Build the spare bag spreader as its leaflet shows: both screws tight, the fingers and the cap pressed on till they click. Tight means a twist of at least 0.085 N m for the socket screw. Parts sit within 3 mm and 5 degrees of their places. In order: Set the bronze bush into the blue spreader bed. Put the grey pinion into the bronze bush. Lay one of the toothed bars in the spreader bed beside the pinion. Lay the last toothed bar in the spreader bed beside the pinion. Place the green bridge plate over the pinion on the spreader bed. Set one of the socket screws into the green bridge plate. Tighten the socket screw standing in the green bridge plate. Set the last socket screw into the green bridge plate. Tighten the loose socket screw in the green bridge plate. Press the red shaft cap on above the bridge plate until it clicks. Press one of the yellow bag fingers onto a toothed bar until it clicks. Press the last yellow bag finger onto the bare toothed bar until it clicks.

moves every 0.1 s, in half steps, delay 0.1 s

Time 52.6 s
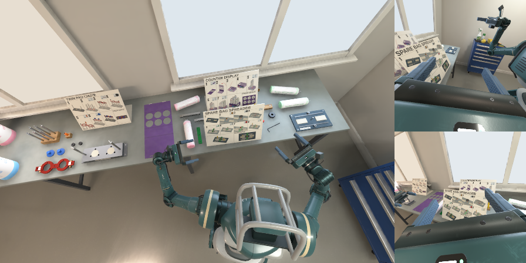C564 R596712338447508584584490554110e655776285 L482744340597507525524508403110e439797279

hold
B503499501
B509497503
B518493506
B528489509
B538486513
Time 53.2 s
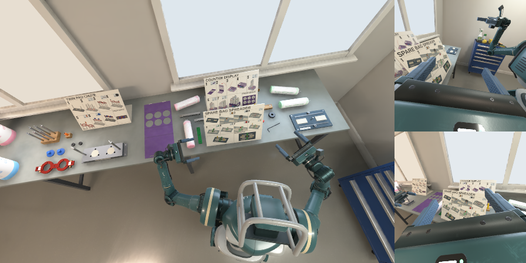C564 R599712344446508584583490555110e659776292 L484744345596507526526508404110e442797283

B546483515
B552481518
B558479519
B562478521
B565477522
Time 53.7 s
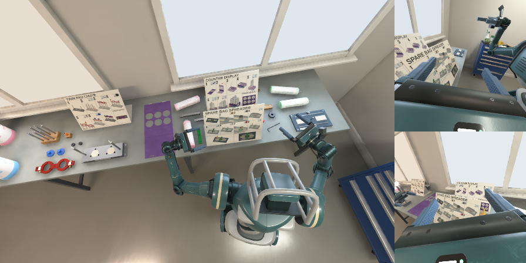C564 R608712372440508580579490560110e671776324 L494744365594507532532508406110e456797301

B566476523
B567476522
B565477522
B562478521
B558479520
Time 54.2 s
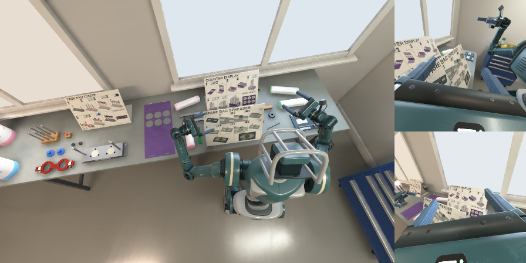C564 R618712411433508574574490567110e684776365 L505744394591507541540507409110e471797324

B553481517
B546483515
B538486513
B530489510
B521492507
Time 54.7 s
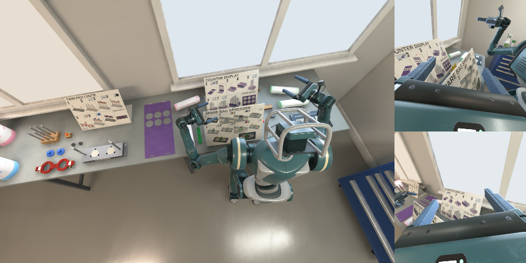C564 R622712431430508571570490570110e690776392 L509744409589507545544507411110e480797340

B511495504
hold
hold
hold
hold
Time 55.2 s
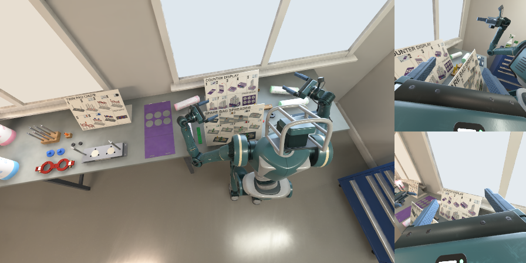C564 R622712434430508571570490571110e691776395 L510744411589507545545508411110e481797342

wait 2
E498501
E482506
E456515
E433523
E428524
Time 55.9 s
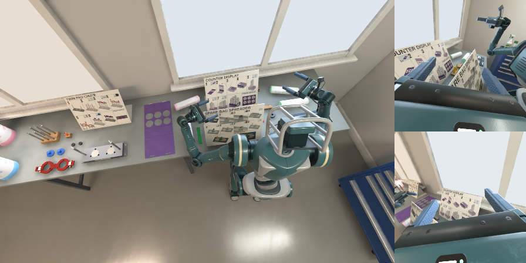C564 R622712434430508571570490571110e691776395 L510744411589507545545508411110e481797342

E447518
hold
hold
hold
hold
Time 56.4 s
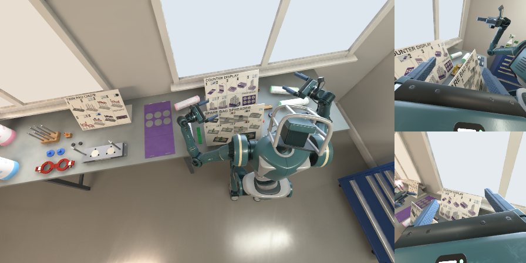C564 R622712434430508571570490571110e691776395 L510744411589507545545508411110e481797342

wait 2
R504504534495504503460 L493492498498490500500
R511510571488510509460 L487484497496480501500
R516520605482516513460 L480476495494472501500
R516530624479520513460 L476472494492466502500
R514544631476520512460 L473470492490464502500
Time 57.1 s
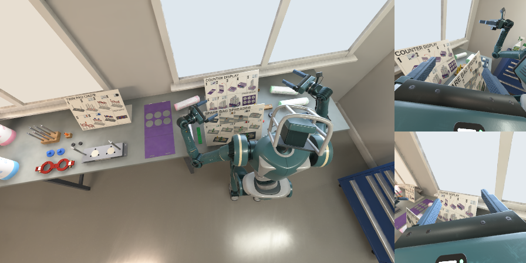C564 R624715450435510575576502565086e688777397 L507740410581510558558505419110e480796339

R511558627475520508460 L473470492490464502500
R507572620476520502466e468508512 L473470490490464502500
R503584613475520500500e464506513 L473470490492462502500
R499596603475520498500e464508511 L473470490492462502500
R497604596474518496500 L471472491492462502500
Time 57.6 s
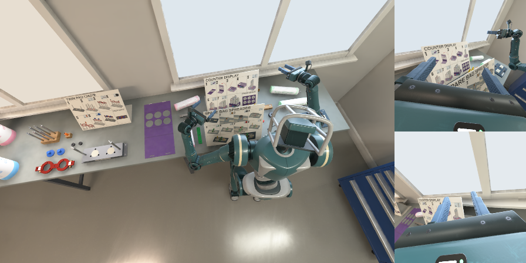C564 R626733482448526581585518549041e679779400 L499733408556517581582501443110e476791334

R489614583473516492500 L471470491490464502500
R487620573474514488500 L473472490490466502500
R484628562475514483500 L477476491494470501500
R481632550475512483500 L482484492496478501500
R477636539475510481500 L488490495496486501500
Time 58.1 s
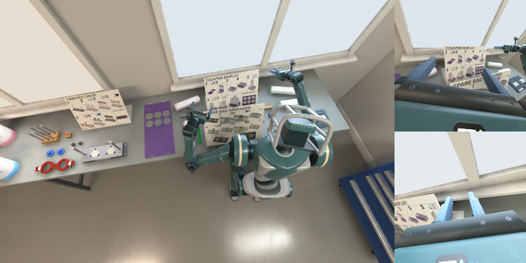C564 R624764501462549579593519533038e670779402 L492726406529524593596499470110e472783333

R476636529474508480500 L493494498498492500500
R473638515475504475500
R472634505477502475500e471490509
R479610499482502478500e482484511
R489580498486502483500
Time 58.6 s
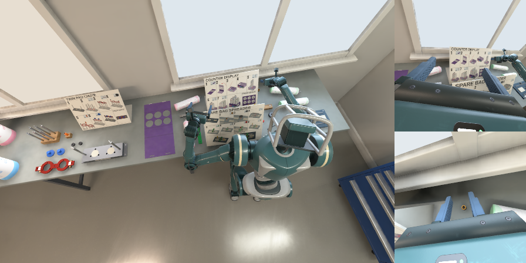C564 R617799506478571567597506525038e662777405 L491725405524526594597499475110e471782333

R491550496491500490500
R493530498495500495500e493494504
R498518499497500497500e501490504
R500510500e503492503
hold
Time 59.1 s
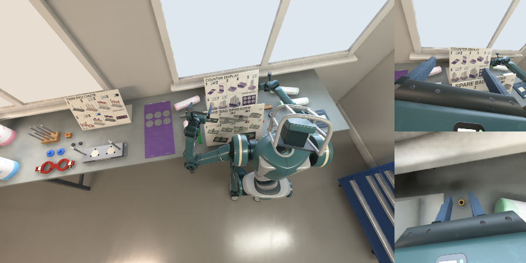C564 R615810506484576563597500525038e660776406 L491724405524525594597499475110e471782333

hold
hold
hold
hold
R496518499
R494536499498500499500
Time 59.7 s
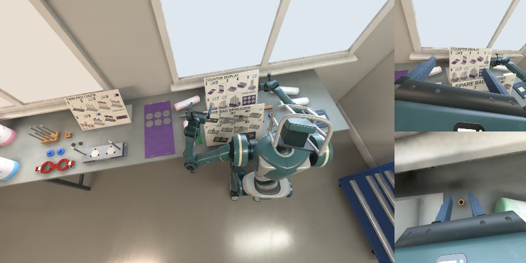C564 R615811506484576563597500525038e660776406 L491725405524525594597499475110e471782333

R494542499 L500500500
R496534501
R498532499
R500528498
R500518500
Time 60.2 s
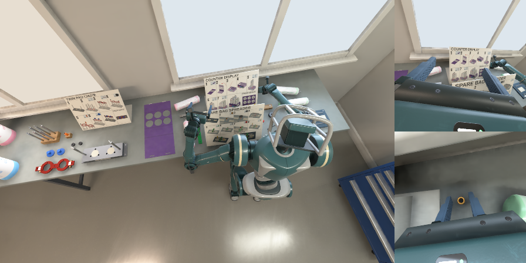C564 R614820505484577562597500525038e657778405 L491725405524525594597499475110e471782333

R500508500
hold
R500500500
hold
R500500500500498500462
R500500500
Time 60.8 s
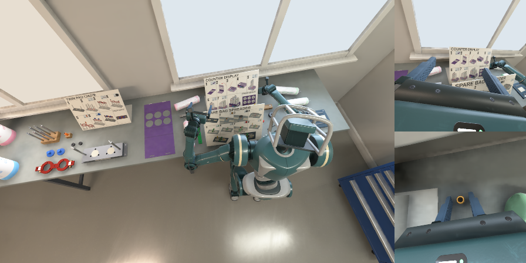C564 R614821505484577562597500525035e657778405 L491725405524525594597499475110e471782333

hold
hold
hold
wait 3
R501482498
R508460492500502500500
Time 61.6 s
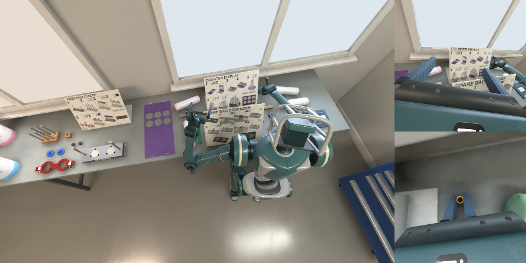C564 R614821505484577562597500526015e657778405 L491725405524525594597499475110e471782333

R524434471500506500500
R541420449500512500500
R561428429500522500500
R577444421498530500500
R587460419498536500500
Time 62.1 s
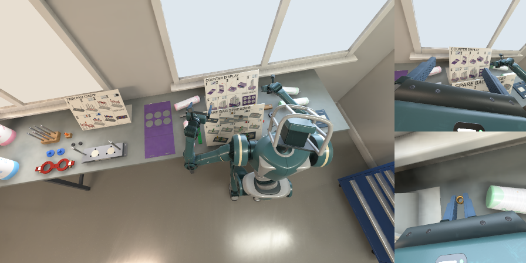C564 R624804494491577564599500514015e675781400 L491725405524525594597499475110e471782333

R593468415498538500500e582500465
R596480415498538500500e583498459
R599492416498536500500
R601500417498536500500e576494450
R603504417498538499500e578486448
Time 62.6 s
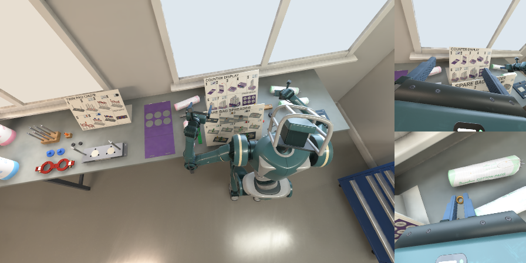C564 R648797472511577563598500482015e696781389 L491724405524525594597499475110e471782333

R603504417498538499500e579472446
R603504415498538500500e575470438
R603504415498538500500e566474434
R603506415498538500500
R603504415498538500500
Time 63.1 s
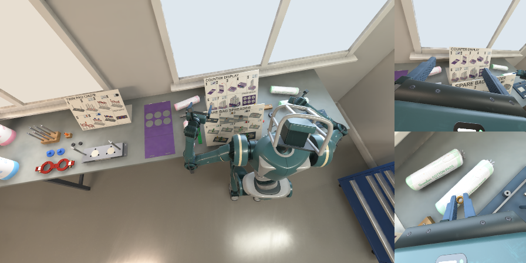C564 R675798450532577556587500450015e715775372 L491724405524525594597499475110e471782333

R602502413498538500500
R600504414498538499500
R597506416498536499500
R573516437498528500500
R544526462498518500500
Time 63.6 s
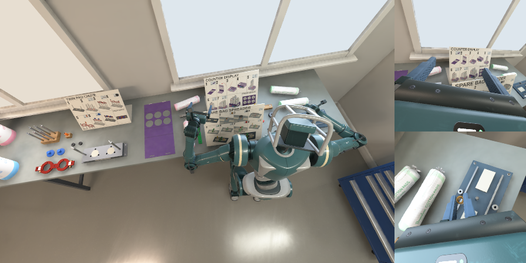C564 R700799428548577542566499425015e727764351 L491725405524525594597499475110e471782333

R519528483
R507522494
R502514500
R500510500
R500506500
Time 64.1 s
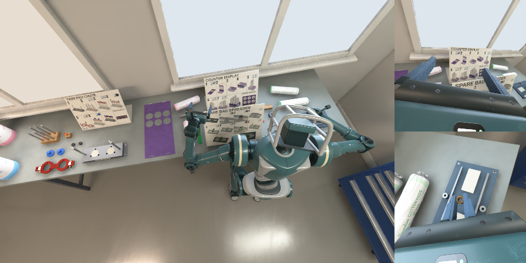C564 R704804425550577539563499422015e728763349 L491725405524525594597499475110e471782333

hold
hold
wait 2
R500508500
R502514500
R502514501
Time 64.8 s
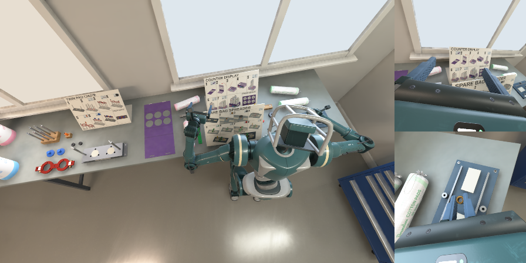C564 R704806425550577539563499422015e728763349 L491725405524525594597499475110e471782333

R502508501
R500506500
R500506498
R500508500
R500510500
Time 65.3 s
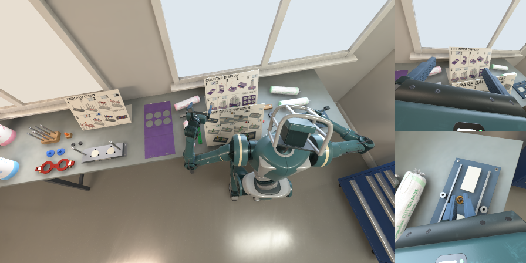C564 R704808425550577539563499422015e728764349 L491725405524525594597499475110e471782333

hold
hold
hold
R500512500
R500524500
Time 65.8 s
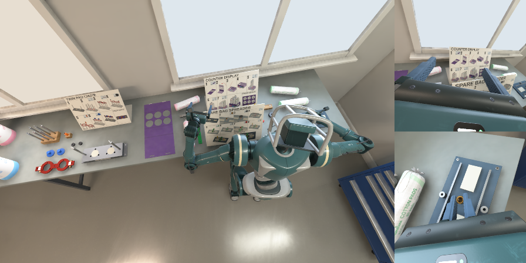C564 R704810425550577539563499422015e727764348 L491725405524525594597499475110e471782333

R500530500
R500528500
R500524500
R500516500
R500510500
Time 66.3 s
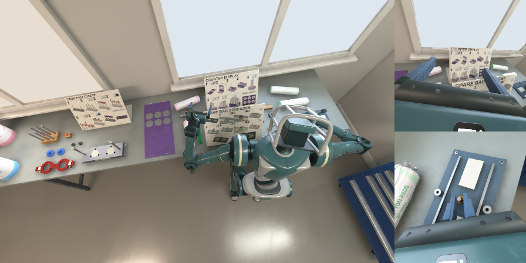C564 R704816425550577539563499422015e727767348 L491725405524525594597499475110e471782333

R500506500500500500511
hold
hold
hold
hold
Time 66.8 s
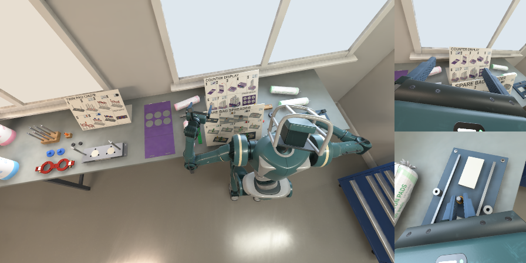C564 R704817425550577539563499422018e727767348 L491725405524525594597499475110e471782333

hold
hold
hold
R500472500
R496444501500498500540
R480426503500492500540
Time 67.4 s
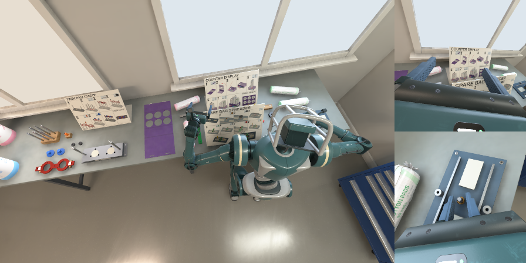C564 R704811425550577540563499422031e727765348 L491724405524525594597499475110e471782333

R455428509500482500540
R416458521500466502534
R383496529499452502500e475538549
R366516533499444502500
R362518532500442502500
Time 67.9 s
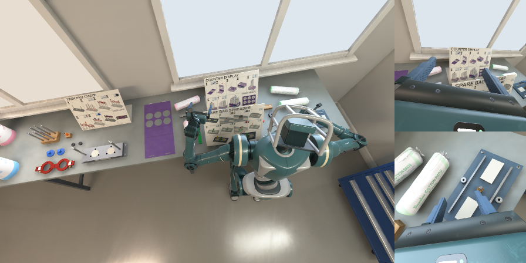C564 R681804431533578553585499447074e723771358 L491724405524525594597499475110e471782333

R361520530500444502500
R361520528498444500500
R363518528498444500500
R368516524498444500500
R392514520498454500500
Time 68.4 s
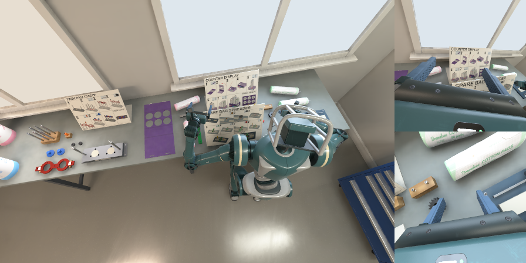C564 R645809438503579561600499495074e709783374 L491725405524526594597499475110e471782333

R419512514498466500500e467510535
R449508509500478502500e482502521
R470504505500488502500
R486502503500494502500
R492502502500496500500
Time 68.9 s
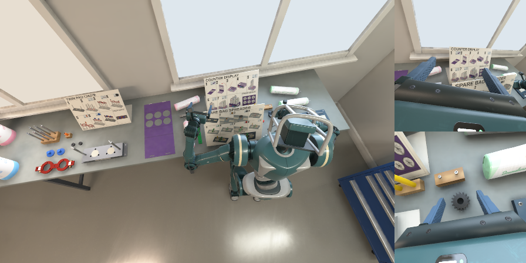C564 R632810441491579560599500514074e703784379 L491725405524525594597499475110e471782333

R496502499
hold
hold
R500500500
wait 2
R500516502498510500500
R500530502498520500500
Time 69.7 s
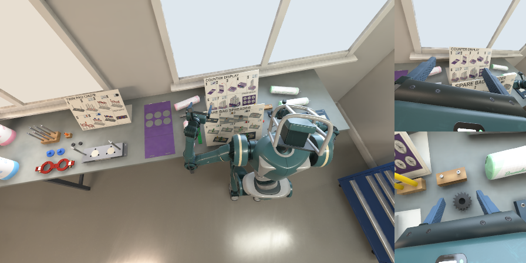C564 R631812441492580560599500512074e702785380 L491724405524525594597499475110e471782333

R499534502500518500500
R500528502
R500526500500502500500
R502524500
R500516500
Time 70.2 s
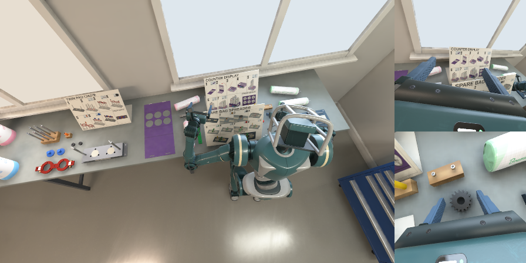C564 R631819441497580560600500504074e700789379 L491725405524525594597499475110e471782333

hold
hold
R500500500500500500460
R500500500500500500460
R500500500500500500460
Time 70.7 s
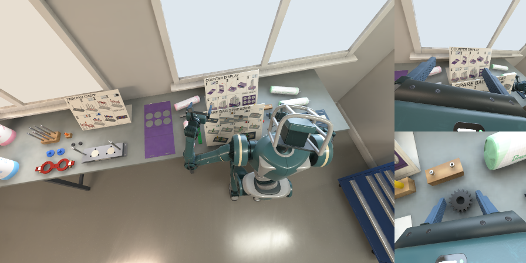C564 R631820441497580560600500504061e700789378 L491725405524525594597499475110e471782333

R500500500500500500460
R500500500500500500460
R500500500500500500490
R500500500500500500490
R500500500500500500490
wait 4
R500484500
R502466500500502500500
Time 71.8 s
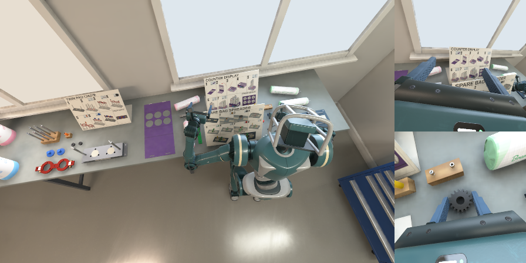C564 R631820441498580560600500504053e700789379 L491725405524525594597499475110e471782333

R516450498500508500500
R537446493500516500500
R577456485500530500500
R610470479500546500500
R626478477500554500500
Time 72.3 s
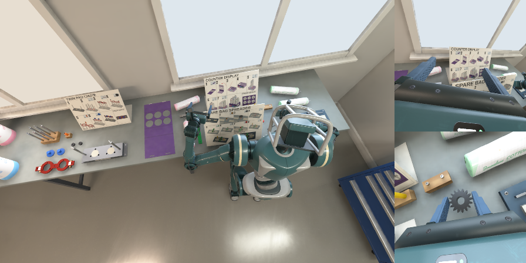C564 R646808438510580559599500483053e706785376 L491725405524525594597499475110e471782333

R628480475500554500500e560450459
R630480474500554500500e561442456
R630478474500554500500e554450452
R627480471500554500500e543460448
R627478471500554498500e539458449
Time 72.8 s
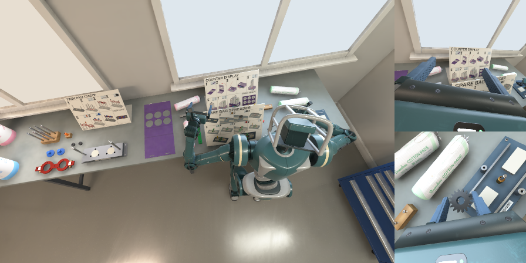C564 R679803431536580548579501439053e720773363 L491725405524525594597499475110e471782333

R627478471500554498500e535454450
R619484473500550500500
R584504479500536500500
R544524487500520498500
R516530496500508498500
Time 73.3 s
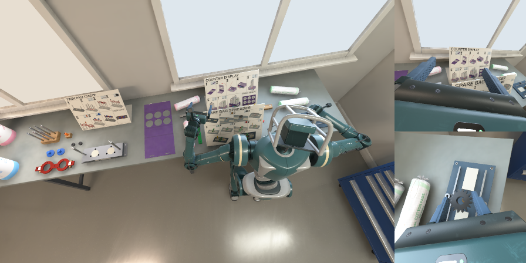C564 R704802425551580531552500414053e726764353 L491724405524525594597499475110e471782333

R504522499
R498514500
R498508500
hold
hold
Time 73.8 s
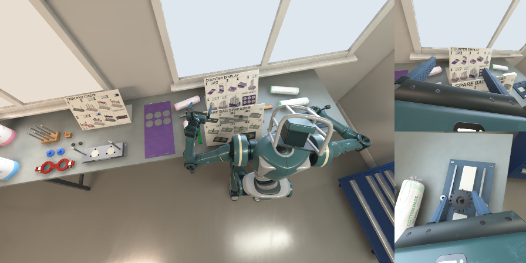C564 R704806425552580531551500414053e726765353 L491725405524525594597499475110e471782333

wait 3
R500500498
R498504499
R498510499
R500516500
R500518500
R500520500
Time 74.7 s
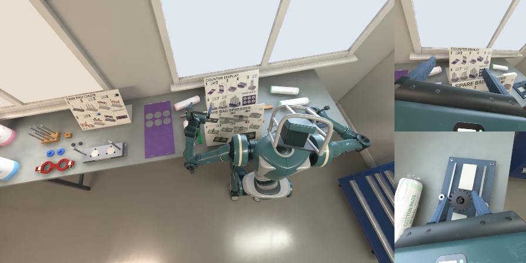C564 R704809425552580531551500414053e726766352 L491725405524525594597499475110e471782333

R500516498
R500510498
R500506500
R500506500
R500508500
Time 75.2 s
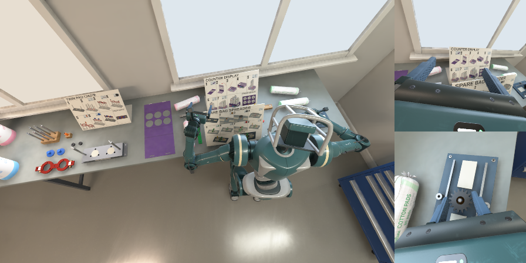C564 R704813425552580531551500414053e726767352 L491725405524525594597499475110e471782333

R500508500
R498506500
R498502500
hold
hold
R500506500
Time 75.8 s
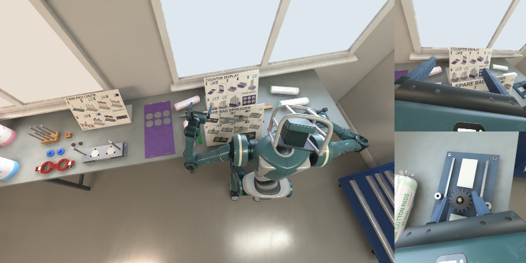C564 R704814425552580531551500414053e726768352 L491725405524525594597499475110e471782333

R500510500
R500512498
R500510498
R500508500
R500504500500500500510
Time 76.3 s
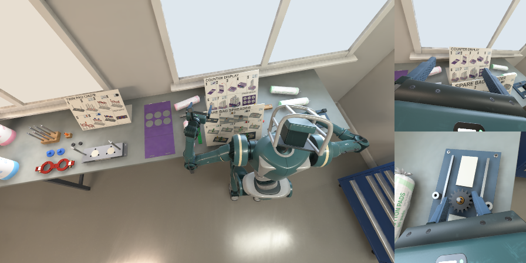C564 R704817425552580531551500414054e726768352 L491725405524525594597499475110e471782333

R500500500500500500508
hold
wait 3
R500474500503500495500
R501442504504500493481
R497416523504496493500
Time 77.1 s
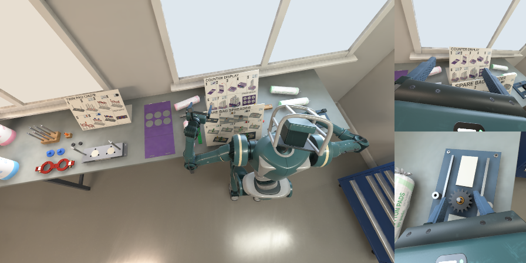C564 R704813425554578532551500414061e726767352 L491725405524525594597499475110e471782333

R490406544500490498500
R480404569495484505500
R475408582490482511500e474486578
R471412590487480514500e473462585
R471412590487478514500e469454584
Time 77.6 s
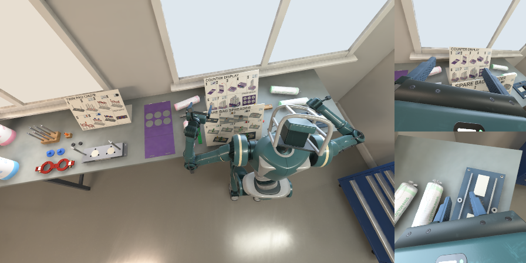C564 R700790440547581534561499421042e721764369 L491724405524525594597499475110e471782333

R471412590489478513500e464446581
R472416585489480513500e461436576
R478428571493484512500e463444560
R484446551496488509500e469466543
R491468531497492505500e478478528
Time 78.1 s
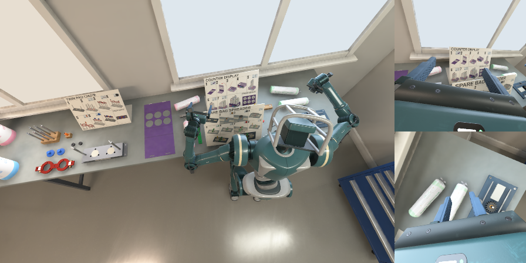C564 R693769461530590532574499432042e711751386 L491725405524525594597499475110e471782333

R495482520499496502500
hold
hold
R502500500
hold
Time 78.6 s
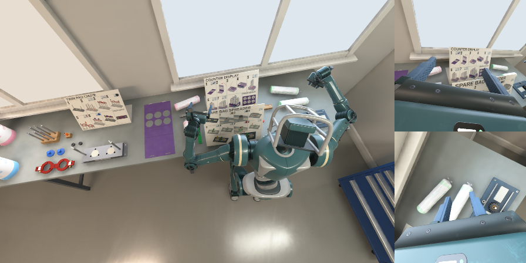C564 R692765465528591532576500434042e710749388 L491725405524525594597499475110e471782333

R500500500
B499501500
B499503501
B499505502
B500508504
B499510504
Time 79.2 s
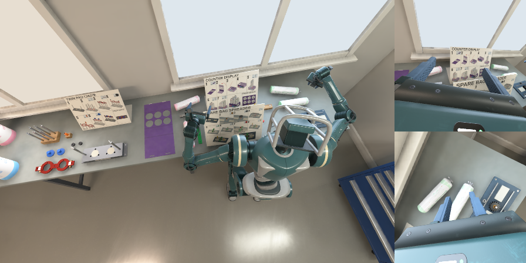C564 R689766465528591532576500435042e707749389 L489724404524525594597499476110e469782332

B499512505
B498514506
B498516507
B498518508
B498519508
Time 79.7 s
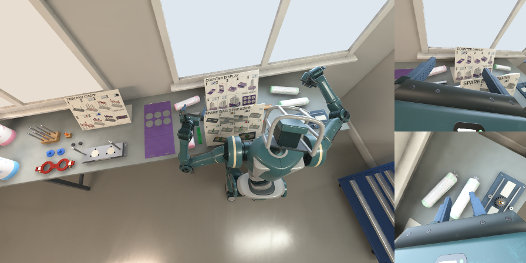C564 R678766466527591533577500437042e698749391 L479724401521525594598499478110e461782328

B498521509
B498524510
B497526511
B497527512
B496528512
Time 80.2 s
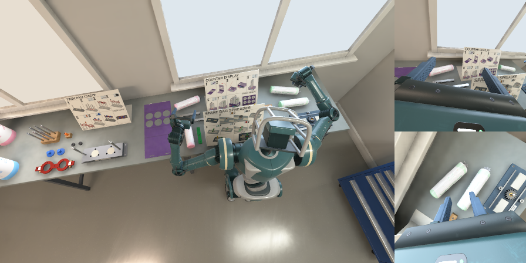C564 R660766468526591534580500440042e683749393 L464725396518525595598499482110e449782322

B496530513
B496532514
B497534515
B496535515
B496536515
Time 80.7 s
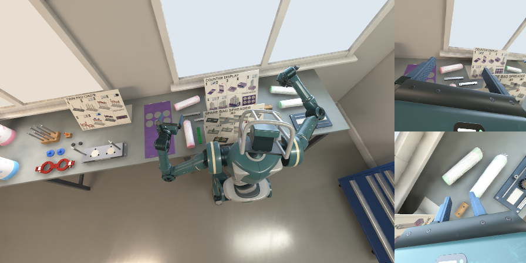C564 R636766470524591535583500444042e662749396 L443725387513526596599499487110e432782313

B496536515
B496538516
B495539517
B495540517
B495540517
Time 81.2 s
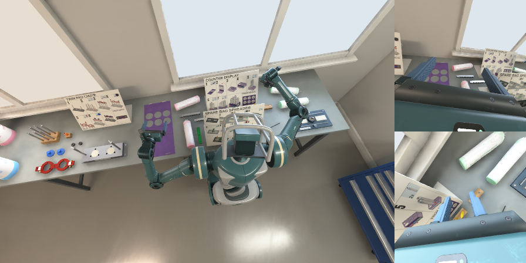C564 R607766470522591536586500449042e638749398 L420725376507525596600499493110e413782301

B495541517
B495541518
B495541518
B495542518
B495542518
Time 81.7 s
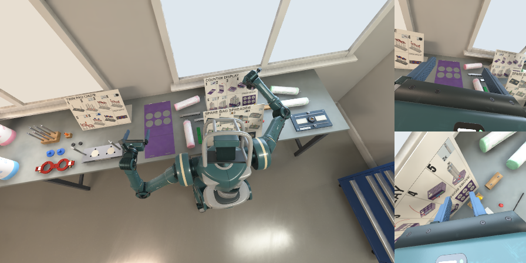C564 R576766468519591538589500454042e611749398 L395724362501526597600499499110e393782287

B495542518
B495542518
B495542518
B495542518
B495541518
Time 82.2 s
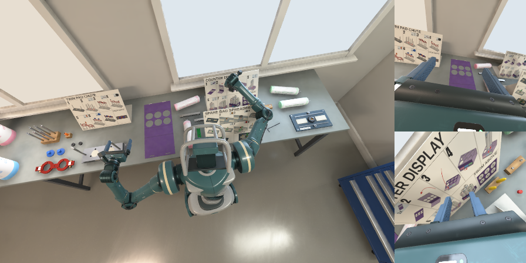C564 R544766464517591539592500460042e584749397 L371725346495525597600499506110e374782271

B496540517
B496539517
B495539517
B495539517
B496538516
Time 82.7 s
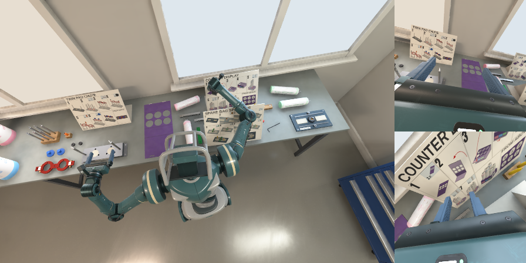C564 R515766459514591540594500466042e559749394 L349725330489525596599499512110e357782255

B496536515
B496534515
B496533514
B496532514
B496531513
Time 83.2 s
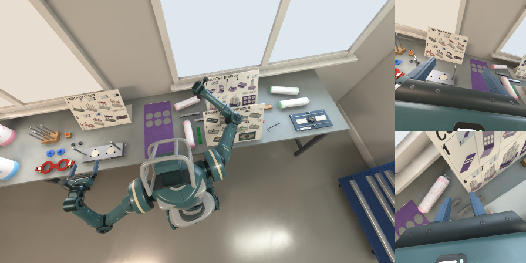C564 R489766452512591541596500471042e537749390 L331725315483525595598499517110e342782241

B497530513
B497528512
B497526511
B497524510
B498522510
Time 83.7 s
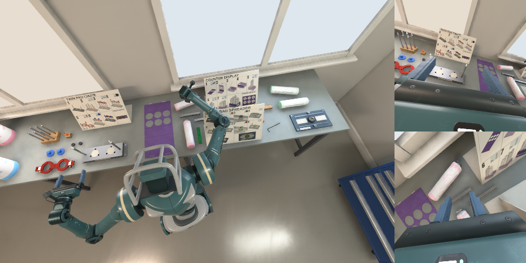C564 R470766446511591541597500475042e520749386 L317724302479525594598499522110e332782229

B498520509
B498518508
B498516507
B498515506
B499513505
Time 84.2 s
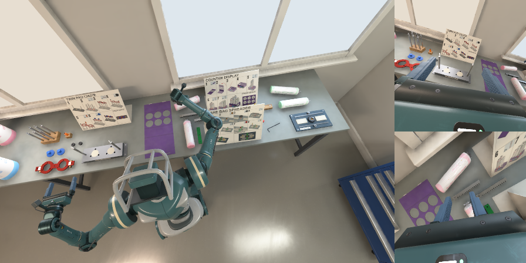C564 R457766442509591541598500478042e509749383 L308725294477525594597499524110e325782221

B499510504
B499508504
B499506503
hold
B500501500
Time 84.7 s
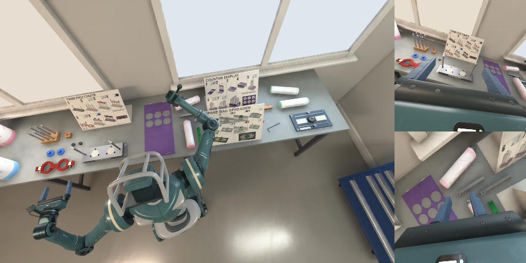C564 R451765440509591542598500479042e504749382 L305725290476525594597499526110e323782217

hold
hold
hold
R501516504500512500500
R501534511498528501500
R500552516498540501500e480506505
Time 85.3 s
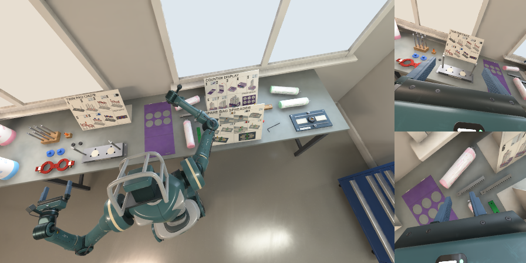C564 R452768441511591541596500474042e502750382 L305724290476525594597499525110e323782217

R501562519498548501500e473504507
R503564519498552501500
R502566517497552503500
R503568513497552503500
R504568509498554501500
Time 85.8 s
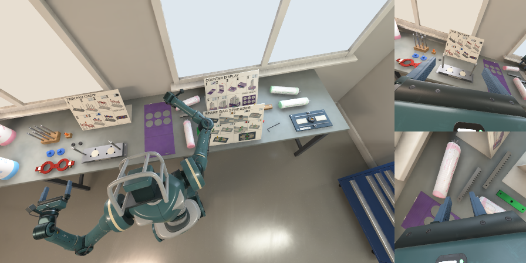C564 R452784445525592530576500435042e494754384 L305725290476526594597499525110e323782217

R505568505499554502500
R508568502499552504500
R510568501499552504500
R509566498499550504500
R505556497499540504500
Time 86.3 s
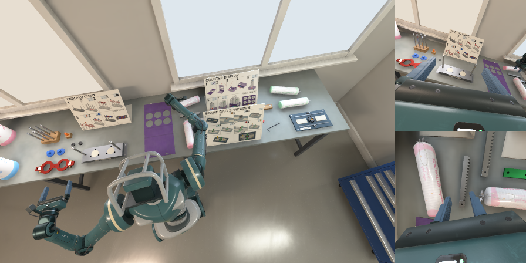C564 R454802446534593513536500407042e485760384 L305724290476525594597499525110e323782217

R505540497499530502500
R502524499499520502500
R502514499500512500500
R500508500500506500500
R500506500
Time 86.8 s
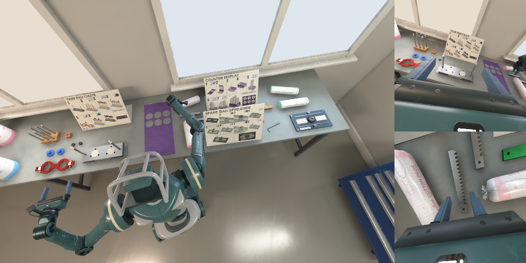C564 R455810445535594505515500401042e482762384 L305725290476525594597499525110e323782217

hold
hold
hold
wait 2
R498516501
R498530501
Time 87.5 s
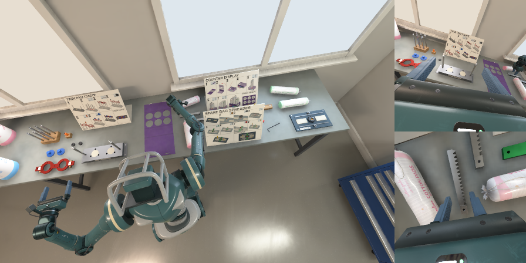C564 R455812446535594505515500401042e481763383 L305724290476525594597499525110e323782217

R498534499499500502500
R500528500
R500526500
R500522500
R500516500
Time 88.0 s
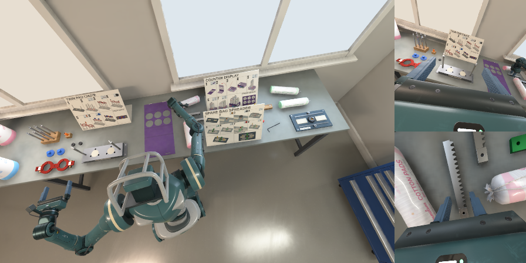C564 R455819446534594505515500401042e481766383 L305725290476525594597499525110e323782217

R500508500
hold
hold
R500500500500500500460
R500500500500500500460
R500500500500500500460
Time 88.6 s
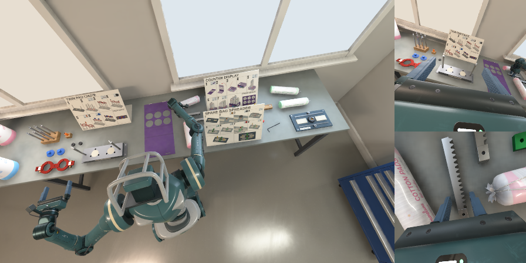C564 R455820446534594505515500401035e480766383 L305725290476525594597499525110e323782217

hold
hold
hold
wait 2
R500484500
R500462500
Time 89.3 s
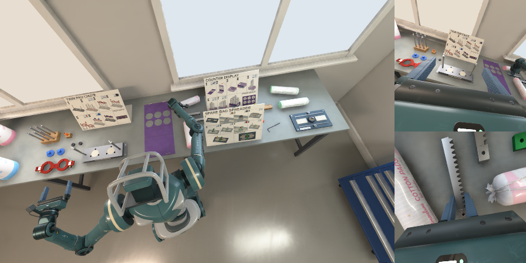C564 R455820445534594505515500401020e481766383 L305725290476526594597499525110e323782217

R500428500
R500402500
R500390500501492498500
R499392502501482498500
R501394502501472498500e517446507
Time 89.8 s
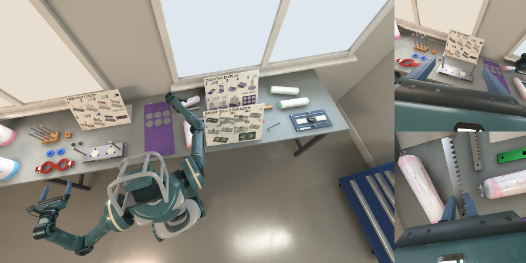C564 R455797446533594507521500402020e483756385 L305724290476525594597499525110e323782217

R503394503501468498500e520444503
R502394501501466498500e522434502
R502400501501468498500e519424499
R501416502500474500500e513434497
R502438501500480500500e507452498
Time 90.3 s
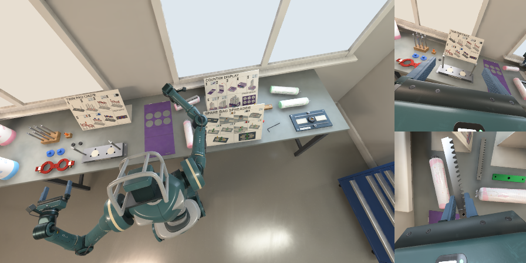C564 R455771446530594516547500412020e488740385 L305724290476525594597499525110e323782217

R500460500501488498500e506468493
R500476500501492498500e501478498
R498486499e501488498
hold
R500498500502500499500
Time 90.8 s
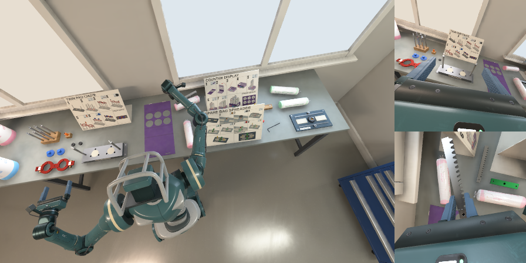C564 R455766446529594518553500415020e489735384 L305724290476525594597499525110e323782217

hold
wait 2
B500499500
B499497499
B499494498
B498491497
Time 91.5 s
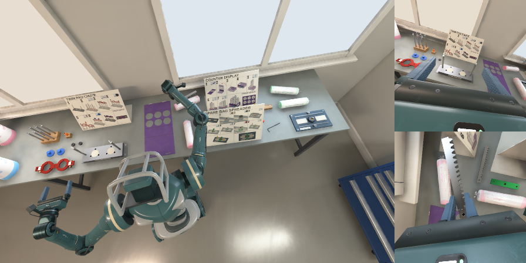C564 R456766447529594518553500415020e491735385 L306725291476526594597499525110e324782218

B498489496
B497487496
B497484495
B496482495
B495480494
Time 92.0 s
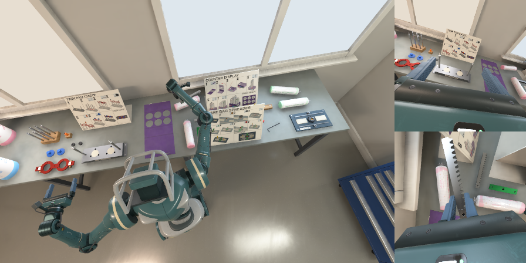C564 R465766448529594518552500415020e500735386 L313725295477525594597499524110e330782222

B495478493
B495475492
B494473491
B494472491
B493470491
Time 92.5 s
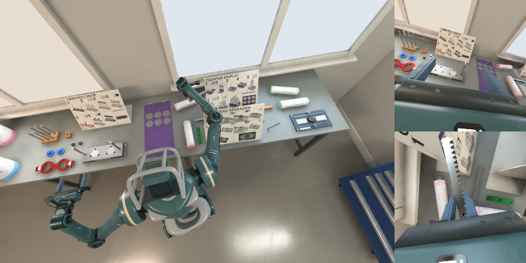C564 R483766451530594517549500413020e516735387 L326725301480526595598499521110e342782228

B493468490
B493467489
B492466489
B492464489
B492462488
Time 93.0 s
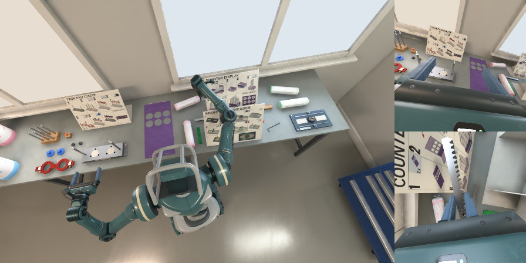C564 R507766453530594516546500411020e538735388 L344725310483526595598499517110e358782236

B492461488
B491461487
B491460487
B491460487
B491459487
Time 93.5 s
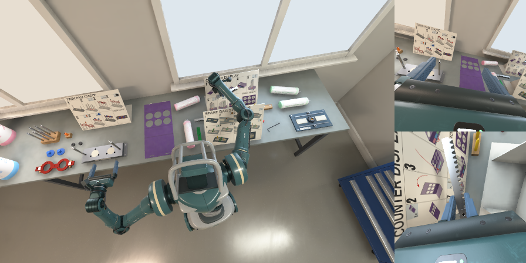C564 R536766454531594515542500409020e564735389 L367725319488525596599499513110e377782245

B490459487
B490458487
B491458487
B491458487
B491459487
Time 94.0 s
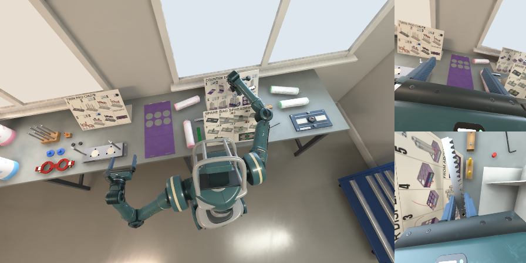C564 R566766455531594513538500407020e592735388 L391724327492525596600499508110e398782253

B491459487
B491460487
B491460487
B491461488
B492462488
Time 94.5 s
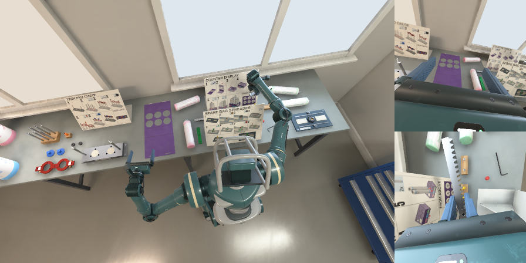C564 R596766454532594512533500406020e618735385 L415725335497525597600499503110e418782260

B492464489
B492465489
B492466489
B493468489
B493469490
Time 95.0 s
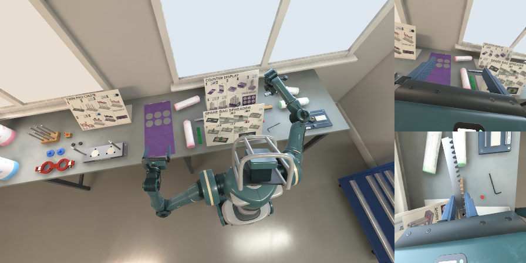C564 R622766452533594510529500404020e641735382 L436724340501525597600499499110e436782265

B494471491
B494473492
B495475492
B495477493
B495479493
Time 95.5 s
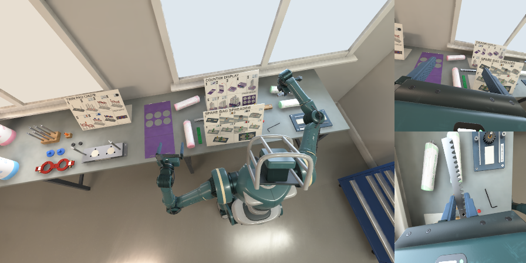C564 R642766449533594509526500404020e658735380 L452725344504525597600499496110e449782269

B496481494
B496483495
B497486496
B497488496
B498491497
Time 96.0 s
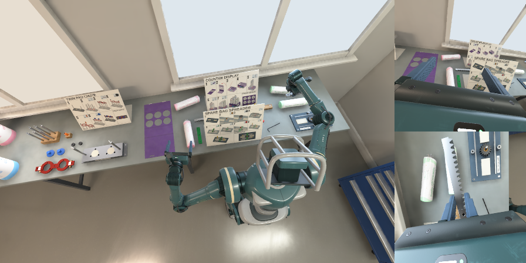C564 R654766447533594509524500403020e668735378 L463724346506525597600499494110e458782271

B499493498
B499496499
hold
hold
hold
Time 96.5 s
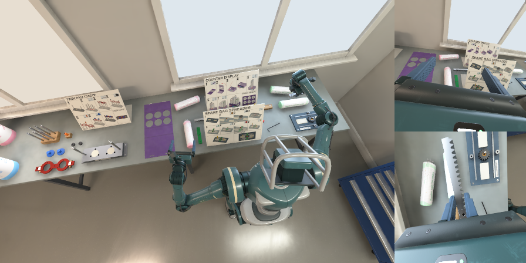C564 R658766447533594508524500403020e670735377 L466724346506525596600499494110e460782271

hold
hold
R512516507
R529536516500502498500
R545558526500504498500
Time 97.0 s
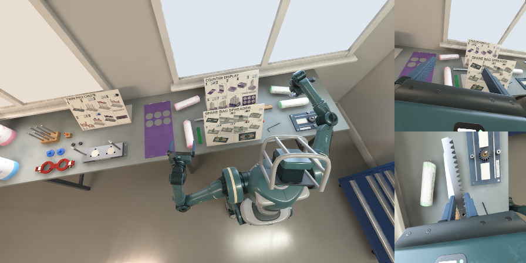C564 R660770448533594508524500403020e671736377 L466725346506525596600499494110e460782271

R554566529500504498500
R559572519500504498500
R560572505500506498500
R561568481
R558562459502504500500
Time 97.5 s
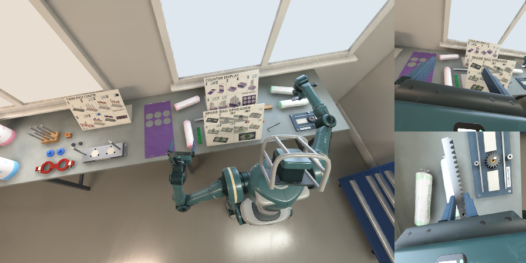C564 R675789451534594506520499402020e675744375 L466725346506526596600499494110e460782271

R557556441502504500500
R554552433500506500500
R552552431
R549550435498504500500
R537544450
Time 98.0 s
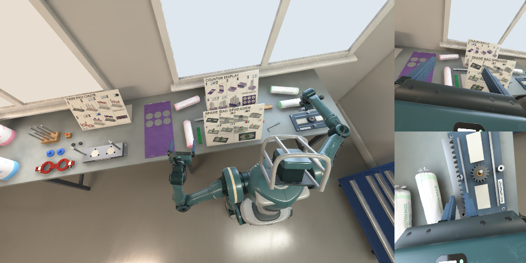C564 R690803435534594505516500401020e694751360 L466724346507525596600499494110e460782271

R524536469500502498500
R511524485500502498500
R504514494
R500508498
R500506500
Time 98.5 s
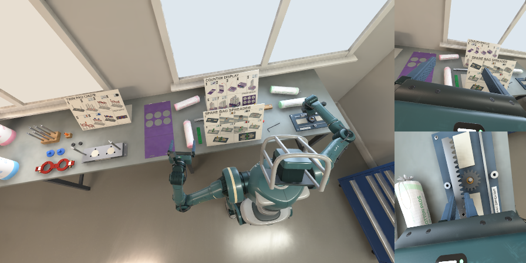C564 R693810430534594505514500401020e697753357 L466725346506525596600499494110e460782271

hold
hold
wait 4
R498498500496500498500
R496502500490500499500
R496502500
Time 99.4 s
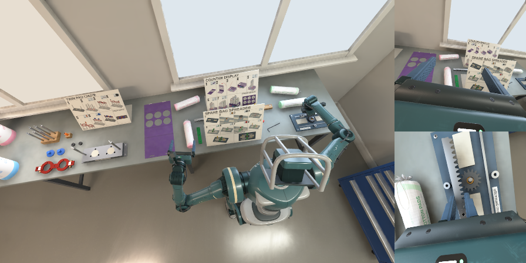C564 R693811430534594503514498401020e696753358 L466724346506525596600499494110e460782271

R498502500
R500504500
R500508500
R500510500
R500510498
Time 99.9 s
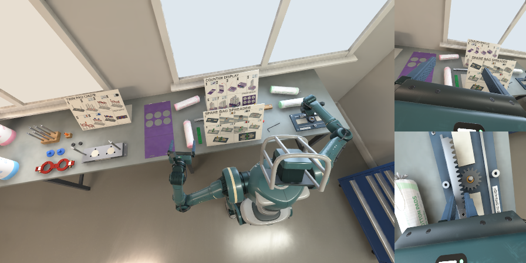C564 R692813431534594500514495401020e695754359 L466725346506526596600499494110e460782271

R500508498
R500506498
R498504502
hold
R498500502504500500500
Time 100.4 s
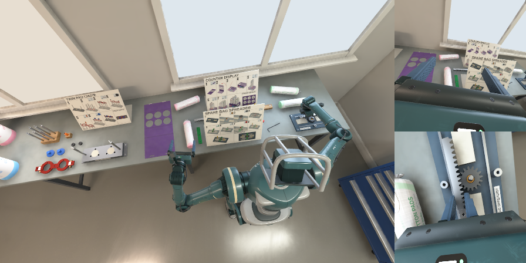C564 R692815430534594500514495401020e695755359 L466724346506525596600499494110e460782271

R500500500508500500500
R502502498508500502500
R502504498504500502500
R500502498502500502500
hold
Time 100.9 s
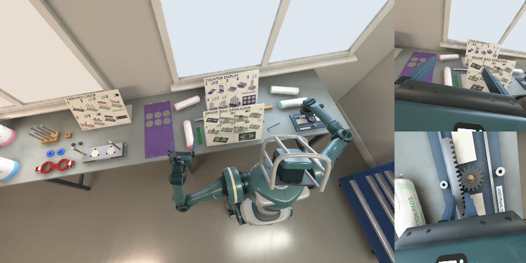C564 R693817430533594504514500401020e697755357 L466724346506525596600499494110e460782271

hold
R500498500
R500500500500500500510
R500500500500500500507
hold
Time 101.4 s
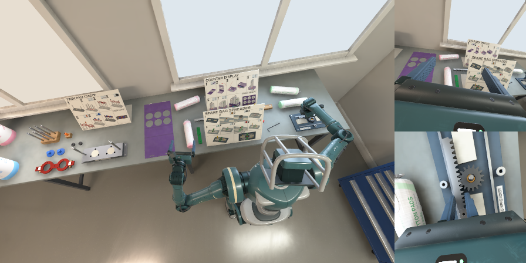C564 R692817430532594505514500401030e697755357 L466725346506525596600499494110e460782271

hold
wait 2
R500478500
R498454502500500500514
R487432515500500498500
R472426530502500494500
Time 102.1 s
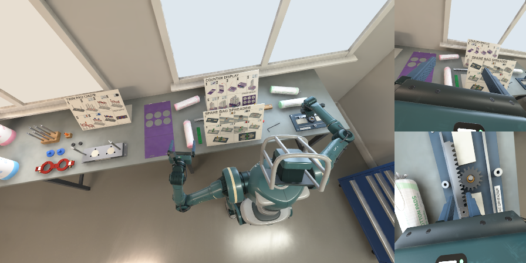C564 R692810431532594505515500401037e697753358 L466725346506525596600499494110e460782271

R455432551501500488500
R443442561501500486500
R436446568501500484500
R436446568503500484500
R436446568503498484500
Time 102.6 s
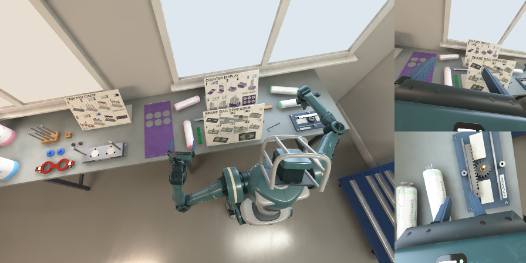C564 R679794445542590506515499401041e679748373 L466725346506525596600499494110e460782271

R438448566503498486500
R449458555503500488500
R462468542503500490500
R477480525
R487488515
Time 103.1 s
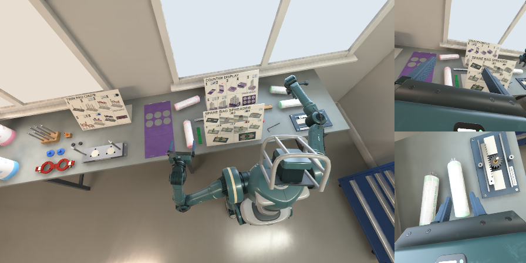C564 R665783459552585508515500401041e656742383 L466725346506526596600499494110e460782271

R496496506
hold
R500500500500500498500
hold
hold
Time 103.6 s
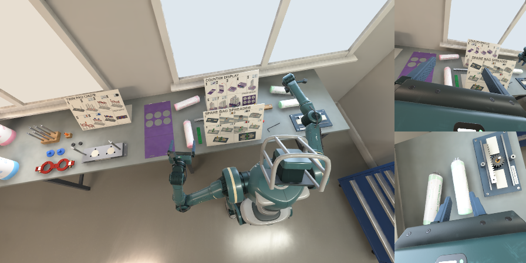C564 R664782460552585508515500401041e654741383 L466724346506525596600499494110e460782271

hold
B500501500
B500503500
B500505500
B501507500
B501509500
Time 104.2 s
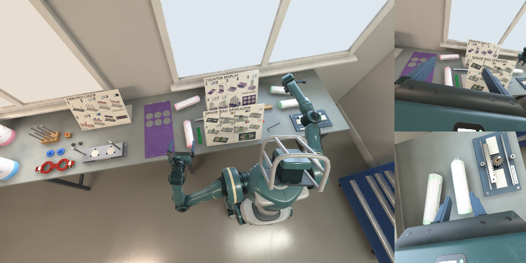C564 R663782460553585508515500401041e652742383 L464725346506525596600499494110e458782271

B501511500
B500513500
B500515500
B501517500
B501519499
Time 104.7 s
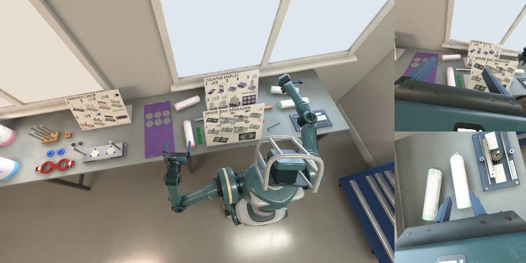C564 R656782459553585508515500401041e645742382 L458724345506525596600499494110e451782270

B501521499
B501523500
B502525500
B502526500
B502527500
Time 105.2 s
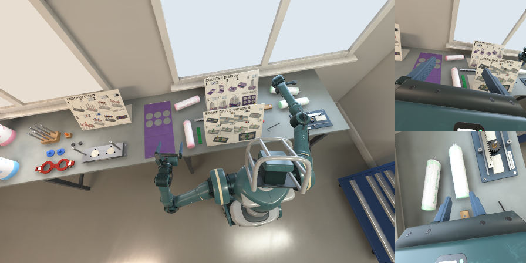C564 R645782458553585508515500401041e633742381 L446725344507525596600499493110e438782269

B501529500
B501531499
B502532499
B502533500
B502534500
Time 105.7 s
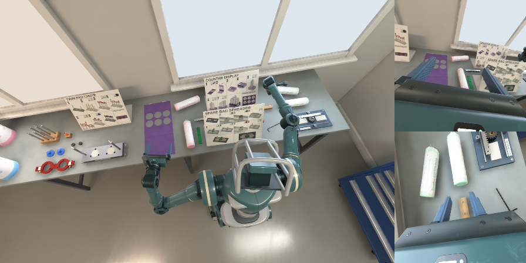C564 R629782456553585508515500401041e617742379 L430724343507525596600499493110e422782268

R500500500 B502536500
B502537499
B502538499
B502539499
B502540500
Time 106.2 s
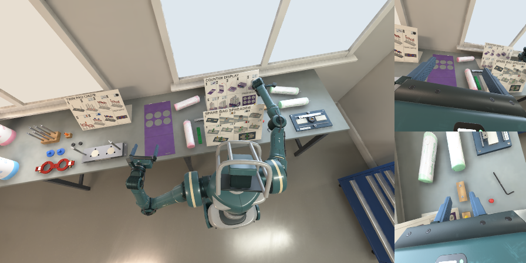C564 R611782454553585508515500401041e597742377 L411724341507525596600499493110e403782266

B502540500
B502540500
B503541499
B503542499
B502542500
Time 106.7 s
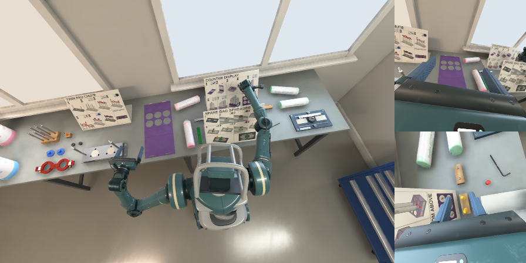C564 R590782452553585508515500401041e576742375 L390724340507525596600499493110e381782265

B502542500
B502542500
B502542499
B502542499
B503542499
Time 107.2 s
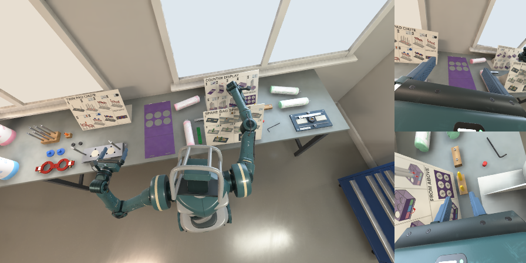C564 R568782450553585508514500401041e554742373 L368725338507526596600499493110e359782263

B503542500
B502541500
B502541500
B502540499
B502539499
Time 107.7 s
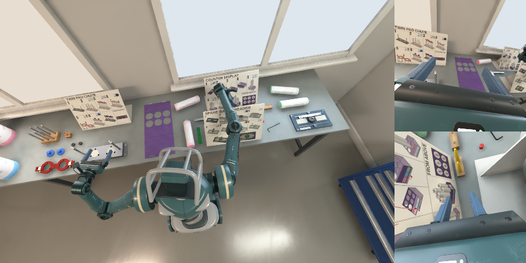C564 R546782448553585508514500401041e532742371 L346724336507525596600499493110e337782261

B502538500
B502538500
B502537500
B502536499
B502534499
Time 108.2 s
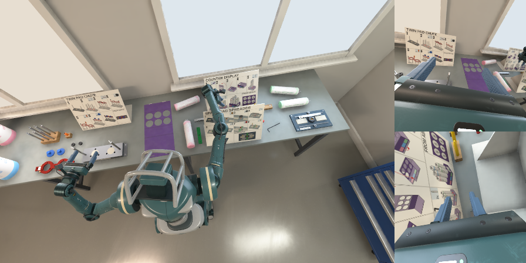C564 R526782446553585507514500401041e513742369 L326725334507525596600499493110e318782259

B502533500
B502531500
B502530500
B501529499
B501527500
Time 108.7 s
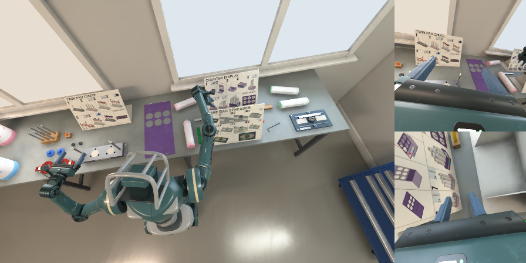C564 R510782445553585507514500401041e497742368 L310725333508525596600499492110e301782258

B501525500
B502524500
B502522499
B501520500
B501518500
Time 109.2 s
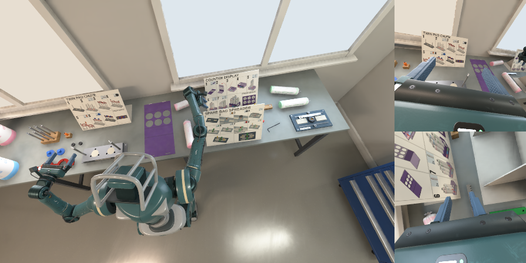C564 R498782444553585507514500401041e485742367 L297725332508525596600499492110e289782257

B501517500
B501515499
B500513500
B500510500
B500508500
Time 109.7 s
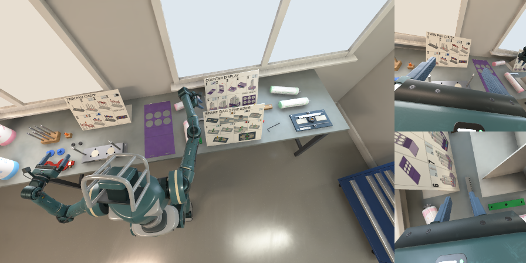C564 R490782443553585507514500401041e477742366 L289725331508525596600499492110e282782256

B501506500
B501504500
hold
hold
R500506498500500502500
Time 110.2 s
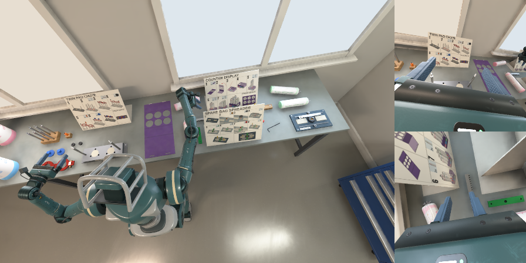C564 R488782443553585507514500401041e476742366 L287725331508525596600499492110e280782257

R499542488499500508500
R496580476497500516500
R498600468497500520500
R496596468497500520500
R496580474497500518500
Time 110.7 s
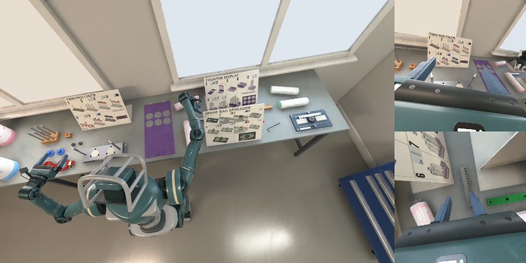C564 R487798438543590506514500401041e487751362 L287724331508525596600499492110e280782257

R497560482497498514500
R499536488499500508500
R498522494498500504500
R500512496
R500508498500500502500
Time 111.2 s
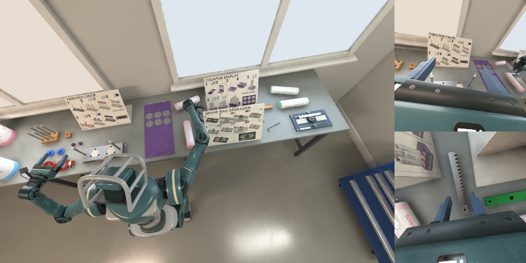C564 R486810434535594505514499401041e490755360 L287724331508525596600499492110e280782257

hold
hold
hold
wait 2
R496516500
R494530500
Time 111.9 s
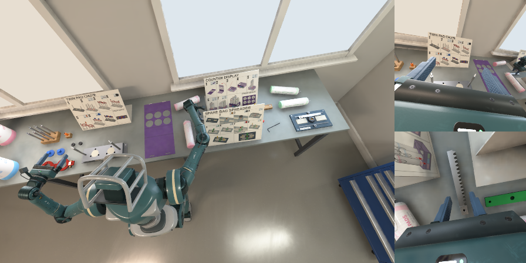C564 R486812434534594505514500401041e491756360 L287724331508525596600499492110e280782257

R496534500498498500500
R498528500
R498526500
R498522500
R500514500
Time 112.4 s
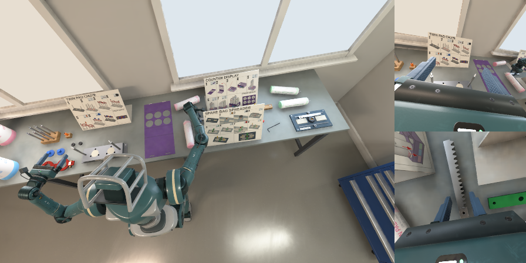C564 R485819434534594504515499401041e489759360 L287725331508525596600499492110e280782257

R500508500
hold
hold
R500500500500500500460
R500500500500500500460
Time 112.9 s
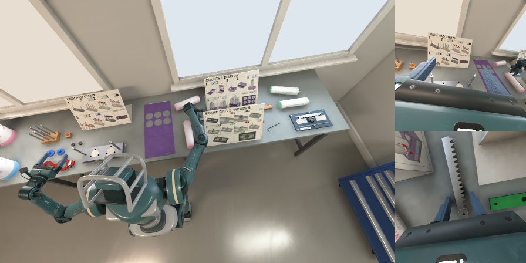C564 R485821434534594504515499401040e488760360 L287725331508525596600499492110e280782257

R500500500500500500460
hold
hold
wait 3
R500480500
R500456500
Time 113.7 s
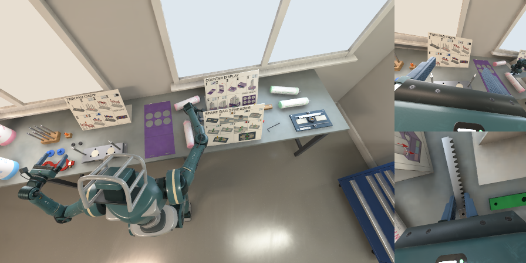C564 R485820434534594504515499401020e489759360 L287725331508525596600499492110e280782257

R498420502502500500500
R490394505
R477386514502498500500
R463392523500496500500
R456396527500494498500
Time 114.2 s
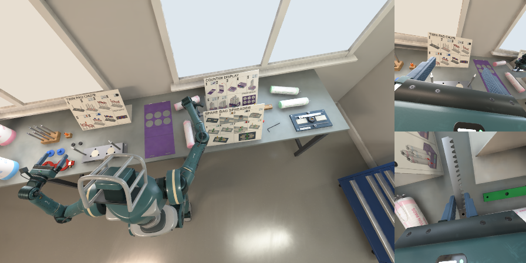C564 R482798436533594505516500401020e487748363 L287724331508525596600499492110e280782257

R458398527502494498500
R465416522
R475438516502496498500
R483462511
R490476507
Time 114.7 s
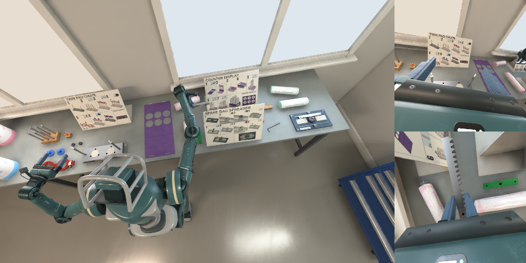C564 R473777442533594507520500402020e473738366 L287725331508526596600499492110e280782257

R496488502
hold
hold
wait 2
B500499500
B501497499
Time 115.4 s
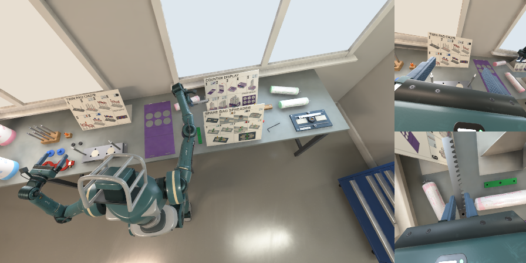C564 R472776442533594507520500402020e472737366 L287725331508526596600499492110e280782257

B501494499
B501492498
B501490498
B501489498
B501487498
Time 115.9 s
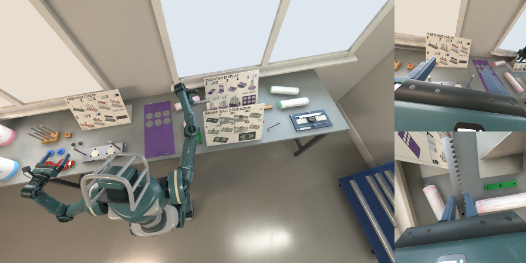C564 R477776443533594507520500402020e477737367 L291725333508525596600499492110e284782258

B502485497
B502483497
B502482497
B502480496
B503478495
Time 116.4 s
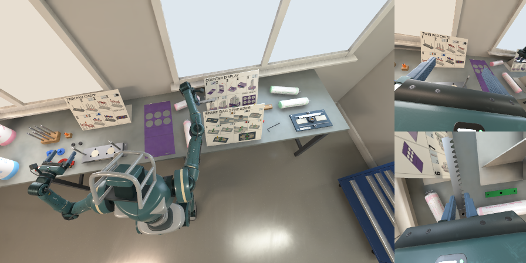C564 R489776444533594507518500402020e487737368 L301725337510525596600499490110e293782262

B503476495
B503475496
B503474495
B503472495
B503470494
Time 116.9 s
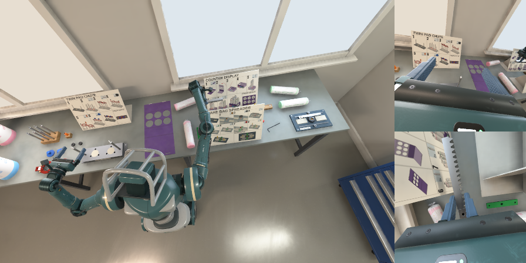C564 R503776446533594506517500401020e502737370 L314725341511525596599499489110e306782267

B503469494
B503468494
B504467494
B504465493
B504464493
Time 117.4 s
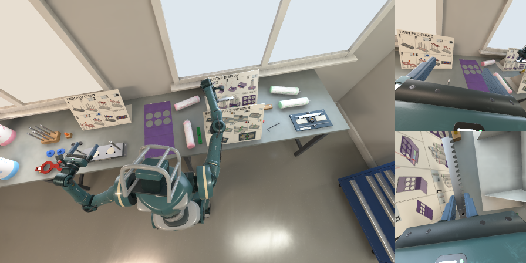C564 R523776448533594505515501401020e521737372 L332725347513525596599499487110e323782274

B504463493
B504463493
B504462493
B504461493
B505460492
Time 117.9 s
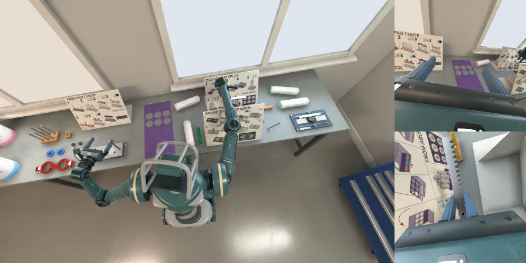C564 R547776449534594505512500401020e543737374 L353725354516525595599499484110e342782281

B505459492
B504458492
B504458492
B504458492
B505458492
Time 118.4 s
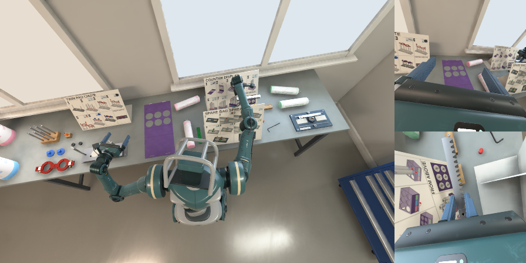C564 R574776450534594504509501400020e567737375 L377724360518525595598499481110e364782288

B505458492
B505458492
B505458492
B504458492
B504458492
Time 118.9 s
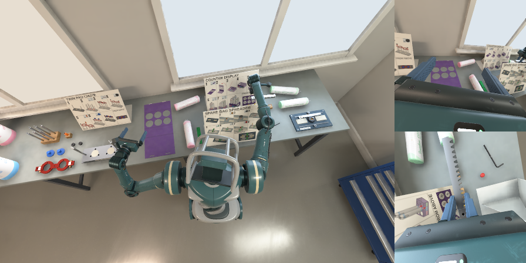C564 R600776450534594503506500400020e592737375 L401725367521525594598499478110e386782294

B504458492
B505458492
B505458492
B505459492
B504460492
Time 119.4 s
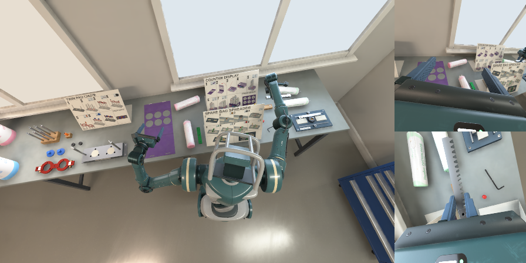C564 R627776450534594502503500400020e616737375 L426725372524526594597499475110e408782300

B504461493
B504462493
B504462493
B504463493
B504464493
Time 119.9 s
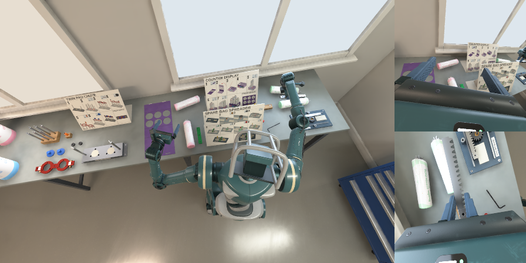C564 R652776449534594501501500400020e638737374 L448725376527526593596499473110e429782305

B504466493
B504467493
B504468494
B503468494
B503470495
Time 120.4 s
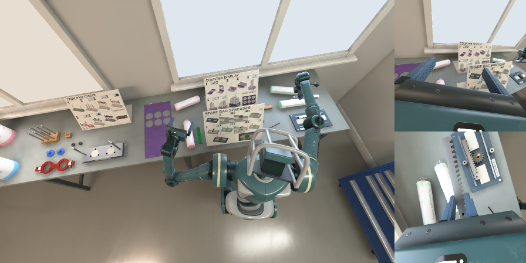C564 R673776447534594500498500400020e658737373 L468725380529526592596499471110e447782308

B503472495
B503474495
B503475495
B503476495
B503477496
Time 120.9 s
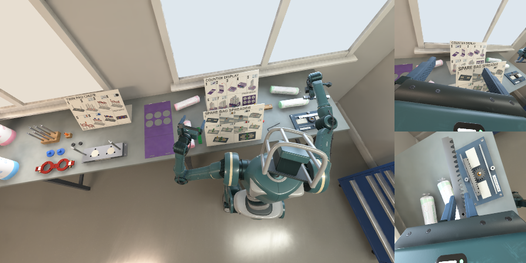C564 R690776445534594499496500400020e673737372 L484724382530525592595499469110e461782311

B502479496
B502482496
B502484497
B502485497
B501486498
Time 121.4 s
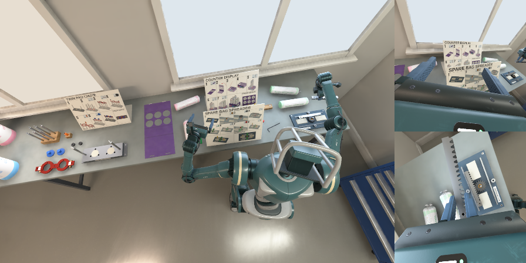C564 R702776444534594499495500400020e684737371 L495725383532525591595499468110e471782313

B501488498
B501491498
B501493498
B501494499
hold
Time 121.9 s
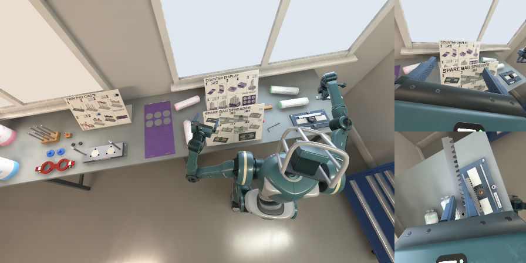C564 R709776443534594499494500400020e689737370 L501725384532526591594499467110e475782313

B500498500
hold
hold
hold
hold
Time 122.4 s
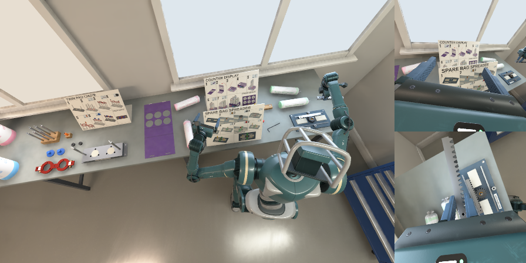C564 R710776443534594499494500400020e690737370 L502725384532526591594499467110e476782313

R501500496499486498500
R501504489499470498500
R503510484500456500500
R500512481500448500500
R500512481499444498500
R500510481499444498500
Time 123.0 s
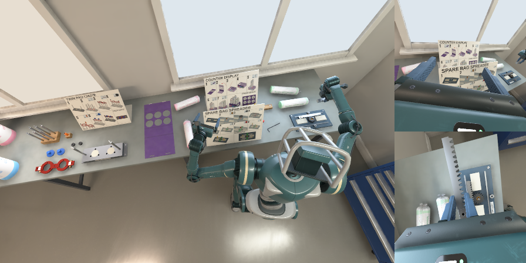C564 R710778440533594510528501404020e706741360 L502725384532525591594499467110e476782313

R501512478497444499500
R501512478499444498500
R499512479500444500500
R499512479500444500500
R499510479499444498500
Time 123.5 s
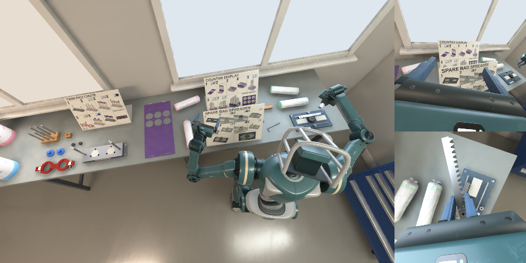C564 R710782435523594525572500431020e718745349 L502725384532525591594499467110e476782313

R499510479499444498500
R499510479500442500500
R499512477500442500500
R499512477502444499500
R499510477502444499500
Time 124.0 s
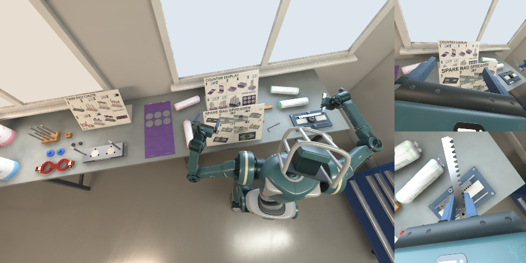C564 R710786429508594533597500477020e725748339 L502725384532525591594499467110e476782313

R499512477500444500500
R499512477500444500500
R499512479502444499500
R499512479502444499500
R500514483501444497500
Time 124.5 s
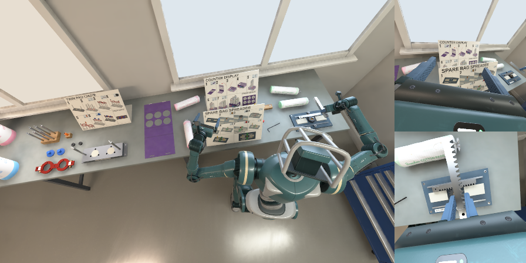C564 R710789423490594532596500528020e728750332 L502725384532525591594499467110e476782313

R501516485499442498500
R502518487500442500500
R502520489503444501500
R503520490503444501500
R504520494502444499500
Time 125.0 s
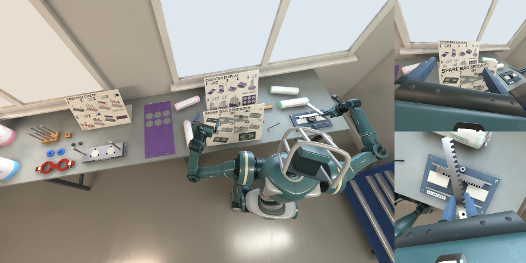C564 R710795420476594523569500572020e727752333 L502725384532525591594499467110e476782313

R505522496502444499500
R507524496500444500500
R507524496501442502500
R505524496502442499500
R508524497502444499500
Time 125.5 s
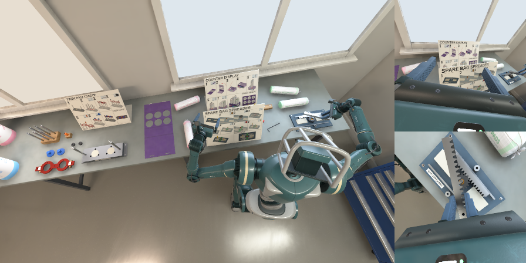C564 R712802418466594508523500597020e723754340 L502725384532526591594499467110e476782313

R509522497500446500500
R508522497500458500500
R503522497500472500500
R501518497500486500500
R500514500
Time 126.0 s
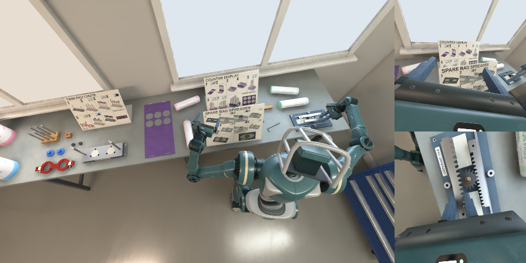C564 R713808418466594496486500599020e719756346 L502725384532526591594499467110e476782313

R500510500501500502500
R500506500
hold
hold
hold
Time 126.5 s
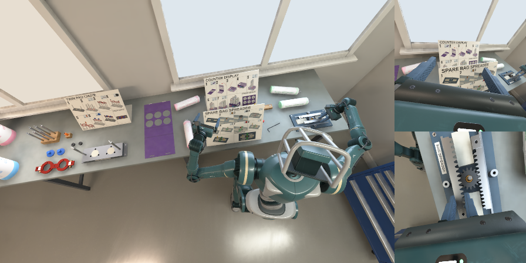C564 R713811418466594496485499599020e718757346 L502725384532525591594499467110e476782313

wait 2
R499502496505498502500
R496506495510498505500
R498506494
R499502498
R498504501
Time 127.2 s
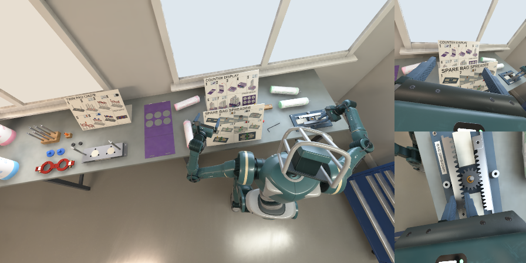C564 R713812417465594500485495599020e720758343 L502724384532525591594499467110e476782313

R500508500
R500510500
R501508502
R498508501
R500508500
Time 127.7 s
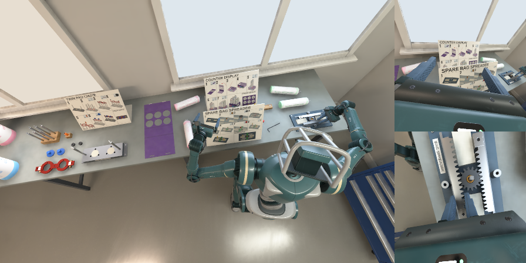C564 R713815417465594500485495599020e720759344 L502725384532526591594499467110e476782313

R499504498
R501500496
R501500497496500501500
R502502499494500500500
R500502500493500498500
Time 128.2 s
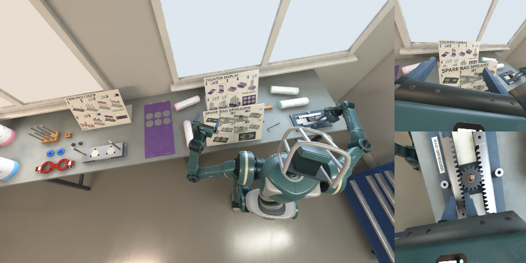C564 R713816417465594498485497599020e719760345 L502725384532526591594499467110e476782313

R498502501494500496500
hold
hold
hold
R500500500500500500510
R500500500500500500507
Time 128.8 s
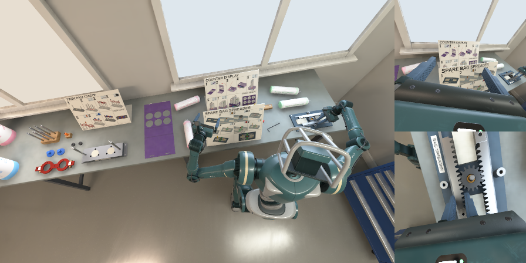C564 R713817417467594495485500599020e718759346 L502725384532525591594499467110e476782313

hold
hold
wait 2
R502474499
R496446499500502500509
R470426493503514501500
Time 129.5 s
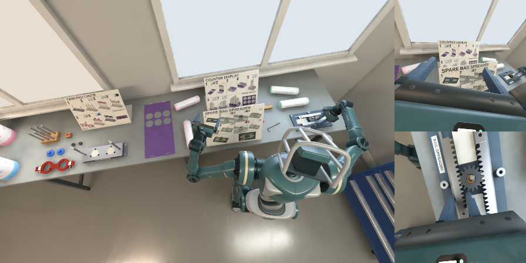C564 R713813417467594495485500599027e719757346 L502725384532526591594499467110e476782313

R439426487504528505500e535478454
R411436480505542509500e539482442
R389452477506552511500
R380458476506558511500
R378458476506558513500
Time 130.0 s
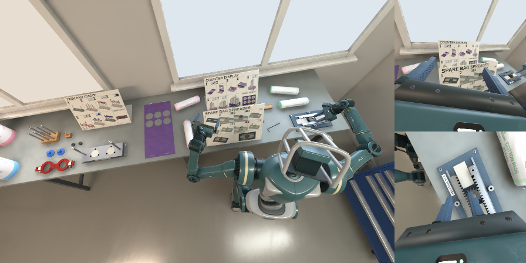C564 R689796413464592514523495597036e727754333 L502725384532525591594499467110e476782313

R380458476506558513500
R379458474506558513500
R382456475506558513500
R382456475506556513500
R383456474506556513500
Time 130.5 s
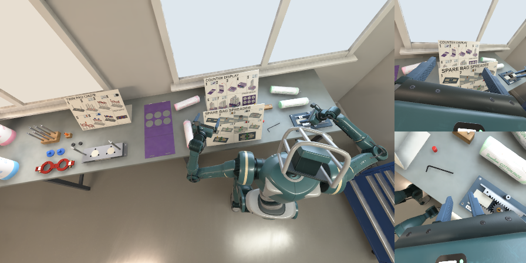C564 R662786407468588536565493575036e727752333 L502725384532525591594499467110e476782313

R383458474505558513500e456484576
R385458474505558513500e439476593
R392460474506556511500
R410466478505546509500
R433476485503536508500
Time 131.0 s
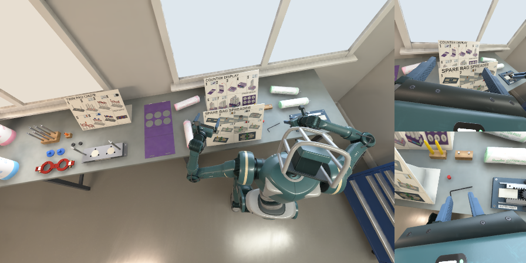C564 R632775400482582554594498534036e711747356 L502724384532525591594499467110e476782313

R461484490502524506500
R477492493501512504500
R489496498501504502500
R498500501500502500500
hold
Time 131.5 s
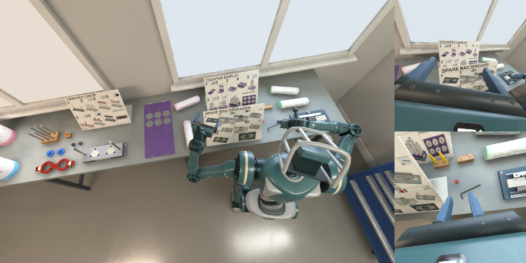C564 R624772399488581558598500520036e703745362 L502725384532525591594499467110e476782313

hold
hold
B499502503
B498507508
B496512515
B494517521
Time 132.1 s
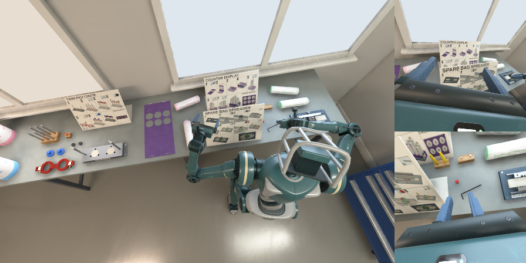C564 R621772399487581557598500521036e699745364 L499724382531526592595499468110e473782310

B492521526
B490524531
B489528535
B488531540
B487534543
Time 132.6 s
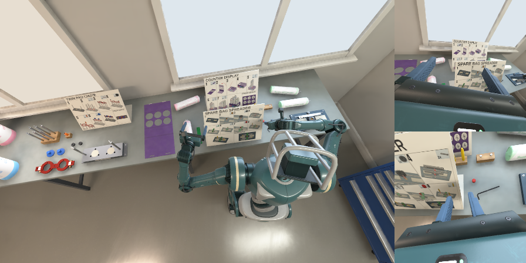C564 R597772397481581556595500531036e677745371 L478724367521525594598499479110e458782291

B485536546
B485537547
B485538548
B485538548
B484537548
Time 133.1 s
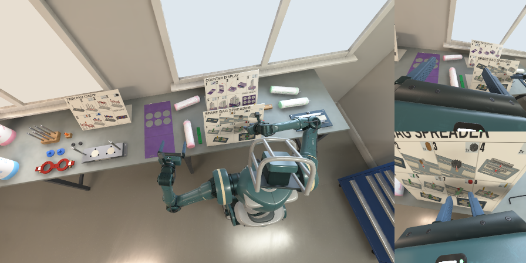C564 R559772389472581552588500547036e642745377 L447725339505526597600499496110e441782261

B485536547
B486535545
R500500500 B487533541
B488530538
B490526534
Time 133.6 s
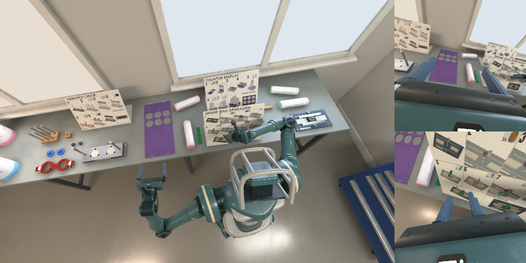C564 R525772375464581546579500561036e610745377 L423725308489525596599499512110e430782230

B491523529
B493519523
B495514518
B497509512
B498504506
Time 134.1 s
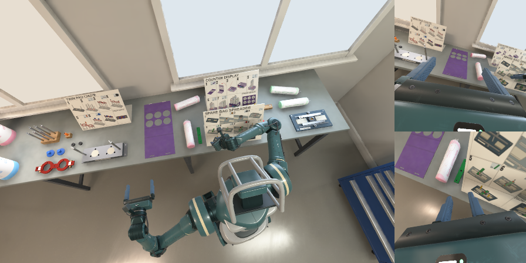C564 R508772365460581543574500568036e594745375 L412725289480525595598499521110e426782214

hold
hold
hold
hold
hold
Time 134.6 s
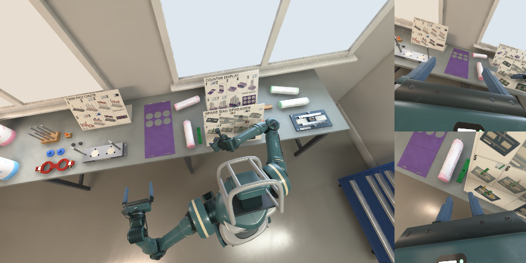C564 R507772364460581543573500568036e593745375 L411725288480525595598499521110e426782214

hold
R483518511500512500500
R464536523500526500500
R447554535500538500500
R439562543500546500500
R434570545500550500500
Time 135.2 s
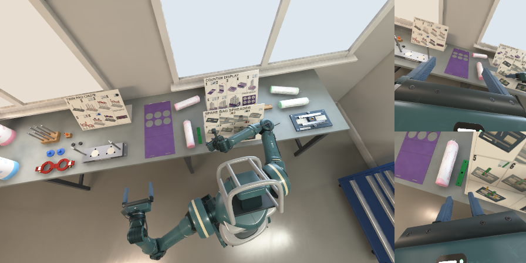C564 R499780370469581550585500552036e580749375 L411725288480525594598499521110e426782214

R434570545502550500500
R441574544502546500500
R449574544502540500500
R469566538500524500500
R489552528
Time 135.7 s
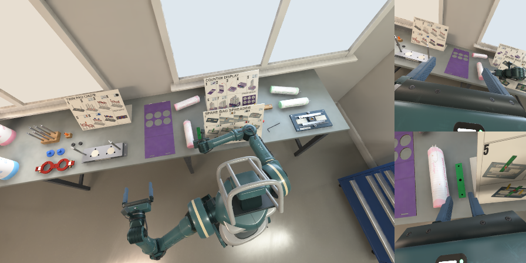C564 R484799381492581558599499514036e560758369 L411725288479526594598499521110e426782214

R500536518
R501522513
R499512506
R501508504
hold
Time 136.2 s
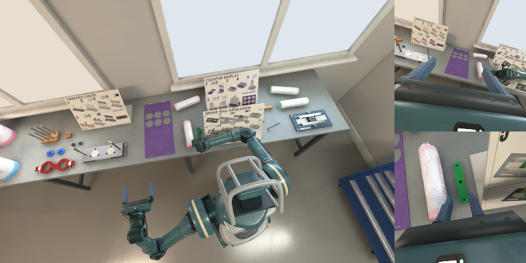C564 R484807385493581558599499513036e561760369 L411725288480525595598499521110e426782214

hold
hold
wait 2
R499510506
R499520512
R500532518
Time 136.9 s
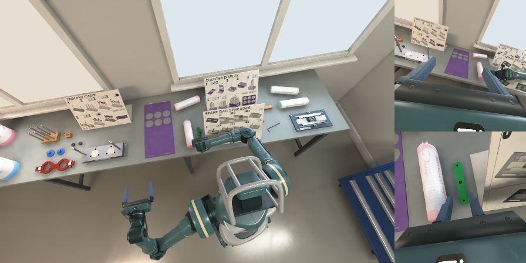C564 R484809386493581558599500513036e561761369 L411725288480525595598499521110e426782214

R501538523500502500500
R501538521
R501536515
R500532508
R500528502
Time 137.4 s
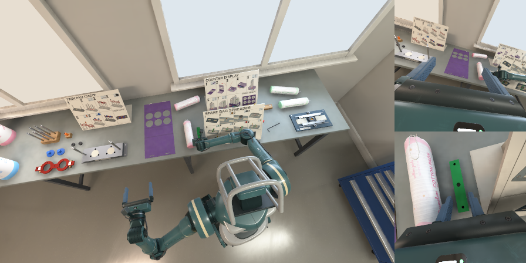C564 R484818391493581558599499512036e561765368 L411725288480525595598499521110e426782214

R500518500
R500510500
hold
hold
R500498500500500502463
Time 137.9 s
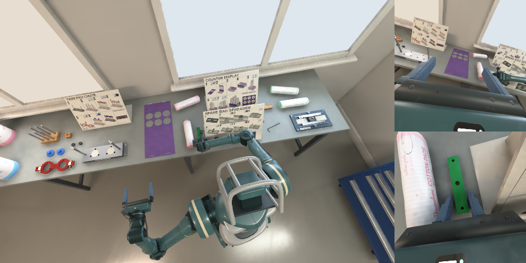C564 R484821391493581558599499512036e561767367 L411725288480525595598499521110e426782214

hold
R500500500
hold
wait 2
R500480498
R501454496
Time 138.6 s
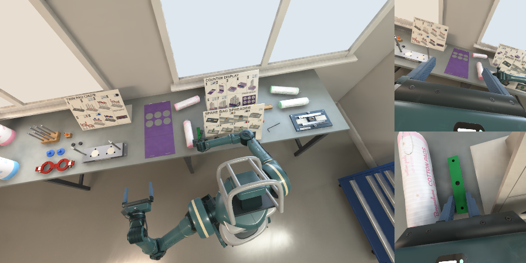C564 R484821391493581558599500512027e562766368 L411725288480525595598499521110e426782214

R500414490
R502386482
R501370480502500498500
R498370481
R496370483e485416503
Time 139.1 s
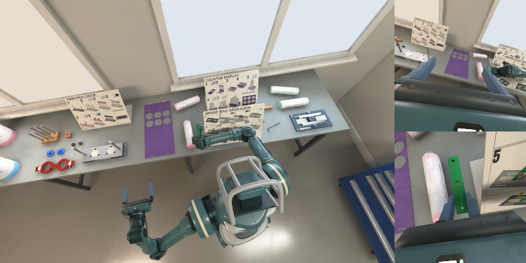C564 R484792387493581558599500512027e561753370 L411725288480525595598499521110e426782214

R497368485e492402500
R502368492500492500500e504400499
R508370502500482500500e523404499
R516374518500468500500e545418502
R520378527500458500500e558440505
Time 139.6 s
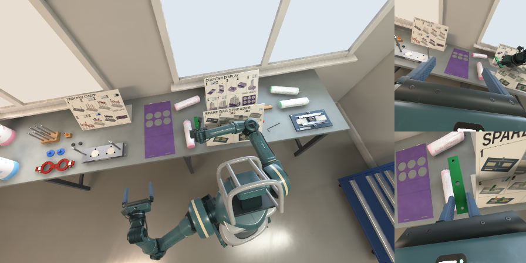C564 R484761385488581557598500521027e565729370 L411725288480525595598499521110e426782214

R521402525500462500500e550464505
R516428520502472500500
R507456514502482500500
R504474509500490500500
R503488505500494500500
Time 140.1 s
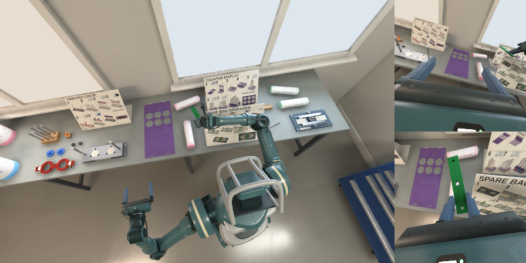C564 R488741391473581552588500547027e573723371 L411724288480525595598499521110e426782214

hold
R500500500
hold
hold
B503497495
B507492487
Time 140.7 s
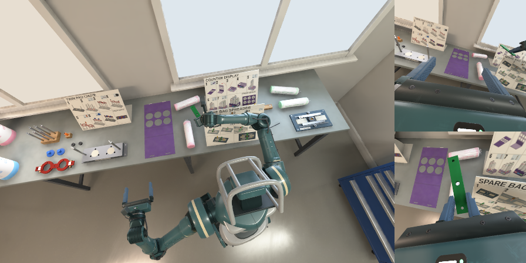C564 R489740391472581552588500548027e574723371 L411725288480525595598499521110e426782215

B512485477
B516479469
B520474461
B523470454
B526467448
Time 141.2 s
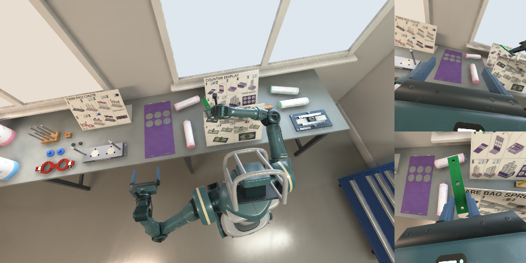C564 R512740409478581555593500537027e594723379 L422725316492525596600499509110e428782241

B528464444
B529462441
B530461440
B530461440
B528463443
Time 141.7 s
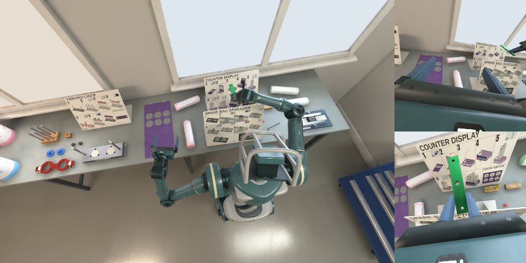C564 R557740434490581558599500516027e630723387 L449725362512526596599499488110e439782288

B526466446
B524469451
B521473458
B518478466
B513484474
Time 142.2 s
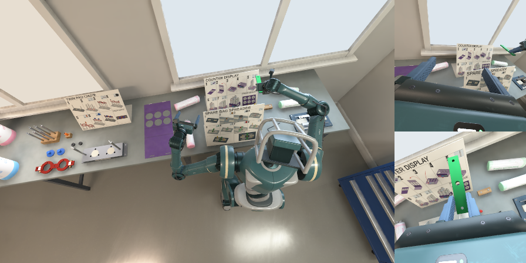C564 R595740446500581559600500500027e659723387 L477724393528526593596499471110e454782321

B509489483
B504495492
hold
hold
hold
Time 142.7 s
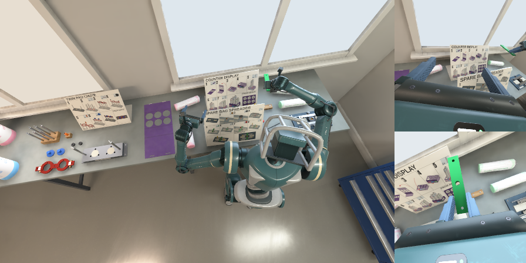C564 R602740447502581559600500496027e665723387 L483725398531525592595499468110e458782327

hold
R527516491500498500500
R555534482
R584550475500496500500
R600560470500494500500
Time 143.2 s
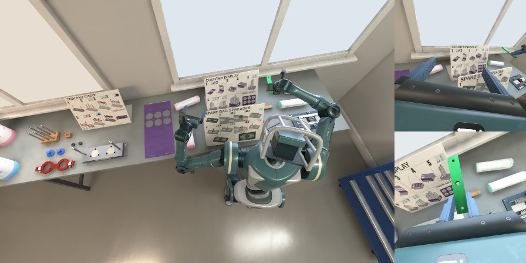C564 R612746444501581559600500498027e676727383 L483725398531525592595499468110e458782327

R607566467498494501500
R609566467498494501500
R607566467
R607566465500496500500
R607564465500494500500
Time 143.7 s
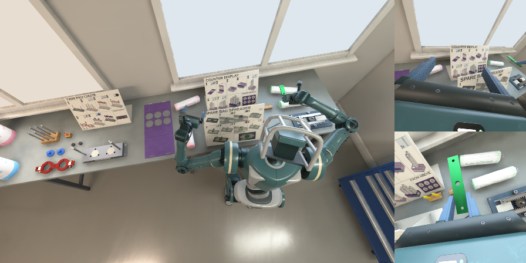C564 R640763435498581559600500503027e701741364 L483725398531525592595499468110e458782327

R607564467500494500500
R607566467500494500500
R607566467
R609564467500496500500
R607566465500494500500
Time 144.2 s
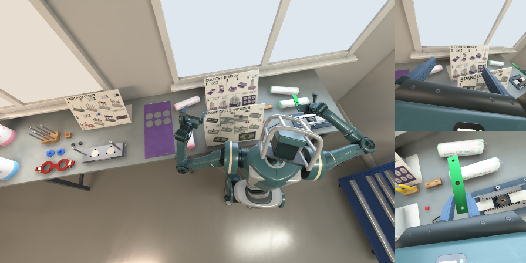C564 R669780427495581559600500508027e715747334 L483725398531525592595499468110e458782327

R607566465500494500500
R609566467500496500500
R609564467500496500500
R603562469499496498500
R584554475499496498500
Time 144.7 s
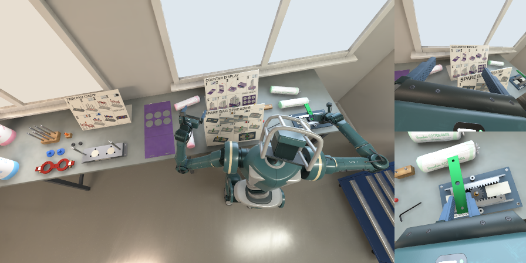C564 R697798418492581558599500513027e717745313 L483724398531525592595499468110e458782327

R558544483
R529532491500498500500
R509522495
R502514499
R500508500
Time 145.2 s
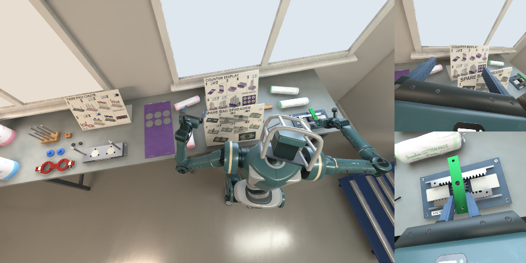C564 R705806415491581558599500515027e717744311 L483725398531525592595499468110e458782327

R498504501
hold
hold
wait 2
R498504501
R496506501
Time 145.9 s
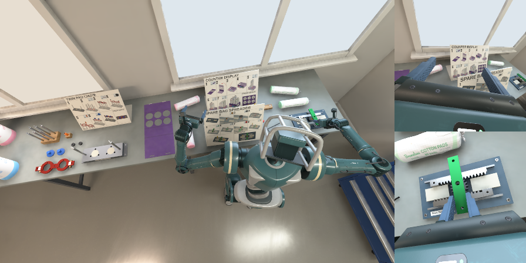C564 R704807415491581558599500515027e717744311 L483725398531525592595499468110e458782327

R498506501
R500504500
R500506500
R500506500
R500508500
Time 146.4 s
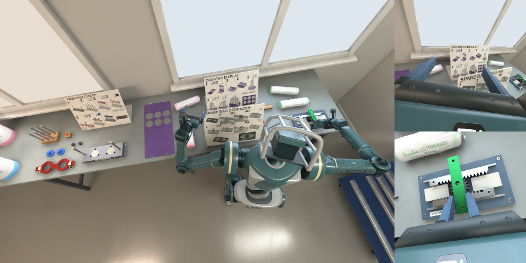C564 R704808415491581558599500515027e717745311 L483725398531525592595499468110e458782327

R499510498
hold
hold
R500500500
hold
hold
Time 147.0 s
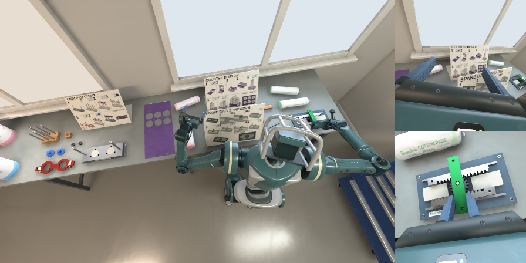C564 R704810415491581558599500515027e717745312 L483725398531525592595499468110e458782327

R500504500
R500510500
R500514500
R500514500
R500508500
R500504500500500500510
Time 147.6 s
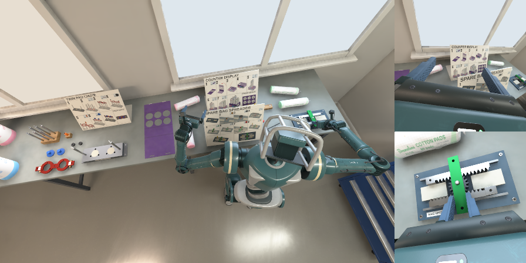C564 R704813415491581558599500515027e717746312 L483725398531525592595499468110e458782327

R500502500500500500509
hold
hold
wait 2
R498472501
R490450501500498500490
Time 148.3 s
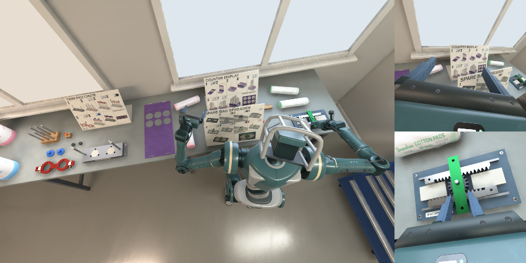C564 R704813415491581558599500515036e717745312 L483725398531525592595499468110e458782327

R456448506493494498500
R416464513484486495500
R389478519477482495500e501520575
R381488522477480493500e495516594
R382492530477480493500e484518612
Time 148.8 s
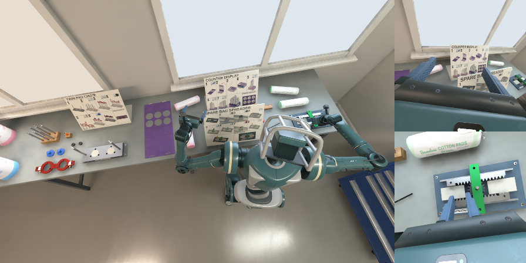C564 R686803418488588547597500525026e717748325 L483724398531525592595499468110e458782327

R386494539477480493500e471520625
R393494554476480491500e455514639
R401494566477480488500
R409494576479480488500
R413492581479480488500
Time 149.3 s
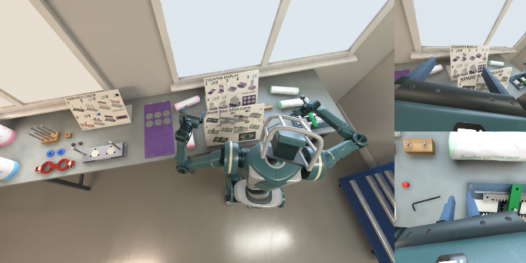C564 R658801431490596525591499542026e704751360 L483725398531526592595499468110e458782327

R416492584479482488500
R418494584481482487500
R422494578484482488500
R427494574484482490500
R443506558487486492500
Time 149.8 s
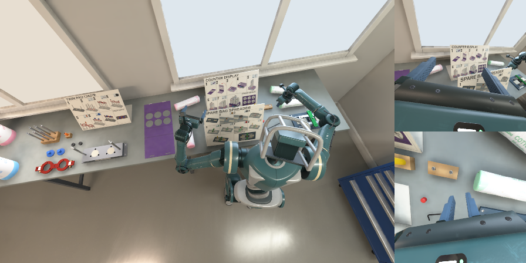C564 R637799453497600505582499557026e672748387 L483725398531526592595499468110e458782327

R462526538494492494500
R483534520499496496500
R496530508
R501520504
R501512502
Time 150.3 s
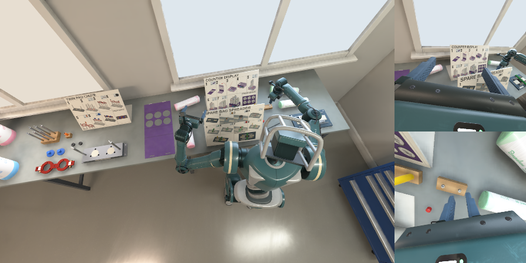C564 R629805459500600500579500562026e660749391 L483725398531526592595499468110e458782327

R500506500
hold
hold
hold
hold
R501516497
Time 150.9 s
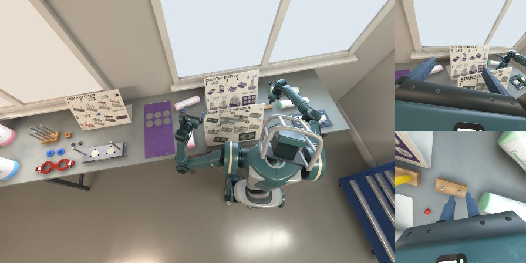C564 R629806460500600500579500562026e660750391 L483725398531525592595499468110e458782327

R501532496498500501500
R501538496
R499530496
R499526498
R500524500
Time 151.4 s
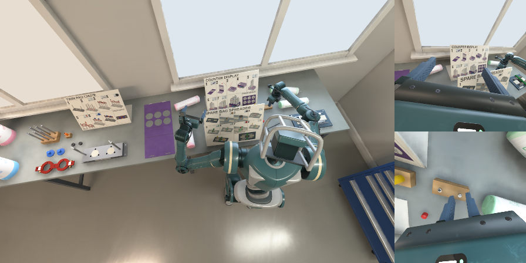C564 R630814459500600499579500562026e660754391 L483725398531525592595499468110e458782327

R500516500
R500506500
hold
R500500500500500500474
hold
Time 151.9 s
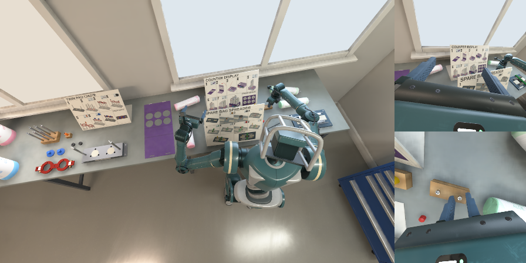C564 R630816459500600499579500562022e660755391 L483725398531525592595499468110e458782327

hold
R500500500
hold
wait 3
R500484500
R500466500
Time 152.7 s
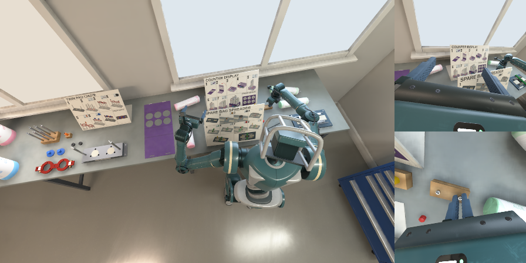C564 R630815459500600499579500562009e660754391 L483725398531525592595499468110e458782327

R500446500
R500436500
R502430499
R506432498500498500500
R518438496500492500500
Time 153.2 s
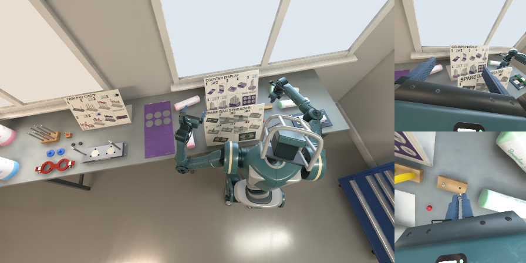C564 R630799459500600500578500562009e662746391 L483725398531525592595499468110e458782327

R531446492500480500500
R554468485497452499500
R575488480499426498500
R591508475498412501500
R598518472498408501500
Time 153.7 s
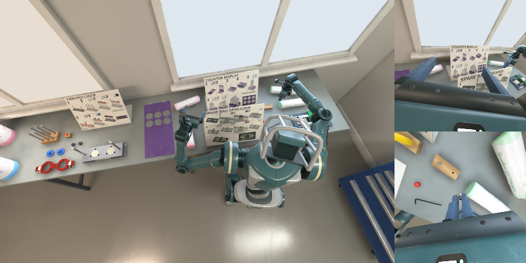C564 R645792454500600500540500591009e675743386 L483725398531525592595499468110e458782327

R602522471498406501500
R602522471500406500500
R602522471500408500500
R602522471499408498500
R602522471497408499500
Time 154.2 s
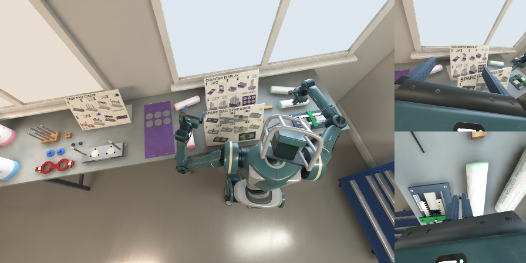C564 R672798447500600500459500591009e691746374 L483724398531525592595499468110e458782327

R600522472497406499500
R603522473499406498500
R598522472499410498500
R579522477500428500500
R552520485500450500500
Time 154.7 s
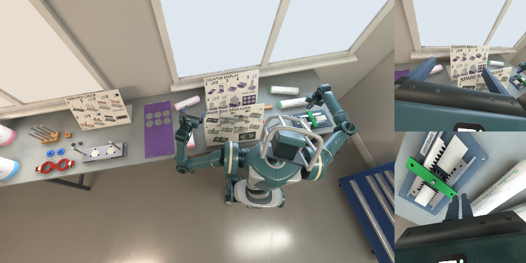C564 R697803439500600500407500536009e700748365 L483724398531525592595499468110e458782327

R527520493499474498500
R510518499
R500514500500498500500
R500510500
hold
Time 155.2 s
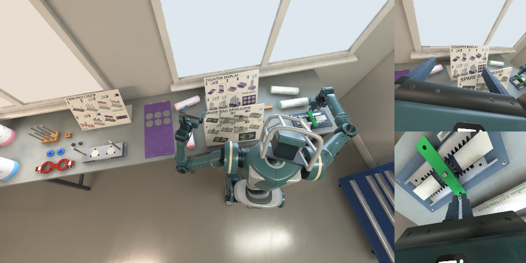C564 R700808439501600500403501524009e701750364 L483725398531525592595499468110e458782327

hold
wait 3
R499502503
R497504503
R497506503
R500506500
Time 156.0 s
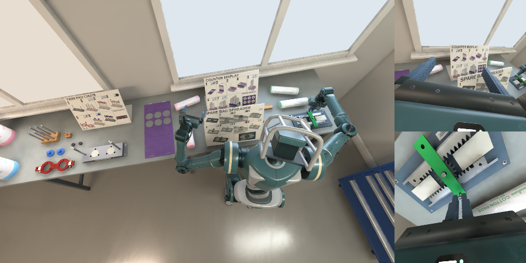C564 R700808439501600500403501524009e701750364 L483725398531525592595499468110e458782327

R500506500
R500506500
R500508500
R500510500
hold
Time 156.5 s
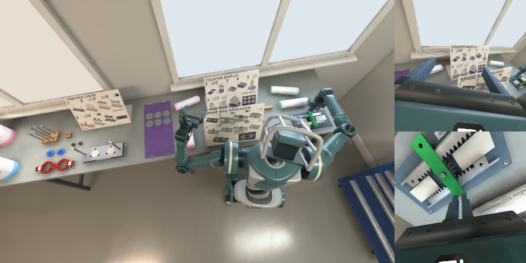C564 R700810439501600499403501524009e700751364 L483725398531525592595499468110e458782327

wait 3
R500500500
R500502500
R500504500
R500506500
R498506501
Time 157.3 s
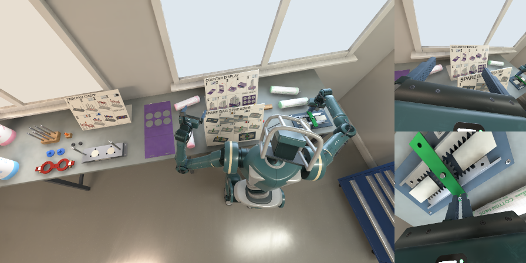C564 R700811439501600499403501524009e700751364 L483725398531525592595499468110e458782327

hold
hold
R498504501500548500500
R498504501500598500500
R498504501503620501500
R498504501503622501500
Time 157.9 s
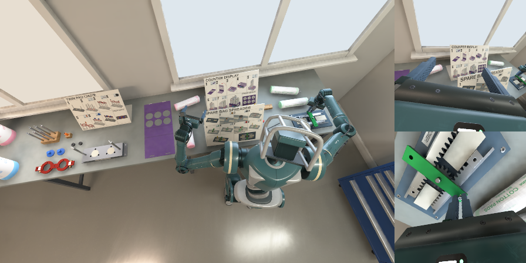C564 R701811439501600499423501563009e700751364 L483724398531525592595499468110e458782327

R498504501503624501500
R498504501501624502500
R498504501501622502500e500496500
R498504501502622499500
R496504501502624499500
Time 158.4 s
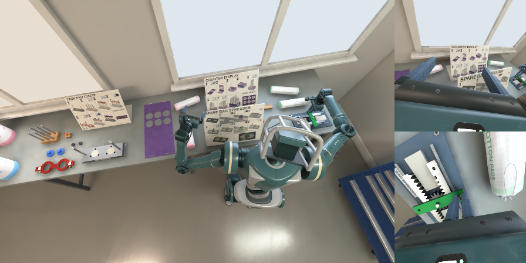C564 R701811439501600499521501598009e700751364 L483725398531525592595499468110e458782327

R497504503503624501500
R497504503503624501500
R499504503503624501500
R499504503502622499500
R499504503502622499500
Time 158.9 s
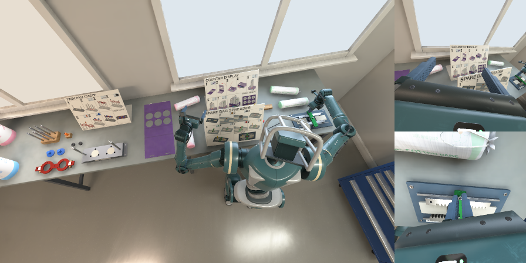C564 R700812439500600499597500525009e700752364 L483724398531525592595499468110e458782327

R499504503502624499500
R499504503502624499500
R499504503502624499500
R499504503502624499500
R499504503502622499500
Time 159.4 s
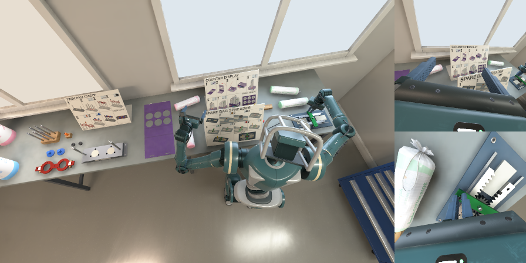C564 R700812439501600499566499425009e700753364 L483724398531525592595499468110e458782327

R501504502502622499500
R501504502503624501500e502494499
R501504502503624501500
R501504502502624499500
R501504502502624499500
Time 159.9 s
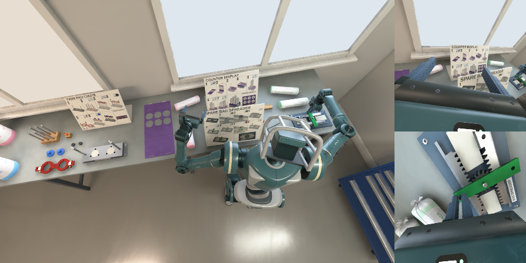C564 R700812439500600499462500407009e700752364 L483725398531525592595499468110e458782327

R500504500502622499500
R500504500500614500510
R500504500500574500508
hold
hold
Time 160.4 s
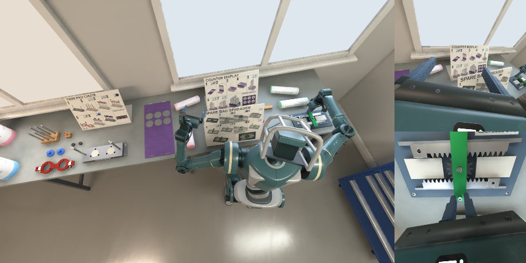C564 R700812439501600499405501470017e700753364 L483725398531525592595499468110e458782327

R500500500500500500500
hold
hold
R500500500500450500500
R500500500500400500500
R500500500498378501500
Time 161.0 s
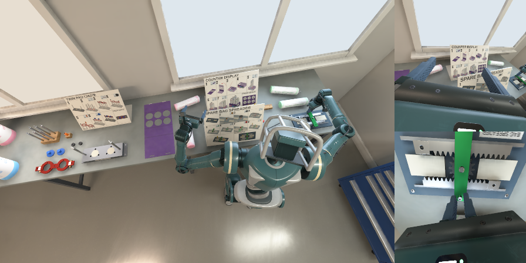C564 R700812439501600500420500440017e700753364 L483724398531525592595499468110e458782327

R500498500498376501500
R500498500500376500500
R500500500500376500500
R500500500500376500500
R500500500498376501500
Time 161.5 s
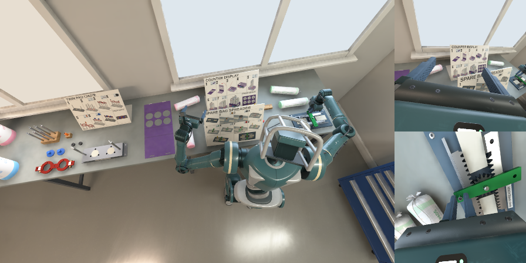C564 R700812439500600500519500402017e700753364 L483724398531525592595499468110e458782327

R500500500499376498500
R500500500500376500500
R500500500500376500500
R500500500498376501500
R500500500499376498500
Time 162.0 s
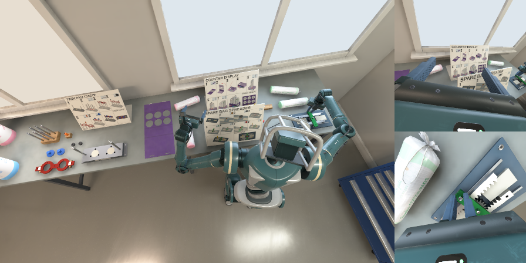C564 R700812439500600499597499475017e700753364 L483724398531525592595499468110e458782327

R500500500500376500500
R500500500500376500500
R500500500498376501500
R500500500497376499500
R500500500498376501500
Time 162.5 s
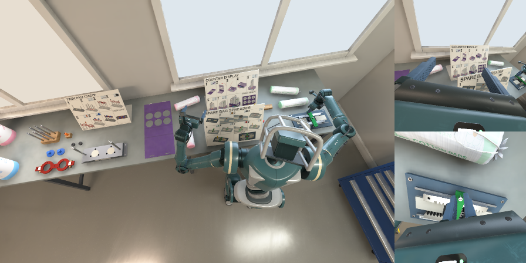C564 R700812439501600499565500576017e700752364 L483725398531525592595499468110e458782327

R500502500500376500500e502492499
R500502500500376500500
R500500500500376500500
R500498500498376501500
R502500499497376499500
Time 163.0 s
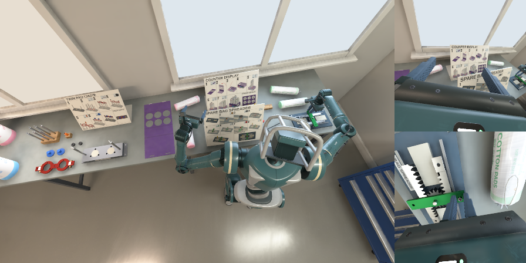C564 R700812439500600500460500592017e700751364 L483725398531525592595499468110e458782327

R500500500499376498500
R500500500500376500500
R500500500498384501483
R500500500498426501500
hold
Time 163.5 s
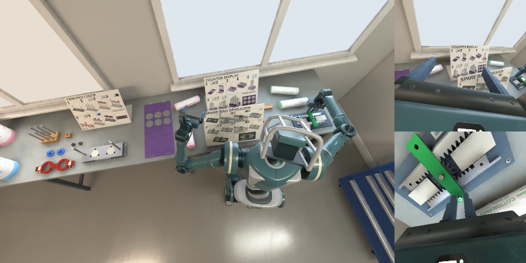C564 R700812439501600499402501517009e700751364 L483725398531525592595499468110e458782327

R498500501500496500500
hold
hold
R500500500500550500500
R500500500502600499500
R500500500502622499500
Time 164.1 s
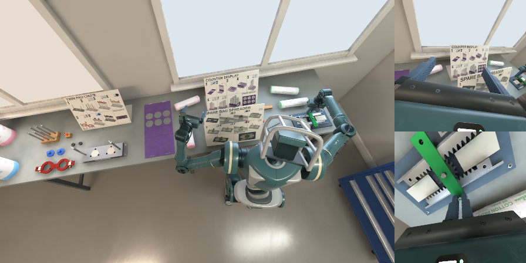C564 R700812439501600499408501538008e700752364 L483725398531525592595499468110e458782327

R498500501502622499500
R498500501501624502500
R498498501503624501500
R498498501502624499500e501492497
R498498501502624499500
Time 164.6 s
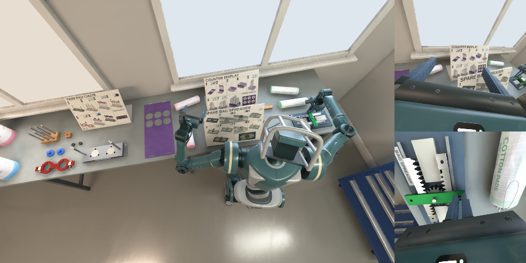C564 R700812439501600499493501600008e700752364 L483724398531525592595499468110e458782327

R498498501503624501500
R498498501503624501500
R498498501502624499500
R498498501502624499500
R498498501502624499500
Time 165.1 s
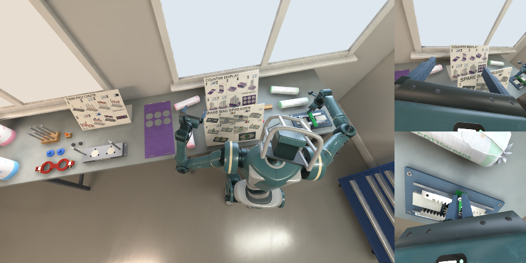C564 R700812439501600499587500549008e700752364 L483724398531525592595499468110e458782327

R498498501503624501500
R498498501503624501500
R498498501502624499500
R498498501500624500500
R498498501503624501500
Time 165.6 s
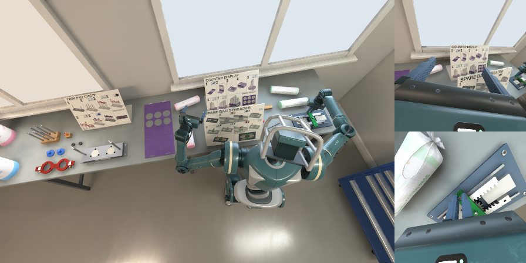C564 R700812439501600499582499443008e700753364 L483724398531525592595499468110e458782327

R498498501502624499500
R498498501502624499500
R498498501501624502500
R498498501503624501500e501498502
R498498501503624501500
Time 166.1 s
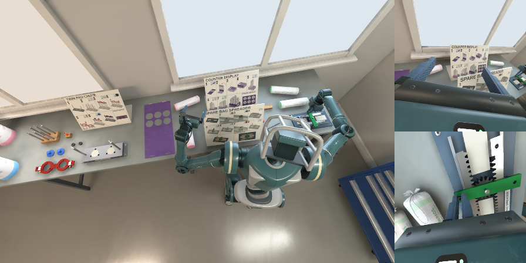C564 R700812439501600499485499401008e700753364 L483724398531525592595499468110e458782327

R498498501503624501500
R498498501500624500500
R498498501500616500510
R498498501500574500509
R498498501503530501500
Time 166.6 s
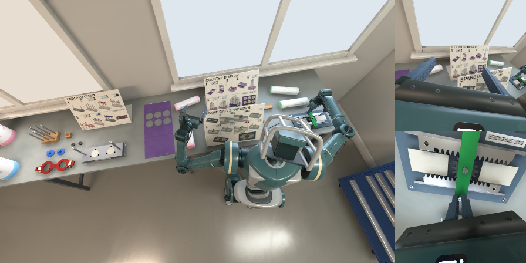C564 R700812439501600499406500465013e700754365 L483724398531525592595499468110e458782327

R502500499
R504500499500500500500
R502500499
hold
hold
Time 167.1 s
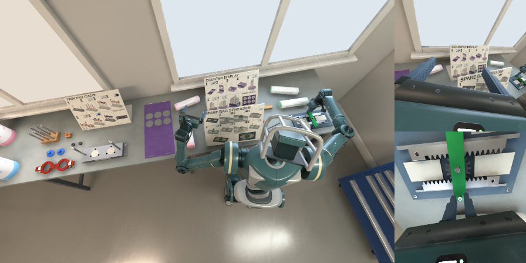C564 R700812439501600500404500471017e700754364 L483725398531525592595499468110e458782327

R500500500500450500500
R500500500500400500500
R500500500498378501500
R500500500497376499500
R500500500499376498500
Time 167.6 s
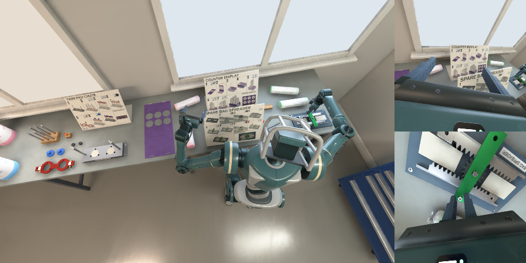C564 R700812439500600499454499411017e700754364 L483725398531525592595499468110e458782327

R500500500500376500500
R500500500498376501500
R500500500498376501500e500492500
R500500500500376500500
R502500499500376500500
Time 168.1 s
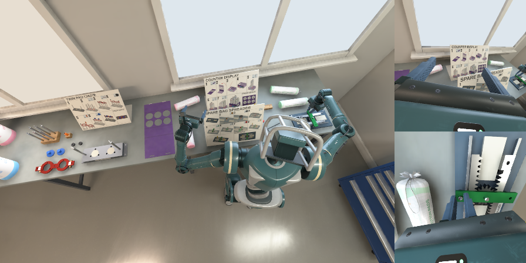C564 R700812439500600499559499420017e700752364 L483725398531525592595499468110e458782327

R500500500500376500500
R500500500500376500500
R500500500500376500500
R500500500497376499500
R500500500497376499500
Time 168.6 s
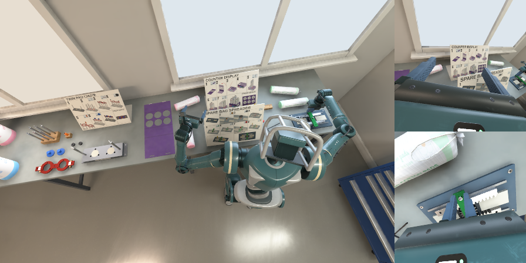C564 R700812439501600499598499519017e700752364 L483724398531525592595499468110e458782327

R500500500500376500500
R500500500500376500500
R500500500498376501500
R500500500498376501500
R500500500498376501500
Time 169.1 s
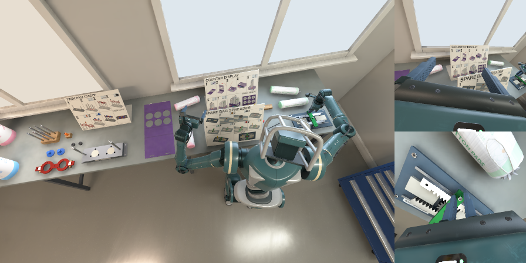C564 R700812439501600499526501597017e700752364 L483725398531525592595499468110e458782327

R500500500500376500500
R500500500500376500500
R500500500500376500500
R502500499497376499500
R502500499497376499500e499490503
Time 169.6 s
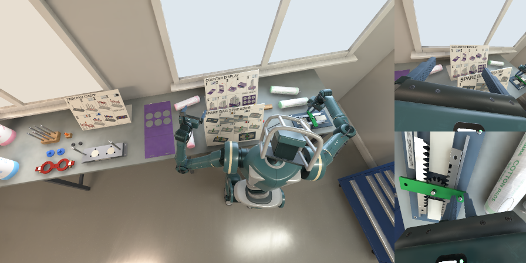C564 R701812439501600499418501557017e700752364 L483724398531525592595499468110e458782327

R500500500498384501483
R500500500500424500500
hold
hold
hold
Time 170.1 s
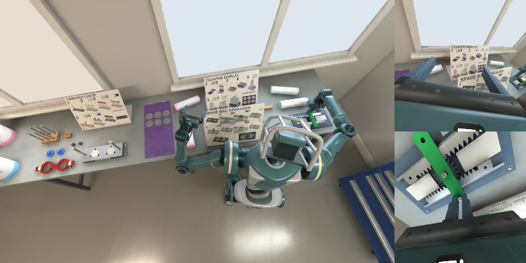C564 R700812439501600500401501515008e701751364 L483725398531525592595499468110e458782327

hold
R500500500500550500500
R500500500500600500500
R500500500500622500500
R500500500502622499500
R500500500502624499500
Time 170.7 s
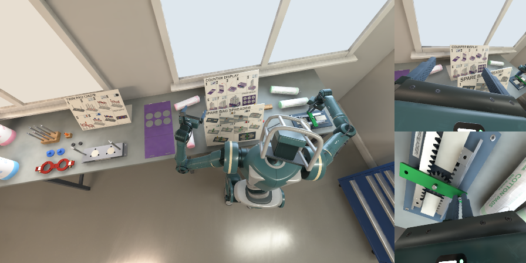C564 R700812439501600499441501581008e700751364 L483725398531525592595499468110e458782327

R500500500502624499500
R500500500503624501500
R500500500503624501500
R500500500503624501500
R500500500500624500500
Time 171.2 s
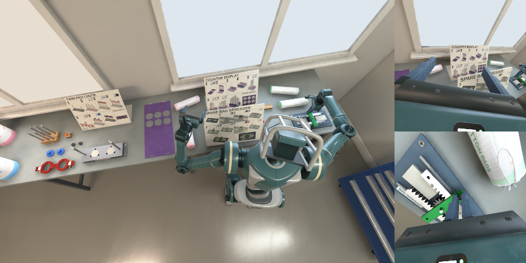C564 R700812439500600500547500588008e700752364 L483725398531525592595499468110e458782327

R500500500500624500500
R500500500502624499500
R500500500502624499500e502494499
R500500500502624499500
R501500502502624499500
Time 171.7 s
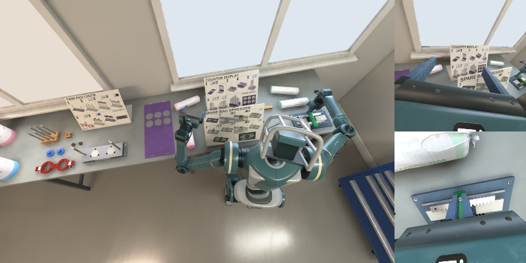C564 R700812439501600499600499496008e700752364 L483725398531525592595499468110e458782327

R501500502502624499500
R500500500502624499500
R500500500502624499500
R500500500501624502500
R500498500501624502500
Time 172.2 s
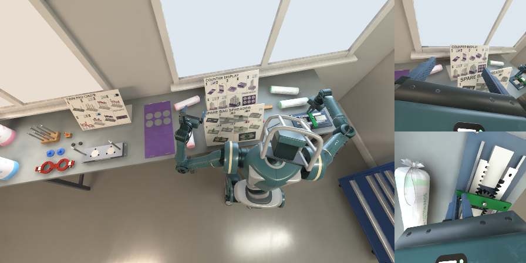C564 R700812439501600499540499408008e700753364 L483724398531525592595499468110e458782327

R501498502502624499500
R501498502502624499500
R500498500502624499500
R500498500502624499500
R500498500502626499500
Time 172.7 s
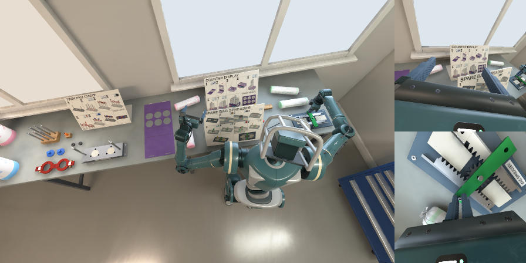C564 R700812439501600499435500424008e700754364 L483725398531525592595499468110e458782327

R500498500501616502510e500496500
R500498500501574502509
R500500500500530500500
R500502500
hold
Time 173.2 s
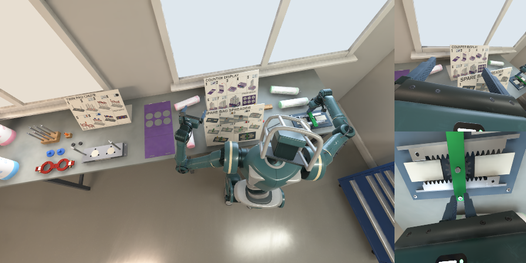C564 R700812439500600499404500471017e700753364 L483725398531525592595499468110e458782327

hold
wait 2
R500500500500450500500
R500500500500400500500
R500500500500378500500
R500500500500376500500
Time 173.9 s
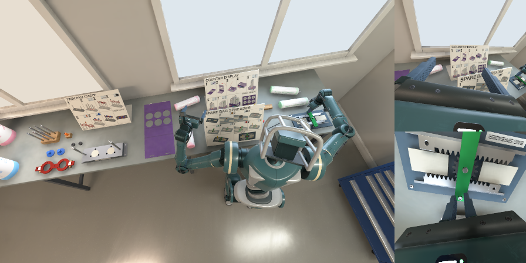C564 R700812439500600500427500432017e700753364 L483725398531525592595499468110e458782327

R500500500499374498500
R500500500499376498500
R500500500498376501500
R500500500498376501500
R500500500500376500500
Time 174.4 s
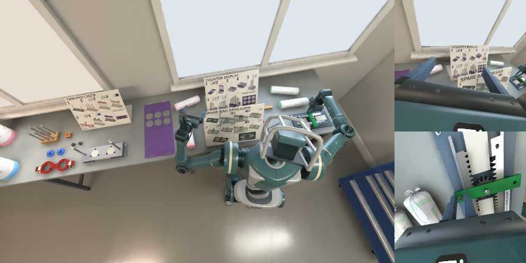C564 R700812439500600499530499405017e700753364 L483725398531525592595499468110e458782327

R500498500500376500500
R500498500500376500500
R501500502500376500500
R501500502499376498500
R500500500499376498500
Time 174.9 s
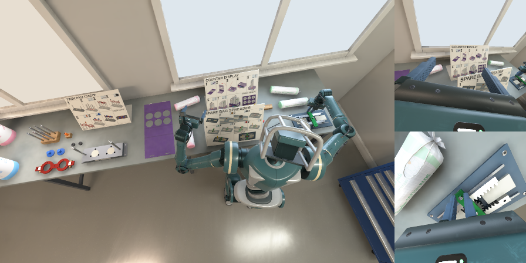C564 R700812439500600500599500485017e700753364 L483725398531525592595499468110e458782327

R500500500498376501500
R502500499498376501500
R500500500498376501500
R500500500500376500500e502492499
R500500500500376500500
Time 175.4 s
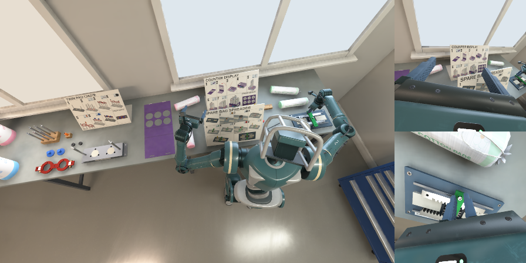C564 R700812439500600499556500583017e700752364 L483725398531525592595499468110e458782327

R500500500500376500500
R500500500497376499500
R500500500497376499500
R500500500498376501500
R500500500498376501500
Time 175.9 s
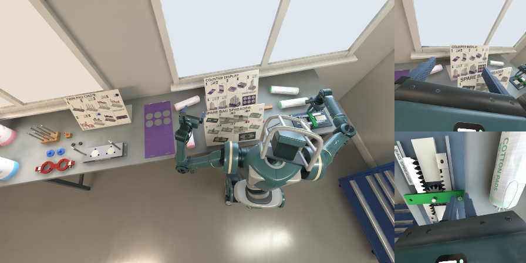C564 R700812439501600499450501587017e700751365 L483725398531525592595499468110e458782327

R500500500500376500500
R500500500500384500482
R500500500500426500500
R500500500500470500500
hold
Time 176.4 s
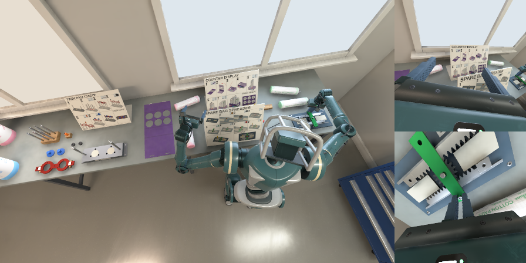C564 R700812439500600500401500516009e700751364 L483725398531525592595499468110e458782327

hold
hold
R500500500500550500500
R500500500500600500500
R500500500500622500500
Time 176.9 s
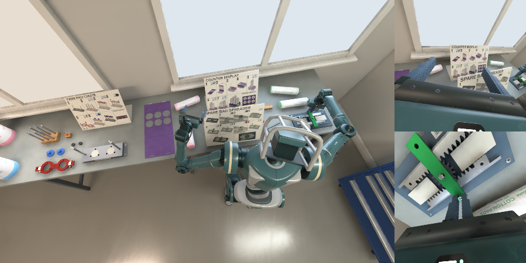C564 R700812439500600500412501548008e700752364 L483725398531525592595499468110e458782327

R500500500500624500500
R500500500500624500500e499496498
R500500500502624499500
R500500500502624499500
R498500501502624499500
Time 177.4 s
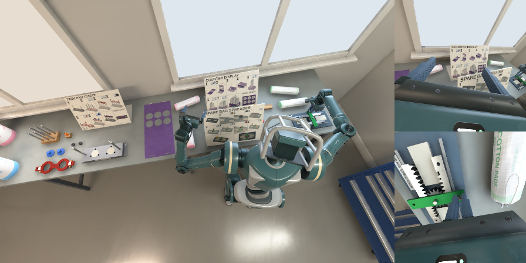C564 R701812439501600499504501600008e700752364 L483725398531525592595499468110e458782327

R498500501502624499500
R498500501503624501500
R499500503503624501500
R499500503502624499500
R501500502502624499500
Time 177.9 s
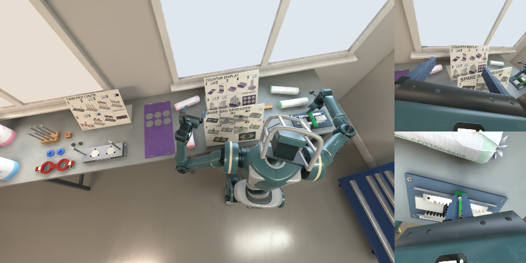C564 R700812439500600499592500539008e700752364 L483724398531525592595499468110e458782327

R501500502502624499500
R501500502502624499500e501492497
R501500502502624499500
R501500502502626499500
R501500502502626499500
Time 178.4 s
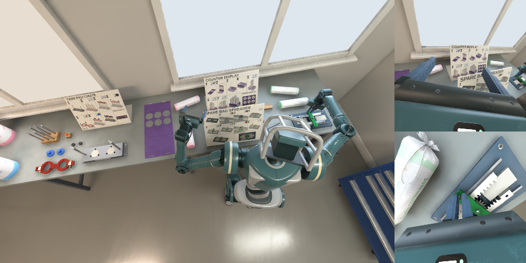C564 R700812439500600499575499434008e700752364 L483725398531525592595499468110e458782327

R501500502502624499500
R501500502502624499500
R501500502502624499500
R503500501502624499500
R503500501502624499500
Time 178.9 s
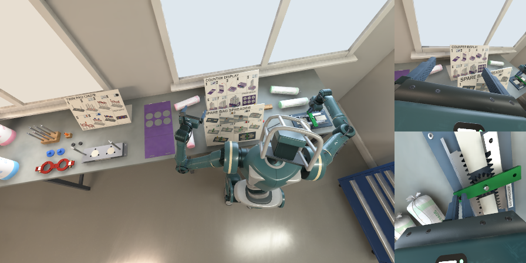C564 R700812439500600499474499404008e700753364 L483725398531525592595499468110e458782327

R503498501502624499500
R502498499502624499500
R502498499502616499510
R500498500500576500508
R500500500500530500500
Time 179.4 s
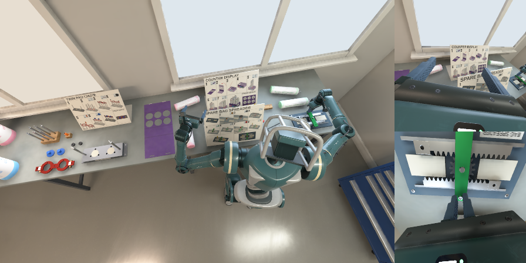C564 R701812439501600499405500469016e700754364 L483724398531525592595499468110e458782327

hold
hold
hold
R499500498500450500500
R500500500498400501500
R500500500498378501500
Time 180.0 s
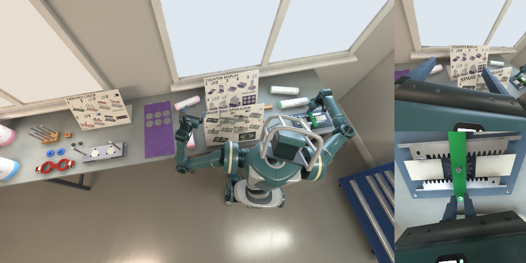C564 R700812439501600500414500450016e700754364 L483725398531525592595499468110e458782327

R498500501500376500500
R500500500500376500500
R500500500499376498500
R500500500499376498500
R500500500498376501500
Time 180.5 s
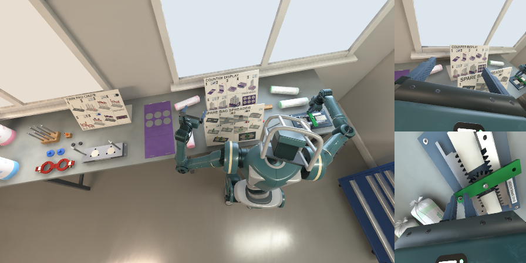C564 R700812439501600500507500400016e700753364 L483725398531525592595499468110e458782327

R500500500498376501500
R500500500500376500500
R500500500500376500500e502492499
R500500500500376500500
R501500502500374500500
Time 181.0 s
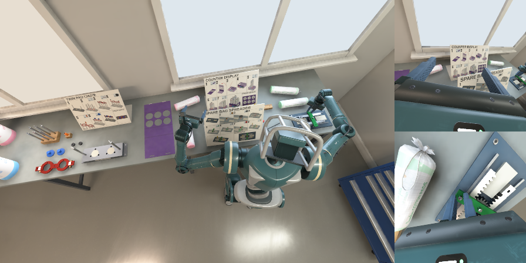C564 R700812439500600499593499463016e700752364 L483725398531525592595499468110e458782327

R500500500498374501500
R500500500497376499500
R500500500500376500500
R500500500500376500500
R500502500500376500500
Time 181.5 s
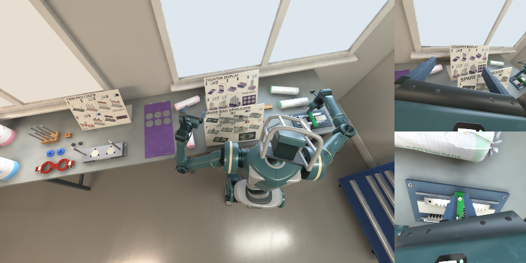C564 R700812439500600500573500568016e700752364 L483725398531525592595499468110e458782327

R500500500498376501500
R500500500498376501500
R500500500500376500500
R500500500500376500500
R500500500499376498500
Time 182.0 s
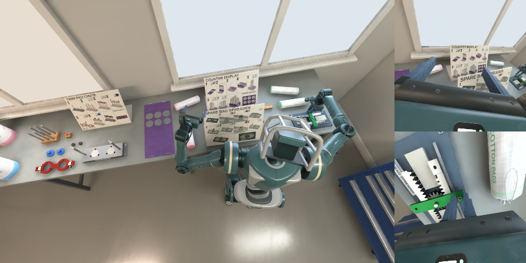C564 R700812439500600500471500596016e700752364 L483725398531525592595499468110e458782327

R500500500499376498500
R500500500497376499500
R500500500498384501483
R500500500498426501500
R500500500500472500500
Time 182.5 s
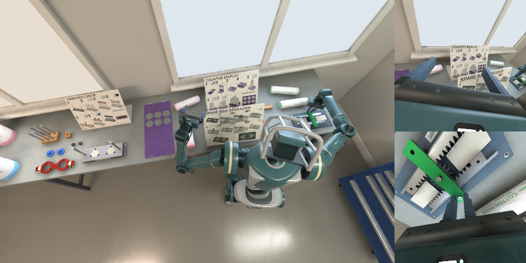C564 R700812439500600499402501521009e700752364 L483725398531525592595499468110e458782327

hold
R500502500500500500500
hold
R500502500
hold
hold
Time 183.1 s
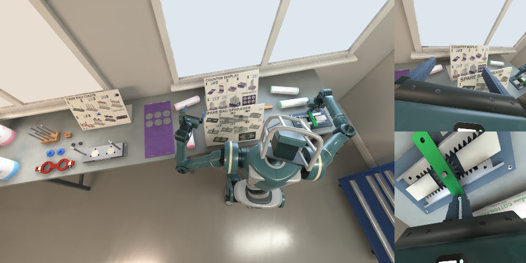C564 R700812439500600499401501516007e700752364 L483725398531525592595499468110e458782327

R500502500500550500500
R500502500500600500500e500492500
R500502500502622499500
R498502501502624499500
R498502501502624499500
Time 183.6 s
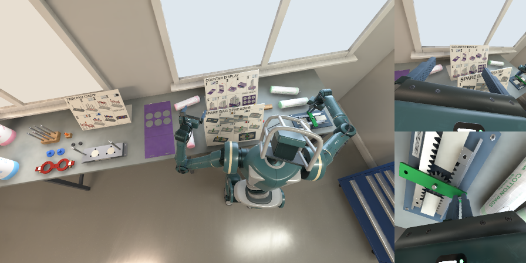C564 R701812439501600499442501581007e700751364 L483725398531525592595499468110e458782327

R498502501503624501500
R498502501503624501500
R498502501503624501500
R498502501501624502500
R499502503501624502500
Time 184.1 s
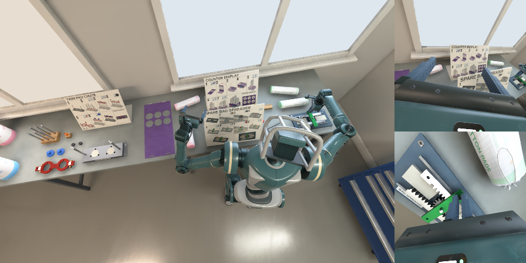C564 R701812439501600499548500588007e700752364 L483724398531525592595499468110e458782327

R499502503502624499500
R499502503502624499500
R499502503502624499500
R499502503502624499500
R499500503502624499500
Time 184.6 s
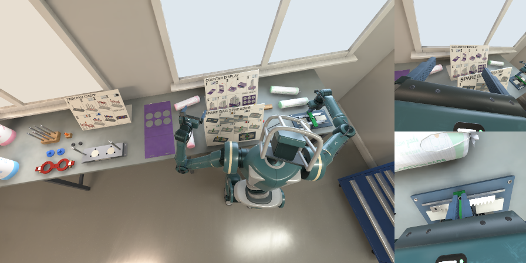C564 R700812439501600499600499495007e700752365 L483724398531525592595499468110e458782327

R499500503502624499500
R499500503502624499500
R501500502504624499500
R501500502504624499500e503494497
R501500502502624499500
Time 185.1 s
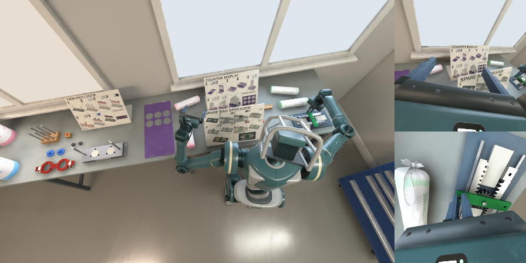C564 R700812439501600499539499408007e700753364 L483724398531525592595499468110e458782327

R501500502503624501500
R501500502503624501500
R501500502502624499500
R501500502500624500500
R501500502502624499500
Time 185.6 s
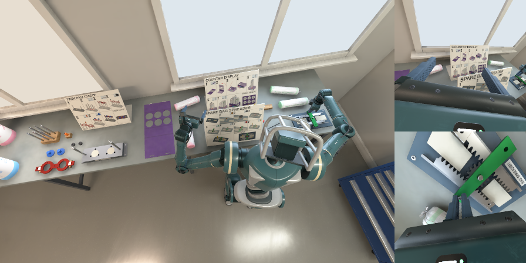C564 R700812439501600499426500432007e700753364 L483725398531525592595499468110e458782327

R500500500502616499510
R500500500502574499500
R500502500500530500500
hold
hold
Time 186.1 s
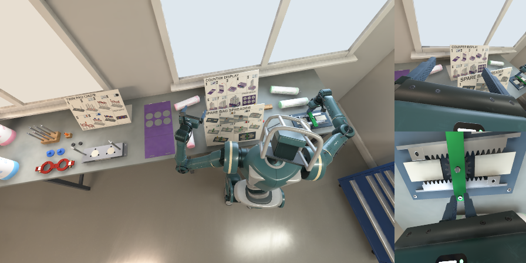C564 R700812439501600499404501471017e700754365 L483725398531525592595499468110e458782327

hold
R500500500500452500500
R500500500500406500500
R500500500498384501500
R500500500498382501500
R500500500500382500500
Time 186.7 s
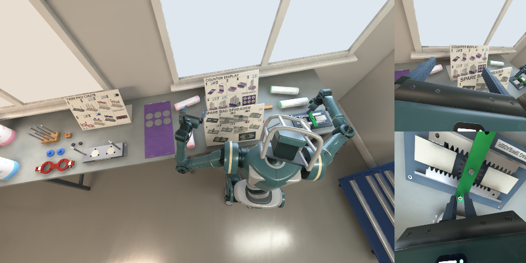C564 R700812439501600499441500419017e700753365 L483724398531525592595499468110e458782327

R500500500500384500500
R500500500500384500500
R500500500498384501500
R500500500499382498500
R500500500499382498500
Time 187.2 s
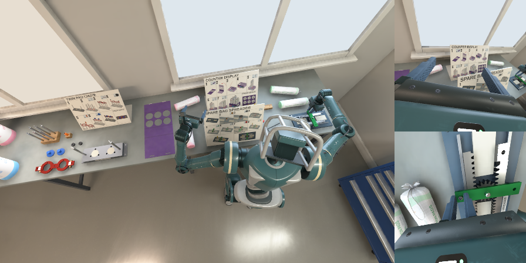C564 R700812439500600499541499409017e700753364 L483725398531525592595499468110e458782327

R500500500500384500500
R500500500498384501500
R500500500498382501500e500488500
R500500500500382500500
R500498500500384500500
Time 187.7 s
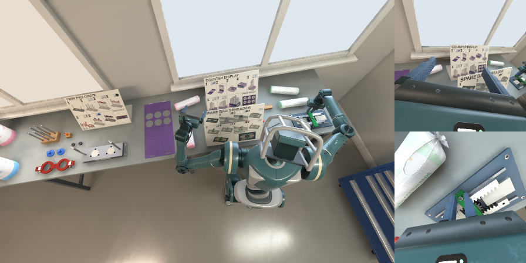C564 R700812439500600499600500491017e700752364 L483725398531525592595499468110e458782327

R500500500500384500500
R500500500500382500500
R500500500498382501500
R500500500497384499500
R500500500499384498500
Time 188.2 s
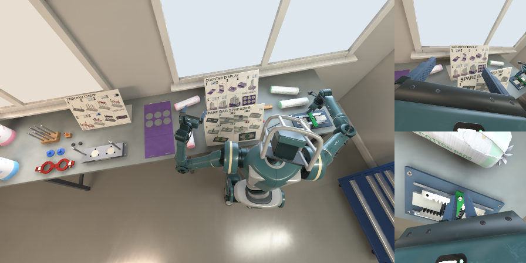C564 R700812439500600499557500582017e700752365 L483724398531525592595499468110e458782327

R500500500500382500500
R502500499498382501500
R500500500498384501500
R500500500500384500500
R500500500500384500500
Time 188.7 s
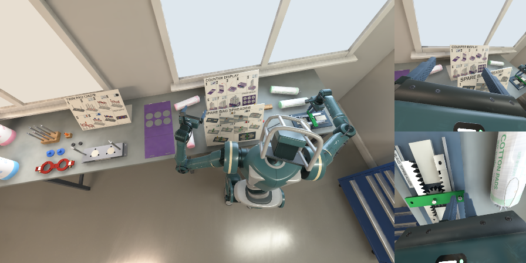C564 R700812439500600499456501590017e700752364 L483725398531525592595499468110e458782327

R500500500498390501482
R500500500498430501500
R500500500500472500500
hold
hold
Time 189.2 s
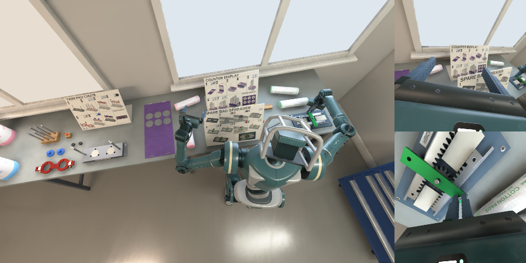C564 R700812439500600500411500546008e700752364 L483724398531525592595499468110e458782327

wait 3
R498500501
hold
hold
R498500501500548500500
R498500501500594500500
R498500501502614499500
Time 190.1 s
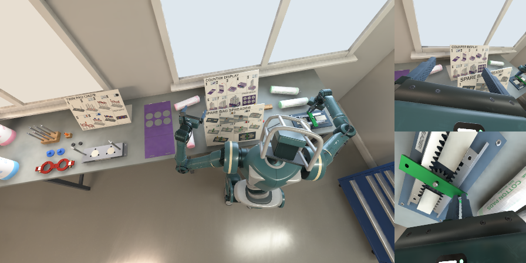C564 R700812439501600499431501573007e700752365 L483724398531525592595499468110e458782327

R498500501502616499500
R498500501503618501500
R496500501503618501500e501496502
R496500501503618501500
R496500501501616502500
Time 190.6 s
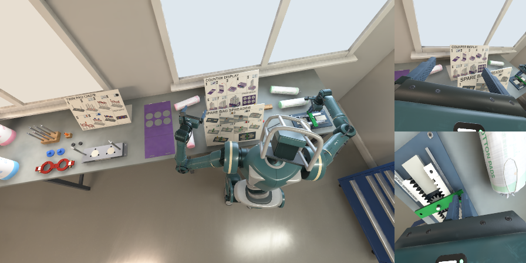C564 R700812439501600499530500596007e700752364 L483724398531525592595499468110e458782327

R496500501501616502500
R496500501502616499500
R497500503502616499500
R497500503503618501500
R497500503503618501500
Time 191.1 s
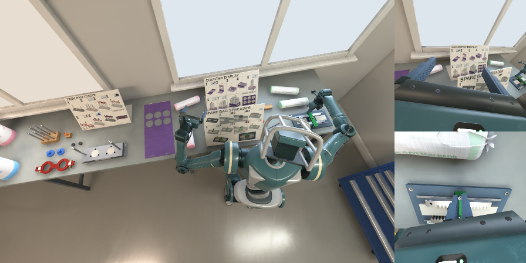C564 R700812439501600499598499521007e700752365 L483724398531525592595499468110e458782327

R499500503503616501500
R499500503502616499500
R499500503502618499500
R499500503502618499500
R499500503502616499500
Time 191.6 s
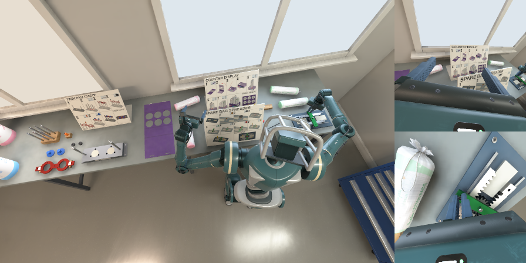C564 R700812439501600499567499425007e700753365 L483724398531525592595499468110e458782327

R499500503502616499500e500496500
R499500503502618499500
R499500503503618501500
R499500503503618501500
R501500502502618499500
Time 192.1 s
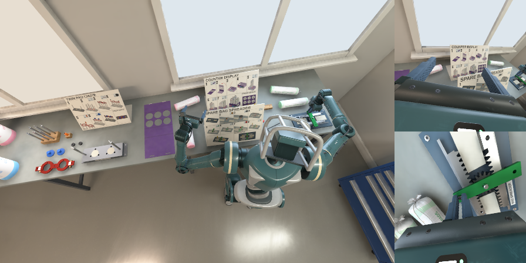C564 R700812439500600499469499405008e700753364 L483724398531525592595499468110e458782327

R500500500502618499500
R500500500502618499500
R500500500500610500500
R499500498500572500500
R499500498500530500500
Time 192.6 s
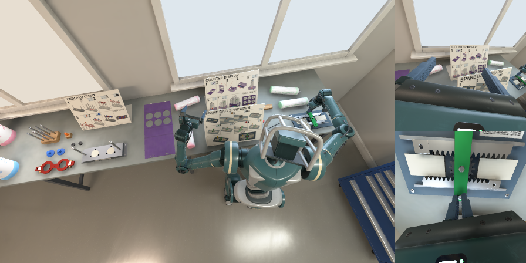C564 R700812439501600500405501468008e700754364 L483725398531526592595499468110e458782327

hold
hold
R499500498500498500510
R499500498500498500509
hold
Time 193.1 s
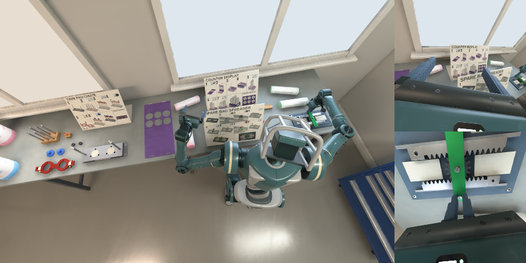C564 R700812439501600500404501471017e700754364 L483725398531525592595499468110e458782327

R500500500
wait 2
R500474500
R496452499500496500508
R473448494500476500500
R448462488498450501500
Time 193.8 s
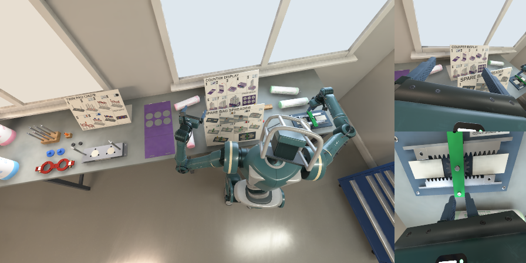C564 R698805439501600500407501464025e701751364 L483724398531525592595499468110e458782327

R427482484498430501500
R416498481500418500500e504494494
R409506479500414500500
R408504482500414500500
R410506487498414501500
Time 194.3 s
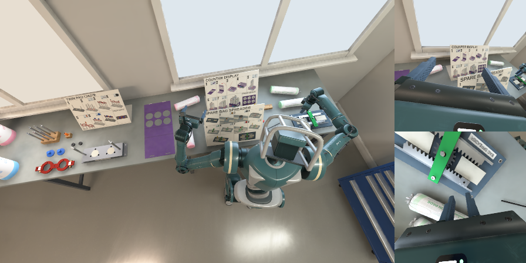C564 R676803434501600501453501412025e701750363 L483724398531525592595499468110e458782327

R412506495498414501500
R415506504498414501500
R416504513500412500500
R417504523500412500500
R418504531500414500500
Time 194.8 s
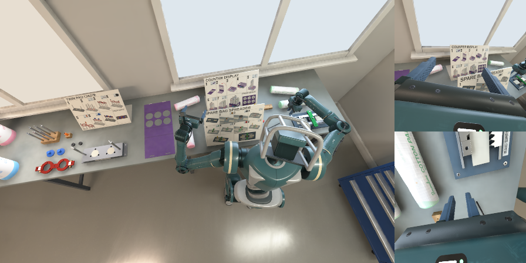C564 R654805436501600500531500405025e693752372 L483725398531525592595499468110e458782327

R418504539500414500500
R420504545500414500500
R422504546500414500500
R422504546500412500500
R421502547500412500500
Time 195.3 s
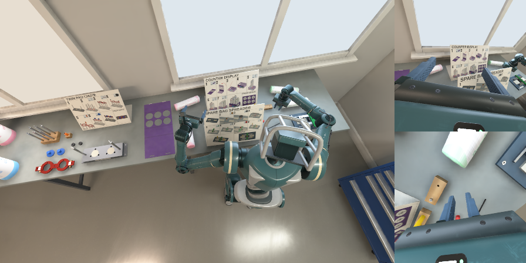C564 R633806447500600499589500454025e675751385 L483725398531526592595499468110e458782327

R422502546500416500500
R436502537502432499500
R454502527502448499500
R472502518502466499500
R482500510500480500500
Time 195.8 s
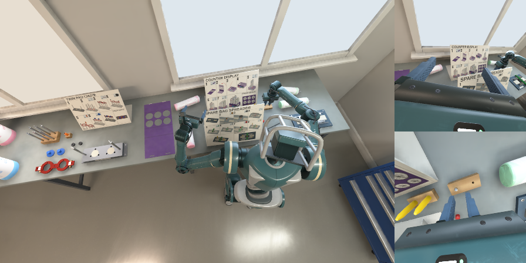C564 R618806456501600499600500509025e657750392 L483725398531525592595499468110e458782327

R491500505500490500500
R495500504500494500500
hold
hold
hold
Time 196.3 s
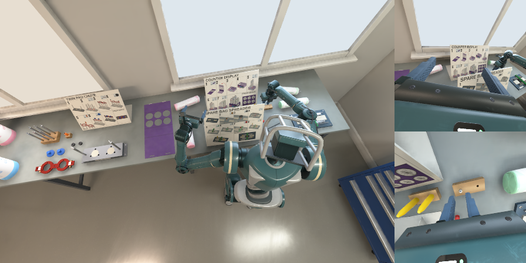C564 R617806457501600499599500514025e654750392 L483725398531525592595499468110e458782327

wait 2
R501516502
R501532502501502502500
R501536502
R503528501
R500524500
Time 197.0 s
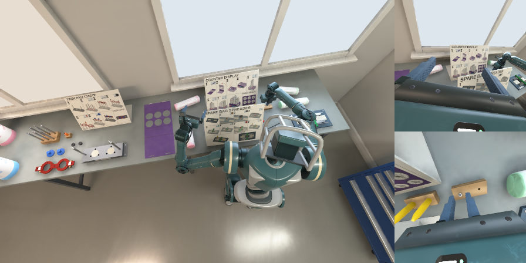C564 R617813457500600500599500513025e654753392 L483725398531525592595499468110e458782327

R500522500
R500514500
R500508500
hold
hold
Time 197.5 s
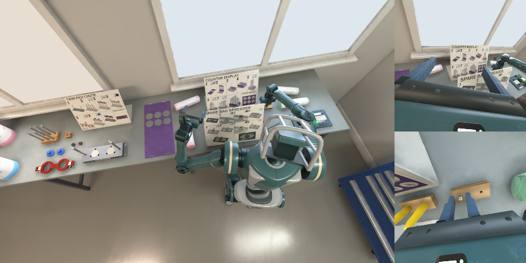C564 R617816457500600500599500513025e654755392 L483725398531525592595499468110e458782327

R500500500502500499475
hold
R502500499500500500500
R500500500
hold
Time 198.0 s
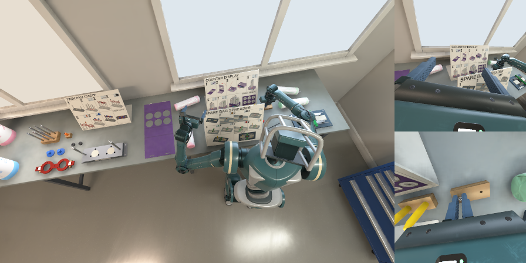C564 R617816457500600500599500513008e654755392 L483725398531525592595499468110e458782327

hold
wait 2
R500482500
R502464499
R509448495500494500500
R521446487500482500500
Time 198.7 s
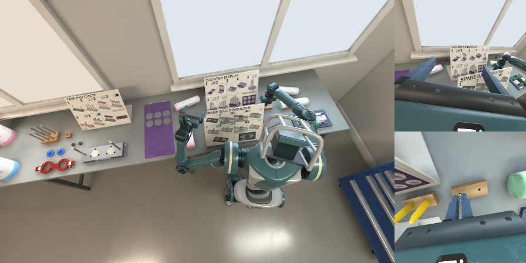C564 R618810457500600500599500515008e656752392 L483725398531525592595499468110e458782327

R550462473500454500500
R577484458500424500500
R595498448498410501500
R598500445497408499500
R596500446499408498500
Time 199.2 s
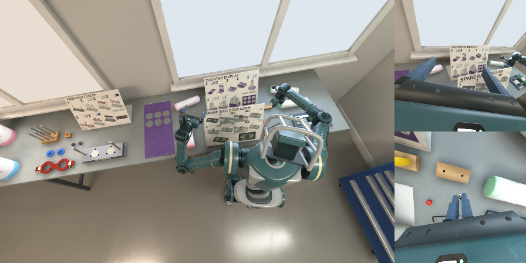C564 R637804446500600501571500571008e679750383 L483725398531525592595499468110e458782327

R596500446499408498500
R598500447498408501500
R598500447498408501500
R597500448499406498500
R597500448499406498500
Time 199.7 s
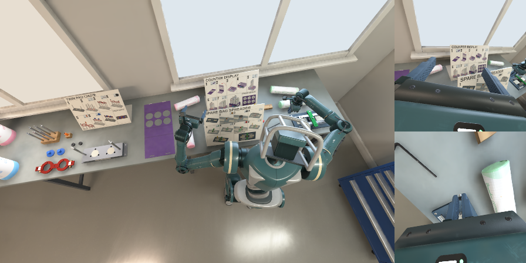C564 R662804432499600501495499600008e699749366 L483724398531525592595499468110e458782327

R597500448499408498500
R597500448497408499500
R597500448497406499500
R597498448499406498500
R597498448500406500500
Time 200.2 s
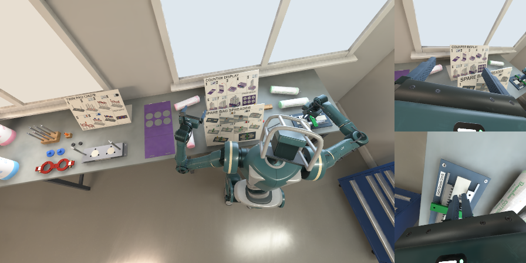C564 R688804418500600500422500563008e711748347 L483725398531525592595499468110e458782327

R593500449499410498500
R576506461499428498500
R552510473499450498500
R527514487499474498500
R509516495
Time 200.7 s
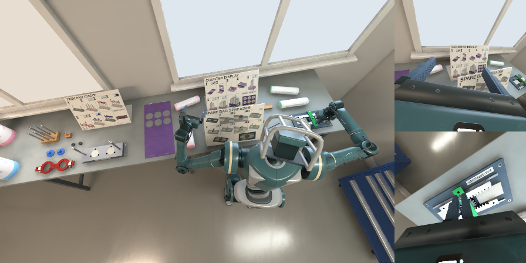C564 R705806409500600500401500512008e715747335 L483725398531525592595499468110e458782327

R500514500500498500500
R498510501
hold
hold
hold
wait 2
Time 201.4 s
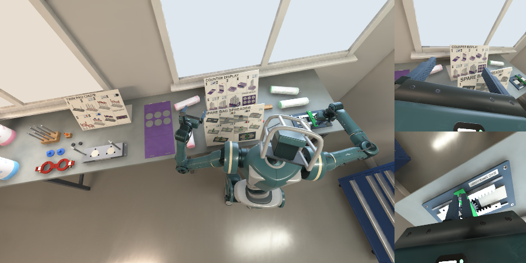C564 R705808409500600500401500511008e715748335 L483725398531525592595499468110e458782327

R501500502
R501502504
R501504504
R501504502
R500506500
R500506500
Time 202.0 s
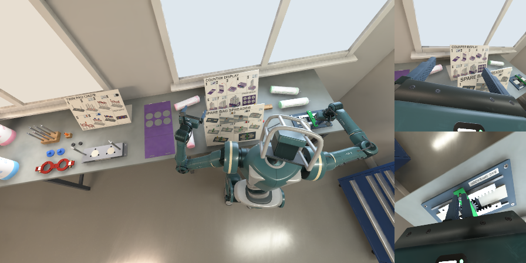C564 R705809409500600500401500511008e715748335 L483725398531525592595499468110e458782327

R500508500
R500510500
hold
hold
hold
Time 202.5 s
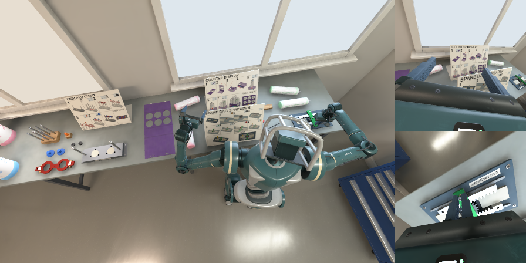C564 R705810409500600500401500511008e715749336 L483725398531525592595499468110e458782327

R500502500
R500504500
R500506500
R500506500
hold
hold
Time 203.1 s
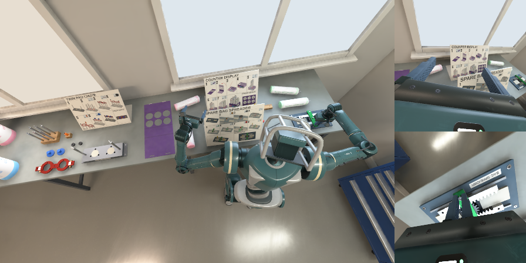C564 R705811409500600500401500511008e715749336 L483724398531525592595499468110e458782327

R500504500500550500500
R500504500500598500500e501494502
R500504500500620500500
R500504500500622500500
R500504500501624502500
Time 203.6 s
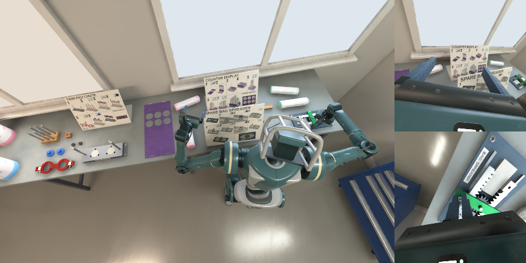C564 R705811409501600499436501577008e715748336 L483725398531525592595499468110e458782327

R498504501501624502500
R498504501500624500500
R500504500500624500500
R500504500500624500500
R500504500500624500500e501494502
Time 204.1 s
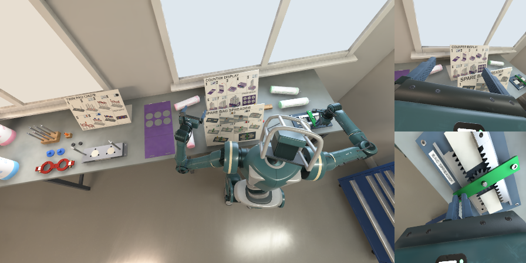C564 R705811409500600499541500591008e715749336 L483725398531525592595499468110e458782327

R498504501500624500500
R498504501500624500500
R498504501500622500500
R500504500500622500500
R500504500500624500500
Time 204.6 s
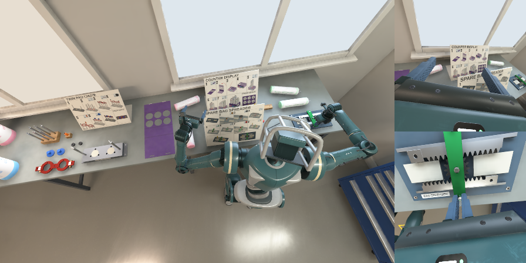C564 R705811409500600499600500505008e715749336 L483724398531525592595499468110e458782327

R500504500500624500500
R500504500500624500500
R501504502500624500500
R501504502500624500500e501492502
R500504500500624500500
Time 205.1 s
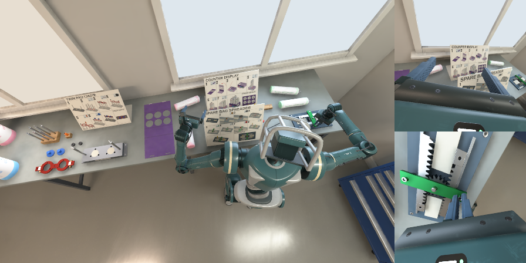C564 R705811409500600499549499413008e715749336 L483725398531525592595499468110e458782327

R500504500500622500500
R500504500500622500500
R500504500500624500500
R500504500500624500500
R500504500500622500500
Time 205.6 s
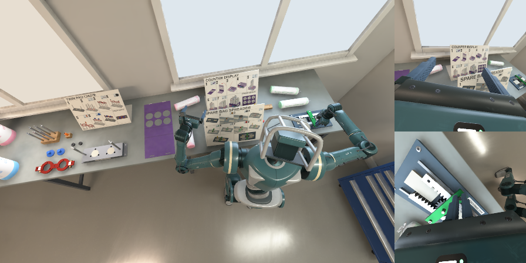C564 R705812409500600500444500417008e715749336 L483725398531525592595499468110e458782327

R500504500500614500510
R500504500500574500509
R500502500500530500500
hold
hold
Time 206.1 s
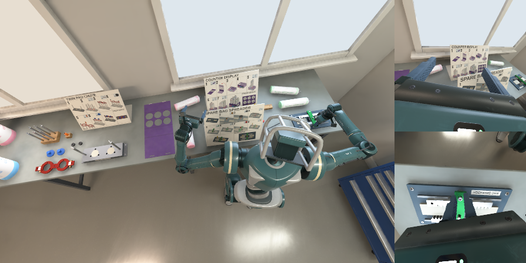C564 R705812409500600500409500459017e715749335 L483724398531525592595499468110e458782327

hold
R500500500500450500500
R500500500500400500500
R500500500500378500500e501492502
R500500500500376500500
R501498502500376500500
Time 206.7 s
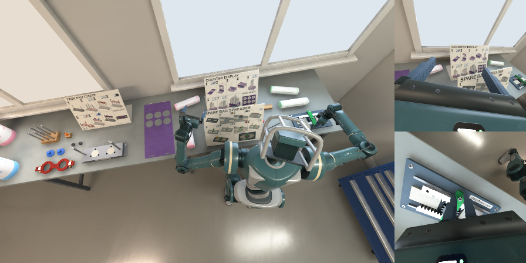C564 R705812409500600500465500406017e715748336 L483725398531525592595499468110e458782327

R500500500500376500500
R500500500500376500500
R500500500500376500500
R500500500500376500500
R500502500502376499500
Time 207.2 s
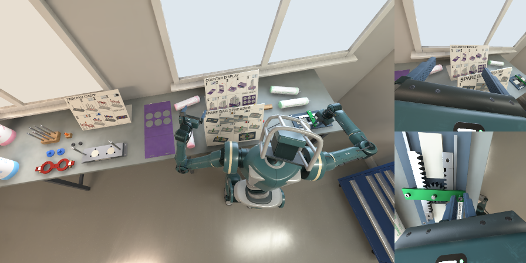C564 R705812409500600499561500421017e715749336 L483724398531525592595499468110e458782327

R500502500502376499500
R500500500500376500500e500496500
R500500500500376500500
R500500500500376500500
R500500500500376500500
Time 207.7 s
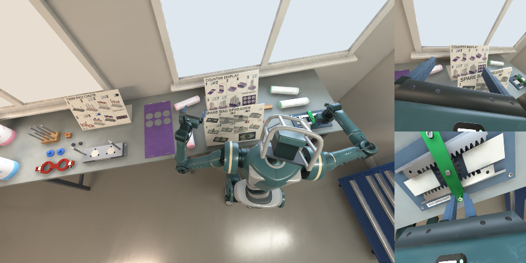C564 R705812409500600500598500520017e715749336 L483724398531525592595499468110e458782327

R500498500500376500500
R500500500500376500500
R500500500500376500500e501494502
R500500500500376500500
R500500500500376500500
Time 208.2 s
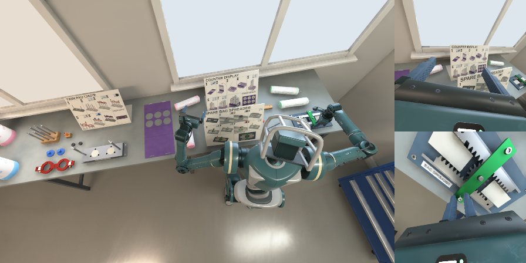C564 R705812409500600499524501597017e715748336 L483725398531526592595499468110e458782327

R500500500500376500500
R500500500500376500500
R500500500500376500500
R500500500500376500500
R502500499500374500500e501494502
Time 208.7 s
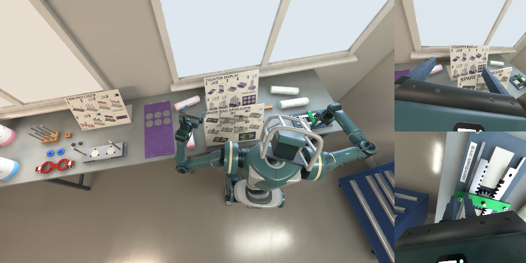C564 R705812409500600500416500555017e715749336 L483724398531525592595499468110e458782327

R500500500500384500483
R500500500500426500500
R500502500500470500500
hold
hold
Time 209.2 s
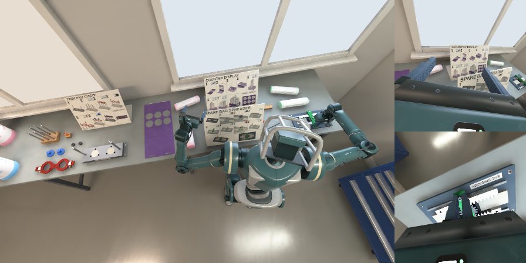C564 R705812409500600500400500502008e715748336 L483724398531525592595499468110e458782327

hold
R500502500500550500500
R500502500500600500500
R500502500500624500500
R500502500500624500500
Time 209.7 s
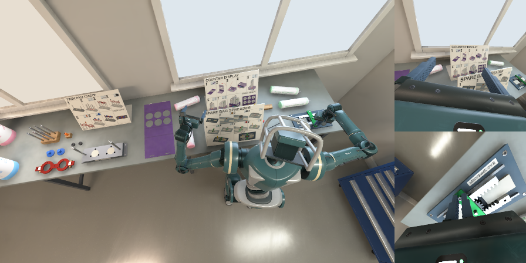C564 R705812409500600500417500555008e715749336 L483725398531525592595499468110e458782327

R500502500500624500500
R500500500500624500500e501492502
R500500500500624500500
R500500500500624500500
R498500501500624500500
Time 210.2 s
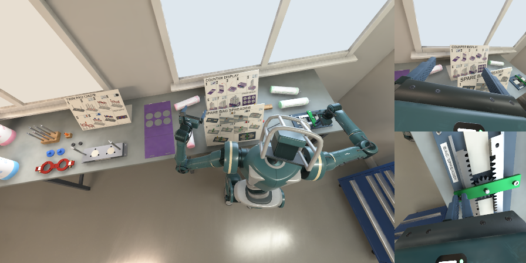C564 R705812409500600500514500599008e715748336 L483725398531525592595499468110e458782327

R498500501500624500500
R498500501500624500500
R501500502500624500500
R501500502500624500500
R501500502500624500500
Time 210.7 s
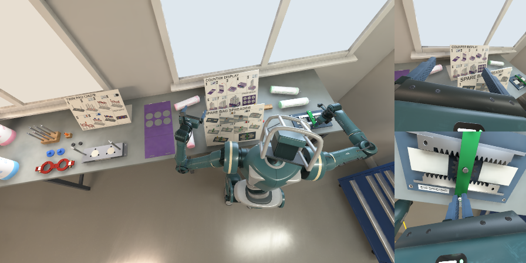C564 R705812409500600499595500531008e715749336 L483725398531525592595499468110e458782327

R501500502500624500500e500498500
R501500502502626499500
R501500502502626499500
R501500502500624500500
R501500502500624500500
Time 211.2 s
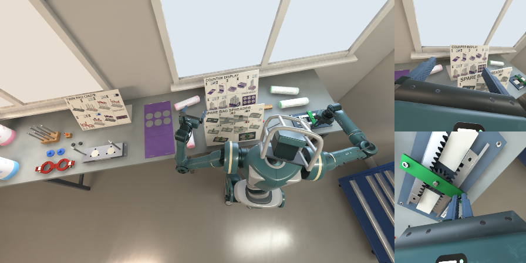C564 R705812409500600499569500428008e715749336 L483724398531525592595499468110e458782327

R501500502500624500500e501492502
R501500502500624500500
R501500502500624500500
R501500502500624500500
R501500502500624500500
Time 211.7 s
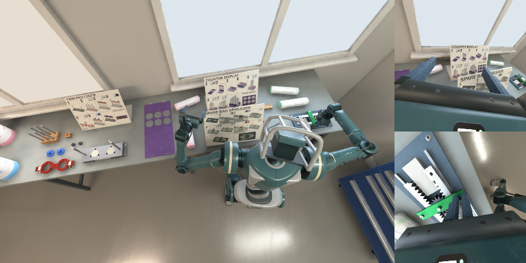C564 R705812409500600499465499406008e715749336 L483725398531525592595499468110e458782327

R500500500500626500500
R500500500500616500510
R500500500500574500508
R500500500500530500500
hold
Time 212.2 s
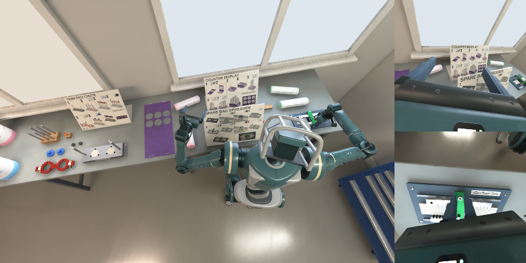C564 R705812409500600500409500459016e715749336 L483725398531525592595499468110e458782327

hold
hold
R500500500500450500500
R500500500500400500500
R500500500500376500500
R500500500500376500500e501492502
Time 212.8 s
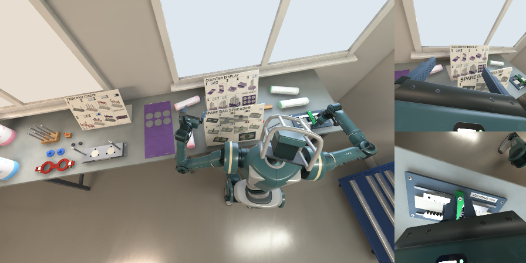C564 R705812409500600500436499423016e715750336 L483725398531525592595499468110e458782327

R500500500499376498500
R500498500502376499500
R500500500500376500500
R502500499500376500500
R500500500500376500500
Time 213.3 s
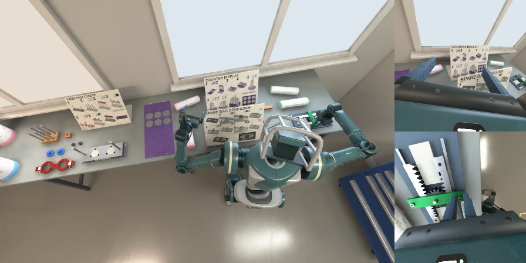C564 R705812409500600499541500409016e715749336 L483724398531525592595499468110e458782327

R500500500500376500500
R500500500500376500500
R500500500500376500500
R500500500500374500500e501492502
R500500500500374500500
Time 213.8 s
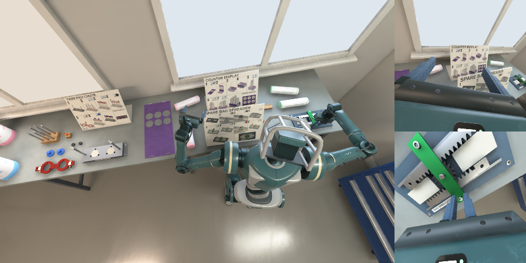C564 R705812409500600499600500498016e715749336 L483725398531525592595499468110e458782327

R500500500500376500500
R500502500500376500500
R500500500500376500500
R500500500500376500500
R500500500500376500500
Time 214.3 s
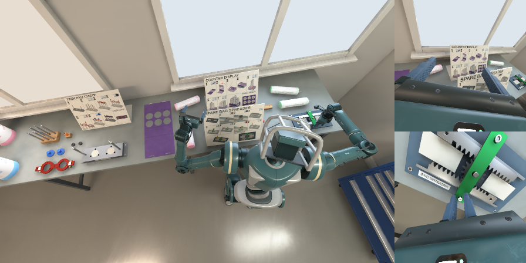C564 R705812409500600499545500589016e715749336 L483725398531525592595499468110e458782327

R500500500500376500500
R500500500500376500500
R500500500500376500500e501492502
R500500500500376500500
R500498500500376500500
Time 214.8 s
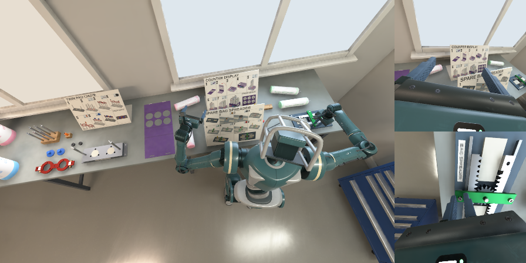C564 R705812409500600500439500579016e715748336 L483724398531525592595499468110e458782327

R500500500498376501500
R502500499500384500483
R500502500500426500500
R500500500500470500500
hold
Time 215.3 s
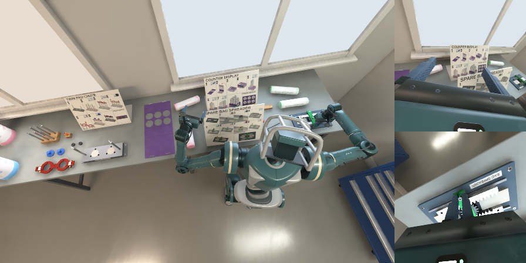C564 R705812409500600500400500503009e715749336 L483724398531525592595499468110e458782327

hold
hold
R500500500500550500500
R500500500500600500500
R500500500500624500500
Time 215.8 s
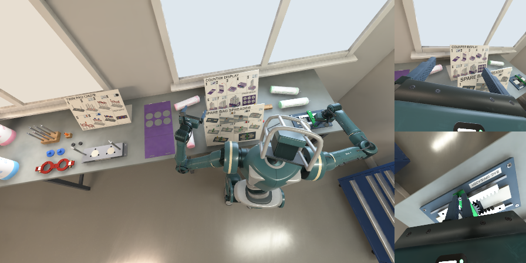C564 R705812409500600500406500535008e715749336 L483725398531525592595499468110e458782327

R500500500500624500500e501494502
R500500500500624500500
R500500500500624500500
R500500500500624500500
R500500500500624500500
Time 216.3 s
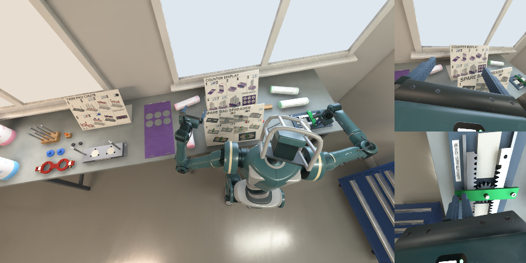C564 R705812409500600500491500600008e715748336 L483724398531525592595499468110e458782327

R500500500500624500500
R498500501500624500500
R498500501500624500500
R498500501500624500500e500498500
R501500502500624500500
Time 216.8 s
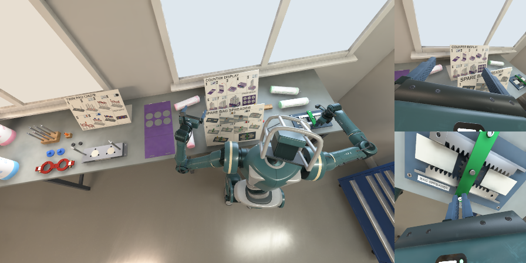C564 R705812409500600499586500551008e715749336 L483724398531525592595499468110e458782327

R501500502500626500500
R501500502500626500500
R501500502500624500500
R501500502502624499500e501494502
R501500502502624499500
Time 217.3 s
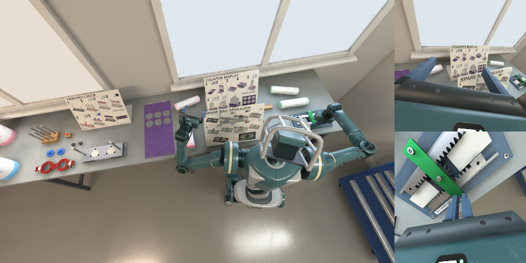C564 R705812409500600499583499445008e715749336 L483725398531525592595499468110e458782327

R501500502502624499500
R501500502500624500500
R501500502500624500500
R501500502502624499500
R501498502502624499500
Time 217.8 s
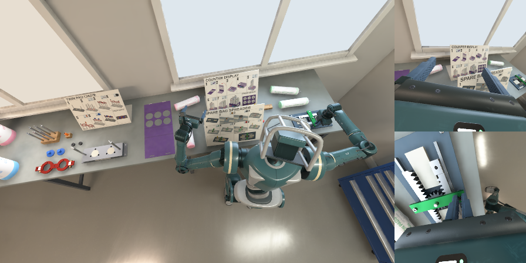C564 R705812409500600499486499401008e715749336 L483724398531525592595499468110e458782327

R500498500500624500500
R500498500500624500500e501492502
R500498500500616500510
R500498500500576500508
R500500500500530500500
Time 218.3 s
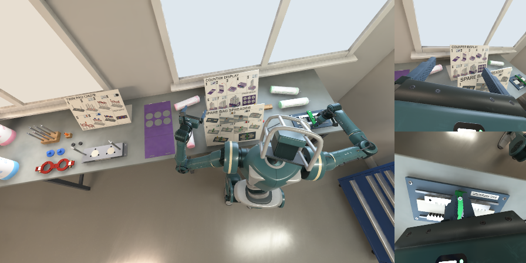C564 R705812409500600499410500457016e715749336 L483724398531525592595499468110e458782327

hold
hold
hold
R500500500500450500500
R500500500500400500500
R500500500500378500500
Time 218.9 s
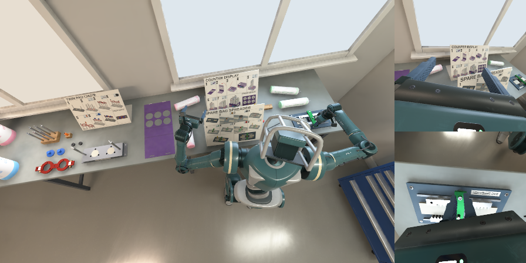C564 R705812409500600500421500439016e715749336 L483725398531525592595499468110e458782327

R500500500500376500500
R500500500500376500500
R500500500500376500500
R500500500500376500500
R500500500500376500500e501492502
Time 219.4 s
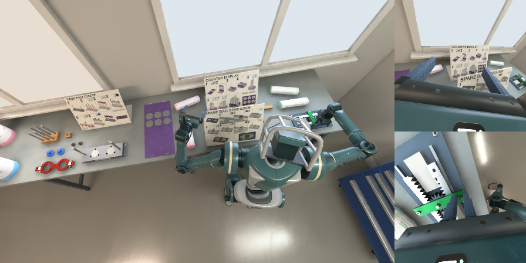C564 R705812409500600499520499402016e715749336 L483725398531525592595499468110e458782327

R500500500500376500500
R500500500502376499500
R502502499500376500500
R502500499500376500500
R500498500500376500500
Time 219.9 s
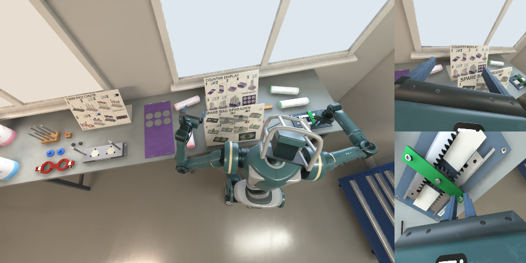C564 R705812409500600499597500476016e715749336 L483724398531525592595499468110e458782327

R500500500500376500500
R500500500500376500500
R500500500500374500500
R500500500500374500500e501492502
R500500500500376500500
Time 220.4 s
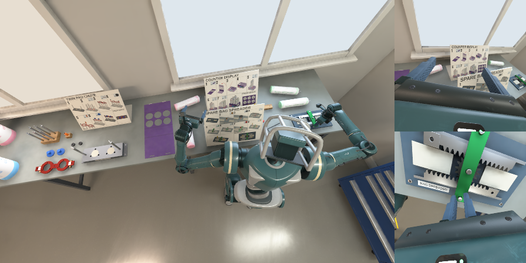C564 R705812409500600499563500577016e715749336 L483725398531525592595499468110e458782327

R500500500500376500500
R500500500500376500500
R500500500500376500500
R500500500500376500500
R500500500500376500500
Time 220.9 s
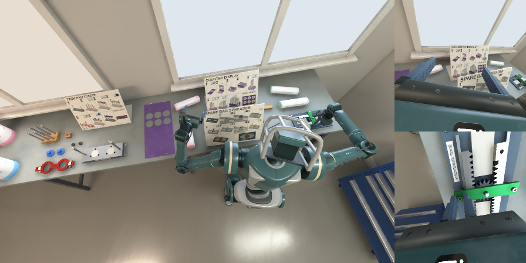C564 R705812409500600500458500591016e715749336 L483725398531525592595499468110e458782327

R500500500500376500500
R500500500500376500500
R500500500500384500483e501492502
R500500500500426500500
R500500500500472500500
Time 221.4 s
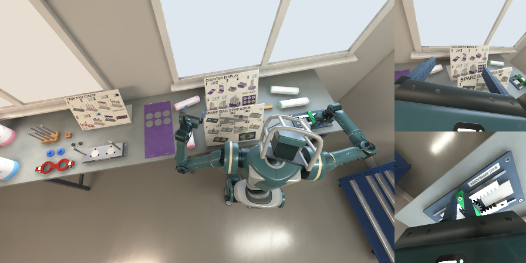C564 R705812409500600500400500507009e715748336 L483724398531525592595499468110e458782327

hold
hold
R500500500500500500500
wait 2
R500500500500550500500
R500500500500600500500
R500500500500622500500
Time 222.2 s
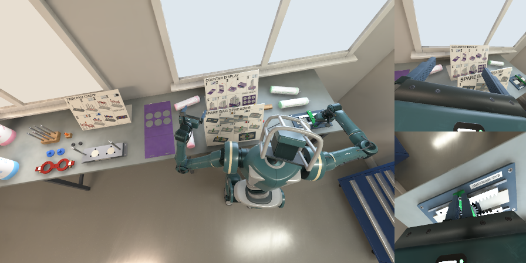C564 R705812409500600500403500525008e715748336 L483725398531525592595499468110e458782327

R500500500500624500500
R500500500500624500500
R500500500500624500500
R500500500500624500500
R500500500500624500500e500498500
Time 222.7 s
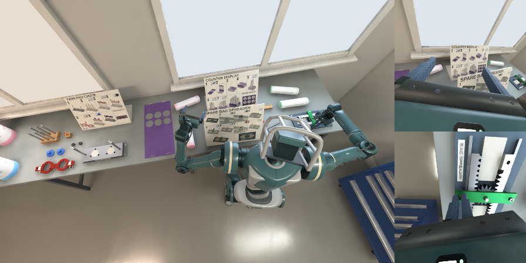C564 R705812409500600500480500598008e715749336 L483725398531525592595499468110e458782327

R498500501500624500500
R498498501500624500500
R498498501500624500500
R498498501500624500500
R501498502500624500500e501492502
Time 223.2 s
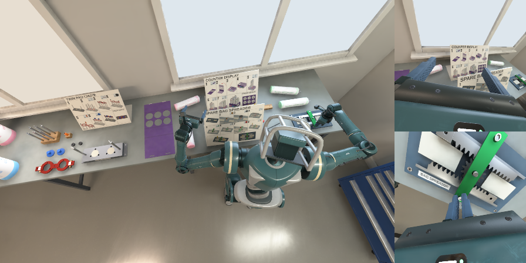C564 R705812409500600499580500560008e715749336 L483725398531525592595499468110e458782327

R501498502500624500500
R501498502502624499500
R501498502502624499500
R501498502502624499500
R501498502500624500500
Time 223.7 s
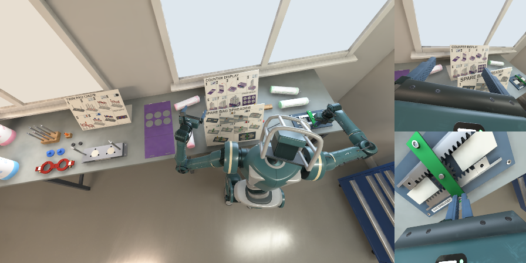C564 R705812409500600499589500455008e715749336 L483724398531525592595499468110e458782327

R501498502500624500500
R501498502502624499500
R501498502502624499500
R501498502500624500500e501492502
R501498502500626500500
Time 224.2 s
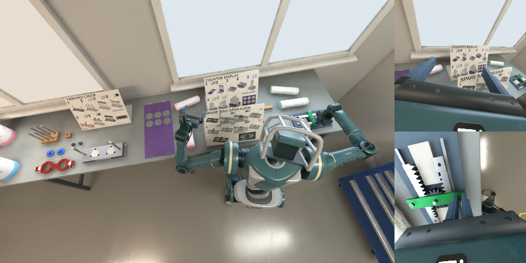C564 R705812409500600500498500400008e715749336 L483724398531525592595499468110e458782327

R501498502500626500500
R500498500500624500500
R500498500500616500510
R500498500500574500509
R500500500500528500500
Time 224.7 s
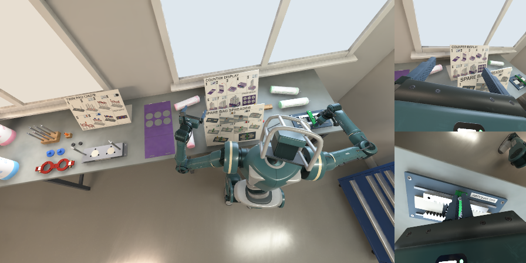C564 R705812409500600500411500454017e715749336 L483724398531525592595499468110e458782327

hold
R500500500500500500500
hold
hold
R502500499500450500500
R502500499500400500500
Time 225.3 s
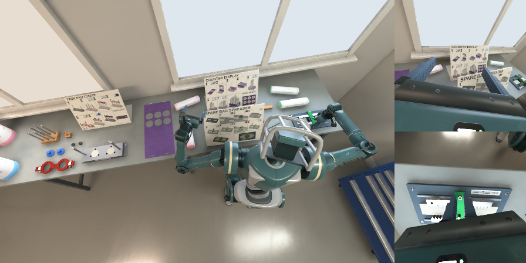C564 R705812409500600500415500447017e715749336 L483725398531525592595499468110e458782327

R500502500500378500500
R500502500499376498500
R500500500499376498500
R499500498500376500500e501492502
R500500500500376500500
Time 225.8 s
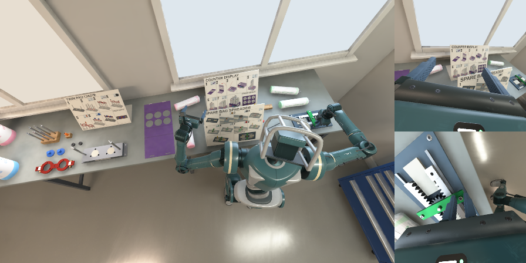C564 R705812409500600499510499400017e715749336 L483724398531525592595499468110e458782327

R500500500500376500500
R500500500500376500500
R500500500500376500500
R500500500500376500500
R500500500500376500500
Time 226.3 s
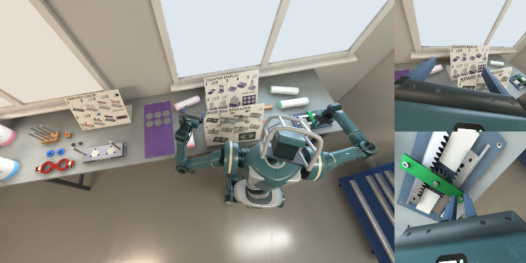C564 R705812409500600499594500465017e715749336 L483725398531525592595499468110e458782327

R500500500500376500500
R500500500500376500500
R500500500500376500500e501492502
R500500500500376500500
R500500500500376500500
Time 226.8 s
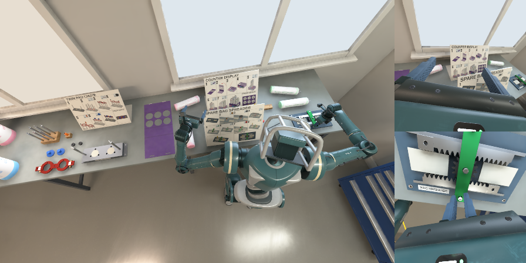C564 R705812409500600500572500569017e715748336 L483725398531525592595499468110e458782327

R500502500500376500500
R500500500500376500500
R500498500500376500500
R500500500500376500500
R500502500500376500500
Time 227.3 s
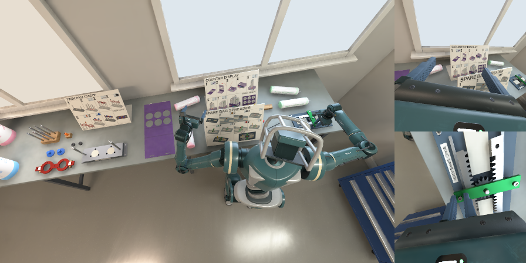C564 R705812409500600500469500595017e715749336 L483725398531525592595499468110e458782327

R500500500500376500500
R500500500500376500500e501492502
R500500500500376500500
R500500500500384500483
R500500500499426498500
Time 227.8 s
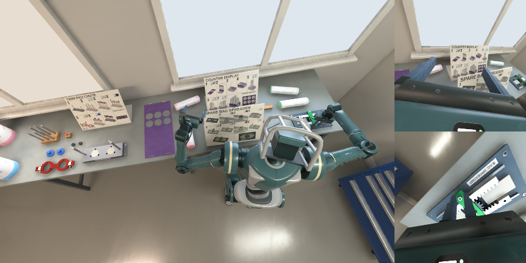C564 R705812409500600500401500515012e715748336 L483725398531525592595499468110e458782327

R500500500499472498500
R500500500500494500500
hold
hold
R500500500500552500500
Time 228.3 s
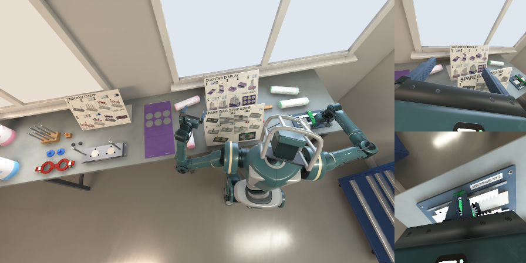C564 R705812409500600500400500502008e715748336 L483725398531525592595499468110e458782327

R500500500500600500500
R500500500500622500500
R500500500500624500500
R500500500500624500500
R500500500500624500500e501494502
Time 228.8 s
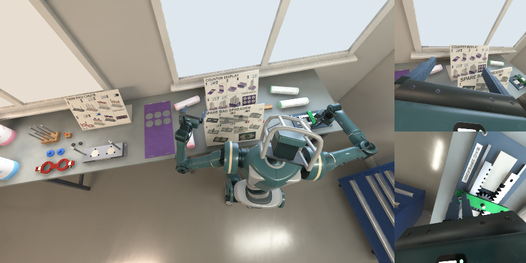C564 R705812409500600499449501586008e715749336 L483725398531525592595499468110e458782327

R500500500500624500500
R500500500500624500500
R500500500500624500500
R500500500500624500500
R500500500500624500500
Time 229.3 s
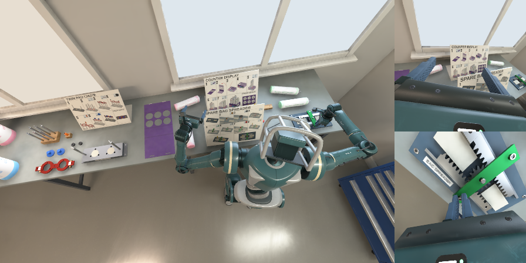C564 R705812409500600499555501583008e715749336 L483724398531525592595499468110e458782327

R500500500500624500500
R501500502500624500500
R501500502500626500500e500496500
R501498502500626500500
R501498502500624500500
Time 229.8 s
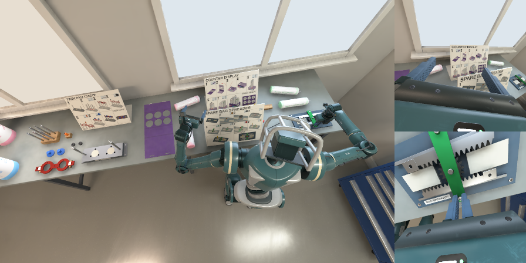C564 R705812409500600499599500486008e715749336 L483724398531525592595499468110e458782327

R501498502500624500500
R501498502501624497500
R501498502499624498500
R501498502500624500500e501494502
R501498502500624500500
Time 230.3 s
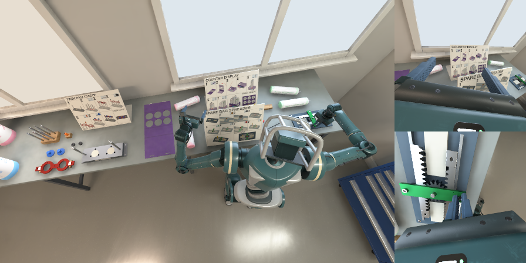C564 R705812409500600499530499405008e715749336 L483725398531525592595499468110e458782327

R501498502502624499500
R500498500502624499500
R500498500500624500500
R500498500500624500500
R500498500500616500510
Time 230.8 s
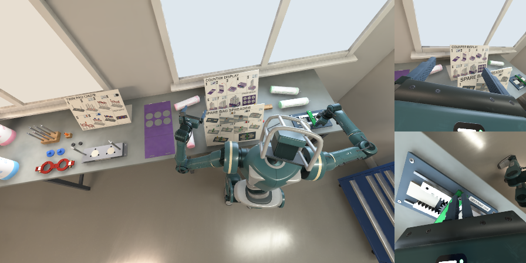C564 R705812409500600500428500431008e715749336 L483724398531525592595499468110e458782327

R500498500500574500509
R500500500500530500500
hold
hold
hold
R500500500500452500500
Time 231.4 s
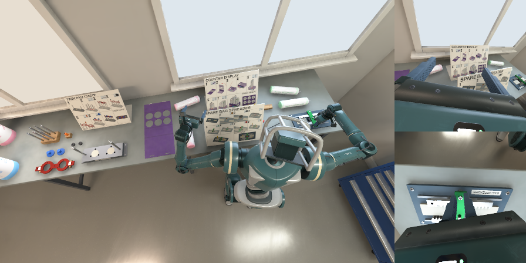C564 R705812409500600500409500459017e715750336 L483725398531525592595499468110e458782327

R500500500500406500500e501492502
R500500500500386500500
R500498500500384500500
R500500500500382500500
R500500500500382500500
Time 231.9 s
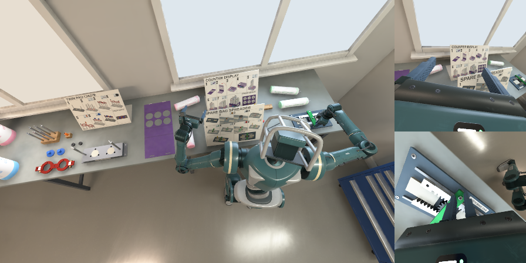C564 R705812409500600500471500404017e715749336 L483725398531525592595499468110e458782327

R500500500499384498500
R500500500499384498500
R500500500500384500500
R500500500500384500500
R500500500500384500500e501492502
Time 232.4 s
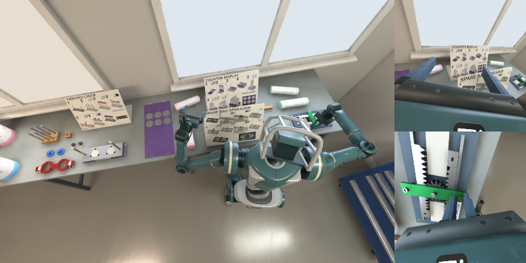C564 R705812409500600499568499427017e715749336 L483725398531525592595499468110e458782327

R500500500500382500500
R500500500500382500500
R499502498500384500500
R500500500500384500500
R500500500500384500500
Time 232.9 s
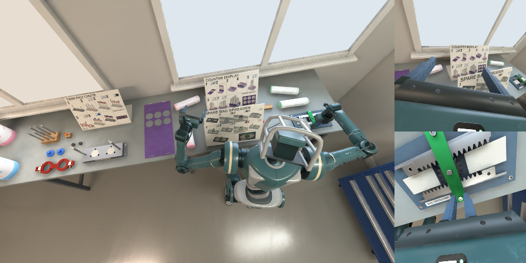C564 R705812409500600499597500524017e715749336 L483725398531525592595499468110e458782327

R500500500500384500500
R500500500500384500500
R500500500500382500500
R500500500500382500500e501492502
R500500500498384501500
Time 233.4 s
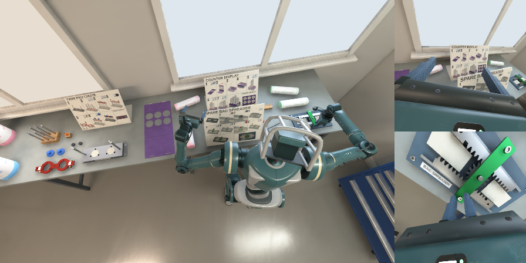C564 R705812409500600500527500596017e715749336 L483725398531525592595499468110e458782327

R501498502500384500500
R500500500500384500500
R502500499500384500500
R500500500500384500500
R500500500500390500483
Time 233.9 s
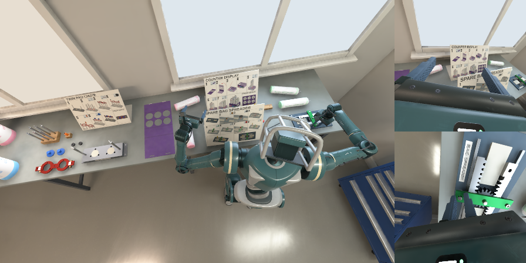C564 R705812409500600500430500572017e715749336 L483725398531525592595499468110e458782327

R500500500500430500500
R500500500500472500500
hold
hold
hold
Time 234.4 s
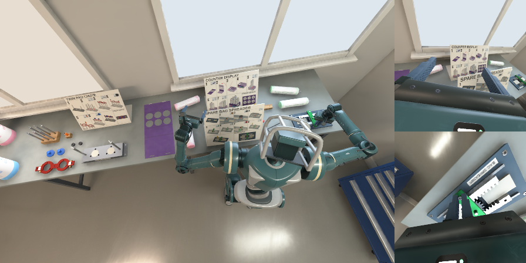C564 R705812409500600500407500536007e715749336 L483725398531525592595499468110e458782327

R500500500500548500500
R500500500500594500500
R500500500500616500500
R500500500500616500500e501492502
R500500500500616500500
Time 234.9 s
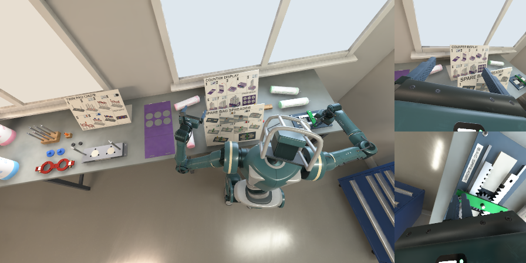C564 R705812409500600500447500585007e715749336 L483725398531525592595499468110e458782327

R500500500500616500500
R500500500500618500500
R498500501500618500500
R498500501500616500500
R498500501500616500500
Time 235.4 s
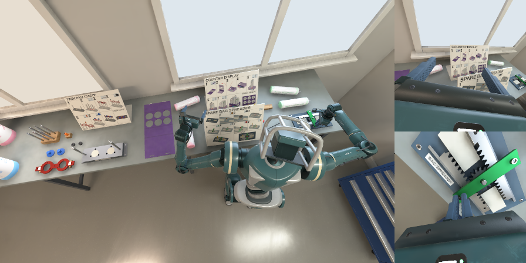C564 R705812409500600499548500588007e715749336 L483724398531525592595499468110e458782327

R501500502500616500500
R501500502500616500500
R501500502502618499500
R501500502502618499500e501494502
R501500502500616500500
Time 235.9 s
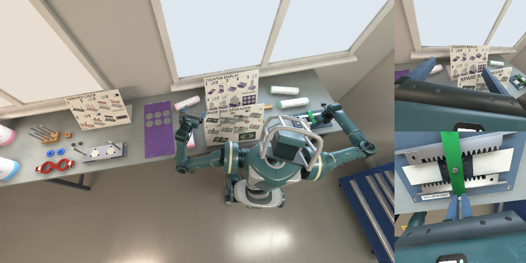C564 R705812409500600499600500502007e715749336 L483724398531525592595499468110e458782327

R501500502500616500500
R501500502502618499500
R501500502502618499500
R501500502500616500500
R501500502500616500500
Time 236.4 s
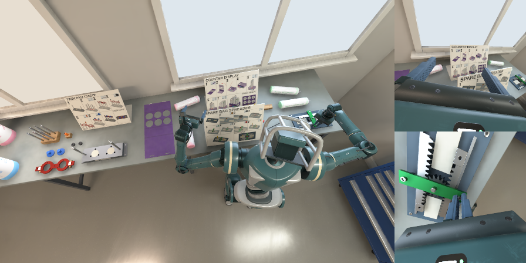C564 R705812409500600499551500414007e715749336 L483725398531525592595499468110e458782327

R501500502500618500500
R501500502500618500500e501492502
R500500500500618500500
R500500500500618500500
R501500502500618500500
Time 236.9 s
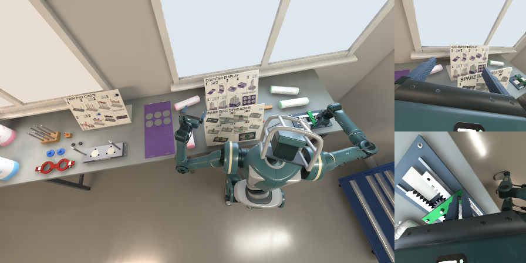C564 R705812409500600500451499413008e715749336 L483725398531525592595499468110e458782327

R502500499500610500500
R500500500500570500500
R500500500500528500500
hold
hold
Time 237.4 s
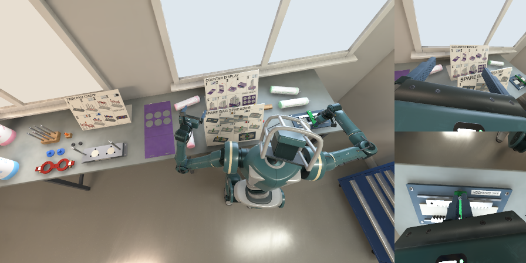C564 R705812409500600500409500459007e715749336 L483724398531525592595499468110e458782327

R500500500500500500510
hold
hold
hold
hold
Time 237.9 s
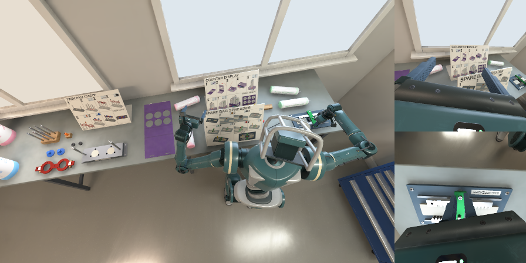C564 R705812409500600500409500459017e715749336 L483725398531525592595499468110e458782327

hold
R500474500
R496450501499496498520
R476448504498474494500
R451468505496446489500
R434488509495426485500
R424502512494416483500
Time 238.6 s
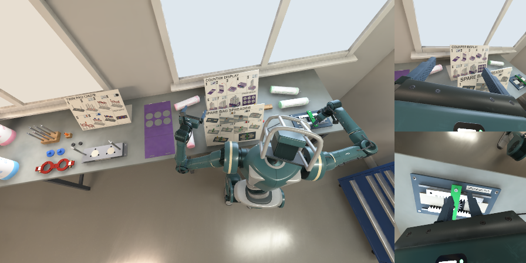C564 R698803410506600499422504437037e714748339 L483725398531525592595499468110e458782327

R422508513494414483500e484496547
R420510513494412483500e480500549
R421508515494412483500e478504549
R420510513494412483500e478502547
R421508515494414483500e476500548
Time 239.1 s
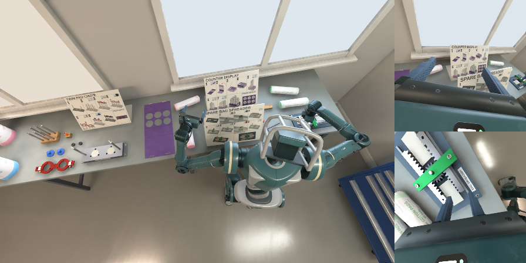C564 R678805414521598504492506401037e709748352 L483724398531525592595499468110e458782327

R419508516496414482500e472502549
R417508516499412485500e474502542
R416508519505412488500e479504532
R414508520512414492500e486504521
R410510521518414496500e492502513
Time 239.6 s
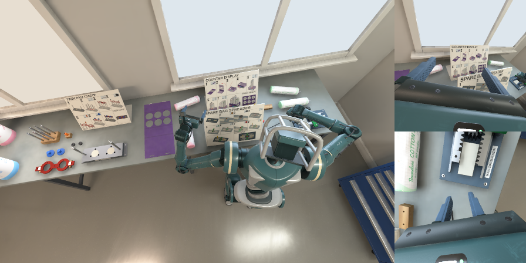C564 R656807419524594523566502425037e703749362 L483724398531525592595499468110e458782327

R409508519518412498500
R409506519518412498500
R406508516518412498500
R406508514518412498500
R408506513518412498500e486500515
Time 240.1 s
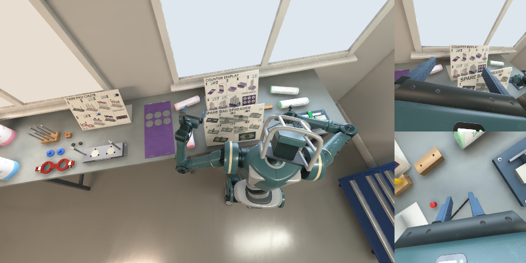C564 R632809423496588548600507496037e700751365 L483725398531525592595499468110e458782327

R411506512518416498500
R427504509516430499500
R445506505510448499500
R466502505506468500500
R480500502504482501500
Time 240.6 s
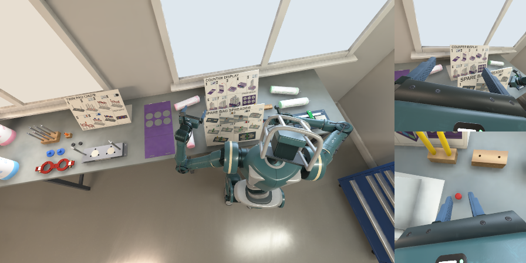C564 R613811426468582547583501555037e697751369 L483724398531525592595499468110e458782327

R490500501503490501500
R494502502502494499500
R498502501
hold
hold
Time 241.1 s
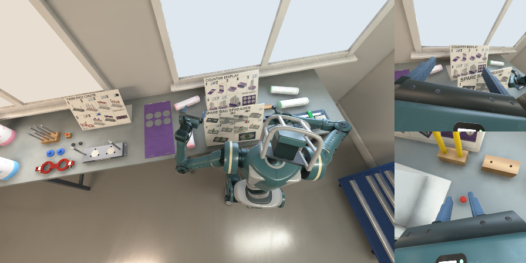C564 R610811426464581546579500561037e696751369 L483725398531525592595499468110e458782327

hold
hold
R499516504
R499530509498498501500
R499534509
R501530504
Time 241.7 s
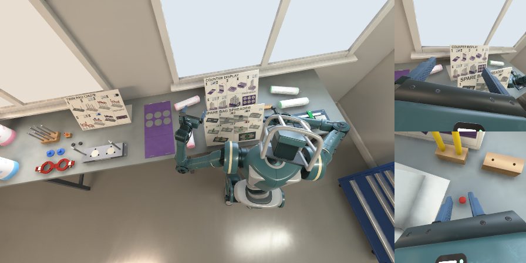C564 R610816428464581545579501562037e695753370 L483725398531525592595499468110e458782327

R500526500e498510501
R500522500e495504504
R498514501
R500508500
hold
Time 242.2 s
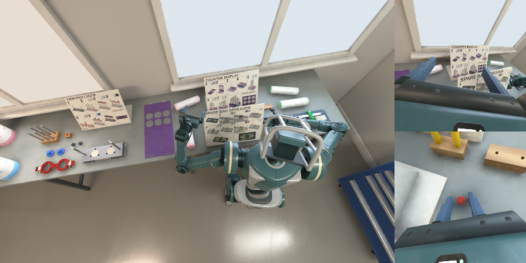C564 R610821428464581545578501562037e694755370 L483725398531525592595499468110e458782327

hold
R500500500500500500462
hold
hold
hold
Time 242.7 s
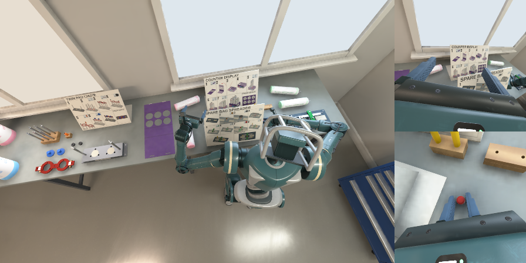C564 R610821428464581545579500562018e695755370 L483725398531525592595499468110e458782327

hold
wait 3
R500482500
R504466501
R521452501
R546450500
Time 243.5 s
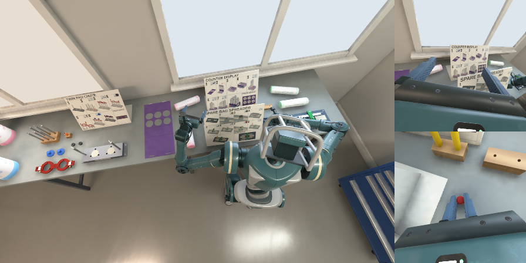C564 R612815428464581545579500562017e696752369 L483725398531525592595499468110e458782327

R582462499
R611478500
R626488499e558480412
R628488498e549480412
R626488499
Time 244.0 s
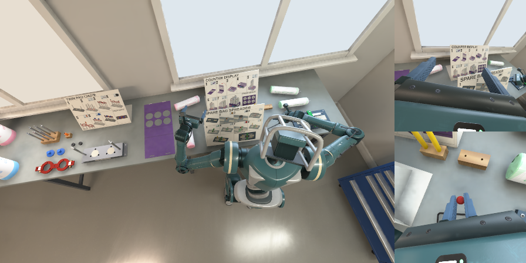C564 R640808427463581545578501562017e710746349 L483725398531525592595499468110e458782327

R626488499
R628488498
R628490498
R628490498
R626488499
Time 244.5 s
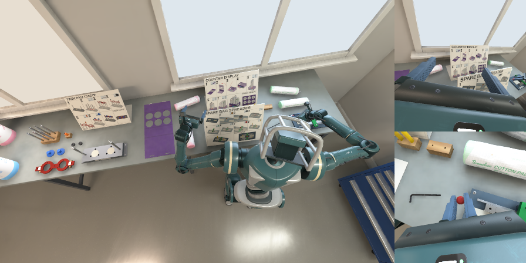C564 R670805426463581545578501562017e716746332 L483724398531525592595499468110e458782327

R626488499
R621490498
R601496499
R569504499
R535512499
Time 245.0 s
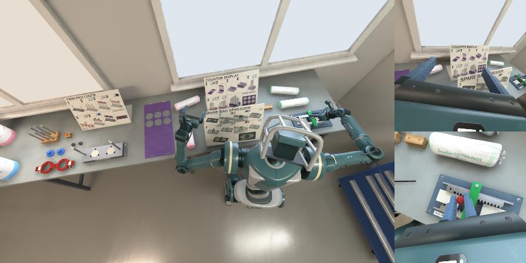C564 R699803426463581545578501562017e717746327 L483724398531525592595499468110e458782327

R513516500
R501514502
R498510501
hold
hold
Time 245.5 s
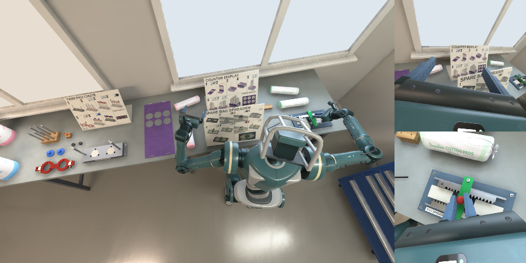C564 R702806426463581545578501562017e717747328 L483725398531525592595499468110e458782327

R500500500
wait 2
R499504498
R497508497
hold
R500504500
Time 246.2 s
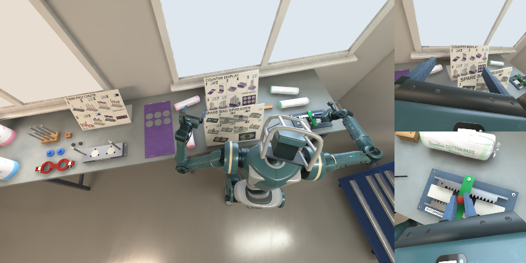C564 R702807425463581545578501562017e717747327 L483725398531525592595499468110e458782327

R500504500
R500506500
R500508500e502494506
R500510500
hold
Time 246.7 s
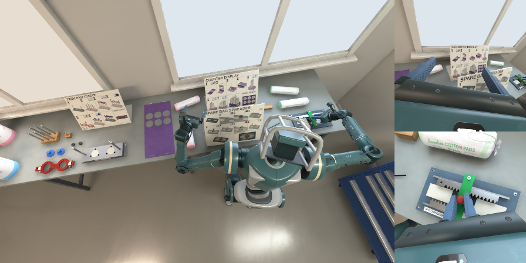C564 R702809425463581545578501562017e716746328 L483724398531525592595499468110e458782327

hold
hold
R500502500
R500504500
R500510500
R500514500
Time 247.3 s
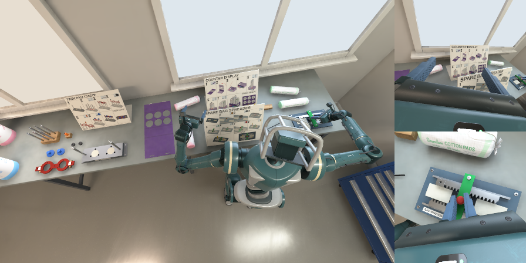C564 R702810425463581545578501562017e716747328 L483725398531525592595499468110e458782327

R500516500
R500522500
hold
hold
hold
R500508500
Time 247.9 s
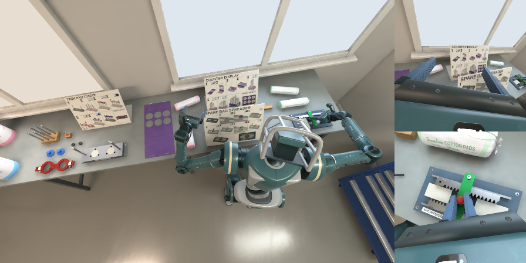C564 R702810425463581546578501562017e716747328 L483725398531525592595499468110e458782327

R500496500
R500494500
hold
hold
R500494500500500500510
hold
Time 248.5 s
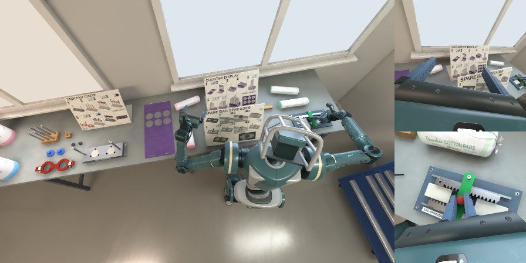C564 R702810425463581545578501562017e716747328 L483724398531526592595499468110e458782327

hold
hold
hold
hold
R500474500
R494446500500500500508
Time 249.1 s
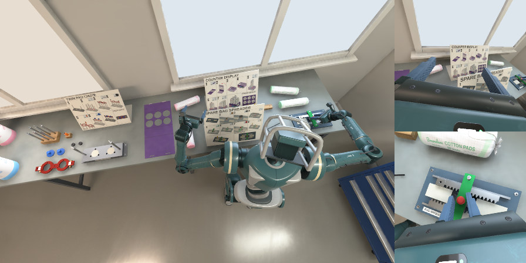C564 R702808425463581545578501562027e717746328 L483725398531525592595499468110e458782327

R464434499500498500500
R429444496500494500500
R397466494502492499500
R377488492503492501500
R369498492503492501500
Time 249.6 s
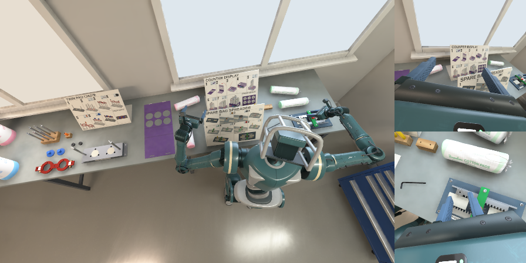C564 R682796424461581544575500566035e717745327 L483725398531525592595499468110e458782327

R368500495501492502500e496496533
R368498501501492502500e491494551
R368498509501492502500e483492564
R371498523503490501500e473490585
R375498536503490501500
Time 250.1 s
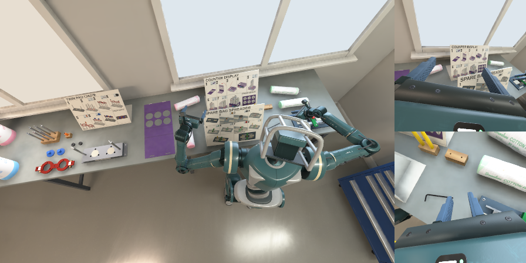C564 R647796426458580542570500571035e713743342 L483725398531525592595499468110e458782327

R381498549501492502500
R384498559501492504500
R386498562501492504500
R386498562501492502500e424498596
R386498564503492501500e414498591
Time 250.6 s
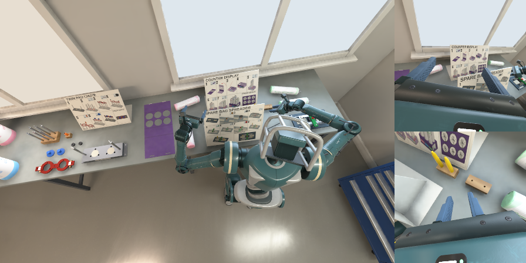C564 R617796441453579539564501576035e697743369 L483724398531526592595499468110e458782327

R390500563503492501500e412502579
R409500551503494501500e421502561
R435498538503496501500e438504543
R462498525
R477500514500498500500
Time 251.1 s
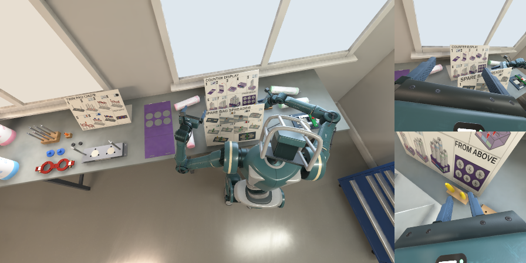C564 R595796453450578538560500580035e679743383 L483724398531526592595499468110e458782327

R488500508
R493498504
R497500503
hold
hold
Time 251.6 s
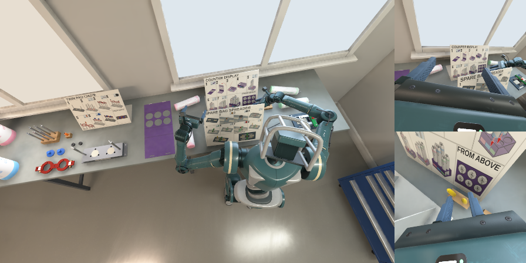C564 R593795454450578537560500580035e677743385 L483725398531525592595499468110e458782327

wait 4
R502500499
hold
hold
hold
R500514500
R501532502
R501552504501500502500
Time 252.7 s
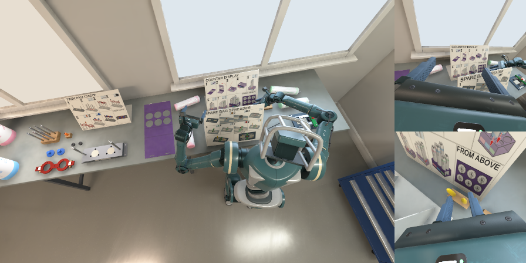C564 R594797454450578537560500580035e677745385 L483725398531525592595499468110e458782327

R502560506
R501556504
R501546504
R500538500
R500532500
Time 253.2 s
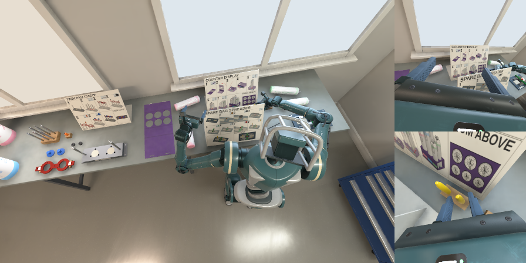C564 R594811455450578537560500580035e676752385 L483725398531525592595499468110e458782327

R500518500
R500508500
R500502500
hold
R500500500500500500464
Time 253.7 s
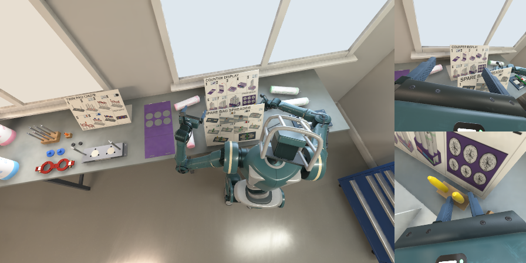C564 R594814455450578537560500580035e675754385 L483725398531525592595499468110e458782327

hold
hold
hold
hold
hold
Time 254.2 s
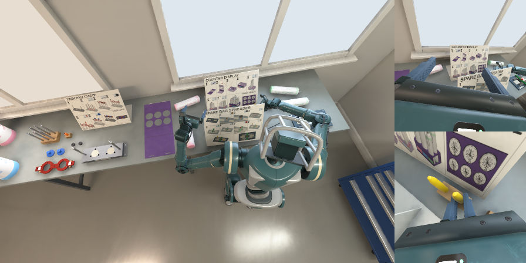C564 R594814455450578537560500580014e675754385 L483725398531525592595499468110e458782327

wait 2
R500482500
R500464500
R506446498
R517442494500502500500
R558456485500514500500
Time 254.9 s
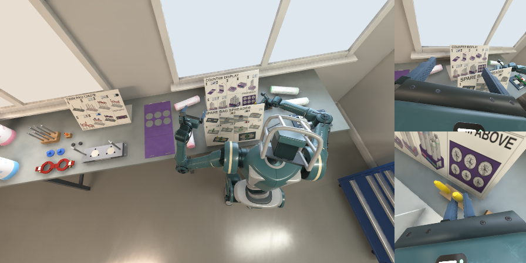C564 R595806455450578538560500580014e678749384 L483725398531525592595499468110e458782327

R601476475500528500500e575468452
R626494467500534500500e588476434
R627500465500532500500e583486427
R627504465498532501500e579494420
R627502465498532501500e571498416
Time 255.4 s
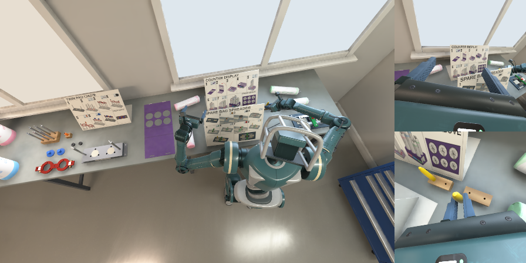C564 R626802446462578550580500560014e699744367 L483725398531525592595499468110e458782327

R629504464500532500500e561500415
R629506464500532500500e555500411
R630504466500532500500
R627502465500532500500
R629504464500532500500
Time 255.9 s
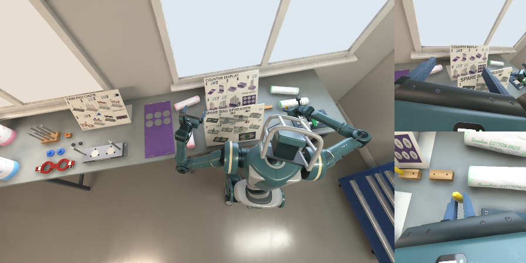C564 R656803438476577559593500537014e713744343 L483724398531525592595499468110e458782327

R625504466499532498500
R601506474497526499500
R570510482498518501500
R537516490
R513518496
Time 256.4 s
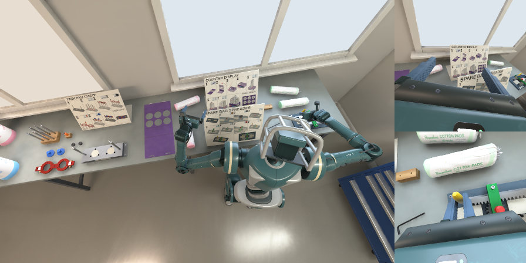C564 R682804430490578562599501515014e716746329 L483725398531525592595499468110e458782327

R502514499
R498510501
hold
R500502500
hold
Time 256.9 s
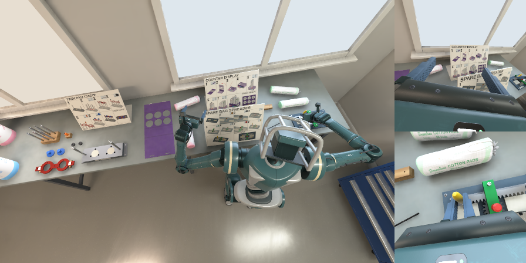C564 R683807430490578562599500516014e716746329 L483725398531525592595499468110e458782327

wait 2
R500504500
R500506500
R500508500
hold
R500504500
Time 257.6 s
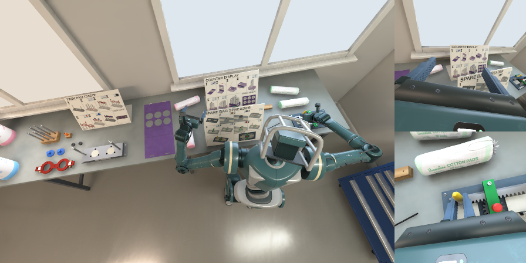C564 R683808430490578562599500516014e716746329 L483725398531525592595499468110e458782327

R500506500
R500510500
R500510500
hold
hold
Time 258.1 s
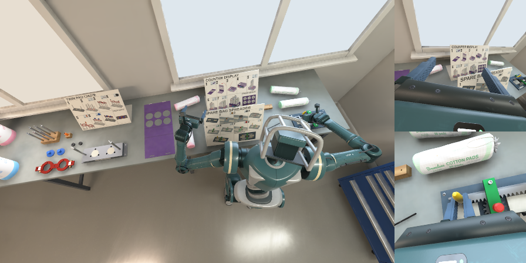C564 R683810430490578562599501515014e716747330 L483725398531525592595499468110e458782327

hold
R500506500
R501510502
R501516502
R501516502
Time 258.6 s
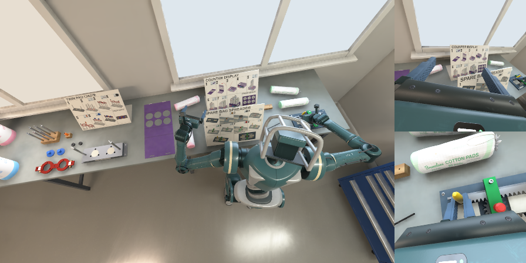C564 R683812431490578562599500516014e716747330 L483725398531525592595499468110e458782327

R500520500
R500526500e499496511
R500528500e497498511
hold
hold
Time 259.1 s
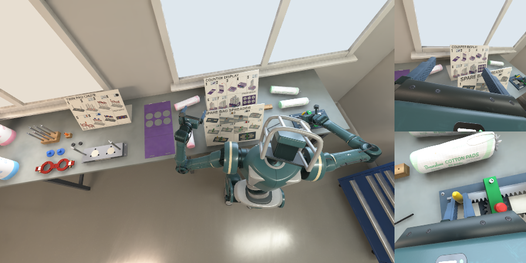C564 R683812430490577563599500515014e716746331 L483725398531525592595499468110e458782327

R502508499
R502494499
R500490500
R500490500
hold
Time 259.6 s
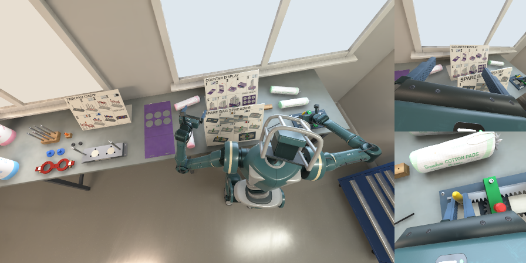C564 R683812430490578562599501516014e716746331 L483724398531526592595499468110e458782327

hold
R500498500
R500502500502500499514
hold
hold
hold
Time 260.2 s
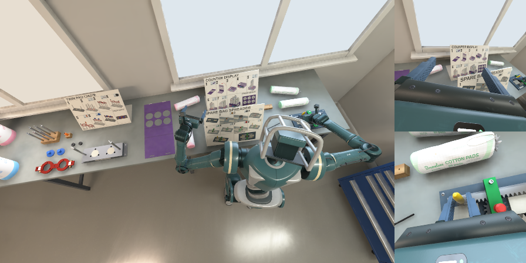C564 R683812431490577563599500516028e716746330 L483724398531525592595499468110e458782327

hold
hold
R500474500
R500444500
R498412501
R492398501500500500508
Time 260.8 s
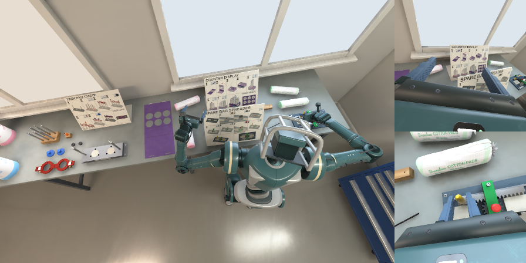C564 R683802430490578562599500515028e716745328 L483725398531525592595499468110e458782327

R469400508500492500500
R435418515499482498500
R401456524499472498500e488482559
R377492529500464500500e479484578
R368512533500460500500e470488590
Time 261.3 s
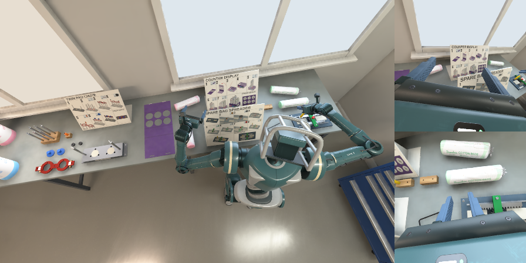C564 R664786435479578559594500534036e714740338 L483724398531525592595499468110e458782327

R367516531500462500500e466494589
R366516529500462500500e456496592
R366516529500462500500
R369516530500460500500
R369514530500460500500
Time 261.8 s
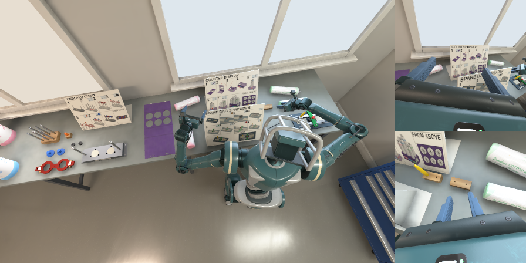C564 R629790443460578548577500564036e702740363 L483725398531526592595499468110e458782327

R368516528500462500500
R368516528502462499500
R370516528502462499500e410518573
R375514528501464502500e404516567
R396512523501470502500e414516551
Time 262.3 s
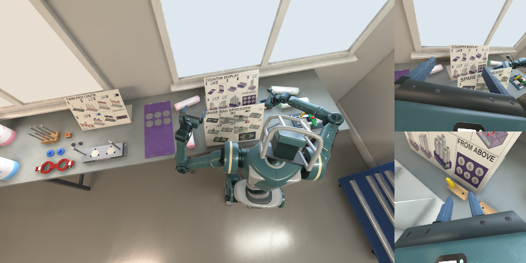C564 R594794451446578531550500587036e679744383 L483724398531525592595499468110e458782327

R425510516500478500500e431520535
R455504510500486500500e459514517
R475502506500492500500
R487502504502496499500
R490500503
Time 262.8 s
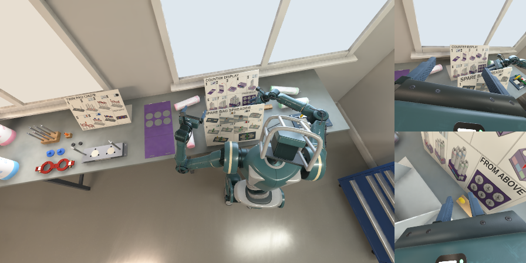C564 R582795453443578524538500592036e668747389 L483725398531526592595499468110e458782328

hold
hold
R500500500
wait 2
R500516500500498500500
R499534498
R497552499499498503500
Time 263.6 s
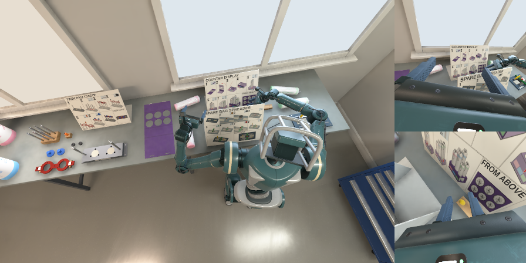C564 R581798453442578524538500593036e667749389 L483724398531525592595499468110e458782328

R497558499
R499556498
R499548498
R499538498
R499530498
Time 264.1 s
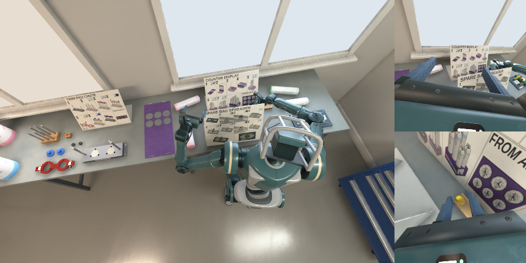C564 R581811453441578523537500593036e666757389 L483725398531525592595499468110e458782328

R500518500
hold
R501502502
R500500500500500500464
hold
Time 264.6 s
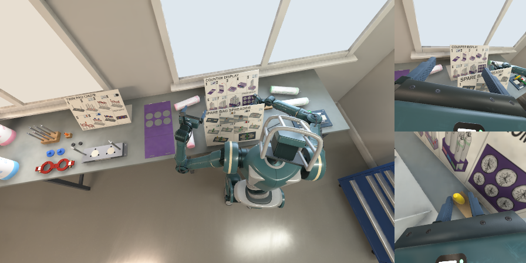C564 R581815453441578523537500593032e665758388 L483725398531525592595499468110e458782328

hold
hold
hold
hold
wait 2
R500482500
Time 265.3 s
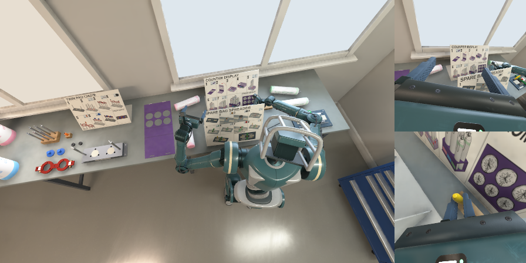C564 R581814453441578523537501593014e665758388 L483725398531525592595499468110e458782328

R502464499
R506446498
R516440493
R555448476500508500500
R596466458500516500500
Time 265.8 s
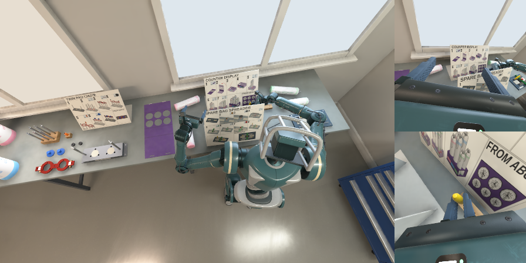C564 R586802451442578525539500592014e672751387 L483725398531525592595499468110e458782327

R617480447498520501500
R621484444498520501500e607474423
R621486446498520501500e599476415
R623488445500520500500
R623490445500520500500
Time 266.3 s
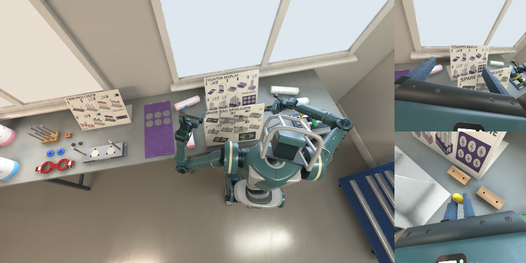C564 R617797437447577535556500583014e700745366 L483725398531525592595499468110e458782327

R623488445497520499500
R624488447497520499500
R625488451498520501500
R627488459500520500500
R631486468500520500500
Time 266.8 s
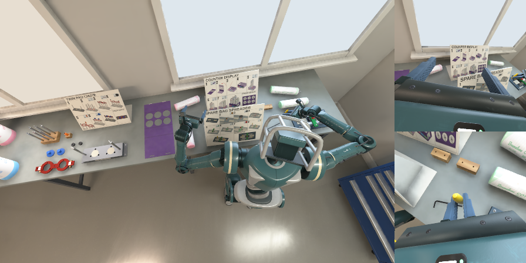C564 R653793423456578545571500570014e715745337 L483724398531525592595499468110e458782327

R632486480500520500500
R634484492500522500500
R636486498497522499500
R637484502497520499500
R636484504500520500500
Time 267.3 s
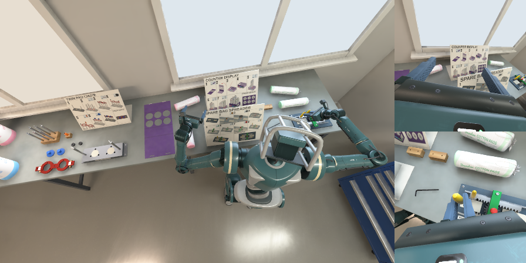C564 R685789421464578551582501557014e717745319 L483725398531525592595499468110e458782327

R636484504500520500500
R636486504499522498500
R629496502499520498500
R602538503500516500500
R570580502502510499500
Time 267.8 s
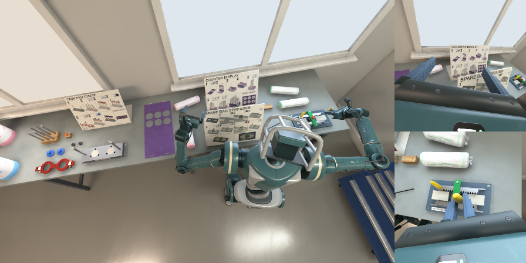C564 R718789421472578556590501543014e717745317 L483724398531525592595499468110e458782327

R536592501499506498500
R513574500
R500548500
R497530499
R499516498
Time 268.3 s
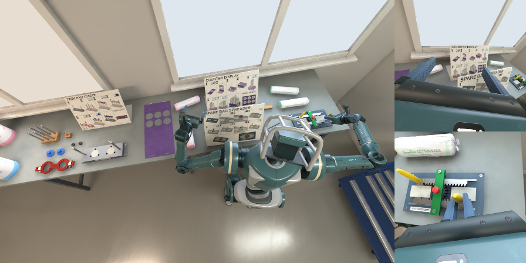C564 R722806421474578557592501540014e717747319 L483725398531525592595499468110e458782327

R498508501
R498504501
hold
R500500500
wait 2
R500500500
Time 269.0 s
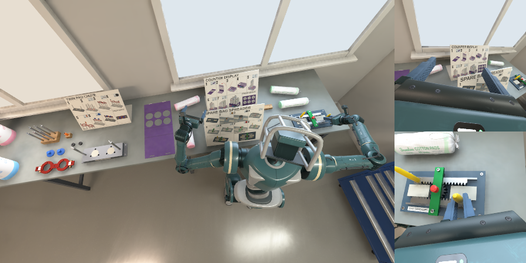C564 R722807421474578557591501540014e717747320 L483725398531525592595499468110e458782327

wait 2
R497504497
R494506494
R496506495
R499504498
R500506500
R500508500
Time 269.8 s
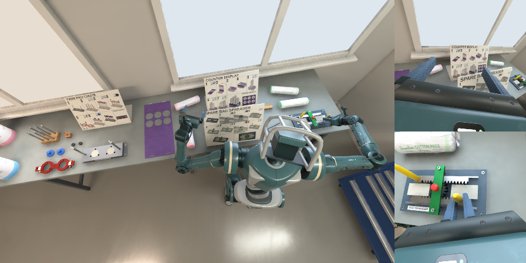C564 R721808421474578557591501540014e717747319 L483725398531525592595499468110e458782327

R500508500
R500508500
R500506500
hold
hold
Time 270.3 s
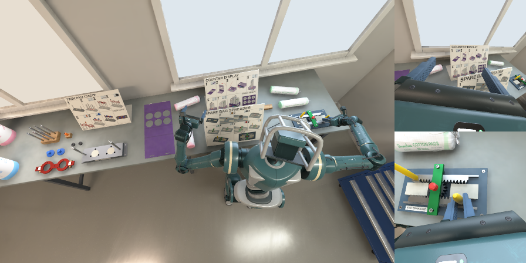C564 R721810421474578557592501540014e717747319 L483725398531525592595499468110e458782327

R502506499
R502510499
R503516501
R501518502
R501520502
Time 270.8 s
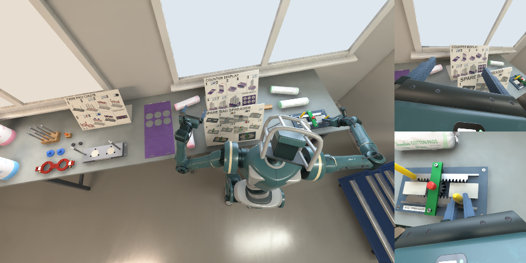C564 R722812421474578557591501540014e717748320 L483724398531525592595499468110e458782327

R501528502
R501530502
hold
hold
R503510501
R502494499
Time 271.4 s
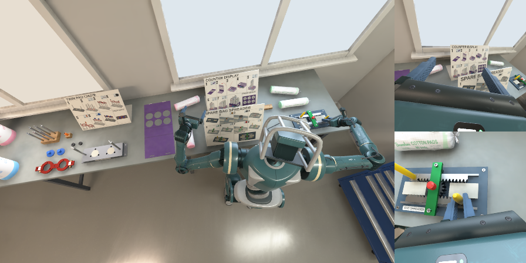C564 R721812421474577558592500540014e717748320 L482725398531525592595499468110e458782327

R502492499
R500490500
hold
hold
R500498500
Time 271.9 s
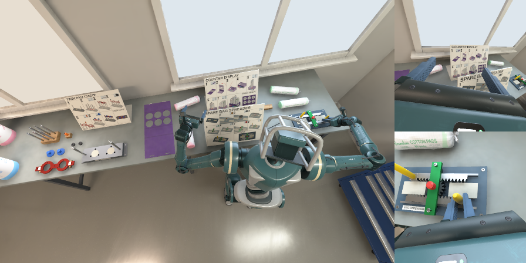C564 R722812421475579557591500540014e717748320 L483724398531526592595499468110e458782327

R500502500503500501514
R500504500
hold
hold
hold
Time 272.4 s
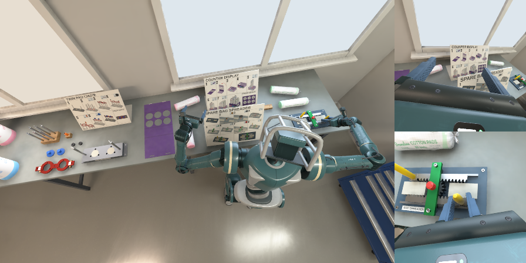C564 R722812421475578558591500540028e717748320 L483724398531525592595499468110e458782327

hold
R500478500
R500454500
R500430500
R499420498
R501412497
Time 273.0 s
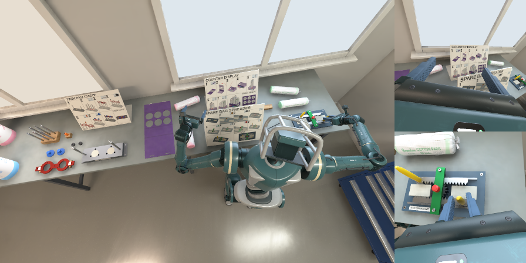C564 R722802421475578558592500540028e717746317 L483725398531525592595499468110e458782327

R505414488498500501522
R517428463500500500500
R528446438
R529462434
R523474448
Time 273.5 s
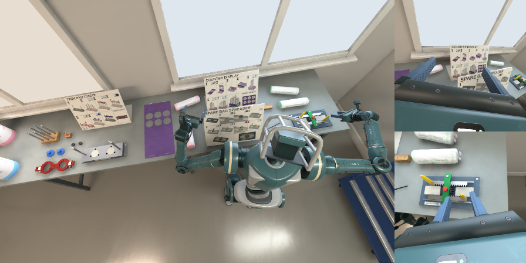C564 R726783411475578558592500540050e717743307 L483724398531525592595499468110e458782327

R515486470
R509492482
R503496491
R502498493
hold
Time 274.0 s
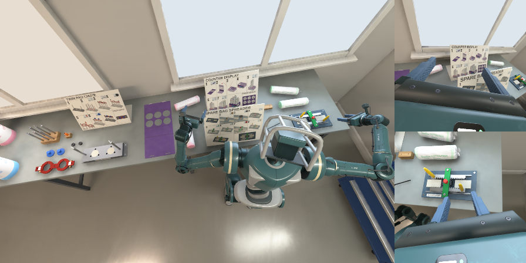C564 R729780405475578558591500540050e716743303 L483724398531525592595499468110e458782327

hold
hold
hold
hold
hold
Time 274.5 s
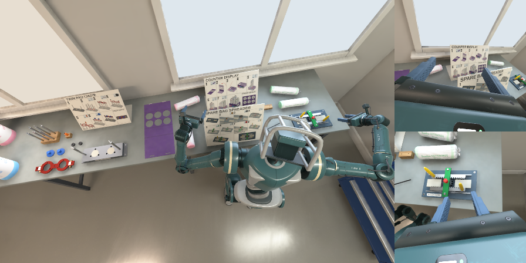C564 R729780404475578558591500540050e716743303 L483725398531525592595499468110e458782327

hold
hold
hold
hold
hold
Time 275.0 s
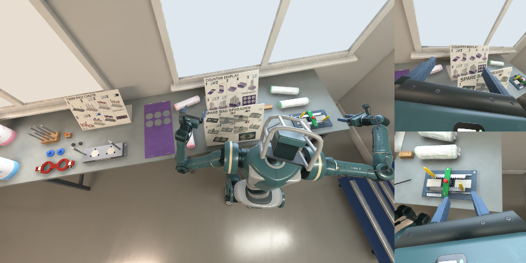C564 R729780404475578558591500540050e716743303 L483725398531525592595499468110e458782327

done
